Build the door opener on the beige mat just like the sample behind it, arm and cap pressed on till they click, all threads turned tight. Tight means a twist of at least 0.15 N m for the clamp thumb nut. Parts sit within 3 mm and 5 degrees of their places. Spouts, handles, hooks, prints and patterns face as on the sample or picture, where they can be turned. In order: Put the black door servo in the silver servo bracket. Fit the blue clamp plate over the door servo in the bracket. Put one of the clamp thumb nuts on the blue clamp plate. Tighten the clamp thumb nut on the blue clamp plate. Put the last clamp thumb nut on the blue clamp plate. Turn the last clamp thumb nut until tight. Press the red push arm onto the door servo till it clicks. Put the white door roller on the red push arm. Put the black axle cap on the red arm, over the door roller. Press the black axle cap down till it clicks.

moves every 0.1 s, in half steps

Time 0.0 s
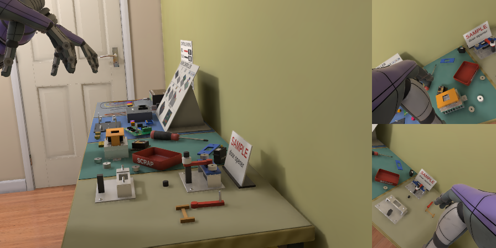C513 R429510443500600500594500535096t515488623i521606624m504606625r487607622e392504374 L418521544500600500406500465096t515512623i521394624m504394625r487393622e343508578

hold
B504501498
B513503494
B526506489
B539509484
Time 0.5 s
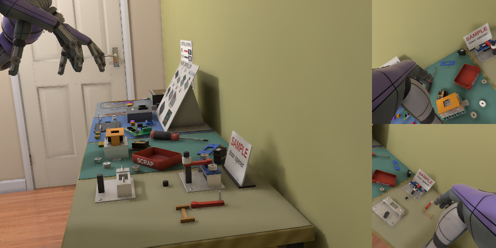C513 R435510444501600500595499532096t515488623i521606624m504606625r487607622e395504375 L425521545500600500405500467096t515512623i521394624m504394625r487393622e349508580

B550512479
B558513475
B561513474
B562514474
B559513475
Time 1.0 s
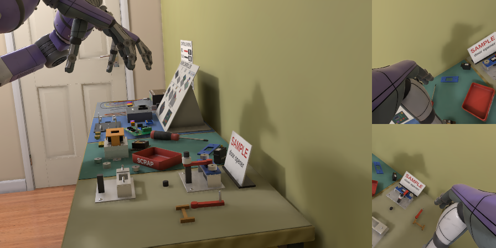C513 R461510449500600500597500523096t515488623i521606624m504606625r487607622e413504383 L461521550500600500403500476096t515512623i521394624m504394625r487393622e386508591

B553512477
B544510480
B533508485
B521505491
B508502497
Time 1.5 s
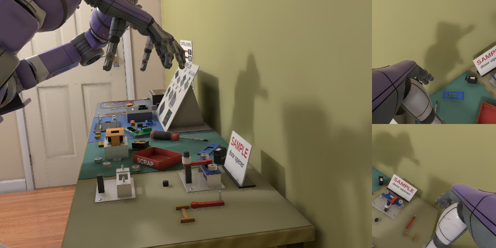C513 R477511450500600500598500518096t515488623i521606624m504606625r487607622e427504388 L483522551499600500402499482096t515512623i521394624m504394625r487393622e414508597

hold
hold
hold
hold
hold
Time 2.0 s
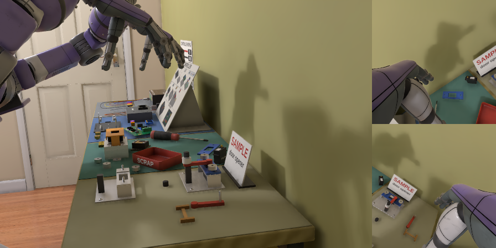C513 R476510450500600500598500518096t515488623i521606624m504606625r487607622e427504388 L482521551500600500402500482096t515512623i521394624m504394625r487393622e414508597

hold
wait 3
R498502502
R497504507505498503500
R494508515509496507500
R491512522514494510500
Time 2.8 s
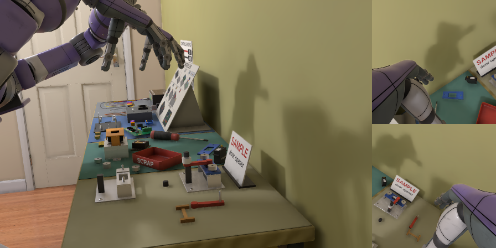C513 R475511452498600503598501519096t515488623i521606624m504606625r487607622e427505388 L482521551500600500402500482096t515512623i521394624m504394625r487393622e414508597

R487514531518492513500
R482516537523492517500e497508494
R479516544528492520500e497508494
R472514551534492525500e499512496
R466510554539492530500e499516494
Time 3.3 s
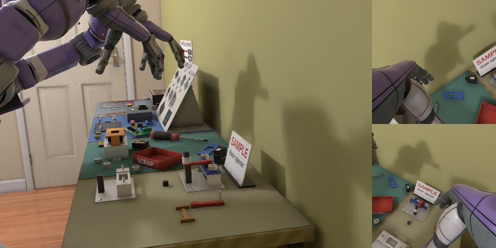C513 R469515463480595525595512528096t515488623i521606624m504606625r487607622e427507387 L482521551500600500402500482096t515512623i521394624m504394625r487393622e414508597

R461504557545492537500e499518494
R459492559549494541500e501520496
R459482559552498546500e499520494
R460468555555502552500e494520491
R467454548558504559500e494522491
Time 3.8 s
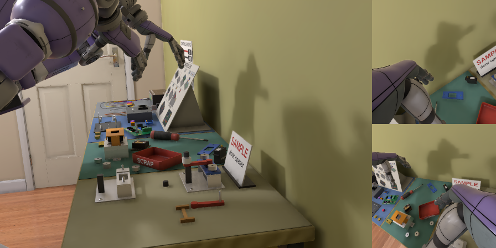C513 R457510480447559560584533542096t515488623i521606624m504606625r487607622e427512385 L482521551500600500402500482096t515512623i521394624m504394625r487393622e414508597

R478442540559508565500e494524491
R493430530562512573500e494528491
R511424516561516579500e492524491
R535422500560518583500e490524489
R559426486561522591500e488524490
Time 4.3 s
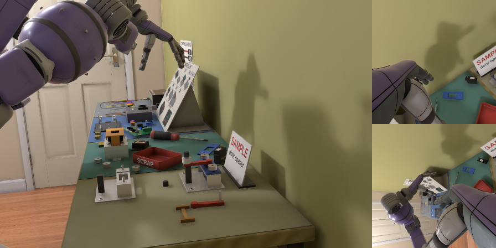C513 R457488488443477578559555559096t515488623i521606624m504606625r487607622e425519383 L482521551500600500402500482096t515512623i521394624m504394625r487393622e414507597

R584438470560524598500e488524490
R606458456557526604500e486522488
R625486443554528609500e486524490
R630516438553526615500e489522492
R608520452554516619500
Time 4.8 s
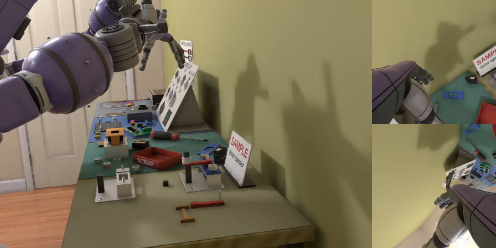C513 R488478475518418554517556581096t515488623i521606624m504606625r487607622e422525380 L482521551500600500402500482096t515512623i521394624m504394625r487393622e414508597

R566492469557502612500
R529458467563494603500
R510446452569490598500
R500454437574488597500e480498489
R490458423580486596500e469500485
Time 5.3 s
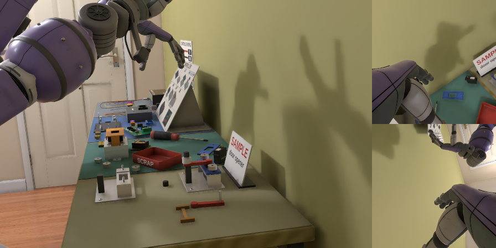C513 R501471461587454516480496598096t515488623i521606624m504606625r487607622e419524379 L482521551500600500402500482096t515512623i521394624m504394625r487393622e414508597

R478462416577488587500e462502480 Le500498500
R463468421572486580500e458498480
R470504452561482579500e469502487 Le502502500
R508594511546478598500
R543704576521472618500
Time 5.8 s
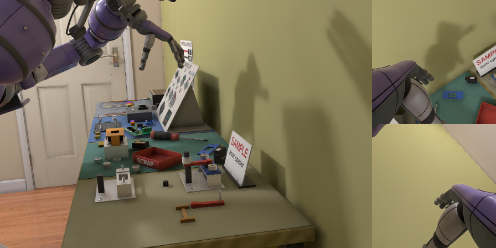C513 R496476448595525521501432574096t515488623i521606624m504606625r487607622e413525375 L481521551500600500402500482096t515512623i521394624m504394625r487393622e414508597

R531752592501474619500e551520526
R495710545487486597500
R467650485480496574500
R458606450475502557500
R456580442475502547500
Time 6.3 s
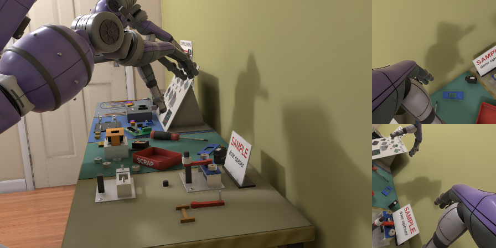C513 R493528455542588522543459581096t515488623i521606624m504606625r487607622e417528377 L482521551500600500402500482096t515512623i521394624m504394625r487393622e414508597

R455566445478502542500
R456554452481502535500
R456544456483500531500
R462534464484500529500e493504497
R467526469488500524500e496506499
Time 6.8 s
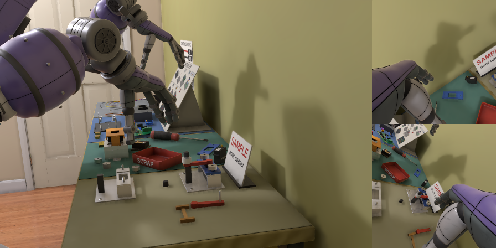C513 R480543441511599506552489585096t515488623i521606624m504606625r487607622e412528375 L482521551500600500402500482096t515512623i521394624m504394625r487393622e414508597

R472520476491500518500
R479514483494500513500
R486508488495498509500
hold
hold
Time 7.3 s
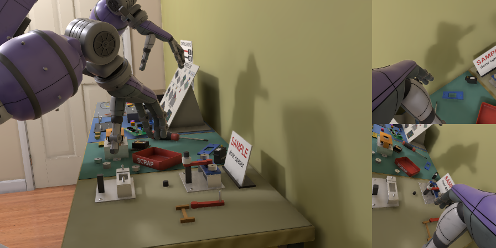C513 R475547437500600500552500585096t515488623i521606624m504606625r487607622e410528374 L482521551500600500402500482096t515512623i521394624m504394625r487393622e414508597

hold
R500500500 B500502500
B501509500
B503517500
B504522500
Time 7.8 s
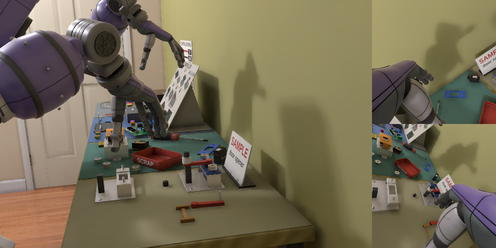C513 R474546442500600500552500585096t515488623i521606624m504606625r487607622e410528378 L482521556500600500402500482096t515512623i521394624m504394625r487393622e414508601

B504522500
B503516500
B501507500
hold
hold
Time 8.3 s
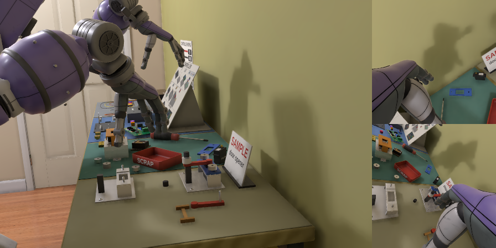C513 R474547447500600500552500585096t515488623i521606624m504606625r487607622e410528385 L482521561500600500402500482096t515512623i521394624m504394625r487393622e414508608

hold
hold
hold
hold
B499500500
B492501500
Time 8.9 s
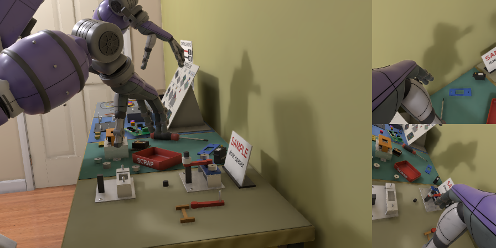C513 R474547447500600500552500585096t515488623i521606624m504606625r487607622e410528385 L481521561500600500402500482096t515512623i521394624m504394625r487393622e414508608

B483503501
B478503501
B485502501
hold
hold
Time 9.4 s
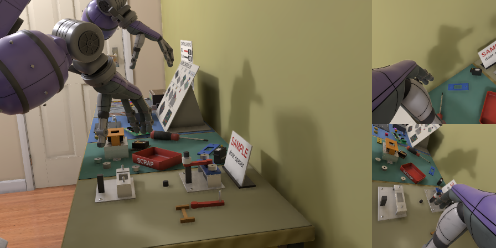C513 R467546447501600500552500585096t515488623i521606624m504606625r487607622e403528384 L474521561500600500402500482096t515512623i521394624m504394625r487393622e406508608

hold
hold
hold
hold
hold
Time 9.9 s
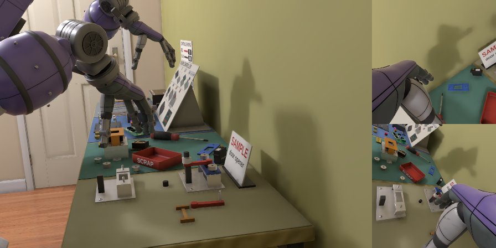C513 R468547447500600500552500586096t515488623i521606624m504606625r487607622e403528384 L474521561500600500402500482096t515512623i521394624m504394625r487393622e406508608

hold
hold
B501501500
B505507499
B511515498
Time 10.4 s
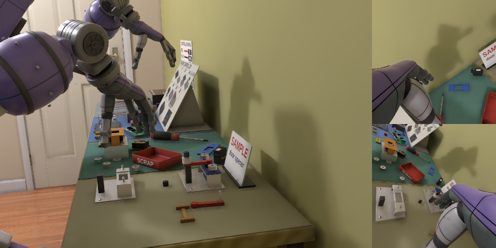C513 R468546448501600500552499585096t515488623i521606624m504606625r487607622e404528386 L475521562500600500402500482096t515512623i521394624m504394625r487393622e407508609

B516521498
B517522498
B514517498
B506508499
hold
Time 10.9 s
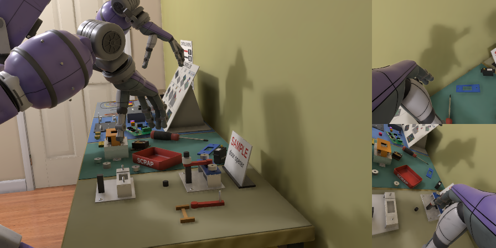C513 R473547458500600500552500585096t515488623i521606624m504606625r487607622e409528395 L481522572500600500402500482096t515512623i521394624m504394625r487393622e413508618

hold
hold
hold
hold
hold
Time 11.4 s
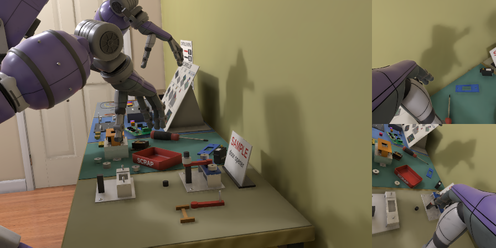C513 R473546457500600500552500585096t515488623i521606624m504606625r487607622e408528395 L480521571500600500402500482096t515512623i521394624m504394625r487393622e413508618

hold
Lr500501500
Li501500500m501500500r500518501
Li502500500r501549490
Lm502500500r502563461
Li502500500r502546449
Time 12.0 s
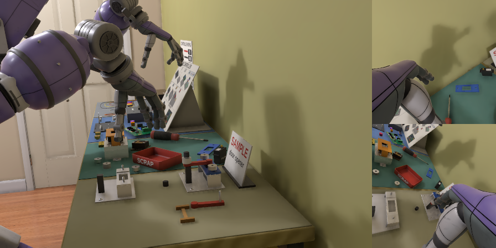C513 R473546457500600500552500585096t515488623i521606624m504606625r487607622e408528395 L480521571500600500402500482096t515512623i523395624m505394625r488441611e413508618

Lr502519460
Lr501503479
Lr500500492
L502502498t500498501i500505501m500502500r500500495
L512514488500504500500t500493501i500511501m500508500
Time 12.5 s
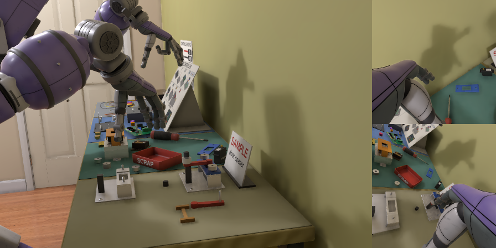C513 R473546457500600500552500585096t515488623i521606624m504606625r487607622e408528395 L480521571500600500402500482096t515512623i524396625m506394625r490460567e413508618

L526530473500510500500t500489501i500514501m500512500
L540546461500516500500t500488501i500512500m500512500
L549556452500522500500t500487500i500511500m500512500
L556562444500528500500t500488500i500511500m500512500
L557566440500532500500t500488500i500511500m500512500
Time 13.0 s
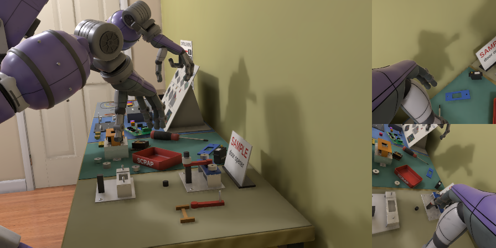C513 R473546457500600500552500585096t515488623i521606624m504606625r487607622e408528395 L491533561499600500400499499065t515494624i524415626m506412625r490460566e420514612

L561570437500534498500t500487500i500511500m500512500
L561568439500536498500t500489500i500511500m500512500e534532458
L561570439498538498500t500490500i500505500m500511500
L559568440498536498500t500496500i500505500m500505500
L559568440500534498500t500497500i500502500m500503500
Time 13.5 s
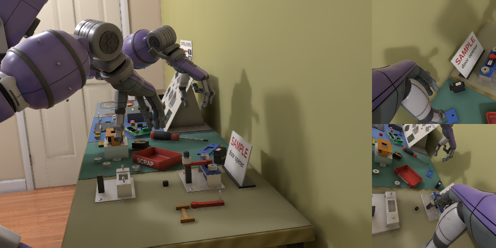C513 R473546457500600500552500585096t515488623i521606624m504606625r487607622e408528395 L508552544499600500405499532035t515479625i524428626m506429625r490460566e430524599

L557564442500532498500t500501500i500501500
L549556452500524498500t500493499i500504499m500505499r500500499
L544550456500520498500t500499500i500501500m500501500
L535538464500514498500t500495499i500503499m500502499
L528530471500510500500t500501500i500498500m500498500
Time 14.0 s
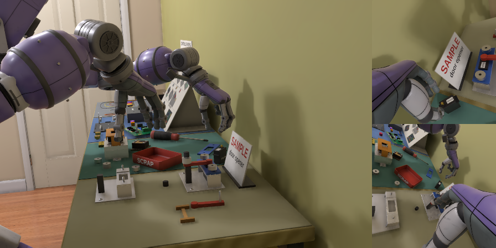C513 R473546457500600500552500585096t515488623i521606624m504606625r487607622e408528395 L520566531500600500415500552029t515476624i524432625m506431625r490460566e437530581

L516518485
L505506495500502498500
hold
hold
L500500500
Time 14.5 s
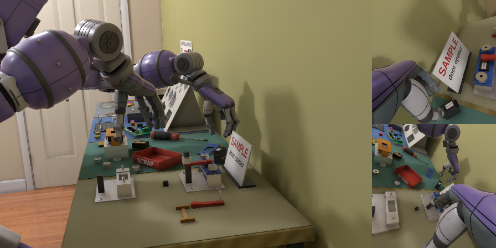C513 R473546457500600500552500585096t515488623i521606624m504606625r487607622e408528395 L522569529500600500416500554031t515476624i524430625m506430625r490460566e438531578

L500504500
L500510500
L500512502
L500512502500498500500
L500512500
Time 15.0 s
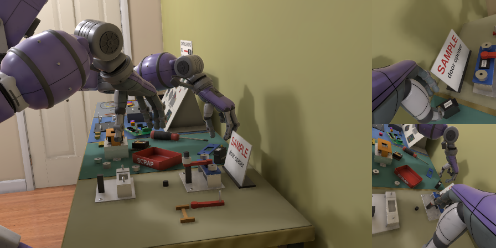C513 R473546457500600500552500585096t515488623i521606624m504606625r487607622e408528395 L523571530500600500415500553031t515476624i524430625m506430625r490460566e438532578

L500512500
L500512500
L500512500
L500510500
L500510500
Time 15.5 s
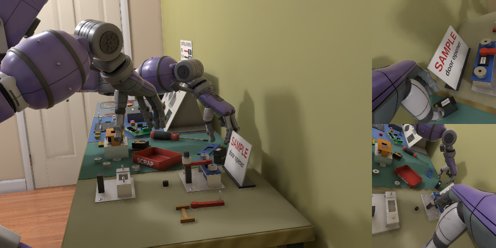C513 R473546457500600500552500585096t515488623i521606624m504606625r487607622e408528395 L523574530500600500415500553031t515476624i524430625m506430625r490460566e438534578

L500512500
L500512500500498502500
L500512500
L500512500500500500500
L500512500
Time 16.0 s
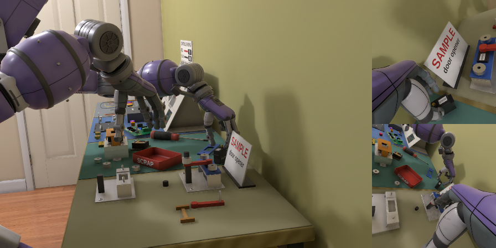C513 R473546457500600500552500585096t515488623i521606624m504606625r487607622e408528395 L522578530500600500415500553031t515476624i524430625m506430625r490460566e438535578

L500510500
L500510500
L500512500
L500512500
L500512500
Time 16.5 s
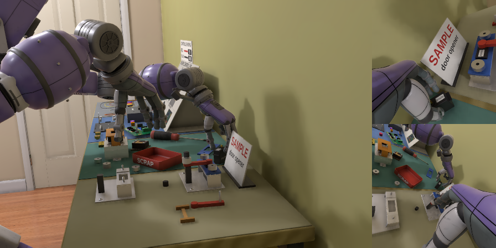C513 R473546457500600500552500585096t515488623i521606624m504606625r487607622e408528395 L522580530500600500415500553031t515476624i524430625m506430625r490460566e437537578

L500512500e500500502
L500510500
hold
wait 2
Lt500496500i500504500m500504500
hold
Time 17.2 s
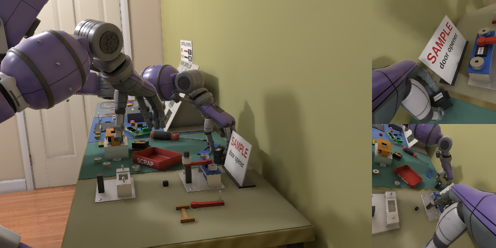C513 R473546457500600500552500585096t515488623i521606624m504606625r487607622e408528395 L522582530500600500415500553028t515475624i524432625m506432625r490460566e437537578

Lt500496500i500504500m500504500
Lt500497500i500504500m500504500
Lt500497500i500504500m500504500
Lt500497500i500504500m500504500
Lt500497500i500504500m500504500
Lt500498500i500501500m500501500
Lt500490497i499504498m500504498r500500499
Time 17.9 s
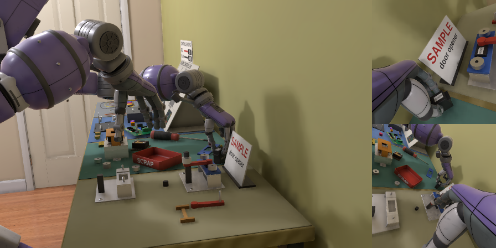C513 R473546457500600500552500585096t515488623i521606624m504606625r487607622e408528395 L522582530500600500415500553018t515471625i524438626m506438625r490460566e437537578

Lt501482494i499507497m500507496r500500497
Lt502479493i498509497m500509496
Li498510497m500510496r500500497
Lr500500497
Li499510497
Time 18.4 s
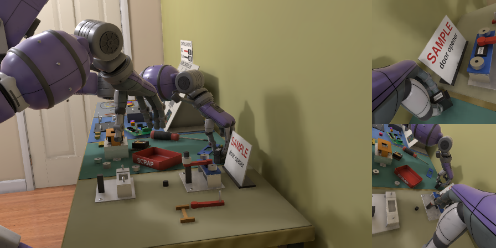C513 R473546457500600500552500585096t515488623i521606624m504606625r487607622e408528395 L522582530500600500415500553016t515469624i523438625m507438625r490460562e437537578

Lr500500497
L500494500
L498480500r500499497
L494464499500506500500
L485450494500518500500
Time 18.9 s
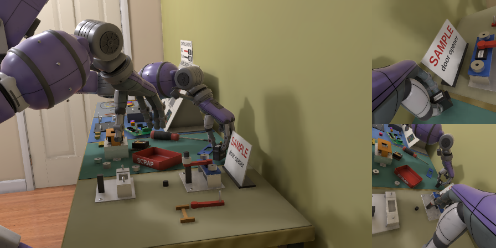C513 R473547457500600500552500585096t515488623i521606624m504606625r487607622e408528395 L522578530500600500416500554016t515469624i524438625m507438625r490459558e437536579

L476442490500530500500r500499498
L468442487500544500500
L459448484500552500500
L453460483500554500500
L448474482500554502500
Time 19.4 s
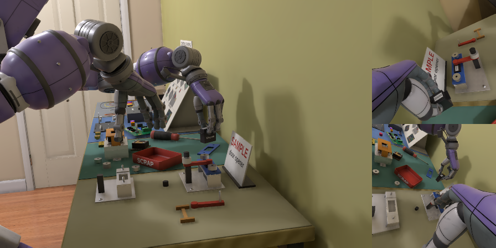C513 R473546457500600500552500585096t515488623i521606624m504606625r487607622e408528395 L513564526501600500444500583016t515469624i524438625m507438625r490458556e437531581

L446484480500556502500e502494498
L448490478500554502500e501494494
L450494482500554502500
L450494482498554500500
L450496482498552500500
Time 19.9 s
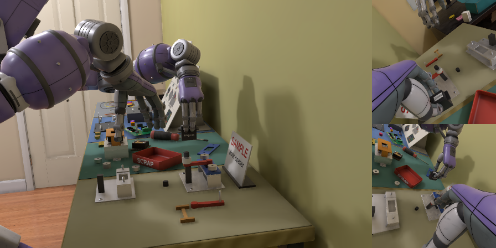C513 R473546457500600500552500585096t515488623i521606624m504606625r487607622e408528395 L499561521501600500492500600016t515469624i524438625m507438625r490458556e438531579

L452496481500554502500
L452496481502554502500
L452496481502552500500
L450494482500554500500
L450494482500556502500
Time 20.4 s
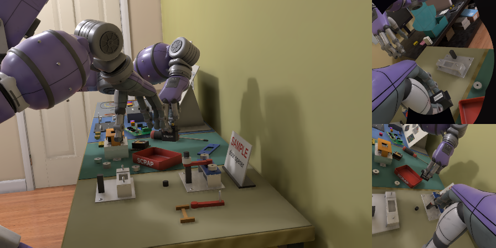C513 R473546457500600500552500585096t515488623i521606624m504606625r487607622e408528395 L486560515501600500541500591016t515469624i524438625m507438625r490458556e439531572

L452494481500554502500e504480473
L448494480500554500500e503472483
L448494480500552500500e501474484
L446494480500552500500e503474481
L444494479502554500500e499474482
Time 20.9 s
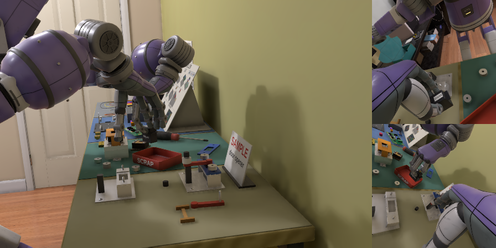C513 R473546457500600500552500585096t515488623i521606624m504606625r487607622e408528395 L472559510501600500580500560016t515469624i524438625m507438625r490458556e439525567

L440494477500552502500e501470480
L440494477500548502500e499466482
L444494481500542500500e498470488
L450496482500534500500e498470488
L466496487500522502500e497480492
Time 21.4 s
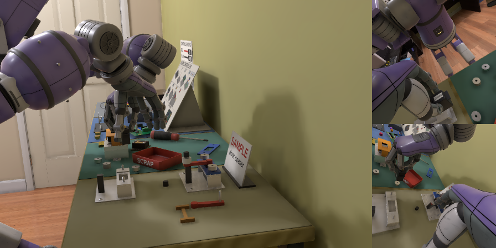C513 R473547457500600500552500585096t515488623i521606624m504606625r487607622e408528395 L456557504501600500598499522016t515469624i524438625m507438625r490458556e439517564

L485496494500510500500t503480493m499509496r500499500e499486494
hold
hold
hold
B500496500
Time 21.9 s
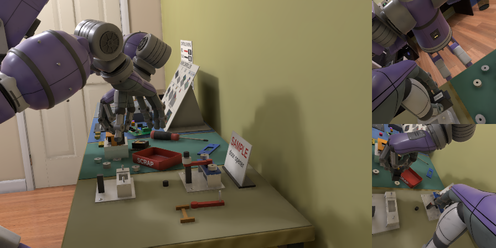C513 R473546457500600500552500585096t515488623i521606624m504606625r487607622e408528395 L455557504501600500599499517016t516469624i524438625m506438625r490457556e439515563

B500488501
B500480501
B500474501
B500470502
B500470502
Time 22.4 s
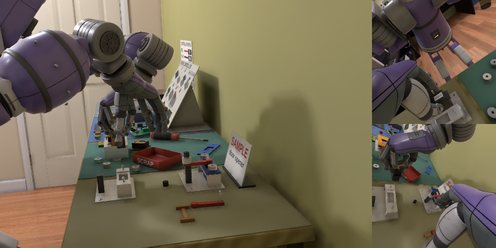C513 R475546447500600500552500585096t515488623i521606624m504606625r487607622e411528385 L457557494501600500598499518016t516469624i524438625m506438625r490457556e440515553

B500474502
L500500500 B500480501
B500488500
hold
hold
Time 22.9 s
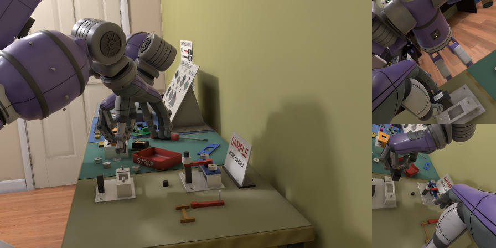C513 R477547438500600500552500585096t515488623i521606624m504606625r487607622e413528376 L458557484501600500598499518016t516469624i524438625m506438625r490457556e442515544

hold
hold
hold
hold
hold
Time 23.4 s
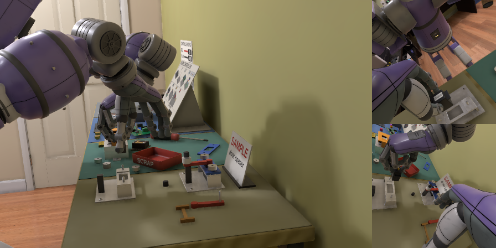C513 R477547439500600500552500585096t515488623i521606624m504606625r487607622e413528376 L458557485501600500598499518016t516469624i524438625m506438625r490457556e442515544

L500518500
L500536500
L500546500
L498548500
L498546500
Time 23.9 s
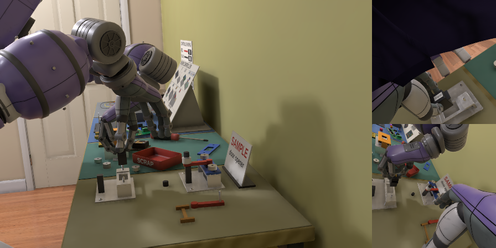C513 R477546439500600500552500585096t515488623i521606624m504606625r487607622e413528376 L458566485501600500598499518016t516469624i524438625m506438625r490457556e443521545

L500536500e502514500
L500526500e500508502
L500520500e502506498
L500512500
hold
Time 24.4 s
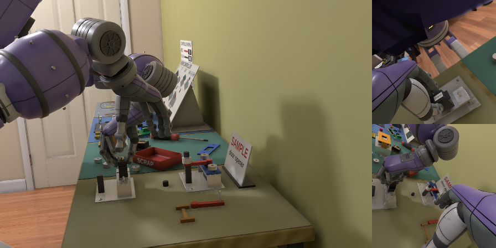C513 R477546439500600500552500585096t515488623i521606624m504606625r487607622e413528376 L458573485501600500598499518016t516469624i524438625m506438625r490457556e443524545

hold
L500498500
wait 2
L500500500500502500500t501481493
L500502498500504500500
L498504498
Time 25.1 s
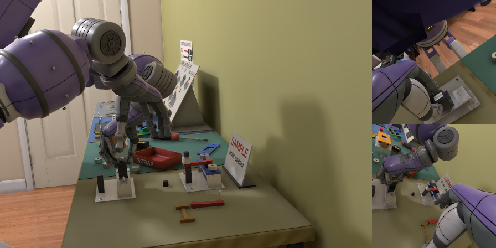C513 R477546439500600500552500585096t515488623i521606624m504606625r487607622e413528376 L458573485501600500599499516016t516469624i524438625m506438625r490457556e443524545

L498508498
L500510500
L500510500
L500510500
L500512500
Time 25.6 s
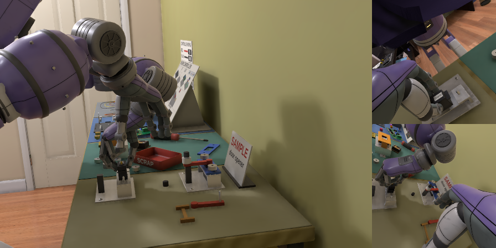C513 R477546439500600500552500585096t515488623i521606624m504606625r487607622e413528376 L458576485501600500599499516016t516469624i524438625m506438625r490457556e443525545

L500512500
L500512500
L500510500
L500510500
L500510500
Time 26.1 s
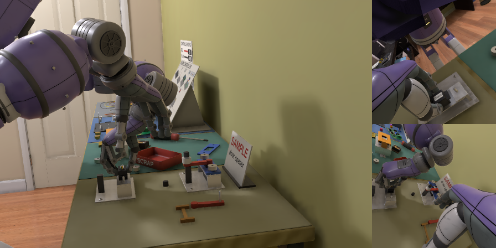C513 R477546439500600500552500585096t515488623i521606624m504606625r487607622e413528376 L458579485501600500599499516016t516469624i524438625m506438625r490457556e443527545

L500510500
L500510500
L500512500
L500510500
L500500500
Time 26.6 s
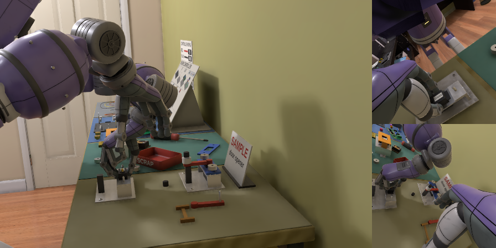C513 R476546439500600500552500585096t515488623i521606624m504606625r487607622e413528376 L458580485500600500599500516016t516469624i524439625m506439624r490457556e443528545

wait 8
L500504500
L500506500
L500508500
hold
hold
L500500500
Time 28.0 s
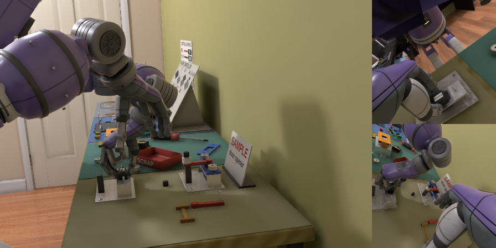C513 R477547439500600500552500585096t515488623i521606624m504606625r487607622e413528376 L458580485500600500599500516016t516469624i524438625m506439624r490457556e443528545

hold
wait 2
Lt501486496i499506498m499506498
Lt500496499i500502499m500502499
Lt500501500i500499500m500499500
Lt500501500i500498500m500499500
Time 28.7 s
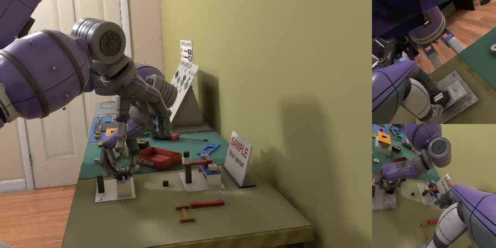C513 R477546439500600500552500585096t515488623i521606624m504606625r487607622e413528376 L458580485501600500599499516019t515471624i524438625m506437625r490457556e443528545

Lt500501500i500498500m500498500
Lt500502500i500497500m500497500
Lt500503500i500497500m500497500
hold
L500498500t500501500i500498500m500498500r500501503
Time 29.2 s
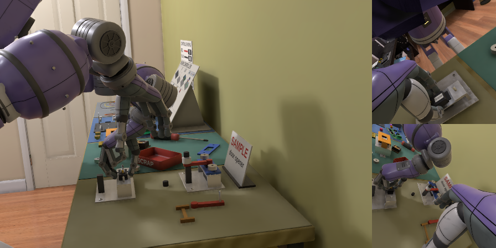C513 R477546439500600500552500585096t515488623i521606624m504606625r487607622e413528376 L458580485501600500599499516025t515474624i524434625m506434625r490457556e443528545

L500490500i500498500m500498500r500501505
L500478500r500501505
L500466500r500501505
L500464500r500501505
L500478500t500501500r500501504
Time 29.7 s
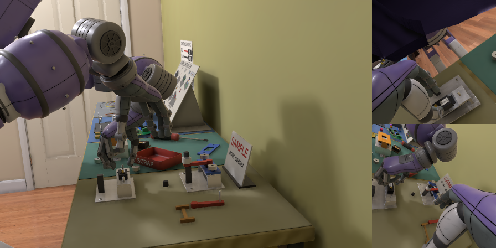C513 R477546439500600500552500585096t515488623i521606624m504606625r487607622e413528376 L458573485501600500599499516027t515474624i524432625m506432625r490459564e443526545

L500492500r500501503
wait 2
Li500499501
Lt499505501i499493502m500504498
Lt499516503i497481503m499517485
Lt500529501i495471500m499525465
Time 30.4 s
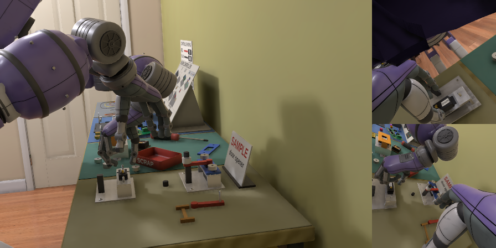C513 R477546439500600500552500585096t515488623i521606624m504606625r487607622e413528376 L458573485501600500599499516038t514485626i522419628m505443616r490460566e443525545

Lt500531498i495471497m500519456
Lt501523497i494481496m501508469
Li496491497m501500483
Lt500504499m501499494
hold
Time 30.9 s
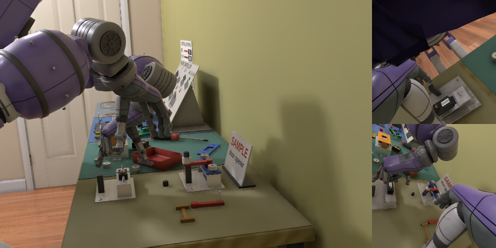C513 R477546439500600500552500585096t515488623i521606624m504606625r487607622e413528376 L458573485501600500599499516069t515512623i516398625m506456575r490460566e443525545

hold
Lm500500499
hold
L500498502500498500500t500494501i499501500
L508482509500490500500t500488501i499507500
L515460518500482500500t500485501i499510500e498476523
L523444531498472500500t500487496i500508499e498468535
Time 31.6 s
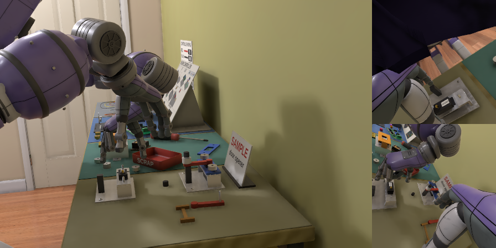C513 R477546439500600500552500585096t515488623i521606624m504606625r487607622e412528376 L459569487501600500597499523055t515501624i515406626m506456574r490460566e443523547

L531438542498462500500t500489490i500509491e494470550
L541448554498454502500t501487483i501511484e491474556
L548460561498450502500i501511483
L551476565498448502500i500503492
L553492566498446502500t499500499i500499500
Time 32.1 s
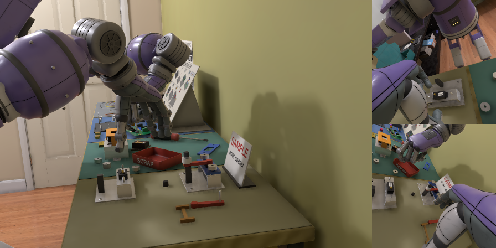C513 R477546439500600500552500585096t515488623i521606624m504606625r487607622e412528376 L470557501500600498579501561030t516484608i516422609m506456574r490460566e440517562

L551498567498448502500t500495499i500503500m500500499r500500499
L549500565498448502500t500499500i500502499m499500500r500500501e484498551
L546500559500448502500t501494499i501507498m500500498r500500499e483494545
L546500559500446502500t500502499i500499498m500500501r500500501e481500546
L546500557498448502500e480502542
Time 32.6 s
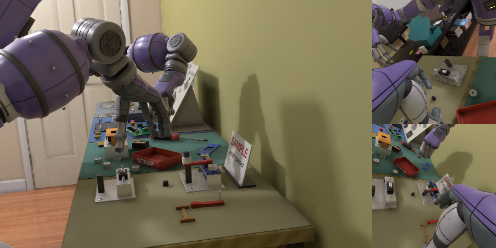C513 R477547439500600500552500585096t515488623i521606624m504606625r487607622e413528376 L483556518498600497541504591025t516481607i516425608m506456573r490460565e435518576

L546500559498448502500t500503500i500497499e478498540
L543500556500450502500
L544502558501448504500
L543500556501448504500
L543500556500448502500
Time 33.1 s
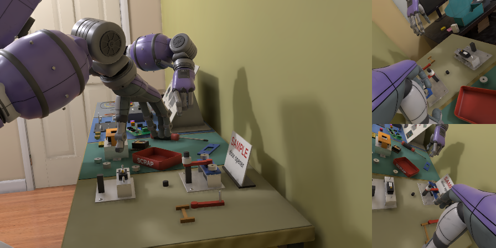C513 R477547439500600500552500585096t515488623i521606624m504606625r487607622e412528376 L495557534497600495492504600029t516483607i516422608m506456575r490460566e430518584

L546498559500448502500
L548500561501448504500e486494514
L548508559499448504500e490494512
L545518555501448504500e493498509
L541538552501448504500e490510514
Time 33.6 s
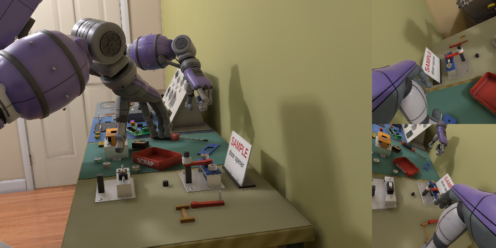C513 R477546439500600500552500585096t515488623i521606624m504606625r487607622e413528376 L507558549495600493446503584029t516483607i516422608m506456575r490460566e428517588

L536558547501448504500e488516516
L528576536501450504500e492520515
L523580527501452504500e492520513
L515580520501458504500e495518509
L513570516502466502500
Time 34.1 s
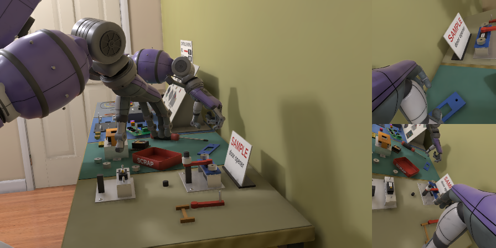C513 R477547439500600500552500585096t515488623i521606624m504606625r487607622e412528376 L515577559494599491415500552029t516483607i516422608m506456575r490460566e426522591

L510558515502474502500
L508542511500482502500
L505526505500490502500
L502508502500496500500
hold
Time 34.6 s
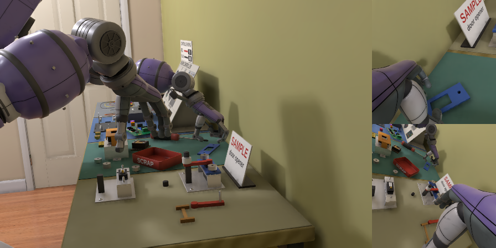C513 R477546439500600500552500585096t515488623i521606624m504606625r487607622e412528376 L516587561494599491408498538029t516483607i516422608m506456575r490460566e427525591

hold
L498518500
L498534500
L498536500
L500524500
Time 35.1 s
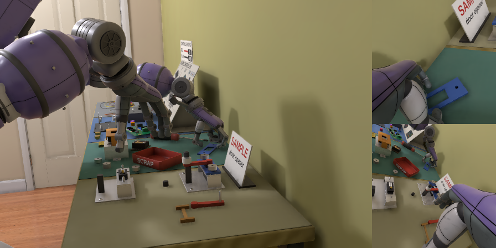C513 R477547439500600500552500585096t515488623i521606624m504606625r487607622e412528376 L516592561494599491408498539029t516483607i516422608m506456575r490460566e427528591

L500514500
L500506500
Lt499500500
hold
Lt500496499i500503500
Lt500494499i500505500
L500504500
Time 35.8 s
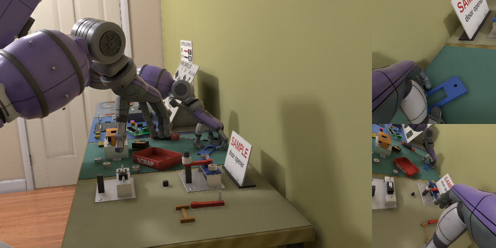C513 R477547439500600500552500585096t515488623i521606624m504606625r487607622e412528376 L516593561495599491408498538024t516480606i516425607m506456575r490460566e427529590

Li501504501
Li501504501
Li501504501
Lt500502500i500501500
L498502500t500498500i500503499m500500497r500500498
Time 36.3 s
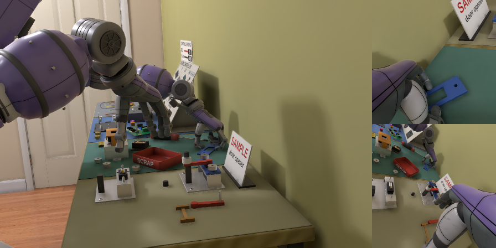C513 R477546439500600500552500585096t515488623i521606624m504606625r487607622e412528376 L516593561495599491408499538022t516479606i517429607m506456575r490460566e427529591

Lt501494499i501506498r500500497
Lt501493499i501507498m500500497
Lt501491498i501508498m500500497r500500497
Lm500500497r500500497
Li501509498m500500497
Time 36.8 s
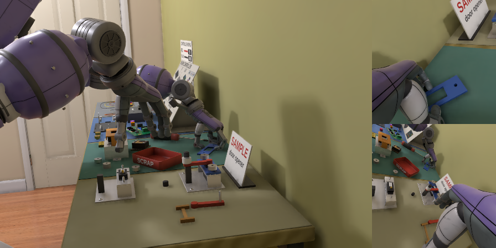C513 R477546439500600500552500585096t515488623i521606624m504606625r487607622e412528376 L516593561494599491408498538020t517478606i517429607m506456569r490460562e427528591

Lm500500497r500500497
Lm500500497
Lt501491497m500500497r500499497
L500504500
Lm500500497r500499498
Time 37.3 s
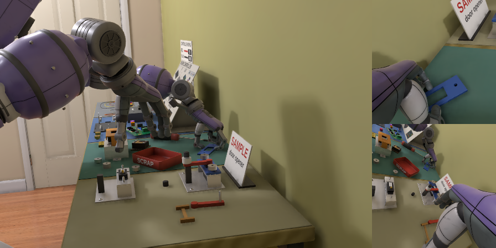C513 R477546439500600500552500585096t515488623i521606624m504606625r487607622e412528376 L516593561495599491408498539020t517478607i517430608m506456565r490459558e427528591

hold
L500502500t500491497m500499498r500499498
L500496500
L500486500
L500474500
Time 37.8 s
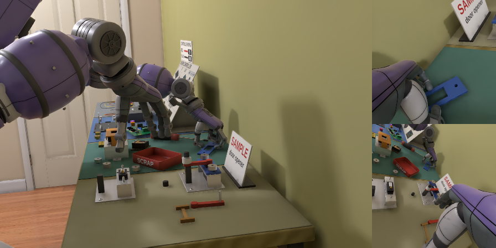C513 R477547439500600500552500585096t515488623i521606624m504606625r487607622e412528376 L516591561494599491408498538020t517478607i517429608m506455563r490458556e426528591

L500466500
L500464500
L500464500
L500476500
hold
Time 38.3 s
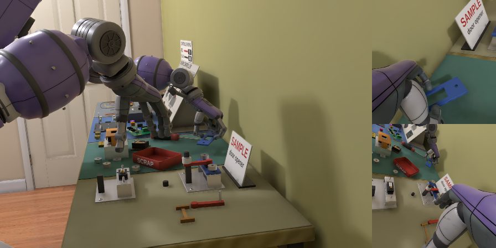C513 R477546439500600500552500585096t515488623i521606624m504606625r487607622e412528376 L516584561494599491408498538020t517478607i517429608m506455563r490458556e426524592

hold
hold
L495478493500498500500
L487454484500496498500
L480434475500492498500e482448515
L473426468498490500500e482440511
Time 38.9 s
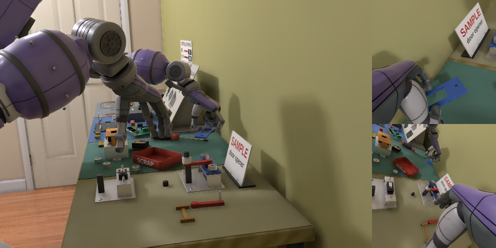C513 R477547439500600500552500585096t515488623i521606624m504606625r487607622e413528376 L514575558496599491406499535020t517478607i517429608m506455563r490458556e423517594

L462430453498488500500e477438510
L451440437498484500500e475434506
L441466424498484500500
L436482417498482500500e484458499
L432498416496482501500e491472495
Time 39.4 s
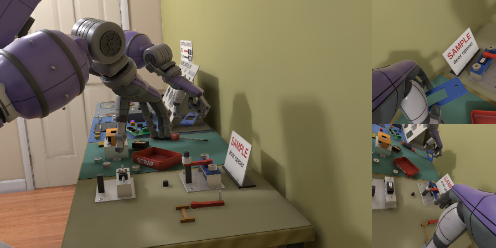C513 R477547439500600500552500585096t515488623i521606624m504606625r487607622e412528376 L500562541498599489402500522020t517478607i517429608m506455563r490458556e417502595

L434500415496482501500e501490494
L433500414496480501500e510494486
L433500414496480501500e518488473
L436498415496480501500
L434500415496480501500
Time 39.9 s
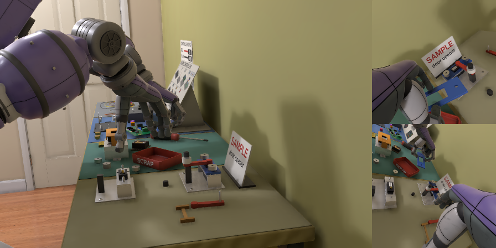C513 R477546439500600500552500585096t515488623i521606624m504606625r487607622e413528376 L483562518500599486400501504020t517478607i517429608m506455563r490458556e420498590

L431502414496482501500
L436504415496484501500
L436516417498484500500e544506432
L443530426498484500500
L454544441496488501500
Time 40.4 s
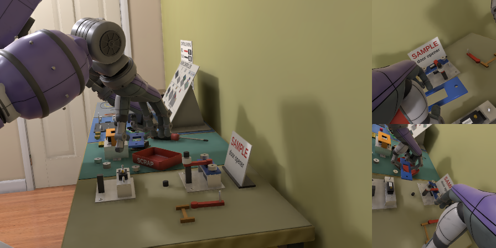C513 R477546439500600500552500585096t515488623i521606624m504606625r487607622e413528376 L465566495503599484401502488020t517478607i517429608m506455563r490458556e430497573

L464552453498490500500
L475552468498494502500
L482546477498496502500e519524465
L488536486e512516474
L492524491
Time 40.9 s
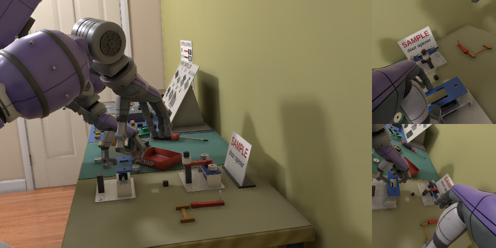C513 R477546439500600500552500586096t515488623i521606624m504606625r487607622e413528376 L459578487504598483402500483020t517478607i517429608m506455563r490458556e437504561

L495512497
hold
L500500500
hold
hold
L500502500500498500500
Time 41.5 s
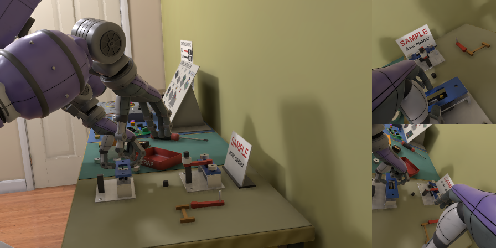C513 R477547439500600500552500585096t515488623i521606624m504606625r487607622e412528376 L458579486503598482402500483020t517478607i517429608m506455563r490458556e437505560

L498502500
L498506500
L498510500
L500510500
L500510498
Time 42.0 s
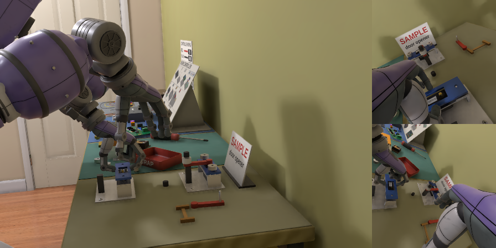C513 R477546439500600500552500585096t515488623i521606624m504606625r487607622e412528376 L458581486504598482402500482020t517478606i517429608m506455563r490458556e438506560

L500510500
L500514500t500492498i502510496r500499500
L502514500
L500512500
L500506500
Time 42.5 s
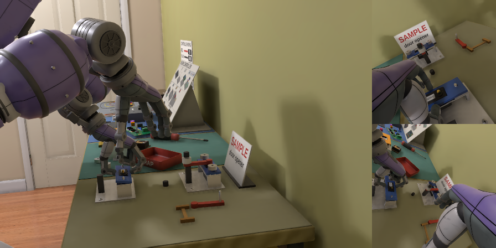C513 R476546439500600500552500585096t515488623i521606624m504606625r487607622e412528376 L458584486504598482402501482019t517477606i518430608m506455563r490457556e439508559

L500506500
L500506500500500500500
hold
L500500500
hold
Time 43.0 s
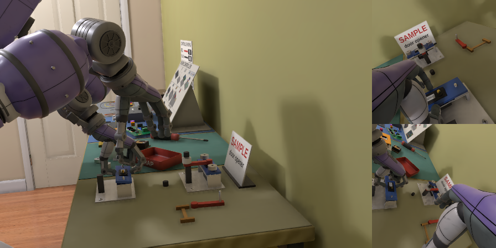C513 R477547439500600500552500585096t515488623i521606624m504606625r487607622e412528376 L458584486504598482402501482019t517477606i518430608m506455563r490457556e439508559

hold
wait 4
L501500504
L499502506
L501506504
L500508502
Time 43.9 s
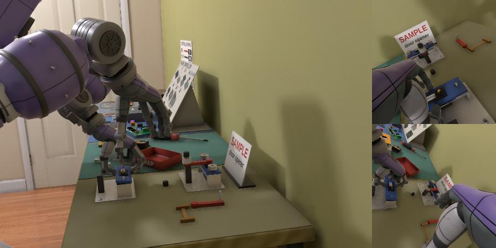C513 R476546439500600500552500585096t515488623i521606624m504606625r487607622e412528376 L458584486504598482402501482019t517477606i518430607m506455563r490457556e439508560

L500508502
hold
hold
hold
L500504502
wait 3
L500508500
L500510500
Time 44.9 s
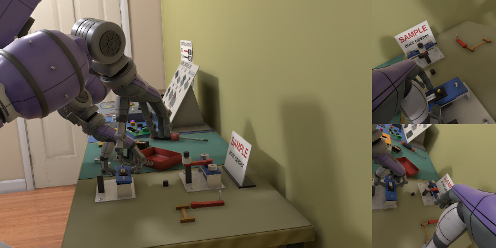C513 R476546439500600500552500585096t515488623i521606624m504606625r487607622e412528376 L458584486505598482402501482019t517477606i518430607m506455563r490457556e439508560

L500512500
L500512502
hold
L500510500
hold
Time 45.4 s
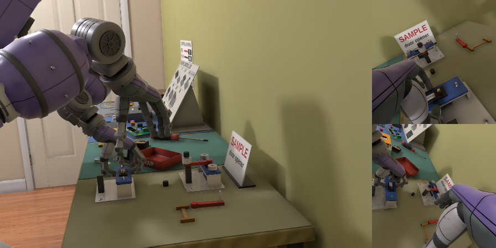C513 R476546439500600500552500585096t515488623i521606624m504606625r487607622e412528376 L458585486505598482402502482020t517478606i518430607m506455563r490457556e439509560

hold
L500500500500500500500
hold
Lt500491498
hold
L500500500
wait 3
Lt500493498i500507498
Lt500498499i500503499
Lt500501500i500499500
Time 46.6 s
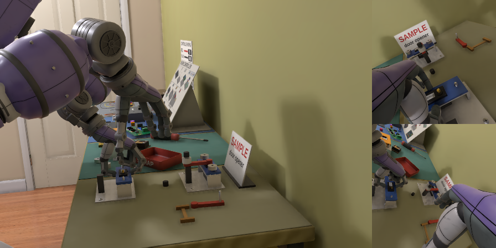C513 R477546439500600500552500585096t515488623i521606624m504606625r487607622e412528376 L458585486505598482402502482020t517478607i517429607m506455563r490457556e439509560

Lt500502500
Li500498500
Lt500503500i500498500
Lt498504500i500496500
Lt499504500
Lt499501500i499498500m500501504r500502504
Li499499500m500502507r500501505
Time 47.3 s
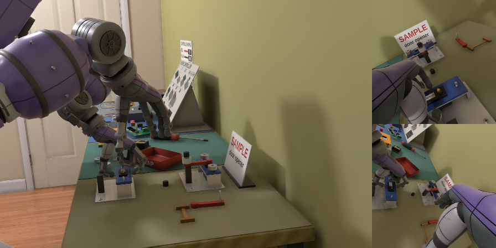C513 R477546439500600500552500585096t515488623i521606624m504606625r487607622e412528376 L458585486505598482402502482028t516483607i517425607m506455564r490457556e439509560

L500498500m500502508r500501505
L500492500500500502500m500500506r500501506
L500482500t501500500m500499504
L500468500m500499503r500501504
L500458502
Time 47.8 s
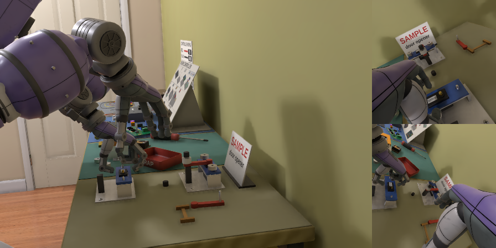C513 R477546439500600500552500585096t515488623i521606624m504606625r487607622e412528376 L458581486504598482402501482027t516483607i517424607m506456573r490459565e438507560

L500454500
L500460500r500500501e489470508
L500478500
hold
L500500500
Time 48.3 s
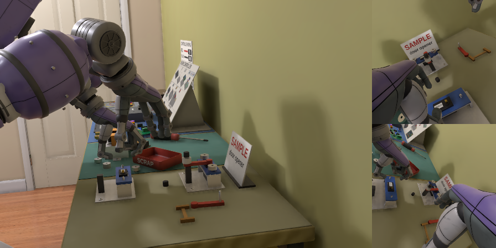C513 R477546439500600500552500585096t515488623i521606624m504606625r487607622e412528376 L458573487504598482402501482027t516483607i517424607m506456574r490459566e436502562

hold
Li500500501
Lt500501503i500496506m500500504
Lt501509512i501487515m499495523
Lt501519516i502477516m498472544
Lt498526513i504476510m499449545
Lt499520505i505487503m500448528
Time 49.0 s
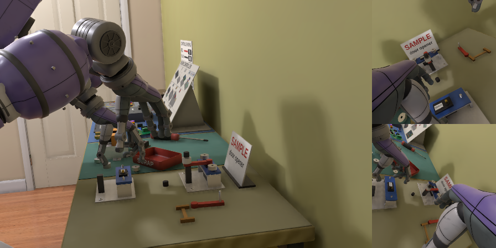C513 R477546439500600500552500585096t515488623i521606624m504606625r487607622e413528376 L458573487504598482402501482067t517500623i518401625m504434617r490459566e436502562

Lt499512500i505496500m503462508
Lt499505499i504498500m502481501
Lm501491500
hold
hold
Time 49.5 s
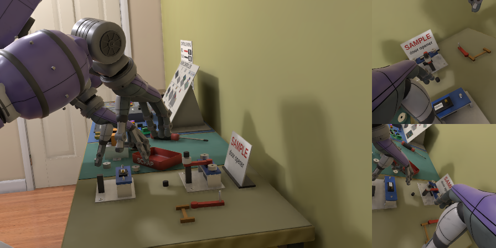C513 R477546439500600500552500585096t515488623i521606624m504606625r487607622e413528376 L458573487504598482402501482096t515512623i524394624m506394625r490459566e436502562

R519508503 L501476506502508500500t500497501i500502501m500503500
R538516508 L502452514504516497500t500492502i500508501m500508500
R553522512 L505442530506524497500t500489501i500512501m500512500
R561526512 L505448542506528497500t500489501i500510500m500512500
R569528513 L507462554506530497500t500489500m500512500e456482578
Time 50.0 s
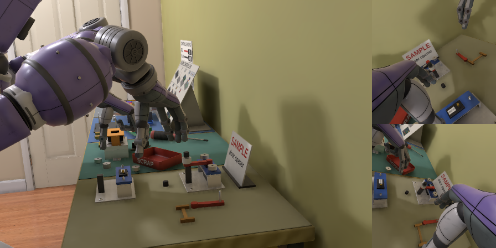C513 R487551441500600500552500586096t515488623i521606624m504606625r487607622e421532380 L459562492503599485400503498080t515502625i524407627m506405625r490459566e430496573

R569528513 L507478558506530499500t500490500i500506499m500512500
R561526512 L508492560506530499500t500489500i500510500m500512500
R555522511500502500500 L508504560508530499500t500490500i500511500m500512500
R544518509 L507516556508530499500t500490500i500511500m500512500
R535514506 L508526551508530499500t500491500i500511500m500507500
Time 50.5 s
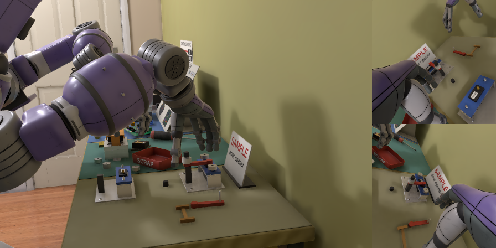C513 R503557444499600500552500585096t515488623i521606624m504606625r487607622e433536389 L461561508501600491404504526050t515487625i524419626m506423626r490459566e419499592

R519508503 L507542541508530499500t500491500i500511500m500505500e476530540
R506502501 L503554532508530499500t500496500i500506500m500504500e486528525
L502562522508528501500t500497500i500504500
L502564512508526501500
L503560508506520499500t501493499i500505499m500504499r500500499
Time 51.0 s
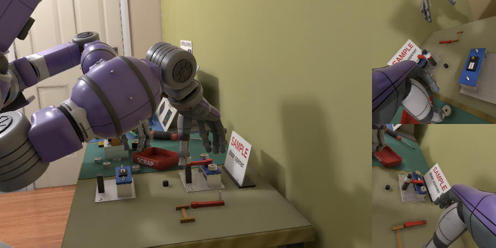C513 R505558444500600500552500585096t515488623i521606624m504606625r487607622e434536391 L461575516500600498414501551034t515479625i524430626m506430625r490459566e416508599

L501548506504514499500t500498500i500501500m500501500r500501500
L501524504t500499500i500499500m500499500
L500508502500502500500t500501500
L500500500
Lr500499500
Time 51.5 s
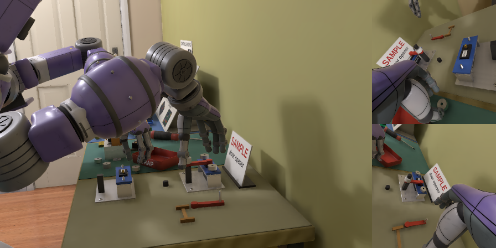C513 R505558444500600500552500585096t515488623i521606624m504606625r487607622e434536391 L462582517500600500418501557031t515476624i524430626m506430625r490460566e416512599

L500502500
L500516500
L498530500502500502500e509512494
L498532498e510514496
L500526498500500500500e506514499
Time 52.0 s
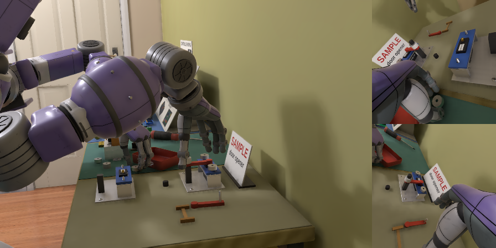C513 R505558444500600500553500585096t515488623i521606624m504606625r487607622e434536391 L461587517500600501418499557031t515476624i524430626m506430625r490459566e418514599

L500516500
hold
hold
Lt500495500i500506500m500505500
hold
Li500506500m500505500
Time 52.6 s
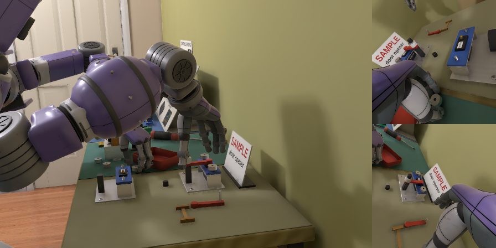C513 R505558444500600500553500585096t515488623i521606624m504606625r487607622e434536391 L461588517500600500418500557025t515474624i524433626m506433625r490459566e418515599

Lt500496500i500501500m500505500
Lt500496500m500505500
Lm500505500
Lt500500499i500503500m500501500
Lt500496499i499505499m500502499r500500499
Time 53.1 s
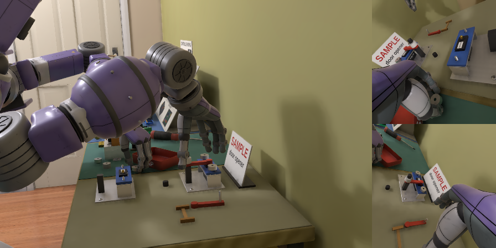C513 R505558444500600500553500585096t515488623i521606624m504606625r487607622e434536391 L461588517500600500418500557020t515471625i524434626m506438626r490459566e418515599

Lt500491498i499507498m500504498r500500497
Lt501489497i499508497m500505497
Li499507498m500506497r500500497
Lt500491498r500500497
Li499503500
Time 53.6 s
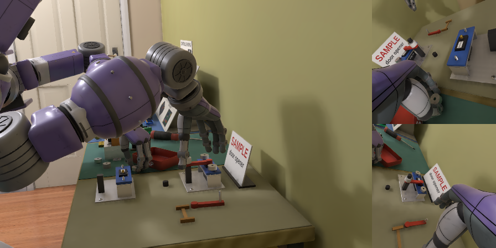C513 R505558444500600500552500585096t515488623i521606624m504606625r487607622e434536391 L461588517500600500418500557016t516469624i524438625m507438625r490459562e418515599

Lt500492498r500500497
Lr500500497
L500494500
L502480500t500491497m499506498r500499497
L506462497500492500500
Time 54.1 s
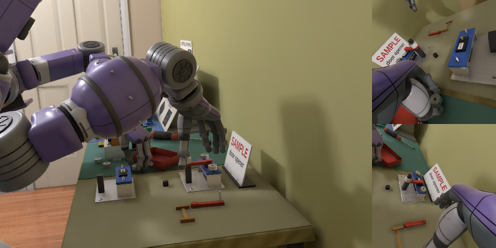C513 R505558444500600500552500585096t515488623i521606624m504606625r487607622e434536391 L462587517500600500418500557016t516469624i523438626m506438625r490459558e418514599

L509448494500480500500
L516444489500466500500t500491498r500499499e512462476
L526448484500454500500
L531456481500448500500i500504499r500499499
L535460480500446500500t500490497i500505498
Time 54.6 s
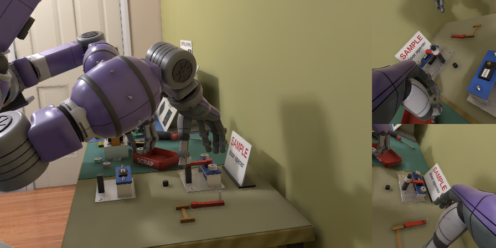C513 R505558444500600500553500585096t515488623i521606624m504606625r487607622e434536391 L467573514500600500404500527016t515469624i523438626m506438625r490458556e422506591

L535464480500446500500e534470436
L535470480500448500500e532470432
L537470478500446500500
L537470478500446500500
L537470478502448500500
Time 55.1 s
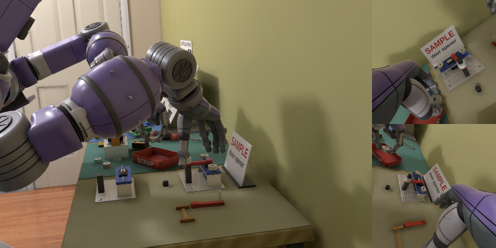C513 R505558444500600500553500585096t515488623i521606624m504606625r487607622e434536391 L477565508499600499403499476015t515469624i524438625m506438625r490457556e431499574

L541468477502448500500
L539468478500454500500e515484431
L533472480500464500500
L524480486500476498500
L511490494500490498500
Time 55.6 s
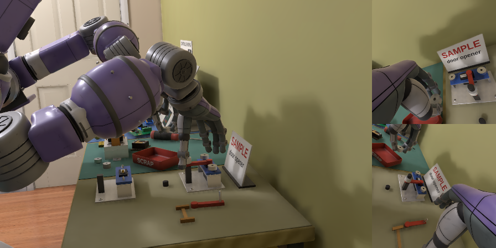C513 R505558444500600500553500585096t515488623i521606624m504606625r487607622e434536391 L486557503499600500419499441015t515469624i524438625m506438625r490457556e435497557

L502498500
hold
hold
B496500500
B484499500
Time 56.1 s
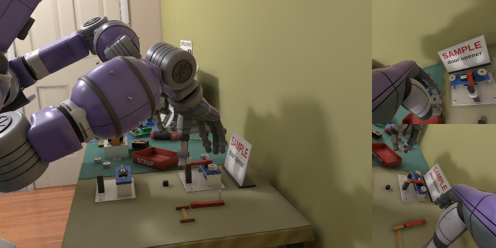C513 R505559444499600500553500585096t515488623i521606624m504606625r487607622e434536390 L486557503499600499419499441015t515469624i524438625m506438625r490457556e435497556

B468498500
R491494497500500498500 B455497500
B449497500
B450497500
B457498500
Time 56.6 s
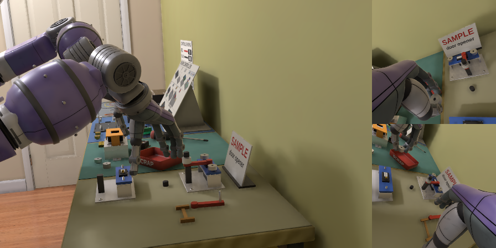C513 R480558438500600500553500585096t515488623i521606624m504606625r487607622e412536385 L461557497500600500419499441015t515469624i524438625m506438625r490457556e413497551

B472499500
B489499500
hold
hold
hold
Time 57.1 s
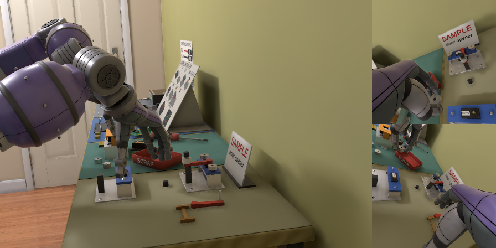C513 R476559437500600500553500585096t515488623i521606624m504606625r487607622e405536383 L457557496499600500419499441015t515469624i524438625m506438625r490457556e406497549

Lt501489497i499503499
hold
hold
L500520500
L496538501
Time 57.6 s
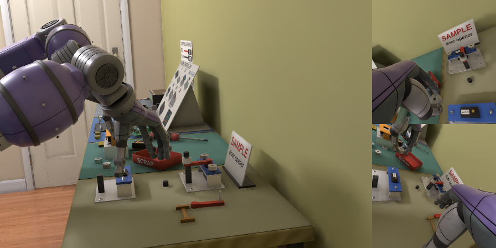C513 R476558437500600500552500585096t515488623i521606624m504606625r487607622e405536383 L457560496499600499419499441015t515468624i524438625m506438625r490457556e406497549

L496552501
L498554500
L498550500
L498542498e506516497
L498532500
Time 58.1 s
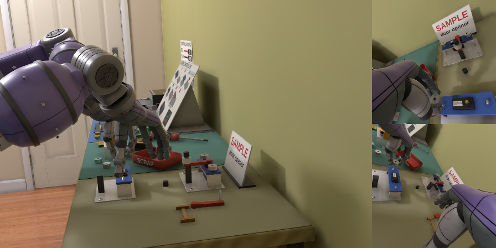C513 R476558437500600500552500585096t515488623i521606624m504606625r487607622e405536383 L456573496499600500419499441015t515468624i524438625m506438625r490457556e409504549

L500522500
hold
L500504500
L500500500
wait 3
L500500500
L500502500504500499500
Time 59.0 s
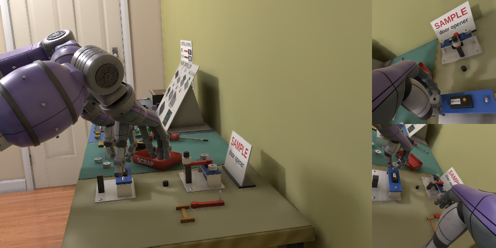C513 R476558437500600500552500585096t515488623i521606624m504606625r487607622e405536383 L456575496500600500419499441015t515468624i524438625m506438625r490457556e409505549

L500504500
L500506498502500502500
L500508498
L500508500
L500508500
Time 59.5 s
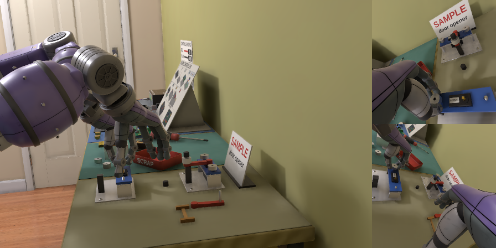C513 R476558437500600500552500585096t515488623i521606624m504606625r487607622e405536383 L456577496499600502419500441015t515468624i524438625m506438625r490457556e410506547

L500508500
L500506500
hold
hold
L500502500500514500500
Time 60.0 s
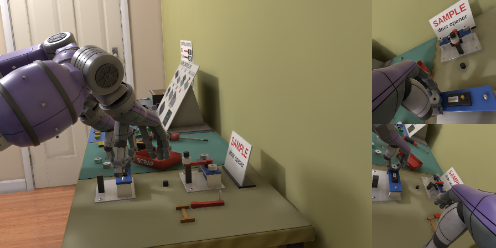C513 R475558437500600500552500585096t515488623i521606624m504606625r487607622e405536383 L456578496499600502419500442015t515468624i524438625m506438625r490457556e410507547

L500500500500530500500
L500500500500538500500e491490532
L500502500500536500500t501492498m500505499
L500502500500522500500t500497500i500501500m500502500
Lt500501500i500499500m500499500
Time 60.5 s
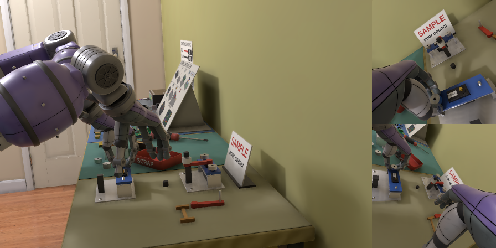C513 R475558437500600500552500585096t515488623i521606624m504606625r487607622e405536383 L456578496500600502406500465016t515469624i524438625m506438626r490457556e408506554

Lm500498500
L498502500500500500500t500502500i500498500m500498500
Lt500502500i500497500m500497500
L500500500t500505500i500494500m500494500r500501502
Lt500505500i500494500r500501505
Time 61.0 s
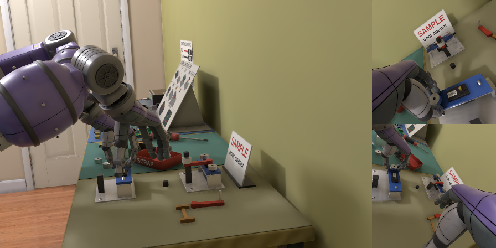C513 R475558437500600500553500585096t515488623i521606624m504606625r487607622e405536383 L456578496500600502406500465025t515473624i524433625m506432626r490458557e408506554

Li500496500r500501506
Lr500501505
L502500502t500501500r500501505
L513498506498500500500r500501504
L522498511496500499500
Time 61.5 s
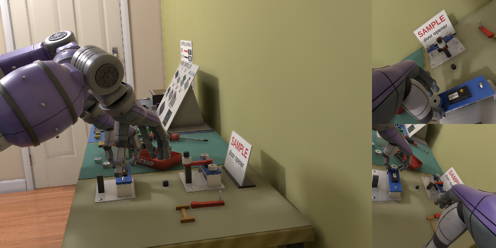C513 R475558437500600500552500585096t515488623i521606624m504606625r487607622e405536383 L457578496500600501406500465031t515477624i524430625m506430626r490460565e408506554

L517500518496498499500r500500502
L510500525
L512500526500496500500
L520500521502496500500t500493499
L524500510502496500500t501491499
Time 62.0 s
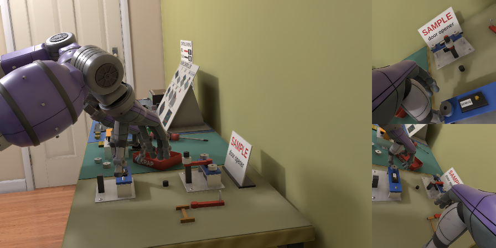C513 R475558437500600500552500585096t515488623i521606624m504606625r487607622e405536383 L461578502500600500407500463035t513481625i524430625m506430626r490459566e407507558

L526500500500494500500t502491499
L522498488t503493499e507502479
L515500479500496500500t504495500e506498475
L506500475500496498500t504499500
L498500474500496498500t504502501
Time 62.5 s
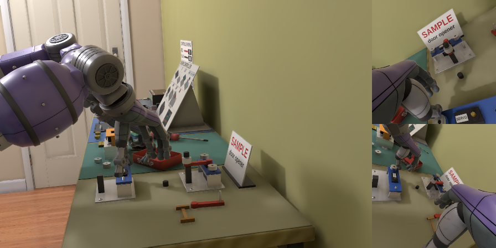C513 R476558437500600500553500585096t515488623i521606624m504606625r487607622e405536383 L465577498500600500409500459024t515469623i524430625m506430626r490459566e409508553

L489502480500496500500t504504501
L479502485500496500500t502506501
L475502496500496500500t501507501
L474502504500496500500t498509501
L478500516500496500500t496509501
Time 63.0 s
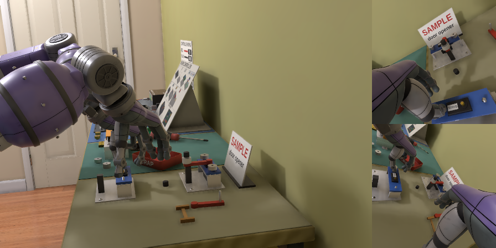C513 R476558437500600500553500585096t515488623i521606624m504606625r487607622e405536383 L460578496500600499410500456029t522475624i524430625m506430626r490459566e409508552

L484500525502496500500t493508501
L495500529502494500500t491504501
L505500530t492499500e495496517
L516500524500496500500t494496500e495492509
L523500517500496500500t497493499e499500504
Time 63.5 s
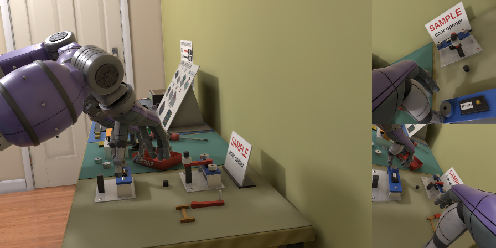C513 R475558437500600500552500585096t515488623i521606624m504606625r487607622e405536383 L460578502500600500412500452037t511482625i524430625m506430626r490459566e408506556

L523498504500496500500t500493499e503504493
L521500495500496500500t503493499
L518500485500496500500t504494499
L513500478500496500500t506496500
L502500473500496500500t506499500
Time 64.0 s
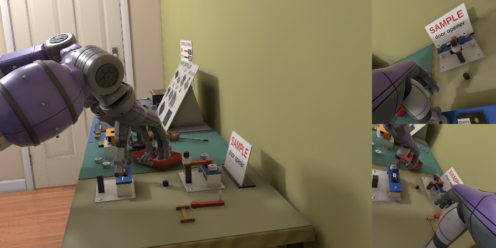C513 R476558437500600500552500585096t515488623i521606624m504606625r487607622e405536383 L465577500500600500414500449026t512472623i524430625m506430626r490459566e409508552

L490502473500496500500t506502501
L481502481500496500500t505504501
L474502490500496500500t503507502
L474502500500496500500t499509502
L473502510500496500500t496509502
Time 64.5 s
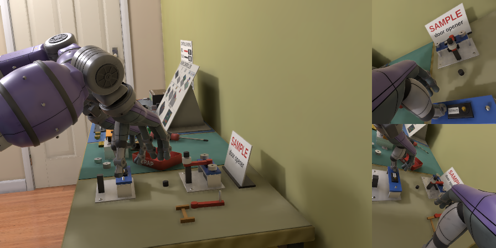C513 R476558437500600500553500585096t515488623i521606624m504606625r487607622e405536383 L460577496501600499416500445029t522474624i524430625m506430626r490459566e410508549

L481502519500496502500t494508501
L488502528502496502500t491505500
L499502531502496500500t491500499e495494517
L508500527500496500500t492495499e496496513
L519500519500496500500t496493499e499498504
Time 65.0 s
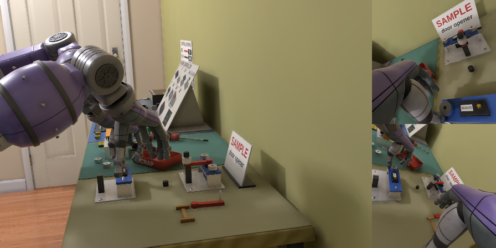C513 R475558437500600500552500585096t515488623i521606624m504606625r487607622e405537383 L459578502500600500418500442038t511483625i524430625m506430626r490459566e408507553

L524500510500496500500t499492499
L522500498500496500500t502493499
L518500489500496500500t503494499
L513500480500496500500t505495500
L506502475500494500500t506498500
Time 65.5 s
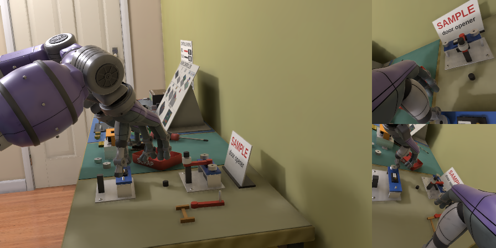C513 R476558437500600500552500585096t515488623i521606624m504606625r487607622e405536383 L465577501500600500421500439026t511471623i524430625m506430626r490459566e409508550

L494502475t506501501
L484502478500496500500t505504501
L477502485500496500500t503507502
L473502494500496500500t500509502
L473500506500496500500t497510502
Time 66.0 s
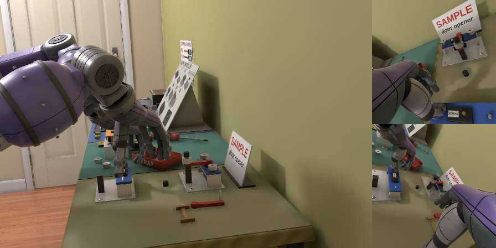C513 R476558437500600500553500585096t515488623i521606624m504606625r487607622e405536383 L460577497500600499423500436028t522473624i524430625m506430626r490459566e410508547

L476500516t494509501
L484502515502498502500t491506500
Lt491500500
Lt493497499
L500500502500500500500t495495499
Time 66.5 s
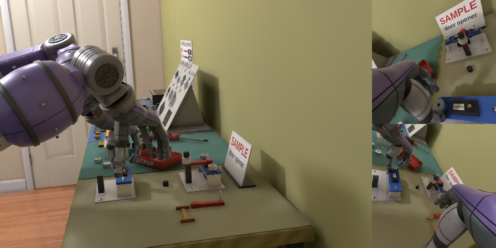C513 R476558437500600500552500585096t515488623i521606624m504606625r487607622e405536383 L458578499500600500424500435037t513483625i524430625m506430626r490459566e410508548

L501500504t497494499
L500500512t500494499
L501500518t502494500
L505500521t503493500
L513500520t503493500e496496513
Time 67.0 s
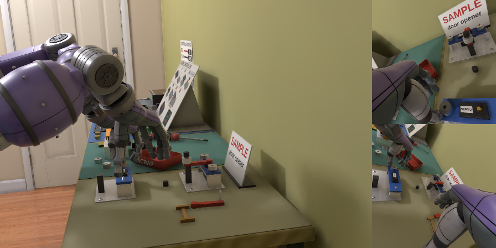C513 R475558437500600500552500585096t515488623i521606624m504606625r487607622e405536383 L458578502500600500424500435033t511478625i524430625m506430626r490459566e409508551

L520500513t504494499e498496502
L523500504t504495499
L521500493t504498500
L518500487t503500500
L513500482t502502500
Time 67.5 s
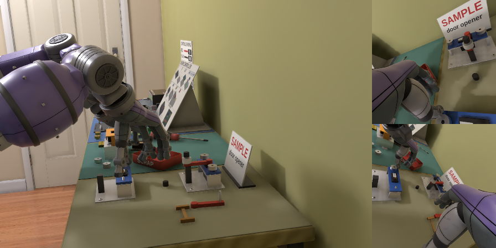C513 R476558437500600500553500585096t515488623i521606624m504606625r487607622e405536383 L464578502500600500424500435027t516472624i524430625m506430626r490459566e410508550

L504500477t500503500
L496502476t500505501
L489502480t499505501
L482500487t499507501
L476500490t498510502
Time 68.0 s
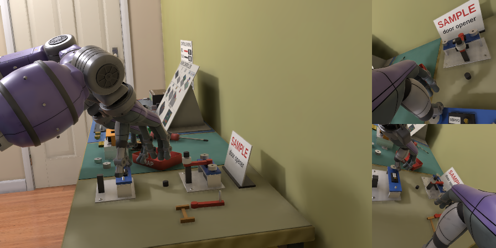C513 R476558437500600500552500585096t515488623i521606624m504606625r487607622e405536383 L463577498500600500424500435021t519466622i524430625m506430626r490459566e410509546

L473500498t496514502
L472502502t494518503
L472502501t490522503
L475502496t486525503
L477504496t485523502e499492494
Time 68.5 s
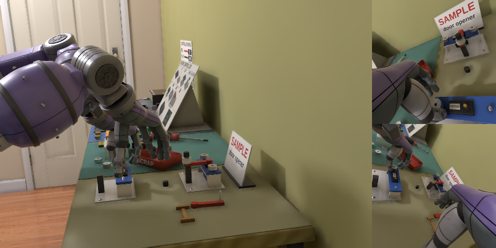C513 R475558437500600500553500585096t515488623i521606624m504606625r487607622e405536383 L457578497500600500424500435038t515484625i524430625m506430626r490459566e410508547

L485504494t491506500
L493502495t501493500
Lt503488500
Lt504490499
hold
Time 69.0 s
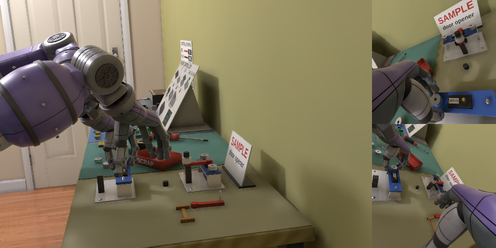C513 R475558437500600500552500585096t515488623i521606624m504606625r487607622e405536383 L456578496500600500424500435032t514477624i524430625m506430626r490459566e410507546

L500500500
hold
Lt501497500i500504500m501506499
hold
Li500504500
Lt500497500i500504500m500505500
Lt500497500i500504500
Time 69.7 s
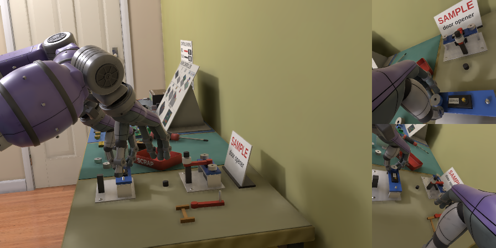C513 R476558437500600500552500585096t515488623i521606624m504606625r487607622e405536383 L456578496500600500424500435023t515474624i524435625m507436625r490459566e410507546

Lt500497500i500504500m500504500
Lt500496500i500504500m500505500
Lt500496500i500504500m499500500
Lt500497499i500501499m499502499
L498500498t501489497i499505498m499505497r500500498
Lt502481494i498508497m500510496r500500497
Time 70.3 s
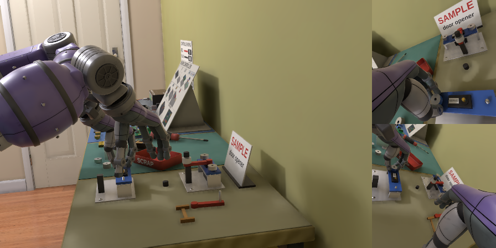C513 R476558437500600500552500585096t515488623i521606624m504606625r487607622e405536383 L456578496500600500424500435016t515470624i524438625m506439625r490459565e410507546

Lt501486496i498507498m500508497
Lt501486496i498508498m500508497r500500497
Lm500509497r500500497
Li499509497
L500500500t502485495m499509496r500500497
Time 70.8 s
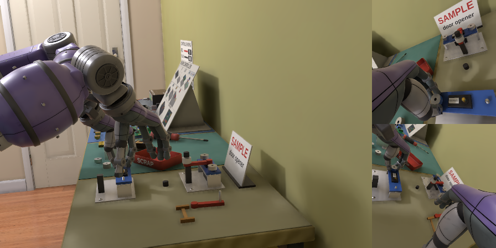C513 R476558437500600500552500585096t515488623i521606624m504606625r487607622e405536383 L456578496500600500424500435015t515469624i524439625m507440626r490459561e410507546

L500500500500506500500t502483494i499510496m499510495
L500500500500516500500t503480494i498510497m499511495r500499497
L500500500500524500500t503480493r500499497
L500500498500528500500i498511497
L500500498500530500500t501480493i498512496r500499498
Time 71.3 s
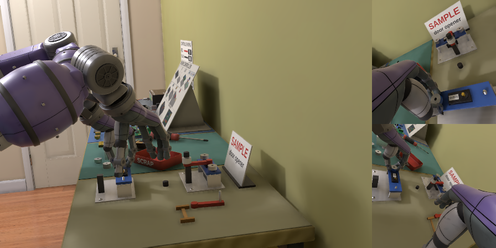C513 R475558437500600500552500585096t515488623i521606624m504606625r487607622e405536383 L456578496500600501413500450014t517468624i523438626m506441625r490458557e409507550

L500500498498528500500
L500500498498528500500
L500500498500530500500e492492524
L500500498500528500500
L500500498500528500500
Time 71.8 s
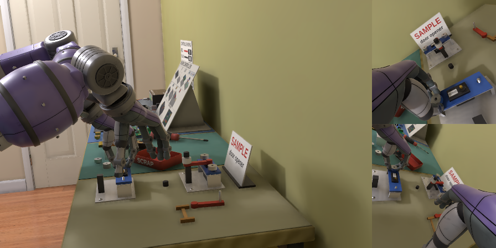C513 R475558437500600500552500585096t515488623i521606624m504606625r487607622e405536383 L456578496500600500404500474013t518469624i523438626m506442624r490458556e407506557

L500500498500524500500t497480493m500507497r500499500
L499500496500518500500
L499500496498512500500
L499500496498510500500
L500500498500510500500
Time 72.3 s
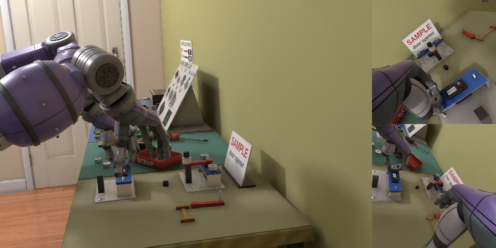C513 R476558437500600500552500585096t515488623i521606624m504606625r487607622e405536383 L456578496500600500401500487013t518469624i523438626m506442625r490457556e406506561

L500500498500510500500t496480493
L499500496500510500500
L499500496500510500500
L500500498500510500500
L500498498498510500500t495481493
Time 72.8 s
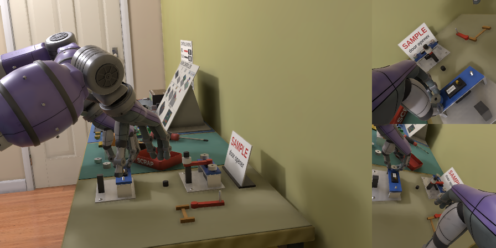C513 R476558437500600500552500585096t515488623i521606624m504606625r487607622e405536383 L456578496501600500400501496013t517469624i523438626m506442625r490457556e405507563

L499500496498510500500
L499500496500512500500
L499498496500512502500
L499500496500510502500
L497500496500510500500
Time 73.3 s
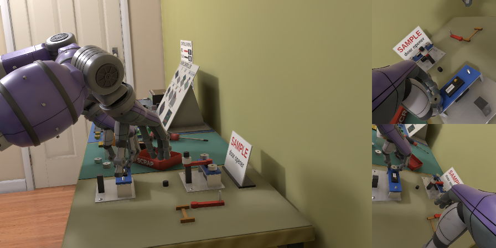C513 R476558437500600500552500585096t515488623i521606624m504606625r487607622e405536383 L456578496500600500400500505013t515468624i523438626m506442625r490457556e405507565

L498498498500510500500
L500500498500510500500e496492503
L499500496498510500500e496492503
L497498496500508500500
hold
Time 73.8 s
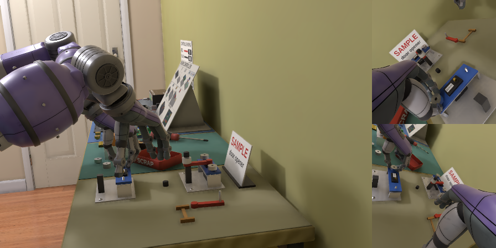C513 R476558437500600500552500585096t515488623i521606624m504606625r487607622e405537383 L456578496500600500401500512013t515468624i523437626m506443625r490457556e404506566

hold
hold
L499500496500514500500
L499500496500526500500
L499500496498528500500
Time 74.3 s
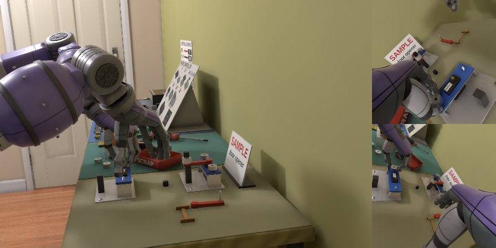C513 R476558437500600500552500585096t515488623i521606624m504606625r487607622e405536383 L456578496501600500403501523013t515468624i523437626m506443625r490457556e403507568

L500500498498528502500
L497498496500530502500
L497498496500530500500t495481493i499514495m500505497
L499500496500530500500
L499498496498528500500
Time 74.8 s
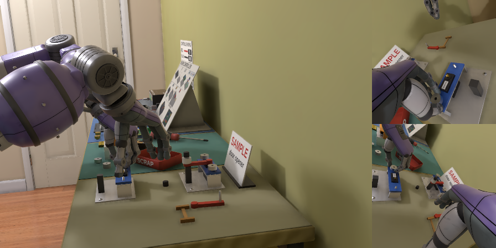C513 R476558437500600500552500585096t515488623i521606624m504606625r487607622e405537383 L456578496500600500412500547012t516468624i525438625m505443624r490457556e402508572

L499498496498518500500
L500500500500500500500
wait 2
Lt493481493m501505498
hold
Lt495483494i497512496m500504499
Lt496491497i498506498m500502499
Lt500501500i501500500m499500500
Li501499500m500499500
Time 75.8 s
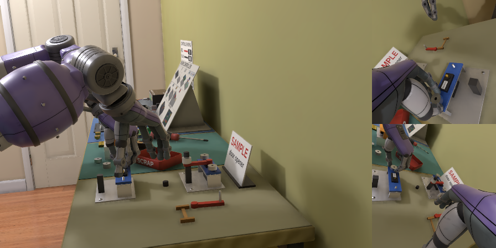C513 R475558437500600500552500585096t515488623i521606624m504606625r487607622e405536383 L456578496500600500413500549013t517469624i525437625m505443625r490457556e401509573

Lt499502500i500499500m500498500
Lt499502500i499498500m500497500
Lt499503500i500497500m500496500
Lt499507500i499493500m501489500r500502504
Lt499505500i499492499m501487500r500503506
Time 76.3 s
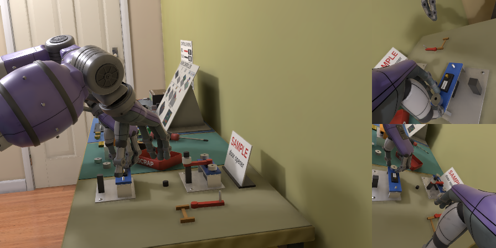C513 R475558437500600500552500585096t515488623i521606624m504606625r487607622e405536383 L456578496500600500413500549025t516475624i524434625m505435625r490458558e401509573

Li499492500m501491501r500502507
Li499493500m501498500r500501506
L500494500i500496501m500501501r500500504
L500484498r500500503
L500474500i501501500
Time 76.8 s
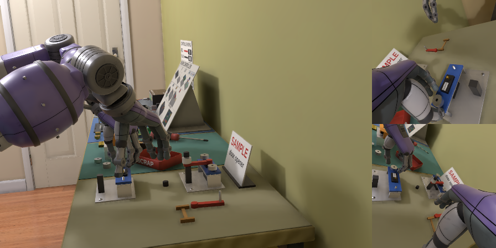C513 R476558437500600500553500585096t515488623i521606624m504606625r487607622e405537383 L456576496500600500413500549034t516477624i523426625m506430626r490460565e401508573

L500470500i500503500
L500476500i500503500
Li500502500
hold
hold
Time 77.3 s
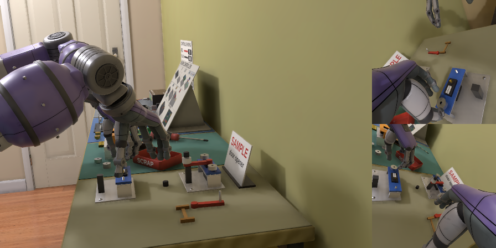C513 R476558437500600500552500585096t515488623i521606624m504606625r487607622e405537383 L456572496500600500413500549032t516477624i524430625m506430626r490459566e400506573

L495476509500498500500
L487454522e477470520
L476444542500496500500
L463450559500494500500
L454466576500492500500
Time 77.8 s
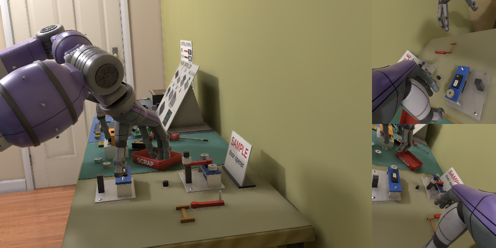C513 R476558437500600500552500585096t515488623i521606624m504606625r487607622e405537383 L450561506501600500411501546032t516477624i524430625m506430626r490459566e393500581

L446484590500490502500
L443496596500490502500
L443504596500490502500e417532578
L446520592500490502500
L454538578502492502500
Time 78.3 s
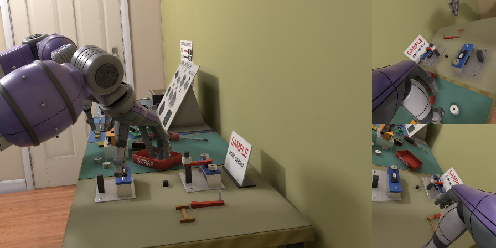C513 R475558437500600500552500585096t515488623i521606624m504606625r487607622e405537383 L435562531500600499407501538032t516477624i524430625m506430626r490459566e372506601

L465554558502492500500
L476562540500494500500
L485554523500496502500
L492546513
L497526507
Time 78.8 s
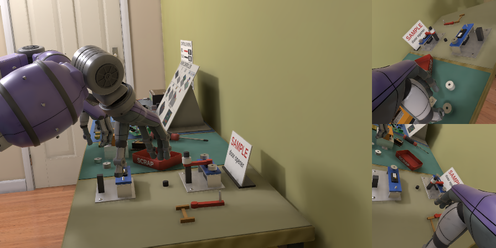C513 R476558437500600500553500585096t515488623i521606624m504606625r487607622e405537383 L430576539500600500406500534032t516477624i524430625m506430626r490459566e363516608

hold
hold
hold
L500518498e504500499
L499536496e506508501
L498546498e512516496
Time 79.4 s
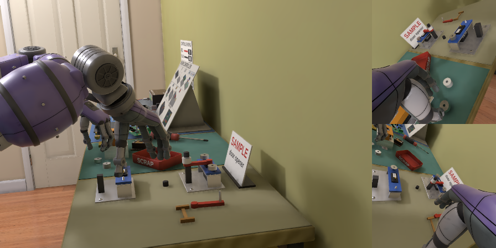C513 R475558437500600500553500585096t515488623i521606624m504606625r487607622e405537383 L430580539500600500406500534032t516477624i524430625m506430626r490459566e363517608

L500546498
L500536500500498498500
L500528500
L500514500
hold
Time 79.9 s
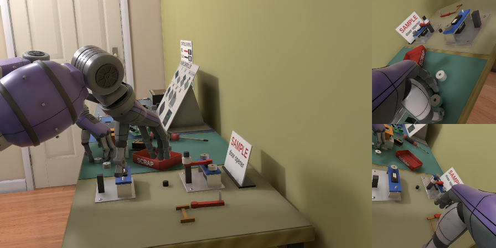C513 R476558437500600500552500585096t515488623i521606624m504606625r487607622e405536383 L430588539500600500406500533032t516477624i524430625m506430626r490459566e365521608

hold
Lt499497500i500504500m501506499
hold
Lt500497500i500504500
Lt500497500i500505500m500505500
Lt500497500
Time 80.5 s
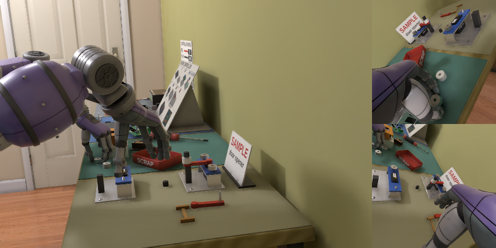C513 R475558437500600500553500585096t515488623i521606624m504606625r487607622e405536383 L430588539500600500406500533023t515474624i524434625m507436625r490459566e365521608

Li500505500m500504500
Lt500497500i500505500m500505500
Lt500501500i500505500m499500500
Li500505500
Lt500496499i500501499m500502499
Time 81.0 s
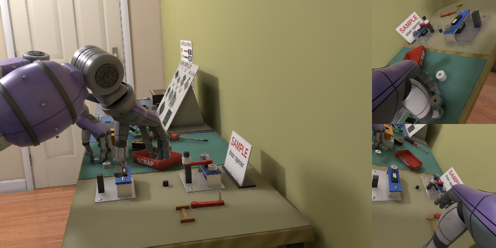C513 R475558437500600500553500585096t515488623i521606624m504606625r487607622e405536383 L430588539500600500406500533019t515474624i524441626m506439625r490459566e365521608

Lt501490498i499501499m500504499r500500498
Lt501491498r500500497
Lt501494499m500502499
Lt501494499i499503499m500503499r500500497
Lt501493499i499504499m500504499r500500497
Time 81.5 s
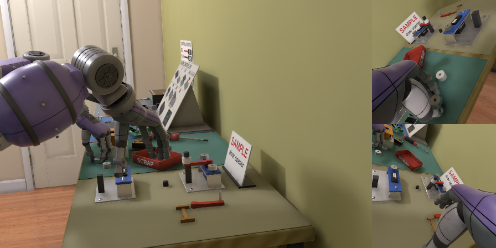C513 R475558437500600500553500585096t515488623i521606624m504606625r487607622e405536383 L430588539500600500406500533017t515471624i523439625m506440625r490459563e365521608

hold
Lt500492498m500505498r500500497
L500494500t500491498i500505499
L500480498r500499497
L501462496500498500500
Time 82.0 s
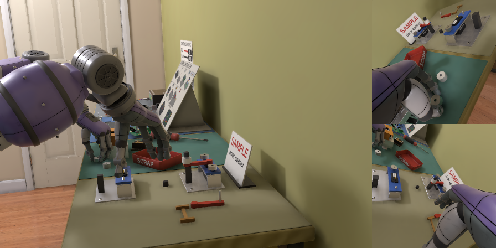C513 R476558437500600500552500585096t515488623i521606624m504606625r487607622e405536383 L430586539500600500406500533016t515471624i524440626m507440625r490459559e365520608

L505448491500494500500r500499498
L508434485500488500500r500499498e513464490
L509418480500482500500t500490497e518448483
L514412471500476500500r500499499
L519414456500470502500
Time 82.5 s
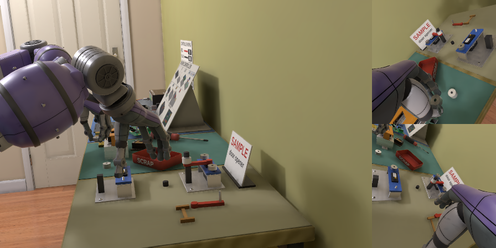C513 R475558437500600500552500585096t515488623i521606624m504606625r487607622e405537383 L432568534501600500402501520016t515471624i524440626m507440625r490458556e369510604

L528430437500466500500t501490498i499505498m499505498
L536460421500466500500t501489498m499506498
L541482412500466500500t501489497e590456404
L542494410500466500500e586464391
L542498410500464500500e577474386
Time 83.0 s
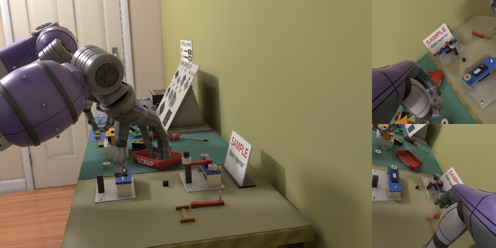C513 R476558437500600500553500585096t515488623i521606624m504606625r487607622e405536383 L441557514500600500401500489015t515471624i524440625m506440625r490457556e391497582

L540502410500464500500e568484380
L540502410500466498500
L542500408500466498500
L542508410500468498500
L540522410500470500500
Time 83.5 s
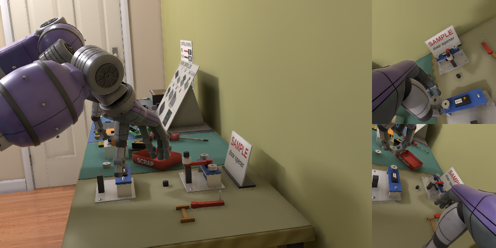C513 R475558437500600500552500585096t515488623i521606624m504606625r487607622e405536383 L453558489500600500410500457015t515471624i524440625m506440626r490457556e406497549

L533536428502474498500e527546402
L526548445502480498500e525568427
L518552463500486498500e520572450
L512550476498488498500e515564467
L508540485e509550480
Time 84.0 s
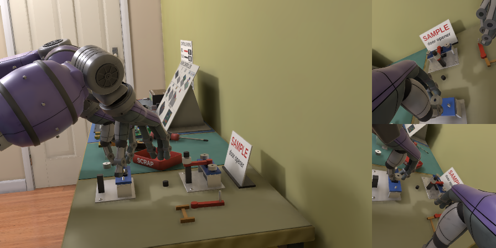C513 R476558437500600500552500585096t515488623i521606624m504606625r487607622e405536383 L459570476500600500419500441015t515471624i524440625m506440626r490457556e412513530

L504530489500498500500e505540491
L503518493
hold
hold
hold
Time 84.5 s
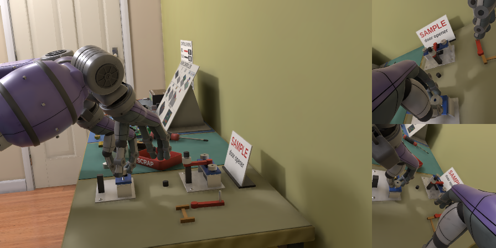C513 R476558437500600500552500585096t515488623i521606624m504606625r487607622e405536383 L460574474500600501420500440015t515471624i524440625m506440626r490457556e412518529

L500500500502500500500
L502502500508500501500e500508486
L502504498508500501500e500514486
L500506498e501520496
L500508502
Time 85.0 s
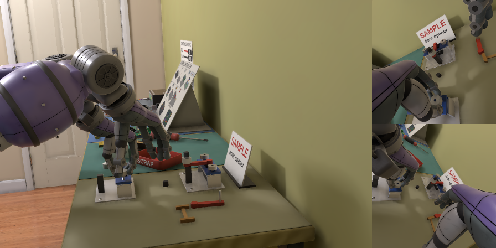C513 R475558437500600500553500585096t515488623i521606624m504606625r487607622e405536383 L460576474500600505420502440015t515471624i524440625m506440626r490457556e412521527

L500510502
L500508500m500506497
L500508498
L500506500
hold
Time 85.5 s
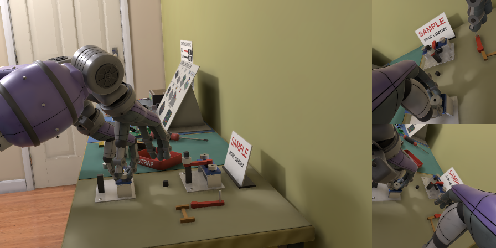C513 R475558437500600500552500585096t515488623i521606624m504606625r487607622e405537383 L460577474500600505420503440015t515471624i524440625m506441625r490457556e413522527

L500500500
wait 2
L500500500502516500500e502508514
L500500498502530500500
L500500500500538500500e504510536
L500500500498536500500t500492498i499504499m500505498
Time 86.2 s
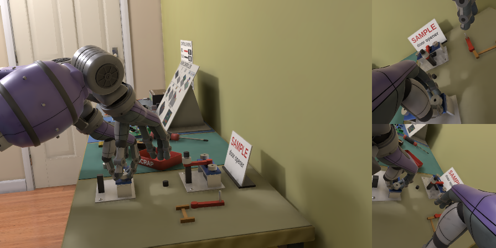C513 R475558437500600500552500585096t515488623i521606624m504606625r487607622e405536383 L460577474501600505410503456015t515471624i524440625m506441625r490457556e413524532

L500500500500522500500t500497499i500501499m500502499
Lt500501500i500499500m500499500
L500500498500500500500t500501500i500499500m500498500
Lt500502500i500498500m500498500
Lt500502500i500498500m500498500
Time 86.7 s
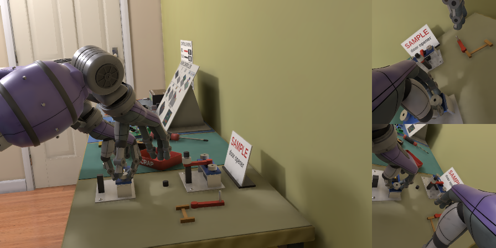C513 R475558437500600500553500585096t515488623i521606624m504606625r487607622e405536383 L460577474501600505406503465019t515473624i524438625m506439625r490457556e413524535

Lt500506500i500493500m500493500r500501502
Lt500504500i500493500m500492500r500501505
Lt500502500i500494500r500501505
Lr500501505
L502500502r500501505
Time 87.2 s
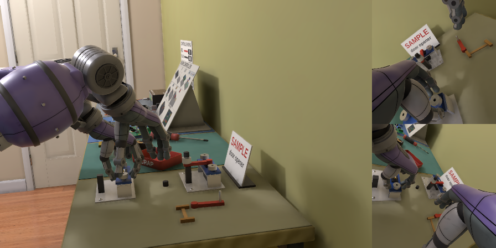C513 R475558437500600500553500585096t515488623i521606624m504606625r487607622e405536383 L460578474501600505407503465031t515477624i524430625m506430625r490459561e413524535

L511500506494500501500r500501505
L518500513490500502500
L515500520492498501500
L510502525t500497500
L512502522500496500500t499494500
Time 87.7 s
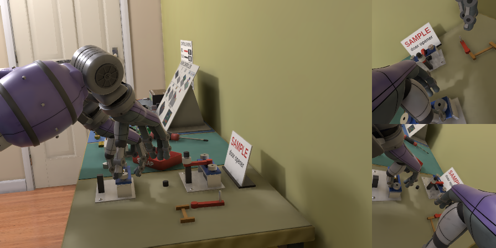C513 R475558437500600500553500585096t515488623i521606624m504606625r487607622e405536383 L463578477500600500407500464037t515483625i524430625m506430625r490460566e413525539

L518500521t499492500
L522500513500496498500t501490499
L525500502500496498500t503490499
L523500490500496500500
L518500483500496500500t504495499
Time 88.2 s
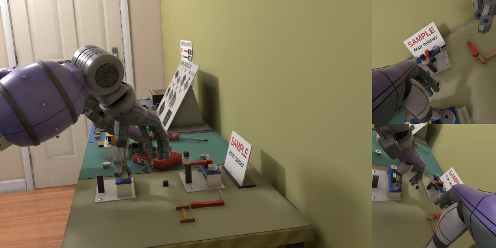C513 R475558437500600500552500585096t515488623i521606624m504606625r487607622e405536383 L468577479500600500408500461027t513473624i524430625m506430625r490459566e413526539

L508502476500496500500t504499500
L498502476500496500500t502502500
L491500479500496500500t500505501
L483500484t499507501e500492488
L476500492500498500500t498508501
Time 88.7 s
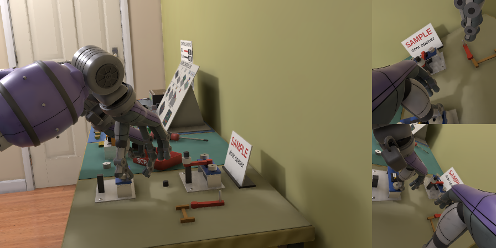C513 R476558437500600500552500585096t515488623i521606624m504606625r487607622e405537383 L468577474500600500410500457024t518470623i524430625m506430625r490459566e413525532

L472502501500496500500t497510501
L476502512500496500500t495510501
L481502521502496500500t493509501
L490500528502496500500t491505501
L501500530500496500500t493500500
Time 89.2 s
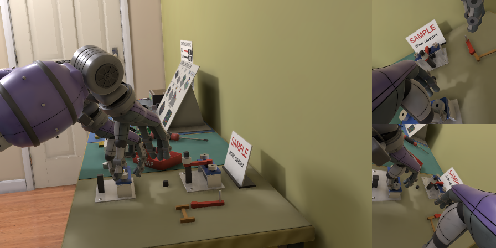C513 R475558437500600500552500585096t515488623i521606624m504606625r487607622e405537383 L463578476501600500411501454038t516484625i524430625m506430625r490459566e413525536

L510500527t495496500
L517500519500496502500t498494499
L522500509t500494499
L522500498500496500500t502495499
L518500489500496500500t503496500
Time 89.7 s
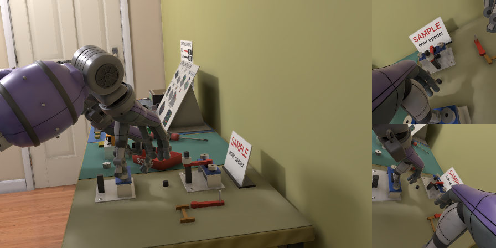C513 R475558437500600500552500585096t515488623i521606624m504606625r487607622e405537383 L467578481500600500413500452033t510478624i524430625m506430625r490459566e413526537

L515500481500496500500t505496500
L506502477500496500500t506498500
L498502474t507501501
L488502476500496498500t506504501
L479502483t504506501
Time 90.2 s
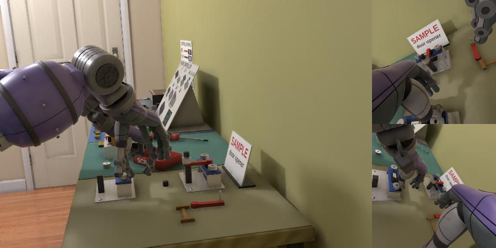C513 R476558437500600500553500585096t515488623i521606624m504606625r487607622e405537383 L469577475501600500414500448025t516470623i524430625m506430625r490459566e413526531

L474502492500496500500t501508501e500494498
L474502502t498509501
L476500512500496500500t496509501
L481502521t493507501
L490502528500496500500t491503501
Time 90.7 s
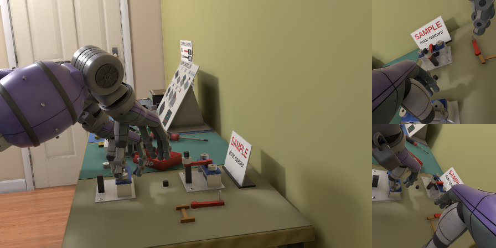C513 R475558437500600500553500585096t515488623i521606624m504606625r487607622e405537383 L463578476501600500416501446036t521482625i524430625m506430625r490459566e413525533

L502500528502496502500t491498500
L512500524502496502500t494495499
L519500517500496500500t497492499
L524500508t500492499
L524500498500496500500t503492499
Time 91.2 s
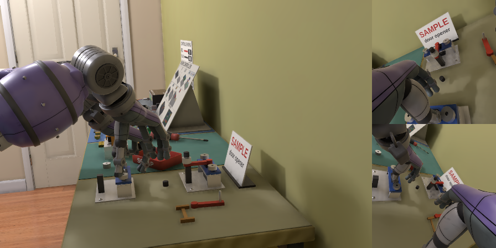C513 R475558437500600500552500585096t515488623i521606624m504606625r487607622e405537383 L466578481500600500418500443034t510479624i524430625m506430625r490459566e413526536

L518500487500496500500
L513500480500496500500t505496500
L504500477t505499501
L494502475500496500500t506502501
L484502478t505504501
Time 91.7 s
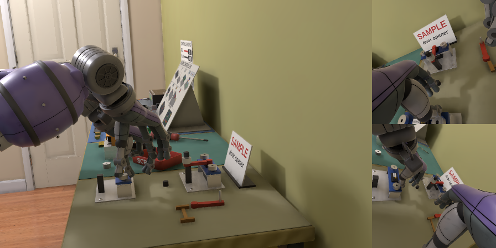C513 R476558437500600500552500585096t515488623i521606624m504606625r487607622e405537383 L469577477500600500420500440024t514469623i524430625m506430625r490459566e413526529

L479502485500496500500t503507501
L475502494500496500500t500509502
L472502502500496500500t497510502e501492508
L481500507t495510501e502494510
Lt492507500
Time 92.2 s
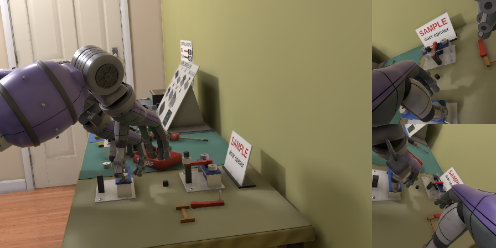C513 R475558437500600500553500585096t515488623i521606624m504606625r487607622e405537383 L463577475501600500422500438033t521479625i524430625m506430625r490459566e413526529

Lt492502500
Lt493499499
Lt494497499
Lt495495499
Lt496494499
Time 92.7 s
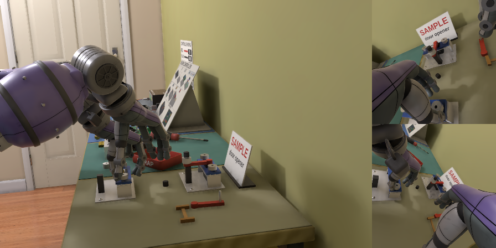C513 R475558437500600500552500585096t515488623i521606624m504606625r487607622e405537383 L463578475500600500422500438037t514483625i524430625m506430625r490459566e413526529

Lt498493499
L500500502t499492499
Lt499491499
L501500504t500490499
L496500513t500490499
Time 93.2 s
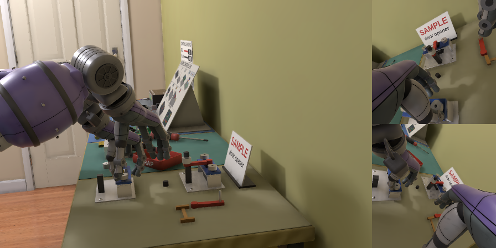C513 R475558437500600500553500585096t515488623i521606624m504606625r487607622e405537383 L463578475500600500422500438035t513480625i524430625m506430625r490460566e413526529

L493500521t500489499
L500500526t500489499
L508500527t501489498
L518500521t503490498
L522500513t504493499
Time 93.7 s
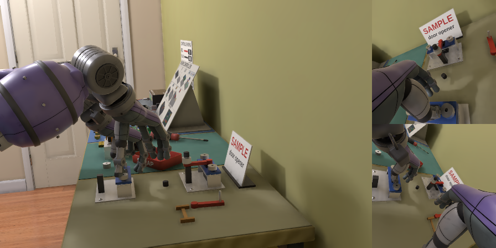C513 R476558437500600500552500585096t515488623i521606624m504606625r487607622e405537383 L464578481500600500422500438027t512472623i524430625m506430625r490459566e413526534

L525500502t504497500
L523500494t503498500
L518500485t501505501
L511500478t500507501
L500500478
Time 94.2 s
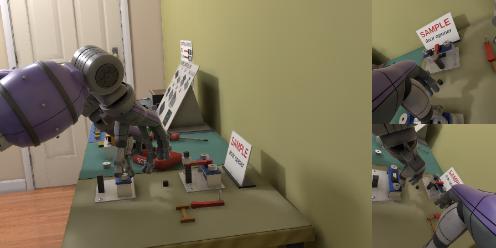C513 R476558437500600500552500585096t515488623i521606624m504606625r487607622e405537383 L469578478500600500422500438026t516472624i524430625m506430625r490459566e413526530

L492500477t499506501
L483500481t499507501
L475502486t498508501e500496498
L471502497t496510501e500494512
L473500508t494511501
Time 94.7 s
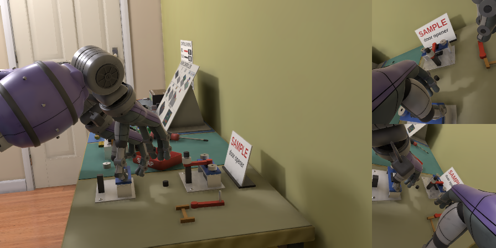C513 R476558437500600500553500585096t515488623i521606624m504606625r487607622e405537383 L464577475501600500422500438031t521477625i524430625m506430625r490459566e413526528

L479500520t492508500
L488502526t491503500
L499502529t494498499
L508500525t496495500
L517500516t500494500
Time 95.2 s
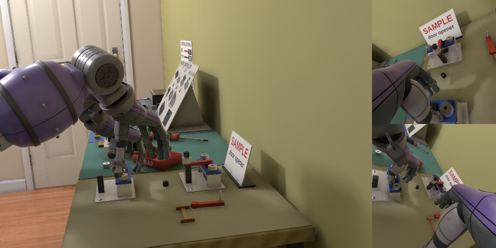C513 R475558437500600500552500585096t515488623i521606624m504606625r487607622e405537383 L463578481500600500422500438036t510481624i524430625m506430625r490459566e413526534

L522500511t503494500
L522500500t504495500
L523500490t505495500
L517500481t506496500
L508500474t507499500
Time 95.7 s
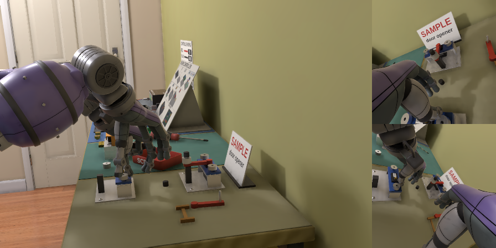C513 R476558437500600500552500585096t515488623i521606624m504606625r487607622e405537383 L469578479500600500422500438027t514472624i524430625m506430625r490459566e413526531

L498502474t505502500
L488502476
L481500483t501505501
L476500490t499507501
L474502500t496509501e500494514
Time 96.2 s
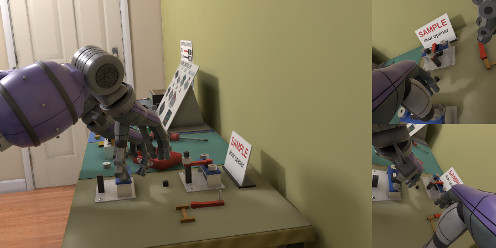C513 R476558437500600500553500585096t515488623i521606624m504606625r487607622e405537383 L465577475501600500422500438026t522471624i524430625m506430625r490459566e413527527

L475502508t495508501
L479500505t491510501
L480502499t489512502
L481504497t487512502
L485502494t491504500
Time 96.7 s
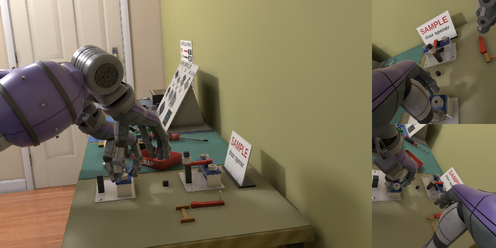C513 R475558437500600500552500585096t515488623i521606624m504606625r487607622e405537383 L460578475501600500422500438037t514482625i524430625m506430625r490459566e413526529

Lt498497500
Lt501494499
hold
hold
Lt501496500i500503500m500503500
Lt501496500i500505500m500505500
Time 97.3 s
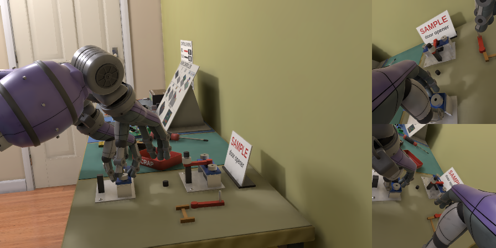C513 R476558437500600500552500585096t515488623i521606624m504606625r487607622e405537383 L460578474500600500422500438031t514477624i524431625m506430625r490459566e413526529

L500502498t501496500m500505500
Lt500496500i500505500m500505500
L500500500t500496500i500505500m500505500
Lt500496500i500503500m500505500
Lt500496500i499499500m500505500
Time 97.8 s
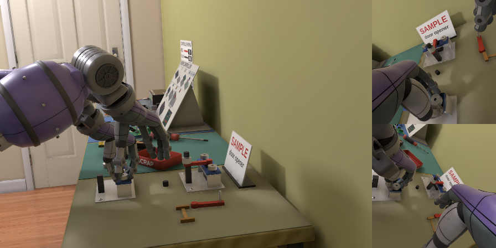C513 R476558437500600500552500585096t515488623i521606624m504606625r487607622e405537383 L460578474500600500422500438018t515471624i524437626m506438626r490459566e413526529

Lt500501500m500503500
Lt501492498i499506499m500504498r500500499
Lt502484495i499510497m500507496r500500497
Lt501487496i499508498m500505497
Lt501486496i499507498m500506497r500500497
Lt502485496i499507498r500500497
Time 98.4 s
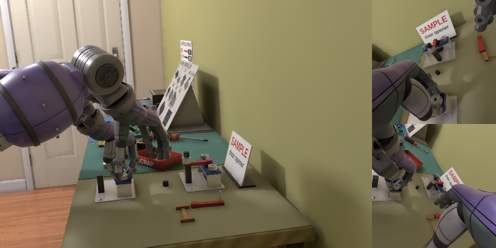C513 R475558437500600500552500585096t515488623i521606624m504606625r487607622e405537383 L460578474500600500422500438015t515469624i524439625m506440625r490459563e413526529

Lm499507497
L500500500500502500500t502485495i499508497r500500497
L500500500500514500500r500500497
L500500500500524500500
L500500500500528500500t502485495i498509497r500499497
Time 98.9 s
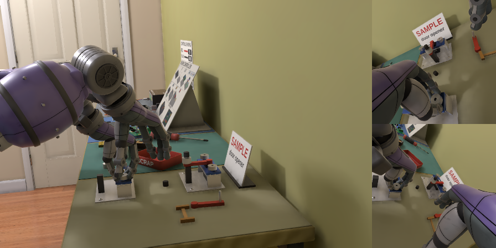C513 R476558437500600500552500585096t515488623i521606624m504606625r487607622e405537383 L460578474500600500416500445014t515469624i524438625m506441625r490459558e413526532

L500500500500528500500
L500500500500528500500
L500500498500528500500t500484495i499510497r499499499
L500498498500528500500t499481493i499512496m500506497r499498499e500490522
L500498500500528500500t498480493i499513496m500507497
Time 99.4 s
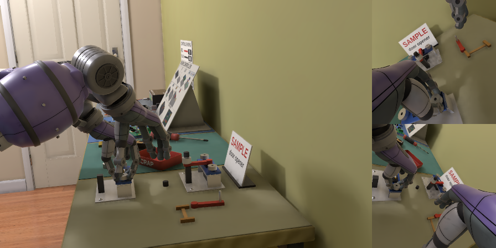C513 R476558437500600500552500585096t515488623i521606624m504606625r487607622e405537383 L460578474500600500405500469013t518468624i524438625m505442624r490458556e413525539

L500500500500528500500r500499500
L502500500498528500500
L502498500498528500500
L500498500500528500500
L500500500500528500500t496480493
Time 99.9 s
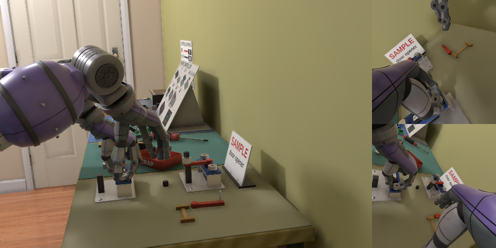C513 R476558437500600500552500585096t515488623i521606624m504606625r487607622e405536383 L460578474501600500400501494012t519468624i525439625m505442624r490457556e413525546

L500500498500528500500
L500498498500530500500
L502498498500526502500t494481493i497512496m501506497e497496519
L502498498500516500500
hold
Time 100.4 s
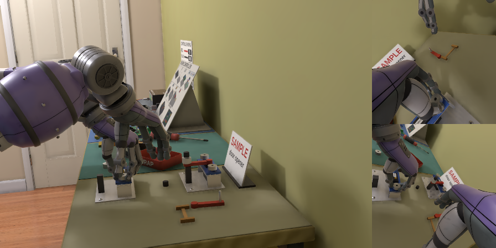C513 R475558437500600500552500585096t515488623i521606624m504606625r487607622e405537383 L460578474500600500401500516012t519468624i524439625m505442624r490457556e412525550

hold
L500500498t493481493
L500500498500504500500
L500500498500514500500
L500498498500524502500t492481492
L500498498500528502500
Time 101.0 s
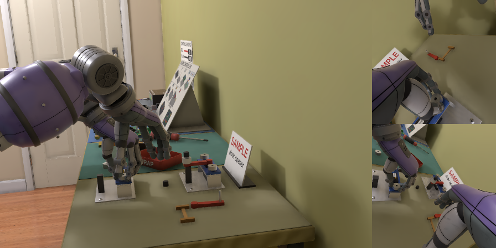C513 R476558437500600500552500585096t515488623i521606624m504606625r487607622e405537383 L460578474500600500403500525012t519468624i524438626m506442624r490457556e411526552

L500500498498528500500
L500500498498528500500t491481493m501505498
L500498498500528500500e496498513
L499498496500522500500
L500500498500490500500t491480492m500503498
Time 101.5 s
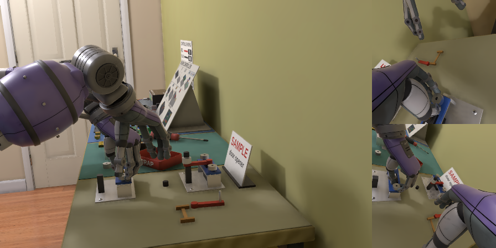C513 R476558437500600500552500585096t515488623i521606624m504606625r487607622e405536383 L461578475500600500412500547010t510466623i524438626m506444624r490457556e410526556

Lt501481494i497516495m500504499
hold
Lt504482494i497516494m500505498
Lt505481494i497517494m500506498
Lt502490497i499509497m500503498
Lt499500500i500500501m500499500
Lt499501500i500499500
Lt499501500i499498500m500498500
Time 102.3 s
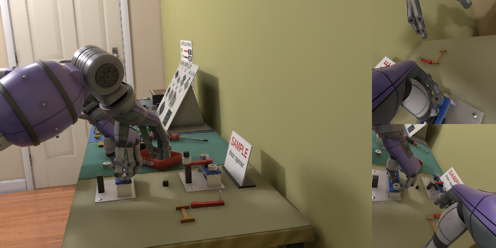C513 R476558437500600500553500585096t515488623i521606624m504606625r487607622e405536383 L461578475500600500408500540012t508467623i524437627m506444625r490457556e411526555

Lt500502499i499498499m500497500
Lt500503500i500497500m500496500
Lt502510500i500492499m500487500r500502504
Lt505512501i500493499m501485500r500503506
Lt507512501i500496499m501486500r500503507
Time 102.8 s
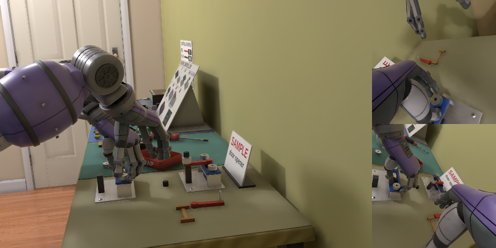C513 R475558437500600500553500585096t515488623i521606624m504606625r487607622e405536383 L460578474500600500408500540032t512477624i523429625m506430625r490459560e411526555

Lt505504501m500496501r500501506
L500496500t502498501m500501501
L500486500i500501500m500504500r500500503
L500476500
L500470502m500501500
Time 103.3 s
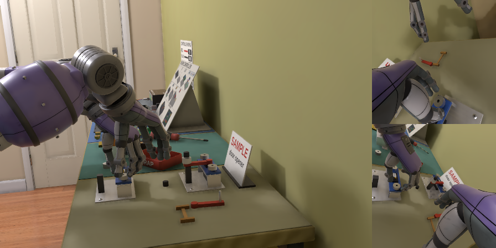C513 R475558437500600500552500585096t515488623i521606624m504606625r487607622e405536383 L460574474500600500408500540032t515477625i523430625m506430625r490460566e411525555

L500474502
L500486500
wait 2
Rm500499500
Ri498500500m500485500r500492501
Ri496500500m500453485r500462496
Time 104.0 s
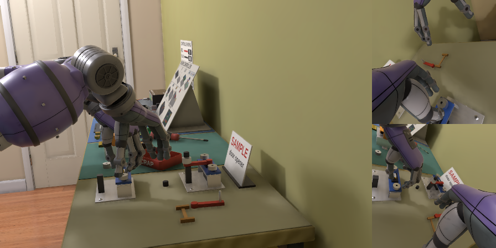C513 R475558437500600500552500585096t515488623i521606624m504603625r488605622e405536383 L460572474500600500408500540032t515477625i523430625m506430625r490460566e411523555

Ri495500500m501444465r502437471
Ri496500500m502456453r502445450
Rm502481463r503470453
Rr501494471
Rm501498493
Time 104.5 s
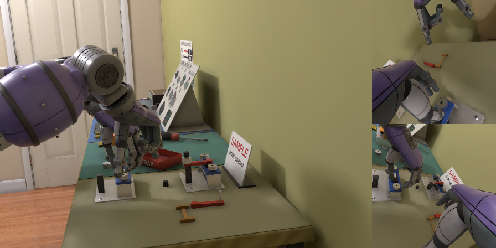C513 R475558437500600500553500585072t515488623i515605624m506544576r490540571e405536383 L460572474500600500408500540032t515477625i523430625m506430625r490460566e411523555

Rm500499498r500501495
R507504503500510500500t500505501i500490501 L499490504
R516514510502528500500t500511502i500484501 L498470514500502500500
R523518515502540502500t500511501i500484497 L499454529500504500500
R523518515502544502500t500511500i500487489 L499446543500506500500
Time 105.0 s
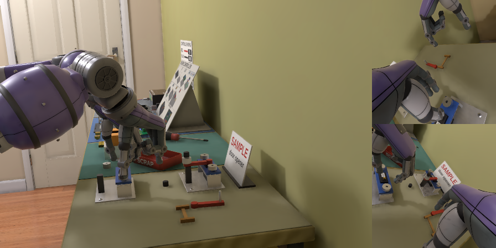C513 R478560439500600501567499574055t515497625i515590624m506543574r490541566e405537383 L460566478500600500409500541032t515477625i523430625m506430625r490460566e410521558

R521516515502544502500t500510495i501488483 L498452561500508500500
R518516513502544500500t500511488i501490486 L495464580498510500500
R516514512502544500500t500512483i501490493 L495480594498512502500e462498581
R516514512502544502500t501510486i501490498e512504510 L494492598500512502500e456502580
R518512511501544504500t501512492i501489500 L494498598502512500500e453506574
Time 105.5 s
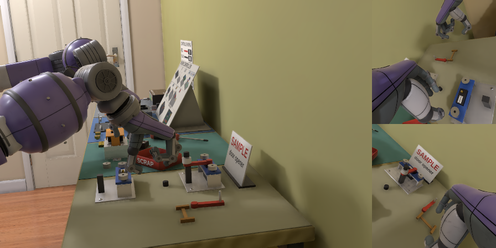C513 R483565442499600504591499541028t516515609i517572608m506543574r490541566e407539385 L459558499500600500413500550032t515477625i523430625m506430625r490460566e401519577

R518512509500546502500t501511497i500495500 L496500600500512500500
R516516512502546502500t501511499i500496500 L496504600500512502500
R516514510502546502500t500500499i501498499r500500499 L495502592500510502500
R516512510501544504500t500505498i502490496m500500497r500500497 L495500582500508500500
R516512510501544504500t500497500i500499500m500501500r500499500 L495500572500506500500
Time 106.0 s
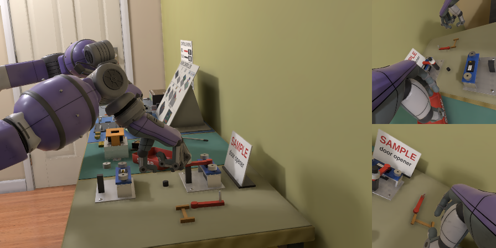C513 R488568445498600506600502500014t517525606i518564607m506543574r490541565e412540391 L457558525500600499419501558032t515477625i523430625m506430625r490460566e387523593

R516512510501544504500t500502501m500500501r500500501 L497500559500506502500
R516512510501544504500t501502501m500500502 L497500547e479498518
R516512510501544504500t501507498i501494498m500500499r500500499 L499500531502502500500
R516512510501544504500t500501500i500501500m500501500r501500500 L500500514
R516514510501544504500t500501500m500501500r500499500 L501500504500500500500
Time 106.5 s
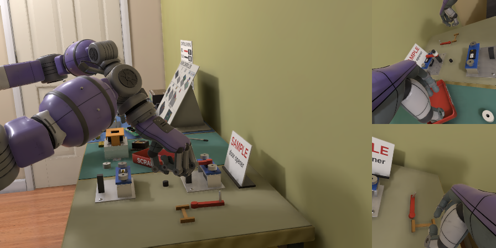C513 R492571448497600508591506460007t518530605i518561606m506544573r490540565e419542402 L456558535500600500421500561032t515477625i523430625m506430625r490460566e382523598

R518514511499544504500t500499501m500500501r500500501
R518514511499544504500e526494550
R516514512499544504500
R518514511501546504500
R520516513501544506500
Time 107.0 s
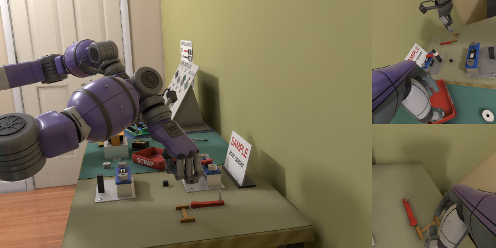C513 R497575451496599510566510426010t518529606i518565607m506544574r490540566e426541416 L456558535500600500421500561032t515477625i523430625m506430625r490460566e382524598

R523518515499542506500
R525518516499544506500
R518514513499534504500
R509508507
hold
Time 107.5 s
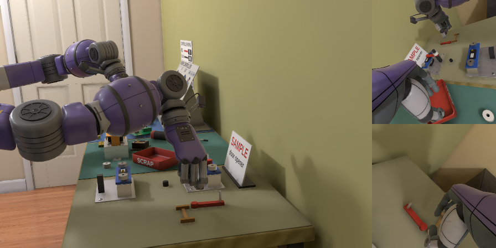C513 R502579454495599511540512409010t518529606i518565607m506544574r490540566e430539433 L456558536500600500421500561032t515477625i523430625m506430625r490460566e382524598

R500500498500500498500
hold
hold
R502514498
R502528498
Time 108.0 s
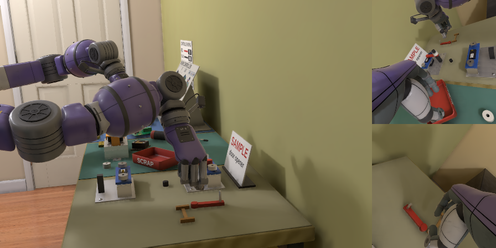C513 R502580454495599511540512409010t518529606i518565607m506544574r490540566e430540433 L456558535500600500421500561032t515477625i523430625m506430625r490460566e382524598

R502538500
R502542500502502500500
R500540500
R500534500500500500500
R500526500
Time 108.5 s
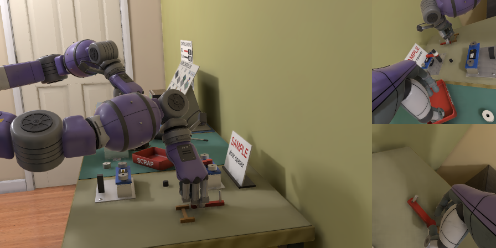C513 R502590454495599512539512409010t518529606i518565607m506544574r490540566e429545434 L456558535500600500421500561032t515477625i523430625m506430625r490460566e382524598

R500518500
R500508500
hold
Rt500503500i500498501
Rt500505500i500496501
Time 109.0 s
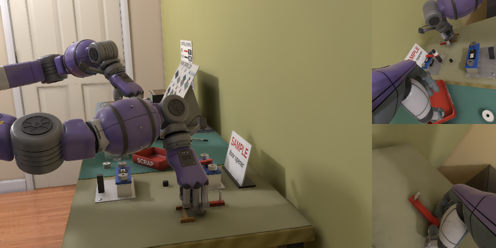C513 R502592454496599511539512409010t518529606i518565607m506544574r490540566e428546434 L456558535500600500421500561032t515477625i523430625m506430625r490460566e382524598

hold
Ri500496501
Rt500500499i500498499
Rt501507496i502491496m500500498r500500497
Rt502514491i503485491m500500497
Rt502517491i503484491m500500497r500500497
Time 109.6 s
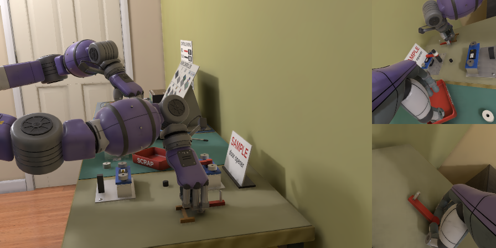C513 R502592454496599511539512409004t518534605i518561607m506544572r490540564e429546434 L456558535500600500421500561032t515477625i523430625m506430625r490460566e382524598

Ri504483490m500500497r500500497
Rt501516492m500500497r500500497
Ri503482490m500500497r500500497
Rm500500497r500500497
hold
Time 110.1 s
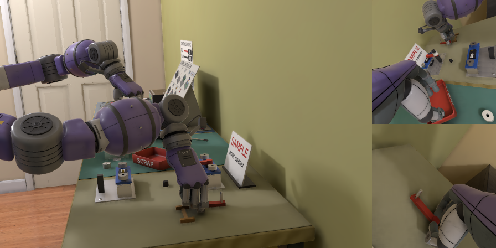C513 R502592454496599511539512409003t519534605i518561608m506544568r490540560e429546434 L456558535500600500421500561032t515477625i523430625m506430625r490460566e382524598

R500502500i504482489m500500497r500501497
R498490500
R498474502500498502500m500500497
R496452503500482500500i504482488m500501498r500501499e502476475
R495440505500464500500
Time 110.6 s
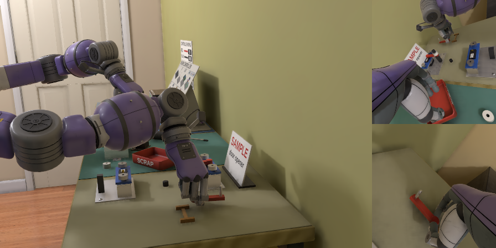C513 R502587454495599511544512411003t519534606i518561608m506544564r490541557e429543432 L456558535500600500421500561032t515477625i523430625m506430625r490460566e382524598

R492438503500454500500
R493440505502448502500m500501499r500501499
R495444505500444502500
R495448505500444500500
R493448507502444500500
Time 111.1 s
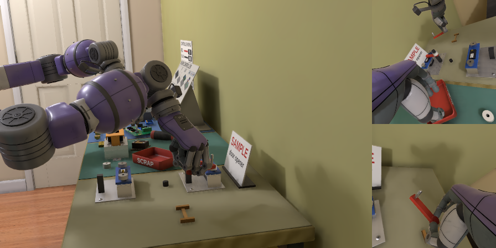C513 R500571455490599507580512442004t519534606i518561608m506545563r490543556e427538420 L456558535500600500421500561032t515477625i523430625m506430625r490460566e382524598

R491452508502444500500
R487460510500446500500e491482467
R484462513500444500500
R478466516500444502500
R473472519500444502500
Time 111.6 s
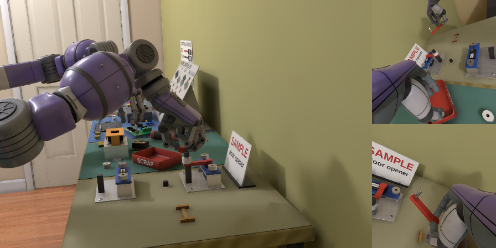C513 R496560458488599501599512490004t519534606i518561608m506545563r490543556e425534412 L456558535500600500421500561032t515477625i523430625m506430625r490460566e382524598

R471480521500444500500
R467488524502444500500
R465492524502444502500
R467496524500446502500
R465498524500444502500
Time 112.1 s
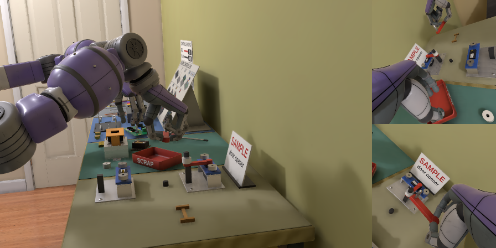C513 R487556464489599495590513541004t519534606i518561608m506545563r490543556e423535407 L456558535500600500421500561032t515477625i523430625m506430625r490460566e382524598

R465500524500444500500e494504491
R465500524500446500500e497500494
R465500524500446502500
R463500524502444502500
R463502524502444502500
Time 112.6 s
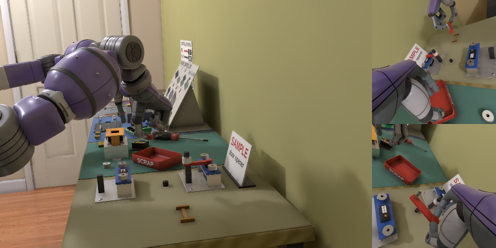C513 R477556470493599490558513581004t519534606i518561608m506545563r490543556e422537407 L456558535500600500421500561032t515477625i523430625m506430625r490460566e382524598

R463502524500446500500t500516492i504482487
R464504526500446500500
R462510526500444502500
R463518524500444502500
R467526522500444500500
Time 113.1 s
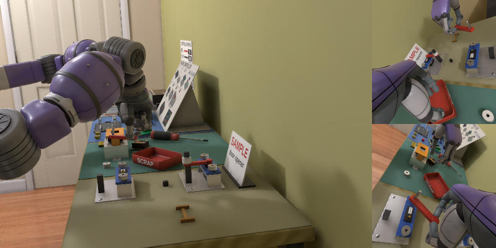C513 R467559477498599488510513599004t518534606i518561608m506545563r490543556e424539411 L456558535500600500421500561032t515477625i523430625m506430625r490460566e382524598

R469534521500444500500e505514517
R472546517500444502500e505516519
R480552513500446502500
R485552510500454500500
R487550508500464500500
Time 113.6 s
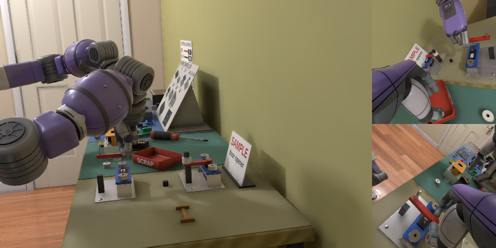C513 R461571481504599488461512591004t518534606i518561608m506545563r490543556e425544416 L456558535500600500421500561032t515477625i523430625m506430625r490460566e382524598

R490540504500478500500
R494528503
R496514503
hold
hold
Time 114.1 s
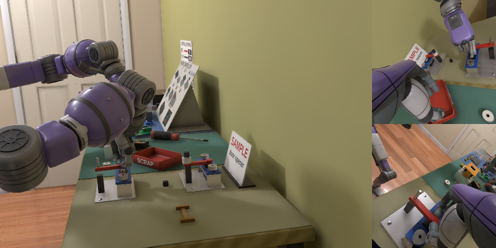C513 R460577482505599489453512587004t518534606i518561608m506545563r490543556e425548417 L456558535500600500421500561032t515477625i523430625m506430625r490460566e382524598

R502500498515504504500
R502500498525508506500
R501500496519508505500
hold
hold
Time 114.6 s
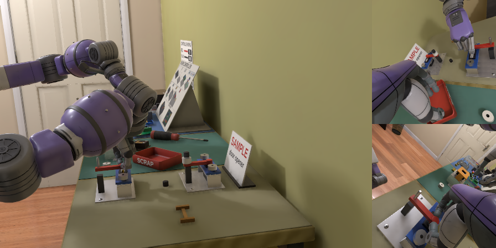C513 R460577482502600501456500590004t518534606i518561608m506545563r490543556e422551413 L456558535500600500421500561032t515477625i523430625m506430625r490460566e382524598

Rt500515493i504481486
hold
R500502502500498500500
R498502502
R498506502
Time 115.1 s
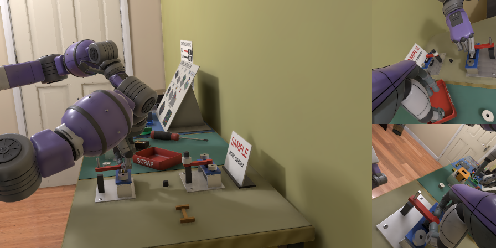C513 R460578482502600501456500590004t518534606i518561608m506545563r490543556e422551414 L456558535500600500421500561032t515477625i523430625m506430625r490460566e382524598

R500508500
R500510500
R500508500
R500508500
R500508500
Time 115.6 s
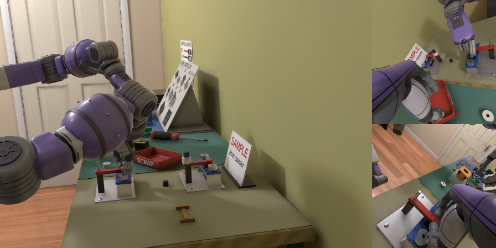C513 R459580482502600501455500590004t518534606i518561608m506545563r490543556e422552414 L456558535500600500421500561032t515477625i523430625m506430625r490460566e382524598

R500506500
hold
hold
Rt500517492i504481485
hold
R500506500
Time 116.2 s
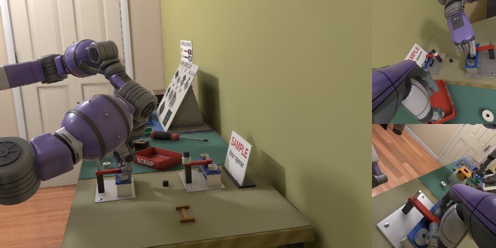C513 R459580483502600501456500590004t518534606i519561608m506545563r490543556e422552414 L456558535500600500421500561032t515477625i523430625m506430625r490460566e382524598

R500510500
hold
hold
R500510500500504502500
R500510500500508502500
R500514498500506500500
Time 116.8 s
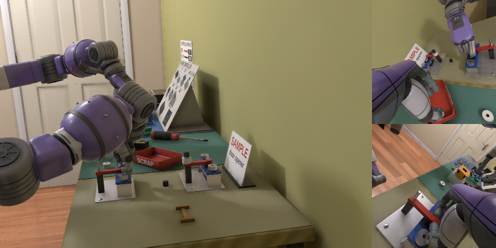C513 R459580483502600502458499591004t517534606i519561607m506545563r490543556e422552413 L456558535500600500421500561032t515477625i523430625m506430625r490460566e382524598

R500518498
hold
hold
R500518500500502502500t503519491i504479484
R500518500500504502500
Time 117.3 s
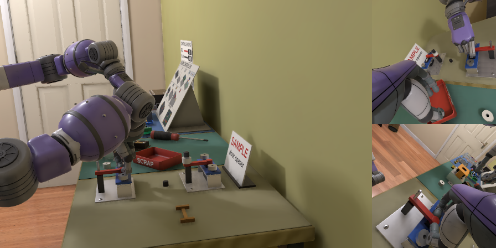C513 R459580483503600501460500591004t517534606i519560607m506545563r490543556e421553413 L456558535500600500421500561032t515477625i523430625m506430625r490460566e382524598

R500522498t503520490
R500526498
Rt504521487i504480487
hold
hold
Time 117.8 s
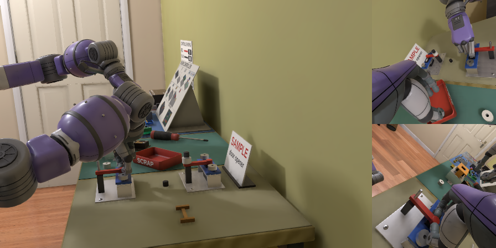C513 R460580483503600501460500592004t516534605i518560607m506545563r490543556e421553412 L456558535500600500421500561032t515477625i523430625m506430625r490460566e382524598

R500526498500494502500
R500526500501490504500
R500530500501492504500
R500534498
hold
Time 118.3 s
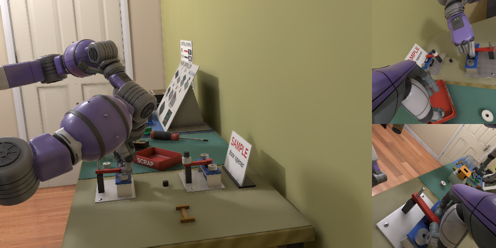C513 R460580483503600501456500590004t518534605i518561607m506545563r490543556e422552414 L456558535500600500421500561032t515477625i523430625m506430625r490460566e382524598

hold
R500534500501486504500
R500534500501474504500
R500534500501480504500
hold
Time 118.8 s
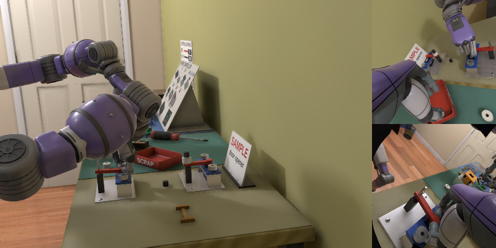C513 R460581483503600502446500584004t519534605i518561606m506545563r490543556e423552417 L456558535500600500421500561032t515477625i523430625m506430625r490460566e382524598

R500532498500498502500
hold
R500532498498498502500
R500532498498492502500e498504502
R500532500498486502500
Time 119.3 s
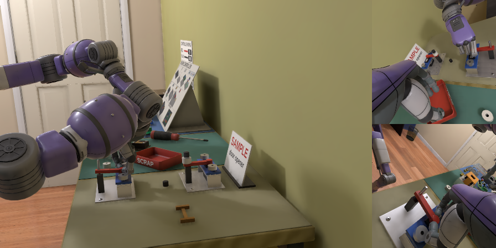C513 R460581483503600502443500582004t519534604i518561606m506545563r490543556e424551417 L456558535500600500421500561032t515477625i523430625m506430625r490460566e382524598

R498530500500488502500
hold
R498530498498498502500
hold
hold
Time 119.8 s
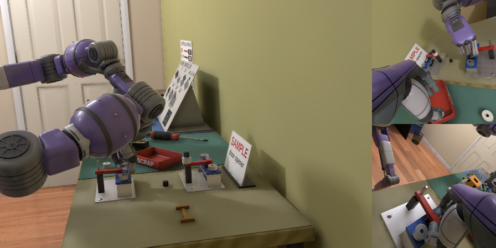C513 R460581483502600503439499579004t519534604i518561606m506545563r490543556e424551418 L456558535500600500421500561032t515477625i523430625m506430625r490460566e382524598

R498532500
R498536500
hold
hold
R498526498
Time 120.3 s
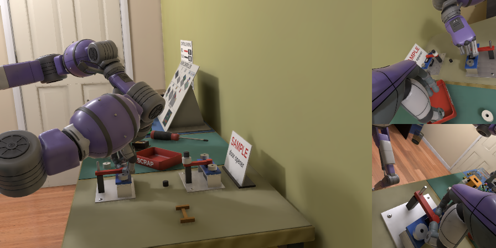C513 R460581483502600503439499579004t519534604i518561606m506545563r490543556e424551419 L456558535500600500421500561032t515477625i523430625m506430625r490460566e382524598

R498518498
R498506500
R498498500t501516492i503484492
R498496500t500506497i501494497
Rt500499499i500500499
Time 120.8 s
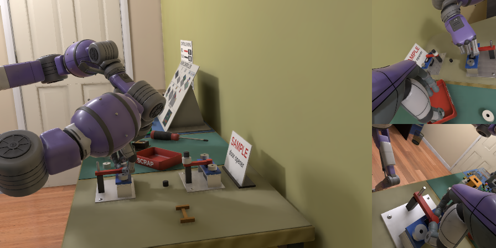C513 R460581483502600502439500579004t520534605i519561607m506545563r490543556e424550419 L456558535500600500421500561032t515477625i523430625m506430625r490460566e382524598

Rt500498500i500502499
Rt500497500i500502499
R500500500t500497501i500502500
Rt499497499i499503500
Ri500502500
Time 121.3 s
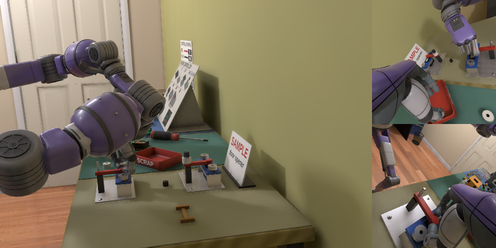C513 R459580483502600502438500579010t519530605i518564606m506545563r490543556e424550419 L456558535500600500421500561032t515477625i523430625m506430625r490460566e382523598

Rt500498499i500501500
Rt500498500i500501500m500499504r500499503
R500498500t499498502i499501501m500499506r500499505
R500486500r500499505
R500470500i500501501m500500506r500499505
R500456500m500499505r500499505
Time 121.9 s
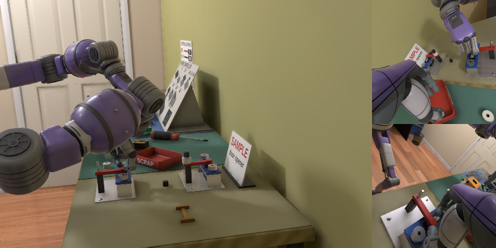C513 R459577483502600502438500579013t518527606i517566607m506544569r490541561e425549419 L456558535500600500421500561032t515477625i523430625m506430625r490460566e382523598

R500446500i500501500m500499505r500499504
R500444500r500499503
R500454500t499500500
R500474500r500500501
hold
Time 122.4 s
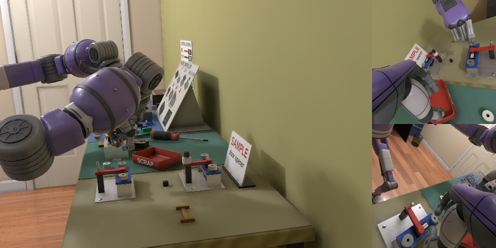C513 R459565483502600502438500579013t517527606i517567607m506543574r490540566e426543420 L456558535500600500421500561032t515477625i523430625m506430625r490460566e382523598

hold
hold
hold
R508498476500514500500 L487514494
R515494453500528500500e486496452 L474530488500498500500
R520490436500542500500e477494435 L465542483
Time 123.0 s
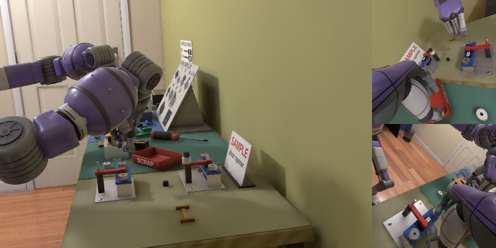C513 R462564476502600501450500586013t517527606i517567607m506543574r490540566e425543415 L453562534500600500420500560032t515477625i523430625m506430625r490460566e381525599

R521488432500550502500 L461546482500498500500
R521490432500554502500 L454554481500496500500
R520492438500554502500 L456554481500496500500
R520492438500556500500 L461552482500496500500
R520490438500554500500 L467544485
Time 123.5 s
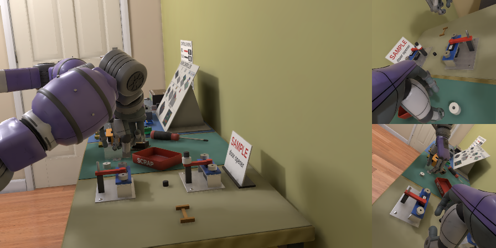C513 R467562459501600501499499600013t517527606i517567607m506543574r490540566e416543398 L442576529500600500418500557032t515477625i523430625m506430625r490460566e376530602

R520490438500554500500 L476538490500498500500
R520490438500554502500 L485532494e498506500
R520492436498552502500e464482455 L493520497
R520492436498548500500e467480461
R517490445500538500500 L500500500
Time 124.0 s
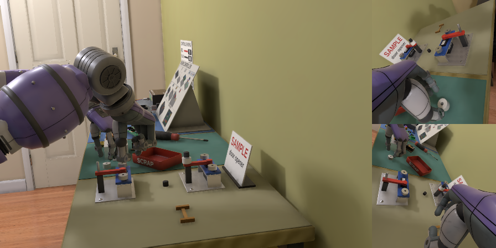C513 R473559441500600500545500589013t517527606i517567607m506543574r490540566e407540386 L439582528500600500418500557032t515477625i523430625m506430625r490460566e375532603

R513494457500524500500
R510498474500514500500 L500500500
hold
R500500500
hold
L500502500
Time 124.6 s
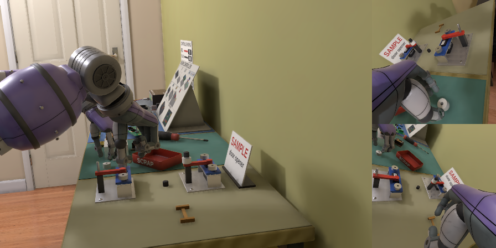C513 R475558437500600500553500585013t517527606i517567607m506543574r490540566e404539383 L439582528500600500418500557032t515477625i523430625m506430625r490460566e375532603

L500516500
L498532498500498502500
L498534498
L500526500500500500500
L500514502
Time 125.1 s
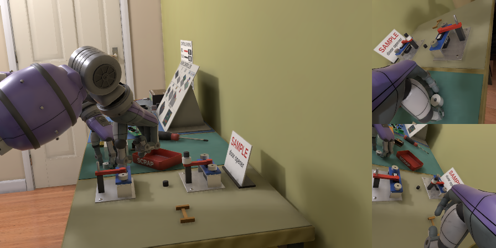C513 R474558437500600500553500585013t517527606i517567607m506543574r490540566e404539383 L438588527500600500417500556032t515477625i523430625m506430625r490460566e375535602

hold
hold
Lt500494500i500504500m500505500
hold
Lm500505500
Lt500494500i500504501m500505500
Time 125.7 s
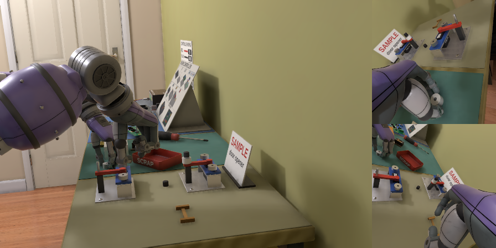C513 R474558437500600500552500585013t517527606i517567607m506543574r490540566e405539383 L438588528500600500417500556023t515472625i523434625m506434625r490460566e375536602

Lt500495500m500505500
Lt500494500i500505500m500505500
Lt500498499i500507499m500506499
Lt500495498i500503499m500501499
Lt501490497i499504498m500502498r500500499
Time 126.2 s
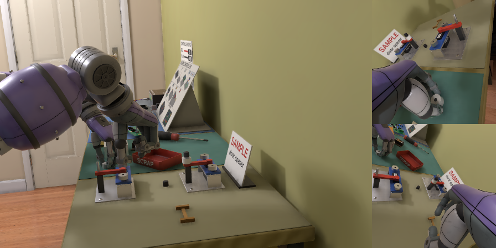C513 R474558437500600500553500585013t517527606i517567607m506543574r490540566e404539383 L439588528500600500417500556016t515471625i524438626m506440626r490460566e375536602

Lt501485496i499505498m500503498r500500497
Li499506498m500505498
Li499507498r500500497
Lr500500497
hold
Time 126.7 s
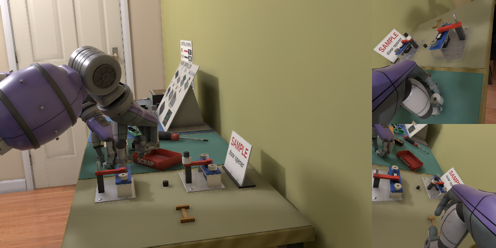C513 R474558437500600500552500585013t517527606i517567607m506543574r490540566e404539383 L438588528500600500417500556015t515468624i524437625m507439625r490460562e375536602

Lr500499497
L500494498
L500480498t502488496r500499497
L501460494
L502444486500498500500
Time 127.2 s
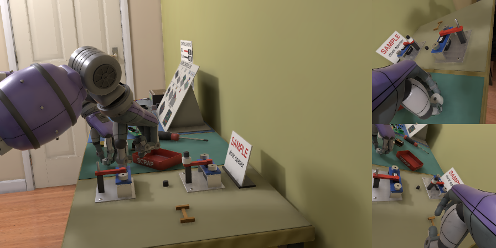C513 R474558437500600500553500585013t517527606i517567607m506543574r490540566e405539383 L439584527500600500417500556015t515468624i524437625m507439625r490459558e375534602

L503438467500494500500r500499498
L505434444500492500500e548466468
L510444423500492500500e565466449
L511456405500490500500e576472433
L510468399500488500500e577478423
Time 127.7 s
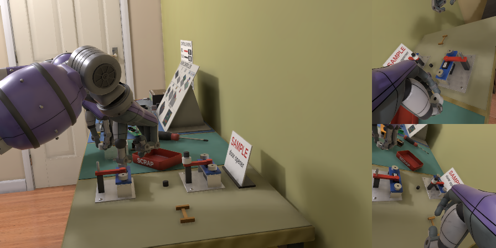C513 R474558437500600500553500585013t517527606i517567607m506543574r490540566e404539383 L441569510500600500414500550015t515468624i524437625m507439625r490458556e389526592

L510474397500488500500e571476416
L511476403500490500500
L510480413500492500500
L507490428500494500500
L506500438498496498500
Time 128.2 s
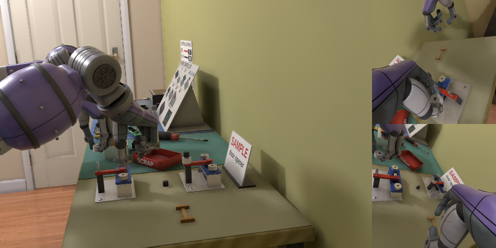C513 R475558437500600500553500585013t517527606i517567607m506543574r490540566e404539383 L443563486499600500409499542015t515468624i524437625m507439625r490458556e405521570

L505510457498496498500
L501520480500498500500
L499518494
L500510500
hold
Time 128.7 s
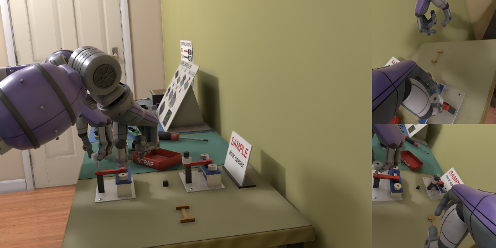C513 R474558437500600500552500585013t517527606i517567607m506543574r490540566e404539383 L444566480499600500409499541015t515468624i524437625m507439625r490458556e408523565

hold
hold
L500500502498500498500
L501502504497500494500
L501504504497500494500
L500508502
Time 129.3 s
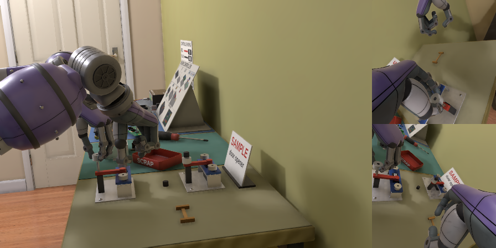C513 R474558437500600500552500585013t517527606i517567607m506543574r490540566e404539383 L444567480502600498409503541015t515468624i524437625m507439625r490458556e407524566

L500510500
L500510500e500498500
L500510500
L500510500
L500512500
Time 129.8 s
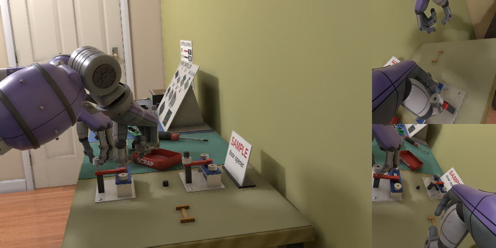C513 R474558437500600500553500585013t517527606i517567607m506543574r490540566e404539383 L444569480502600498409503541015t515468624i524437625m507439625r490458556e407525566

L500512500
L500510500
L500510500
L500510500
L500510500
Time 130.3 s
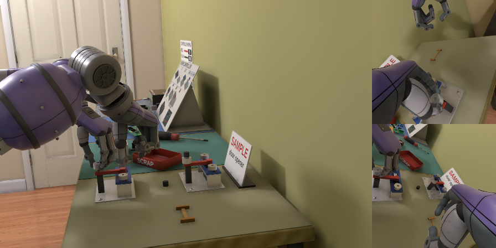C513 R474558437500600500553500585013t517527606i517567607m506543574r490540566e404539383 L444572480502600498409503541015t515468624i524437625m507439625r490458556e407527566

L500510500
L500510500
L500508500
hold
hold
Lt502491498i499506499r500499500
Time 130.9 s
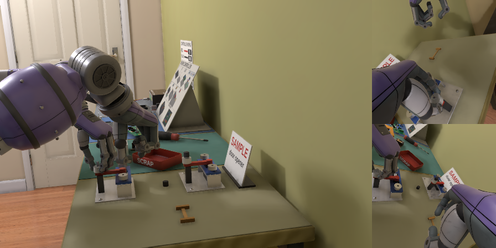C513 R474558437500600500552500585013t517527606i517567607m506543574r490540566e404539383 L444574480502600498409503541015t515468624i524437625m507439625r490458556e407528566

Lt501497499i500502499m500501499r500499500
Lt500501500i500499500m500499500r500501500
Lt500501500m500498500r500501500
Lt500502500i500498500m500498500
Lt500502500i500497500m500497500
Lt500504500i500495500m500496500
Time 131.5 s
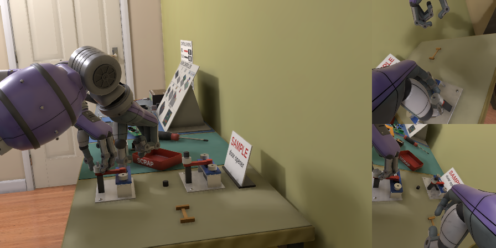C513 R474558437500600500553500585013t517527606i517567607m506543574r490540566e404539383 L444574480502600498409503541021t515471624i524434626m507436625r490458556e407528566

Li500497500m500496500
hold
hold
L500498500
L500484500
L500468500r500501503
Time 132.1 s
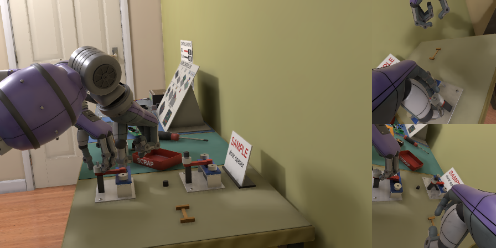C513 R475558437500600500553500585013t517527606i517567607m506543574r490540566e404539383 L444573480502600498409503541026t515474624i524432626m507433625r490458556e407527566

L500458500r500501505
L500456500r500500507
L500470500i499500500m500499500r500501506
Lr500501505
hold
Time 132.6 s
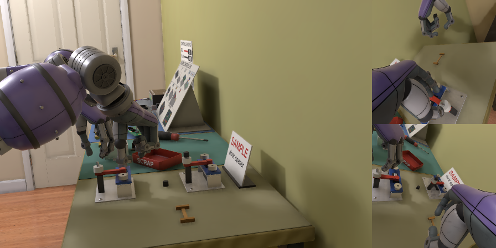C513 R474558437500600500553500585013t517527606i517567607m506543574r490540566e404539383 L444565480502600498409503541027t515474624i523432626m507432625r490460565e407523566

hold
R504508522500512500500 L505498521500502500500e491494520
R509518545500528500500 L509494545500504500500e480494542
R512524559498542500500 L514492565500506500500e472496553
R512524563500550500500 L518492574500508500500
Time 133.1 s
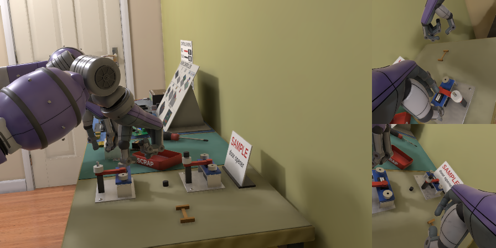C513 R476562447500600499571500571013t517527606i517567607m506543574r490540566e406540385 L446564491502600498410503544027t515474624i523432626m507432625r490460566e403522574

R512526561500552500500 L520492584500512502500
R512524559500554500500 L521490594502514502500
R511520557500556500500 L522486600502514502500
R511520553500556500500 L522488598500512502500
R511522553500556500500 L523488592500512500500e458500543
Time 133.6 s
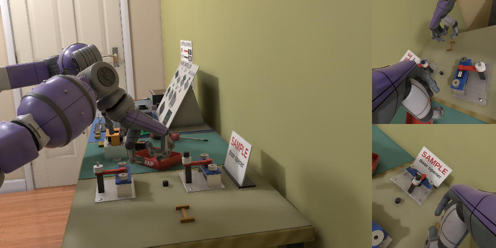C513 R479568462499600500596501527013t517527606i517567607m506543574r490540566e414544395 L452561516501600499416501554027t515474624i523432626m507432625r490460566e391524590

R510522551500554500500 L522490584502512500500e461496537
R511522553500554500500 L518490574502510500500
R513520553500554498500 L514492563500506502500
R511528555500556500500 L513496553500504502500
R511530553500554500500 L511496541502504500500
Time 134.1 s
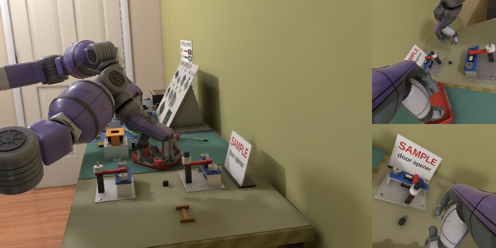C513 R482575476499600501597501476013t517527606i517567607m506543574r490540566e424548415 L456558534500600499420501560027t515474624i523432626m507432625r490460566e383524597

R511536553498552500500 L505498521
R510540549498548500500e516508585 L501498506
R506542539500538500500
R504534526500526498500 L500500500
R502522514
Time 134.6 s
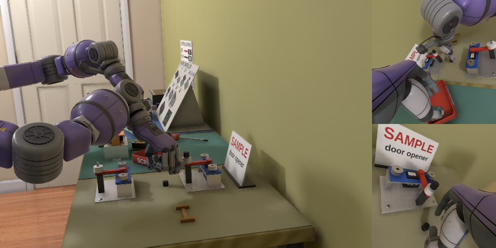C513 R484584487500600500583500444013t517527606i517567607m506543574r490540566e427551435 L456558535501600500421500561027t515474624i523432626m507432625r490460566e382524598

R501508504500504500500
hold
hold
R502512500
R502524498
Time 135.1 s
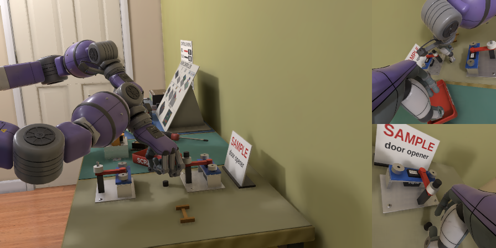C513 R484587487499600500583501444013t517527606i517567607m506543574r490540566e427552436 L456558535501600500421501561027t515474624i523432626m507432625r490460566e382524598

R502528498500500498500
R502526498
R500522500
R500516500
hold
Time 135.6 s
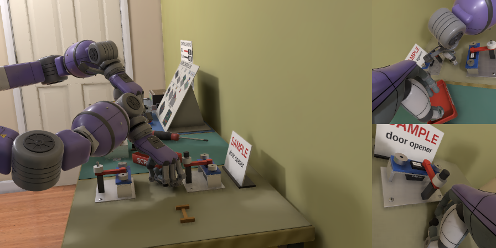C513 R485592486500600500583500444013t517527606i517567607m506543574r490540566e426555436 L456558535501600500421500561027t515474624i523432626m507432625r490460566e382524598

hold
Rt500502500i500498500
Rt500505500i500495500
hold
Ri500495500
Ri500495500
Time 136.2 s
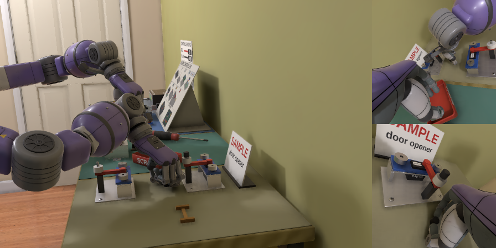C513 R485592486500600500583500444005t517532606i518562608m506543574r490540566e426555436 L456558535501600500421500561027t515474624i523432626m507432625r490460566e382524598

Rt500501500
Rt501502500i501495500
Rt501501498i501497498
Rt501509495i502491494m500500498r500500497
Rt502516491i503486490m500500497
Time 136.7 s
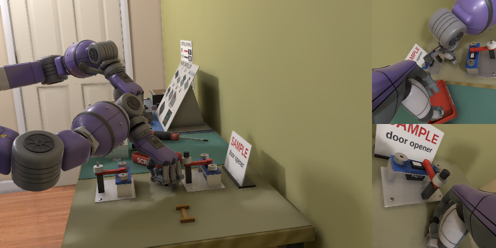C513 R485592486500600500583500444002t518533605i519558607m506543573r490540565e426555436 L456558535501600500421500561027t515474624i523432626m507432625r490460566e382524598

Rt502517491i503485490m500500497r500500497
Rt502518491i503483490m500500497r500500497
Rm500500497r500500497
Rm500500497
Ri503482489m500500497r500500497
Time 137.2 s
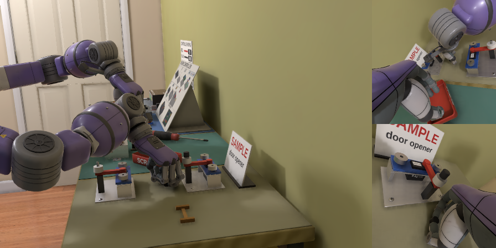C513 R485592486500600500583500444002t518534606i520558608m506543568r490540560e426555436 L456558535501600500421500561027t515474624i523432626m507432625r490460566e382524598

R500498500
R500488500i503482488m500500497r500501497
R498472500500498500500
R494456499500488500500
R488444498500474500500t502518489m500501498r500501499e507472468
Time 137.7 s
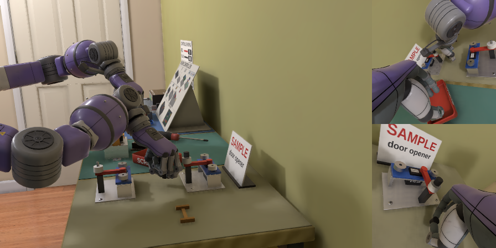C513 R484585486501600500586500449002t518534606i518558608m506543565r490541557e426553435 L456558535501600500421501561027t515474624i523432626m507432625r490460566e382524598

R479440495500460500500
R471442495500452500500
R463452494500448502500m500501499r500501499
R456464493500446502500
R452476492500448502500
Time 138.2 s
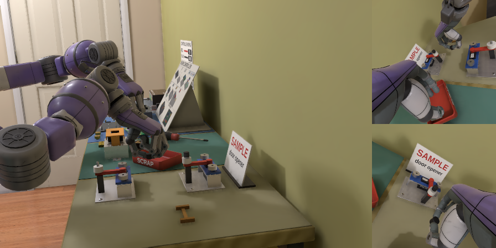C513 R474572485500600500600500493003t517534606i518558608m506545563r490543556e425548420 L456558535501600500421501561027t515474624i523432626m507432625r490460566e382525598

R448480490500448500500
R448486490500448500500e478492441
R446488491500446502500
R446486491500446502500
R444486491500446502500
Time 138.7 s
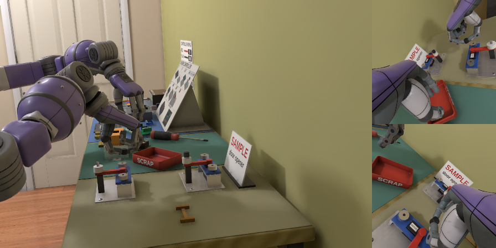C513 R459568482501600500591499542003t517534606i518558608m506545563r490543556e419547405 L456558535501600500421501561027t515474624i523432626m507432625r490460566e382525598

R442488491500448502500
R440492491502452502500
R446498491502462502500
R454508491500472502500
R473516494500484502500
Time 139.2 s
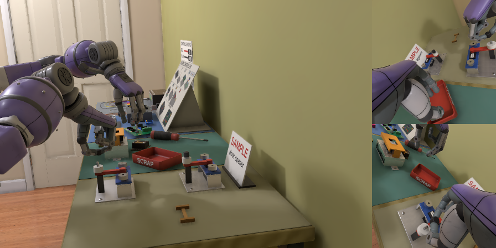C513 R445568480500600500570499571003t517534606i518558608m506545563r490543556e412547394 L456558535501600500421501561027t515474624i523432626m507432625r490460566e382525598

R490520500
R498514500
hold
hold
R500500500
R500500500500500498500
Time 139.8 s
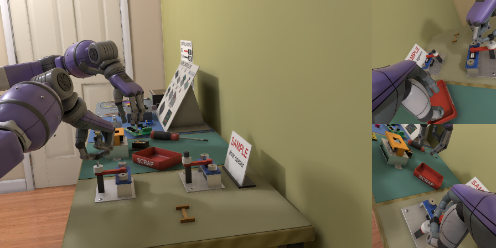C513 R445570480500600501570500572003t517534606i518558608m506545563r490543556e411548393 L456558535501600500421500561027t515474624i523432626m507432625r490460566e382525598

R500500500502500489500
R502500498507500481500
R500500498506500485500
hold
hold
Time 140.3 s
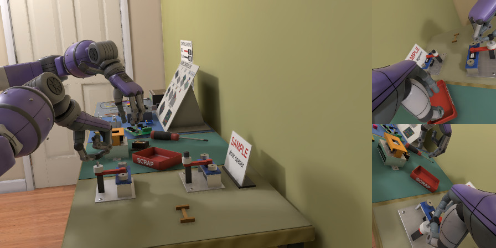C513 R445570480510599504569491572003t517534606i518558608m506545563r490543556e409549390 L456558535501600500421501561027t515474624i523432626m507432625r490460566e382525598

hold
hold
R502502500
R502504500
R500506500
R500508500
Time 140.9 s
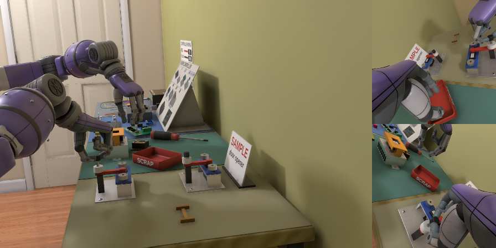C513 R445571479509599504569491572003t517534606i518558608m506545563r490543556e409549390 L456558535501600500421500561027t515474624i523432626m507432625r490460566e382525598

R500508500
R500508500
R500508500
R500510500
R500510500
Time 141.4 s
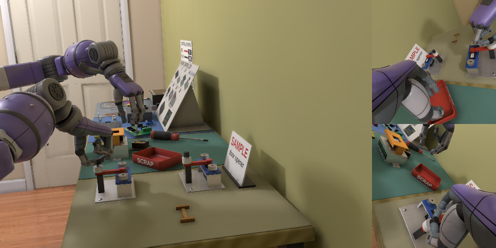C513 R445574480510599504569491572003t517534606i518558608m506545563r490543556e408550390 L456558535501600500421500561027t515474624i523432626m507432625r490460566e382525598

R500508500
hold
R500504500t502517490i504482487
hold
hold
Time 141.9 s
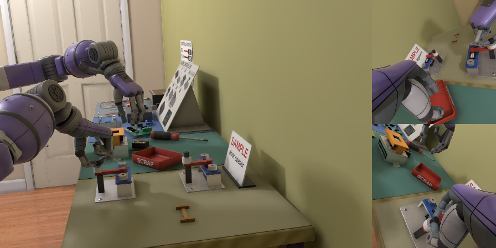C513 R445574480510599504569491572003t517534606i519558608m506545563r490543556e408550390 L456558535501600500421501561027t515474624i523432626m507432625r490460566e382525598

R500506500t502518489i504481486
R500508500
R500512500
R500516500e497496494
R500520500e495500495
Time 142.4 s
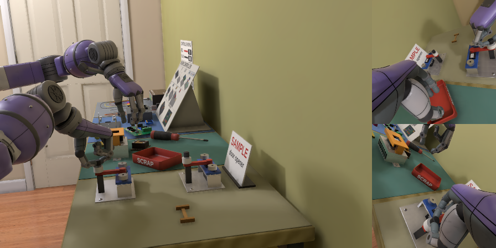C513 R445574480510599504569490572003t517534605i519558608m506545563r490543556e407550389 L456558535501600500421501561027t515474624i523432626m507432625r490460566e382525598

R500522500
hold
Rt503519490i504481488
hold
hold
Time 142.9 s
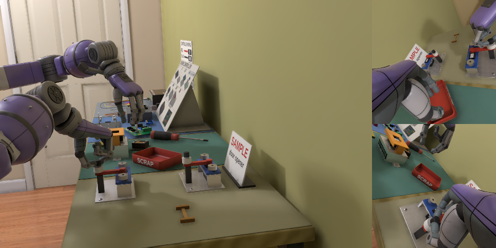C513 R445574480510599504569490572003t517534605i518559607m506545563r490543556e407550389 L456558535501600500421501561027t515474624i523432626m507432625r490460566e382525598

R502524500t503521488i505479487
R502526500
R500528500i505479486
R500522500t503519491i504481489
hold
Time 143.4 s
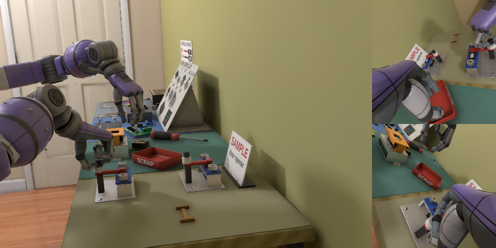C513 R445576480511599505569489571000t517536602i519557605m506545563r490543556e407550389 L456558535501600500421501561027t515474624i523432626m507432625r490460566e382524598

hold
R500516500
R500510500
R500504500
R500498500t502514494i503485492
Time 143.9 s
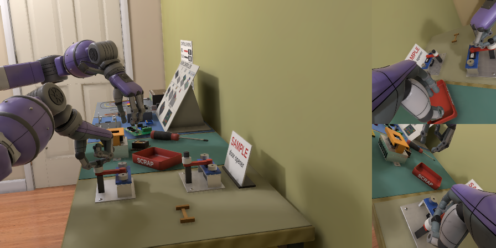C513 R445575480510599504569490572000t517536604i519558606m506545563r490543556e407550389 L456558535501600500421500561027t515474624i523432626m507432625r490460566e382525598

Rt501505497i501494497
Rt500500499i500500499
Rt500498500i500500499
R502502500t500498500i500500499
Rt500497499i500501499
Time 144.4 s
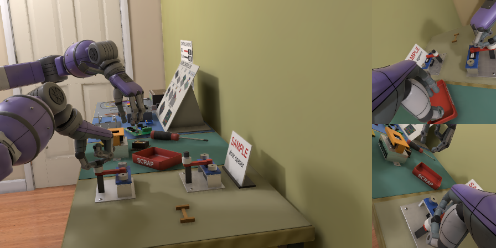C513 R445575480509599504569491572004t517534604i518559606m506545563r490543556e407550390 L456558535501600500421501561027t515474624i523432626m507432625r490460566e382524598

Rt500496500i500503499
Rt500496501
Rt500498500i500503500m500500501
Rt500499501i499502501m500499505r500498505
R500498500t500499501i499502502m500498507r500499505
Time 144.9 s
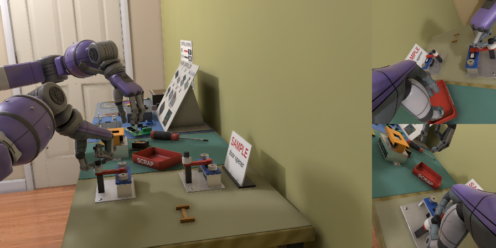C513 R445575479509599504569491572009t517530604i518563606m506544566r490542558e407550390 L456558535501600500421500561027t515474624i523432626m507432625r490460566e382524598

R500486500t500499502i499502502m500498508r500500506
R500476500497500505500m500500506r500499506
R498476498490500514500m500500504
R495482493483500523500m500501503
R492492489484500525500r500500502
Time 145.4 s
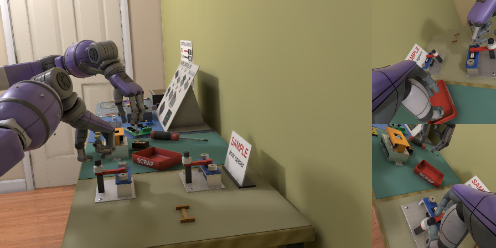C513 R444570478498600495570505572010t517529606i517565608m506543574r490540565e411547393 L456558535501600500421500561027t515474624i523432626m507432625r490460566e382524598

R490498487485500521500r500500501
R492500491492500511500
R497500496497500505500
hold
hold
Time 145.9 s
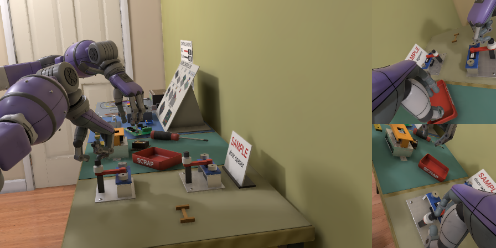C513 R443570476490599490569514571011t517529606i517565608m506544574r490540566e414545395 L456558535501600500421500561027t515474624i523432626m507432625r490460566e382524598

hold
R498502500
R498506500
R498508500
R498512500
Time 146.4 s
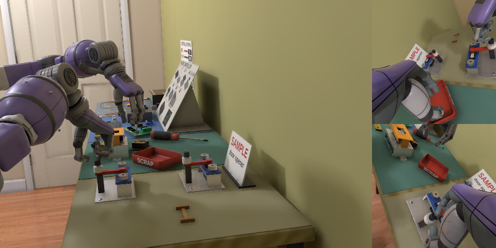C513 R443571477491599491569513571010t517529606i518565607m506544574r490540566e414546395 L456558535501600500421501561027t515474624i523432626m507432625r490460566e382524598

R498516500
R498520498
R498522498i499502503
R495524497
Ri499503505
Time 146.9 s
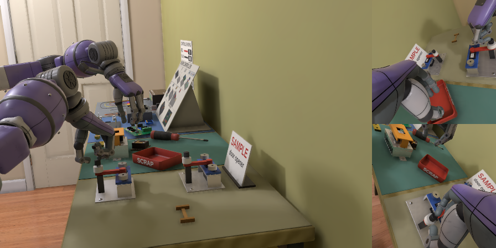C513 R443572477492599492569511571010t517529606i518563604m506544574r490540566e413546395 L456558535501600500421501561027t515474624i523432626m507432625r490460566e382524598

Ri498504506
Ri498504507
Ri498505508
hold
R495526495i498506508
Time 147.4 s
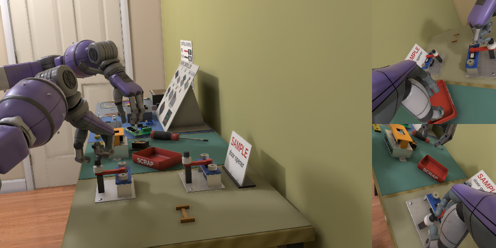C513 R443571477492599492569511571010t517529606i518563606m506544574r490540566e413546395 L456558535501600500421501561027t515474624i523432626m507432625r490460566e382524598

R495532495i498507508
R495534495
R495536495i498508508
R495540495i497509509
R493540493i497511509
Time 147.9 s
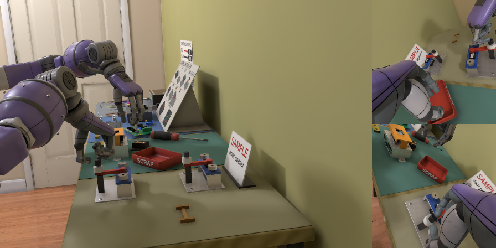C513 R443572478493600493569509571009t517529606i518561605m506544574r490540566e413547395 L456558535501600500421501561027t515474624i523432626m507432625r490460566e382524598

R493540493
Ri497512509
Ri497513509
hold
R493532493i497514509
R493522493
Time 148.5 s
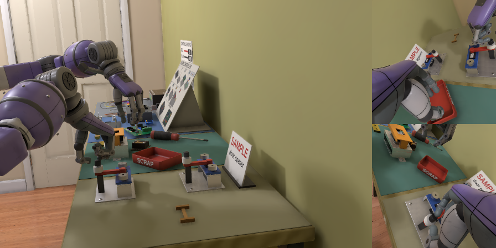C513 R443572477493600493569510571010t517529606i518563605m506544574r490540566e413547394 L456558535501600500421501561027t515474624i523432626m507432625r490460566e382525598

R495514495
R497508496
R497502496
R500500498
R502502500
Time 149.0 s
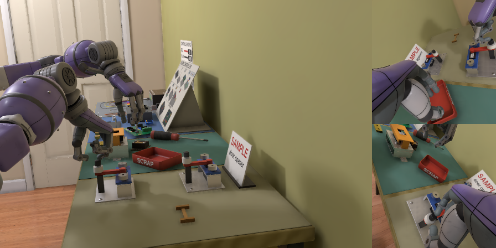C513 R442570477491599491569513571012t517529606i517569611m506544574r490540566e413546395 L456558535501600500421501561027t515474624i523432626m507432625r490460566e382524598

hold
Ri499505502
Ri499503501
R500508498i500501500
Ri501494497
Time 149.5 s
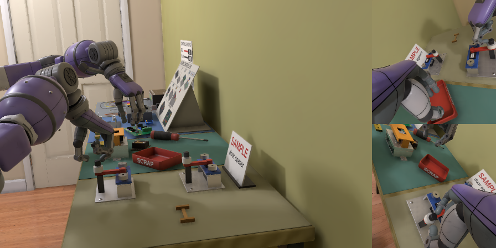C513 R442571477490599490569513571015t517529606i516574613m506544574r490540566e414546395 L456558535501600500421500561027t515474624i523432626m507432625r490460566e382524598

Ri501493496
Ri501492496
Ri501492496
R496498499i502492495
R491496495i502491495
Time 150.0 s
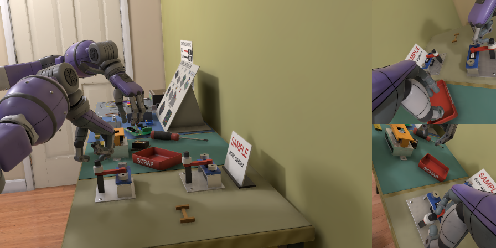C513 R443571477490599490569514571014t517529606i516571610m506544574r490540566e414546395 L457558536501600500421500561027t515474624i523432626m507432625r490460566e382524598

R489496494i502490495
R489500496i502488494
R491506497i503486493
R491510497i503484493
R491512497i503483493
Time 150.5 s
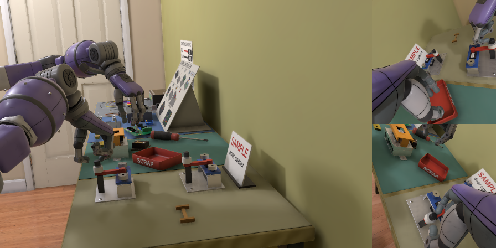C513 R443571477491599491570513571014t517529606i517571608m506544574r490540566e413546395 L457558536500600500421500561027t515474624i523432626m507432625r490460566e382524598

R489514496i503483493
R489516496i503483493
R487516494i503482493
Ri503482494
Ri503481495
Ri503481495
Ri503480495
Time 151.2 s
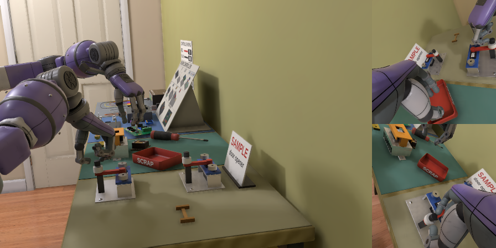C513 R443572477492599491570512571012t517529606i517568607m506544574r490540566e413547395 L457559536500600500421500561027t515474624i523432626m507432625r490460566e382524598

hold
Ri503480494
R484520490
R482522491i503480494
R482526491
R482528491i503480494
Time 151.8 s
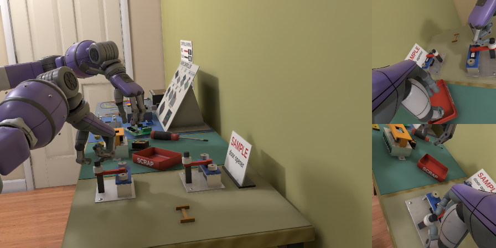C513 R443573477492599492570511571012t517529606i517567607m506544574r490540566e413547395 L457558536500600500421500561027t515474624i523432626m507432625r490460566e382524598

R482526489
R482524489
hold
hold
hold
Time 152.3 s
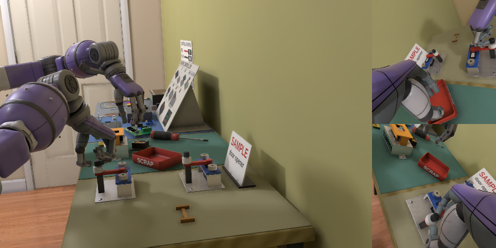C513 R443574477492599492570512571011t517529606i517567607m506544574r490540566e413548395 L457559536500600500421500561027t515474624i523432626m507432625r490460566e382524598

R482512489
R482502489e497490492
R482494489
R484490490
R486486490i504478490
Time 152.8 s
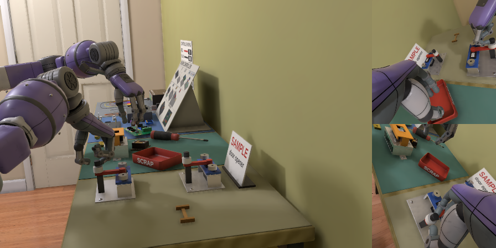C513 R443572477491599491569513571013t517529606i516570612m506544574r490540566e413546395 L457559536500600500421500561027t515474624i523432626m507432625r490460566e382524598

R487482492i505477488
R489484492i505477487
Ri505476485
Ri501476484
Ri501476483
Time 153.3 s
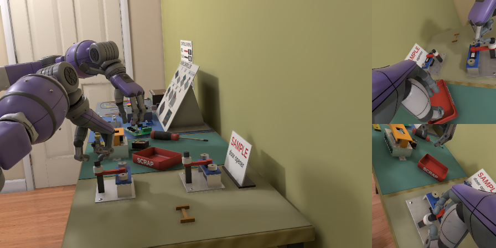C513 R443570477490599490569514571013t517529606i519570612m506544574r490540566e414545395 L457559536500600500421500561027t515474624i523432626m507432625r490460566e382524598

Ri503476482
hold
R487494494
hold
hold
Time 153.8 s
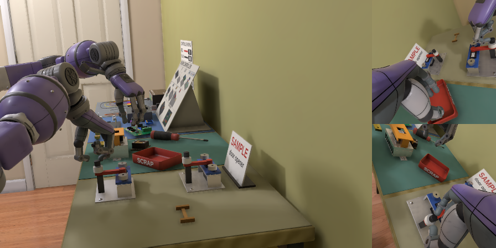C513 R443571477490599490569514571013t517529606i516569611m506544574r490540566e414545395 L457559536500600500421500561027t515474624i523432626m507432625r490460566e382524598

R490492489
R494492487
R495496485
R494500487
R494504487 L497498496500500500500
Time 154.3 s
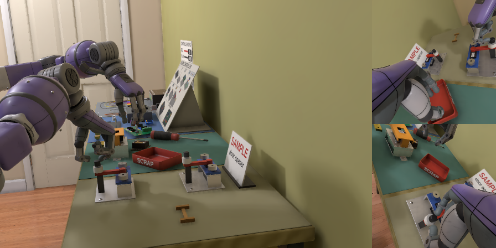C513 R443571477490599490569514571012t517529606i517568610m506544574r490540566e414545395 L457559536500600500421501561027t515474624i523432626m507432625r490460566e382524598

R492506485
R492510485
R490512485
hold
R487508484
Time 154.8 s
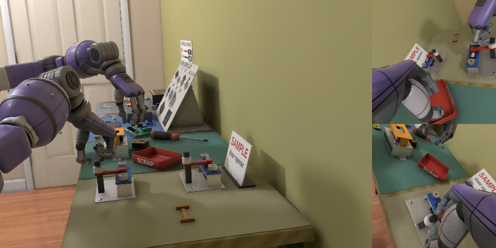C513 R444572477491599491569513571011t517529606i518566606m506544574r490540566e413546395 L457559536500600500421500561027t515474624i523432626m507432625r490460566e382524598

Ri504480489
hold
hold
R487510484i503480490
R485512484
R485516484i502481491
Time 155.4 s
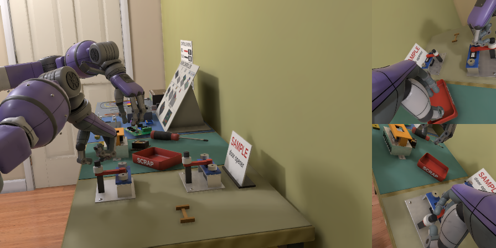C513 R444573477491599491570513571011t517529606i521566606m506544574r490540566e413546395 L457559536500600500421500561027t515474624i523432626m507432625r490460566e382524598

R484518486
R484522486i500481492
R482526487i498481493
R481524485i499482495
Ri501483497
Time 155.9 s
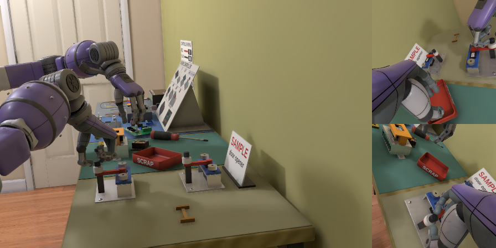C513 R444574477492599492570512571010t517529606i522565604m506544574r490540566e413547395 L457559536500600500421501561027t515474624i523432626m507432625r490460566e382524598

R481522485i499483497
Ri501483498
R485510484i502483498
R485496484
R486490486
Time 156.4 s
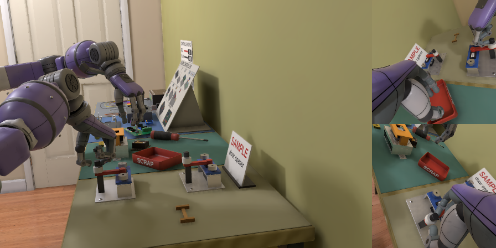C513 R443573477491599491569513571012t517529606i517567610m506544574r490540566e413547394 L457559536500600500421500561027t515474624i523432626m507432625r490460566e382525598

R488486488
R490484489i504479490
R492482491i504478488
R491484493i505477486
R489490494i505477485 L496498499
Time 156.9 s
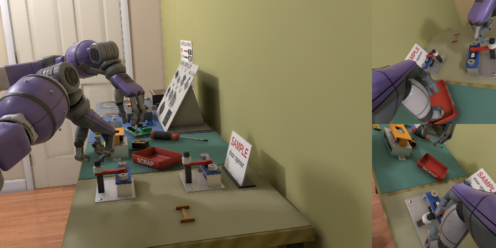C513 R443570476490599490569514571013t517529606i516569613m506544574r490540566e413545395 L457559535500600500421500561027t515474624i523432626m507432625r490460566e382524598

Ri505477484
Ri505477483
Ri502477481
R490496500i503478482
R498496498t500499500
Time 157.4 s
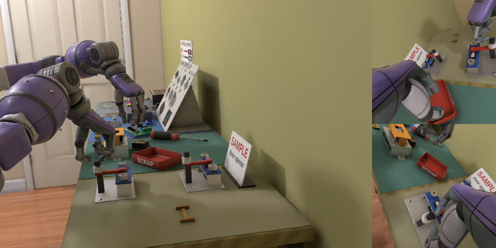C513 R444571476490599490570514570012t517529606i517567610m506544574r490540566e414545395 L457559536500600500421500561027t515474624i523432626m507432625r490460566e382524598

R502494502t500498501i504481485
R505490503i504483486
R503488504t500499500
Ri503487488
hold
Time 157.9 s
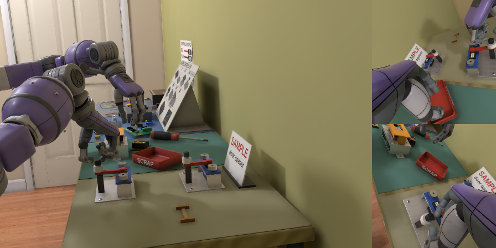C513 R445572476489599489569515571011t517527606i518562607m506544574r490540566e414546396 L457558535500600500421500561027t515474624i523432626m507432625r490460566e382524598

Ri502490489
Ri502490490
R505492503i501491490
R513498506i501492490
R513498506i500494492
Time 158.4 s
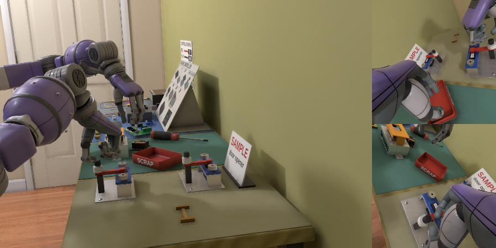C513 R447571477490599490569514571007t517527606i520555598m506544574r490540566e415546397 L456558535500600500421501561027t515474624i523432626m507432625r490460566e382524598

R507504503i497508506
Ri497511509
Ri497511508
Ri499506504
R493500505507500493500t500498500i499504501
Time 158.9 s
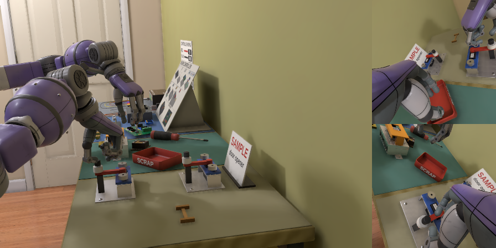C513 R447572478491599491569513571013t517527606i517567607m506544574r490540566e415546397 L456558535500600500421500561027t515474624i523432626m507432625r490460566e382524598

R484500511516500485500
R483506509514500486500
R489514506509500491500
R495514505505500495500
hold
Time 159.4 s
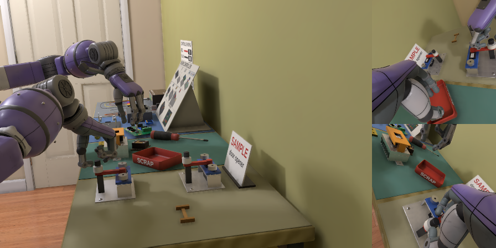C513 R445574480500600500570500572016t517526606i517569607m506544574r490540566e410549393 L456558535500600500421500561027t515474624i523432626m507432625r490460566e382525598

hold
Rt500501500i500499500
Rt500505500i500496500
hold
Ri500496500
Ri500495500
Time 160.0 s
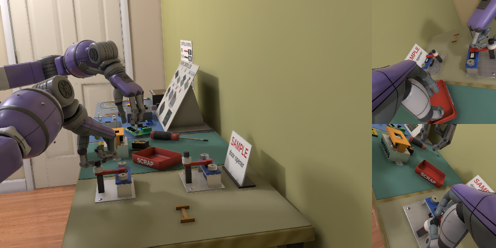C513 R445574480500600500570500572009t517530606i518565607m506544574r490540566e410549393 L456558535500600500421500561027t515474624i523432626m507432625r490460566e382524598

Rt500501500
Rt500501500i500495500
Rt500503500i500495500
Rt500503500
Rt500499500i500495500
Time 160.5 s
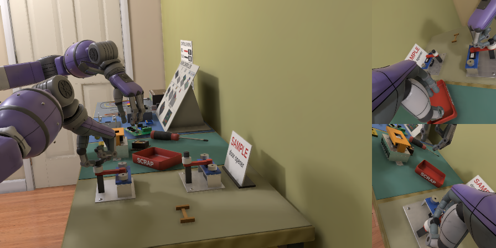C513 R445574480500600500570500572004t517532607i518559608m506544574r490540566e410549393 L456558535500600500421500561027t515474624i523432626m507432625r490460566e382524598

Rt501503498i501497498m500500499
Rt502509496i502492495m500500497r500500497
Rt502515492i503487491
Rt501514493m500500497r500500497
Rt501515493i503485491m500500497r500500497
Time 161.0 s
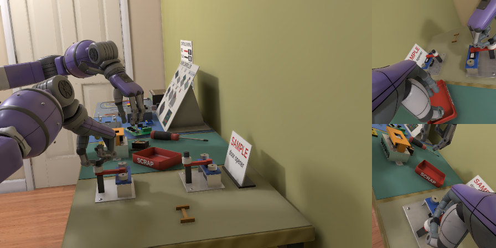C513 R445574480500600500570500572003t518533606i518558608m506544571r490540563e410549393 L456558535500600500421500561027t515474624i523432626m507432625r490460566e382524598

Rm500500497r500500497
Rt500510496i502489494m500500497
Rt500506498i502492496m500500497r500500497
R500498500t500506497m500500497
R500494500m500500497r500501497
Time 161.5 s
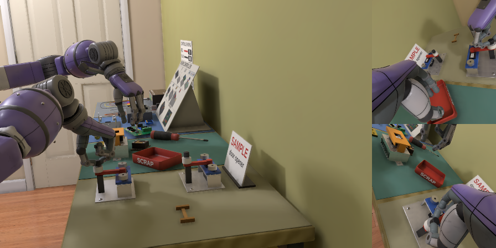C513 R445574480500600500570500572003t518533606i519558609m507544566r490541559e410549393 L456558535500600500421500561027t515474624i523432626m507432625r490460566e382524598

Rm500500497
Rt500507496i501491494r500501498
Rt500509495i501489493m500501498r500501499
Rt501511495i502488492
Rt501513494i503486491r500501499
R500500498t501514492i503484489
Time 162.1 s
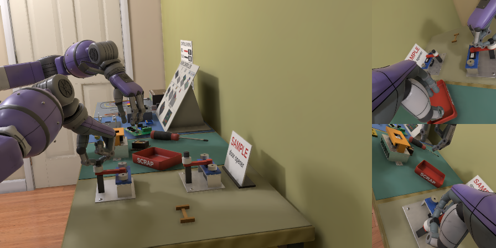C513 R445574480500600500570500572003t518534606i520558609m507545563r490542556e410549393 L456558535500600500421500561027t515474624i523432626m507432625r490460566e382524598

R499504496t501513493i501485490
Rt500506497i500493496
Rt500499500i500500501r500500501
Ri500501500
Rt500498500i500502500
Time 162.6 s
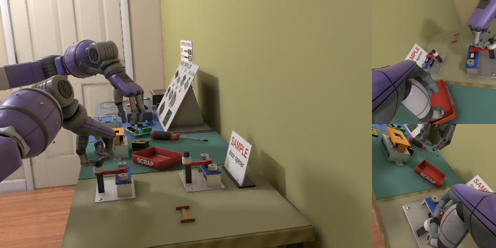C513 R445574479500600500569500572004t518533606i520559609m507545563r490543556e410549392 L456558535500600500421501561027t515474624i523432626m507432625r490460566e382524598

Rt500497500i500503499
Rt500496500i500504500
Rt499495500i499506499m500499505r500498504
Rt500498500i499504499m500499506r500499505
Ri498502499m500500506r500499505
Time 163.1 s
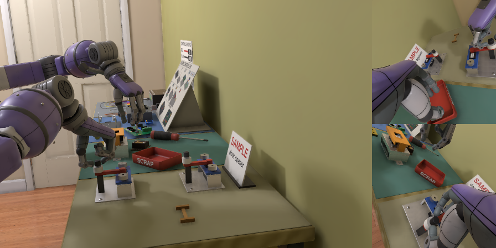C513 R445574479500600500570500572012t518527606i519565608m507544567r490541560e410549392 L456558535500600500421500561027t515474624i523432626m507432625r490460566e382524598

Rt500501500m500500506r500499505
R502490498m500500505r500499504
R503474495m500499504r500499503
R513466482500498500500r500500502
R526466461500496500500
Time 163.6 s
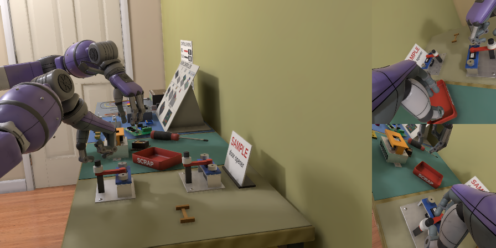C513 R446570478500600500569500572011t518528606i518566608m507543574r490540565e410547392 L456558535500600500421500561027t515474624i523432626m507432625r490460566e382524598

R541472441500492500500e478472465
R551476427500488500500
R556478420500488500500
R560480417500486500500
R558482418500486500500
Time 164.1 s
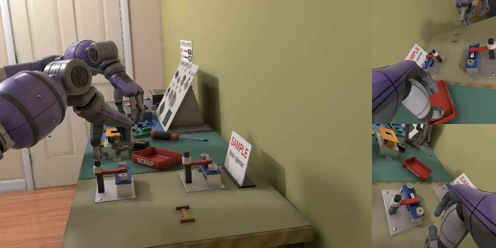C513 R460563458500600500561500579011t518528606i518566608m507543574r490540566e404542383 L456558535500600500421501561027t515474624i523432626m507432625r490460566e382525598

R556482420500486500500
R549484429500488500500
R541486441500490498500
R534490450498494498500
R528492459498496500500
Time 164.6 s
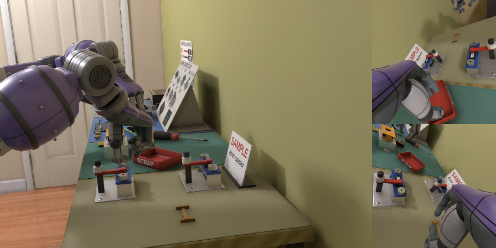C513 R472559440500600500553500585011t518528606i518566608m507543574r490540566e404540383 L456558535500600500421501561027t515474624i523432626m507432625r490460566e382525598

R517494477
hold
R502500500
hold
R500500500
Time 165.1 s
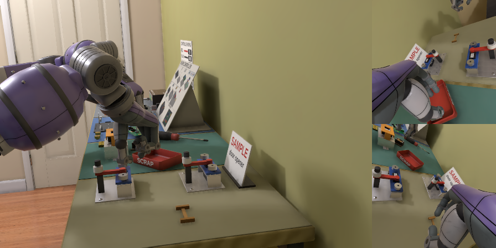C513 R475558437500600500552500585011t518528606i518566608m507543574r490540566e405539384 L456558535500600500421500561027t515474624i523432626m507432625r490460566e382525598

hold
hold
hold
hold
hold
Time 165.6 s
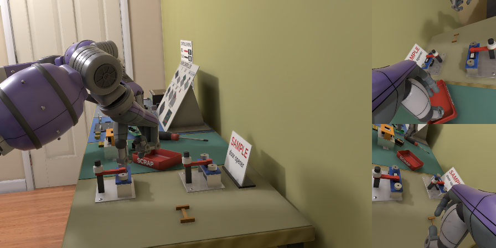C513 R475558437500600500552500585011t518528606i518566608m507543574r490540566e405539384 L456558535500600500421500561027t515474624i523432626m507432625r490460566e382525598

done
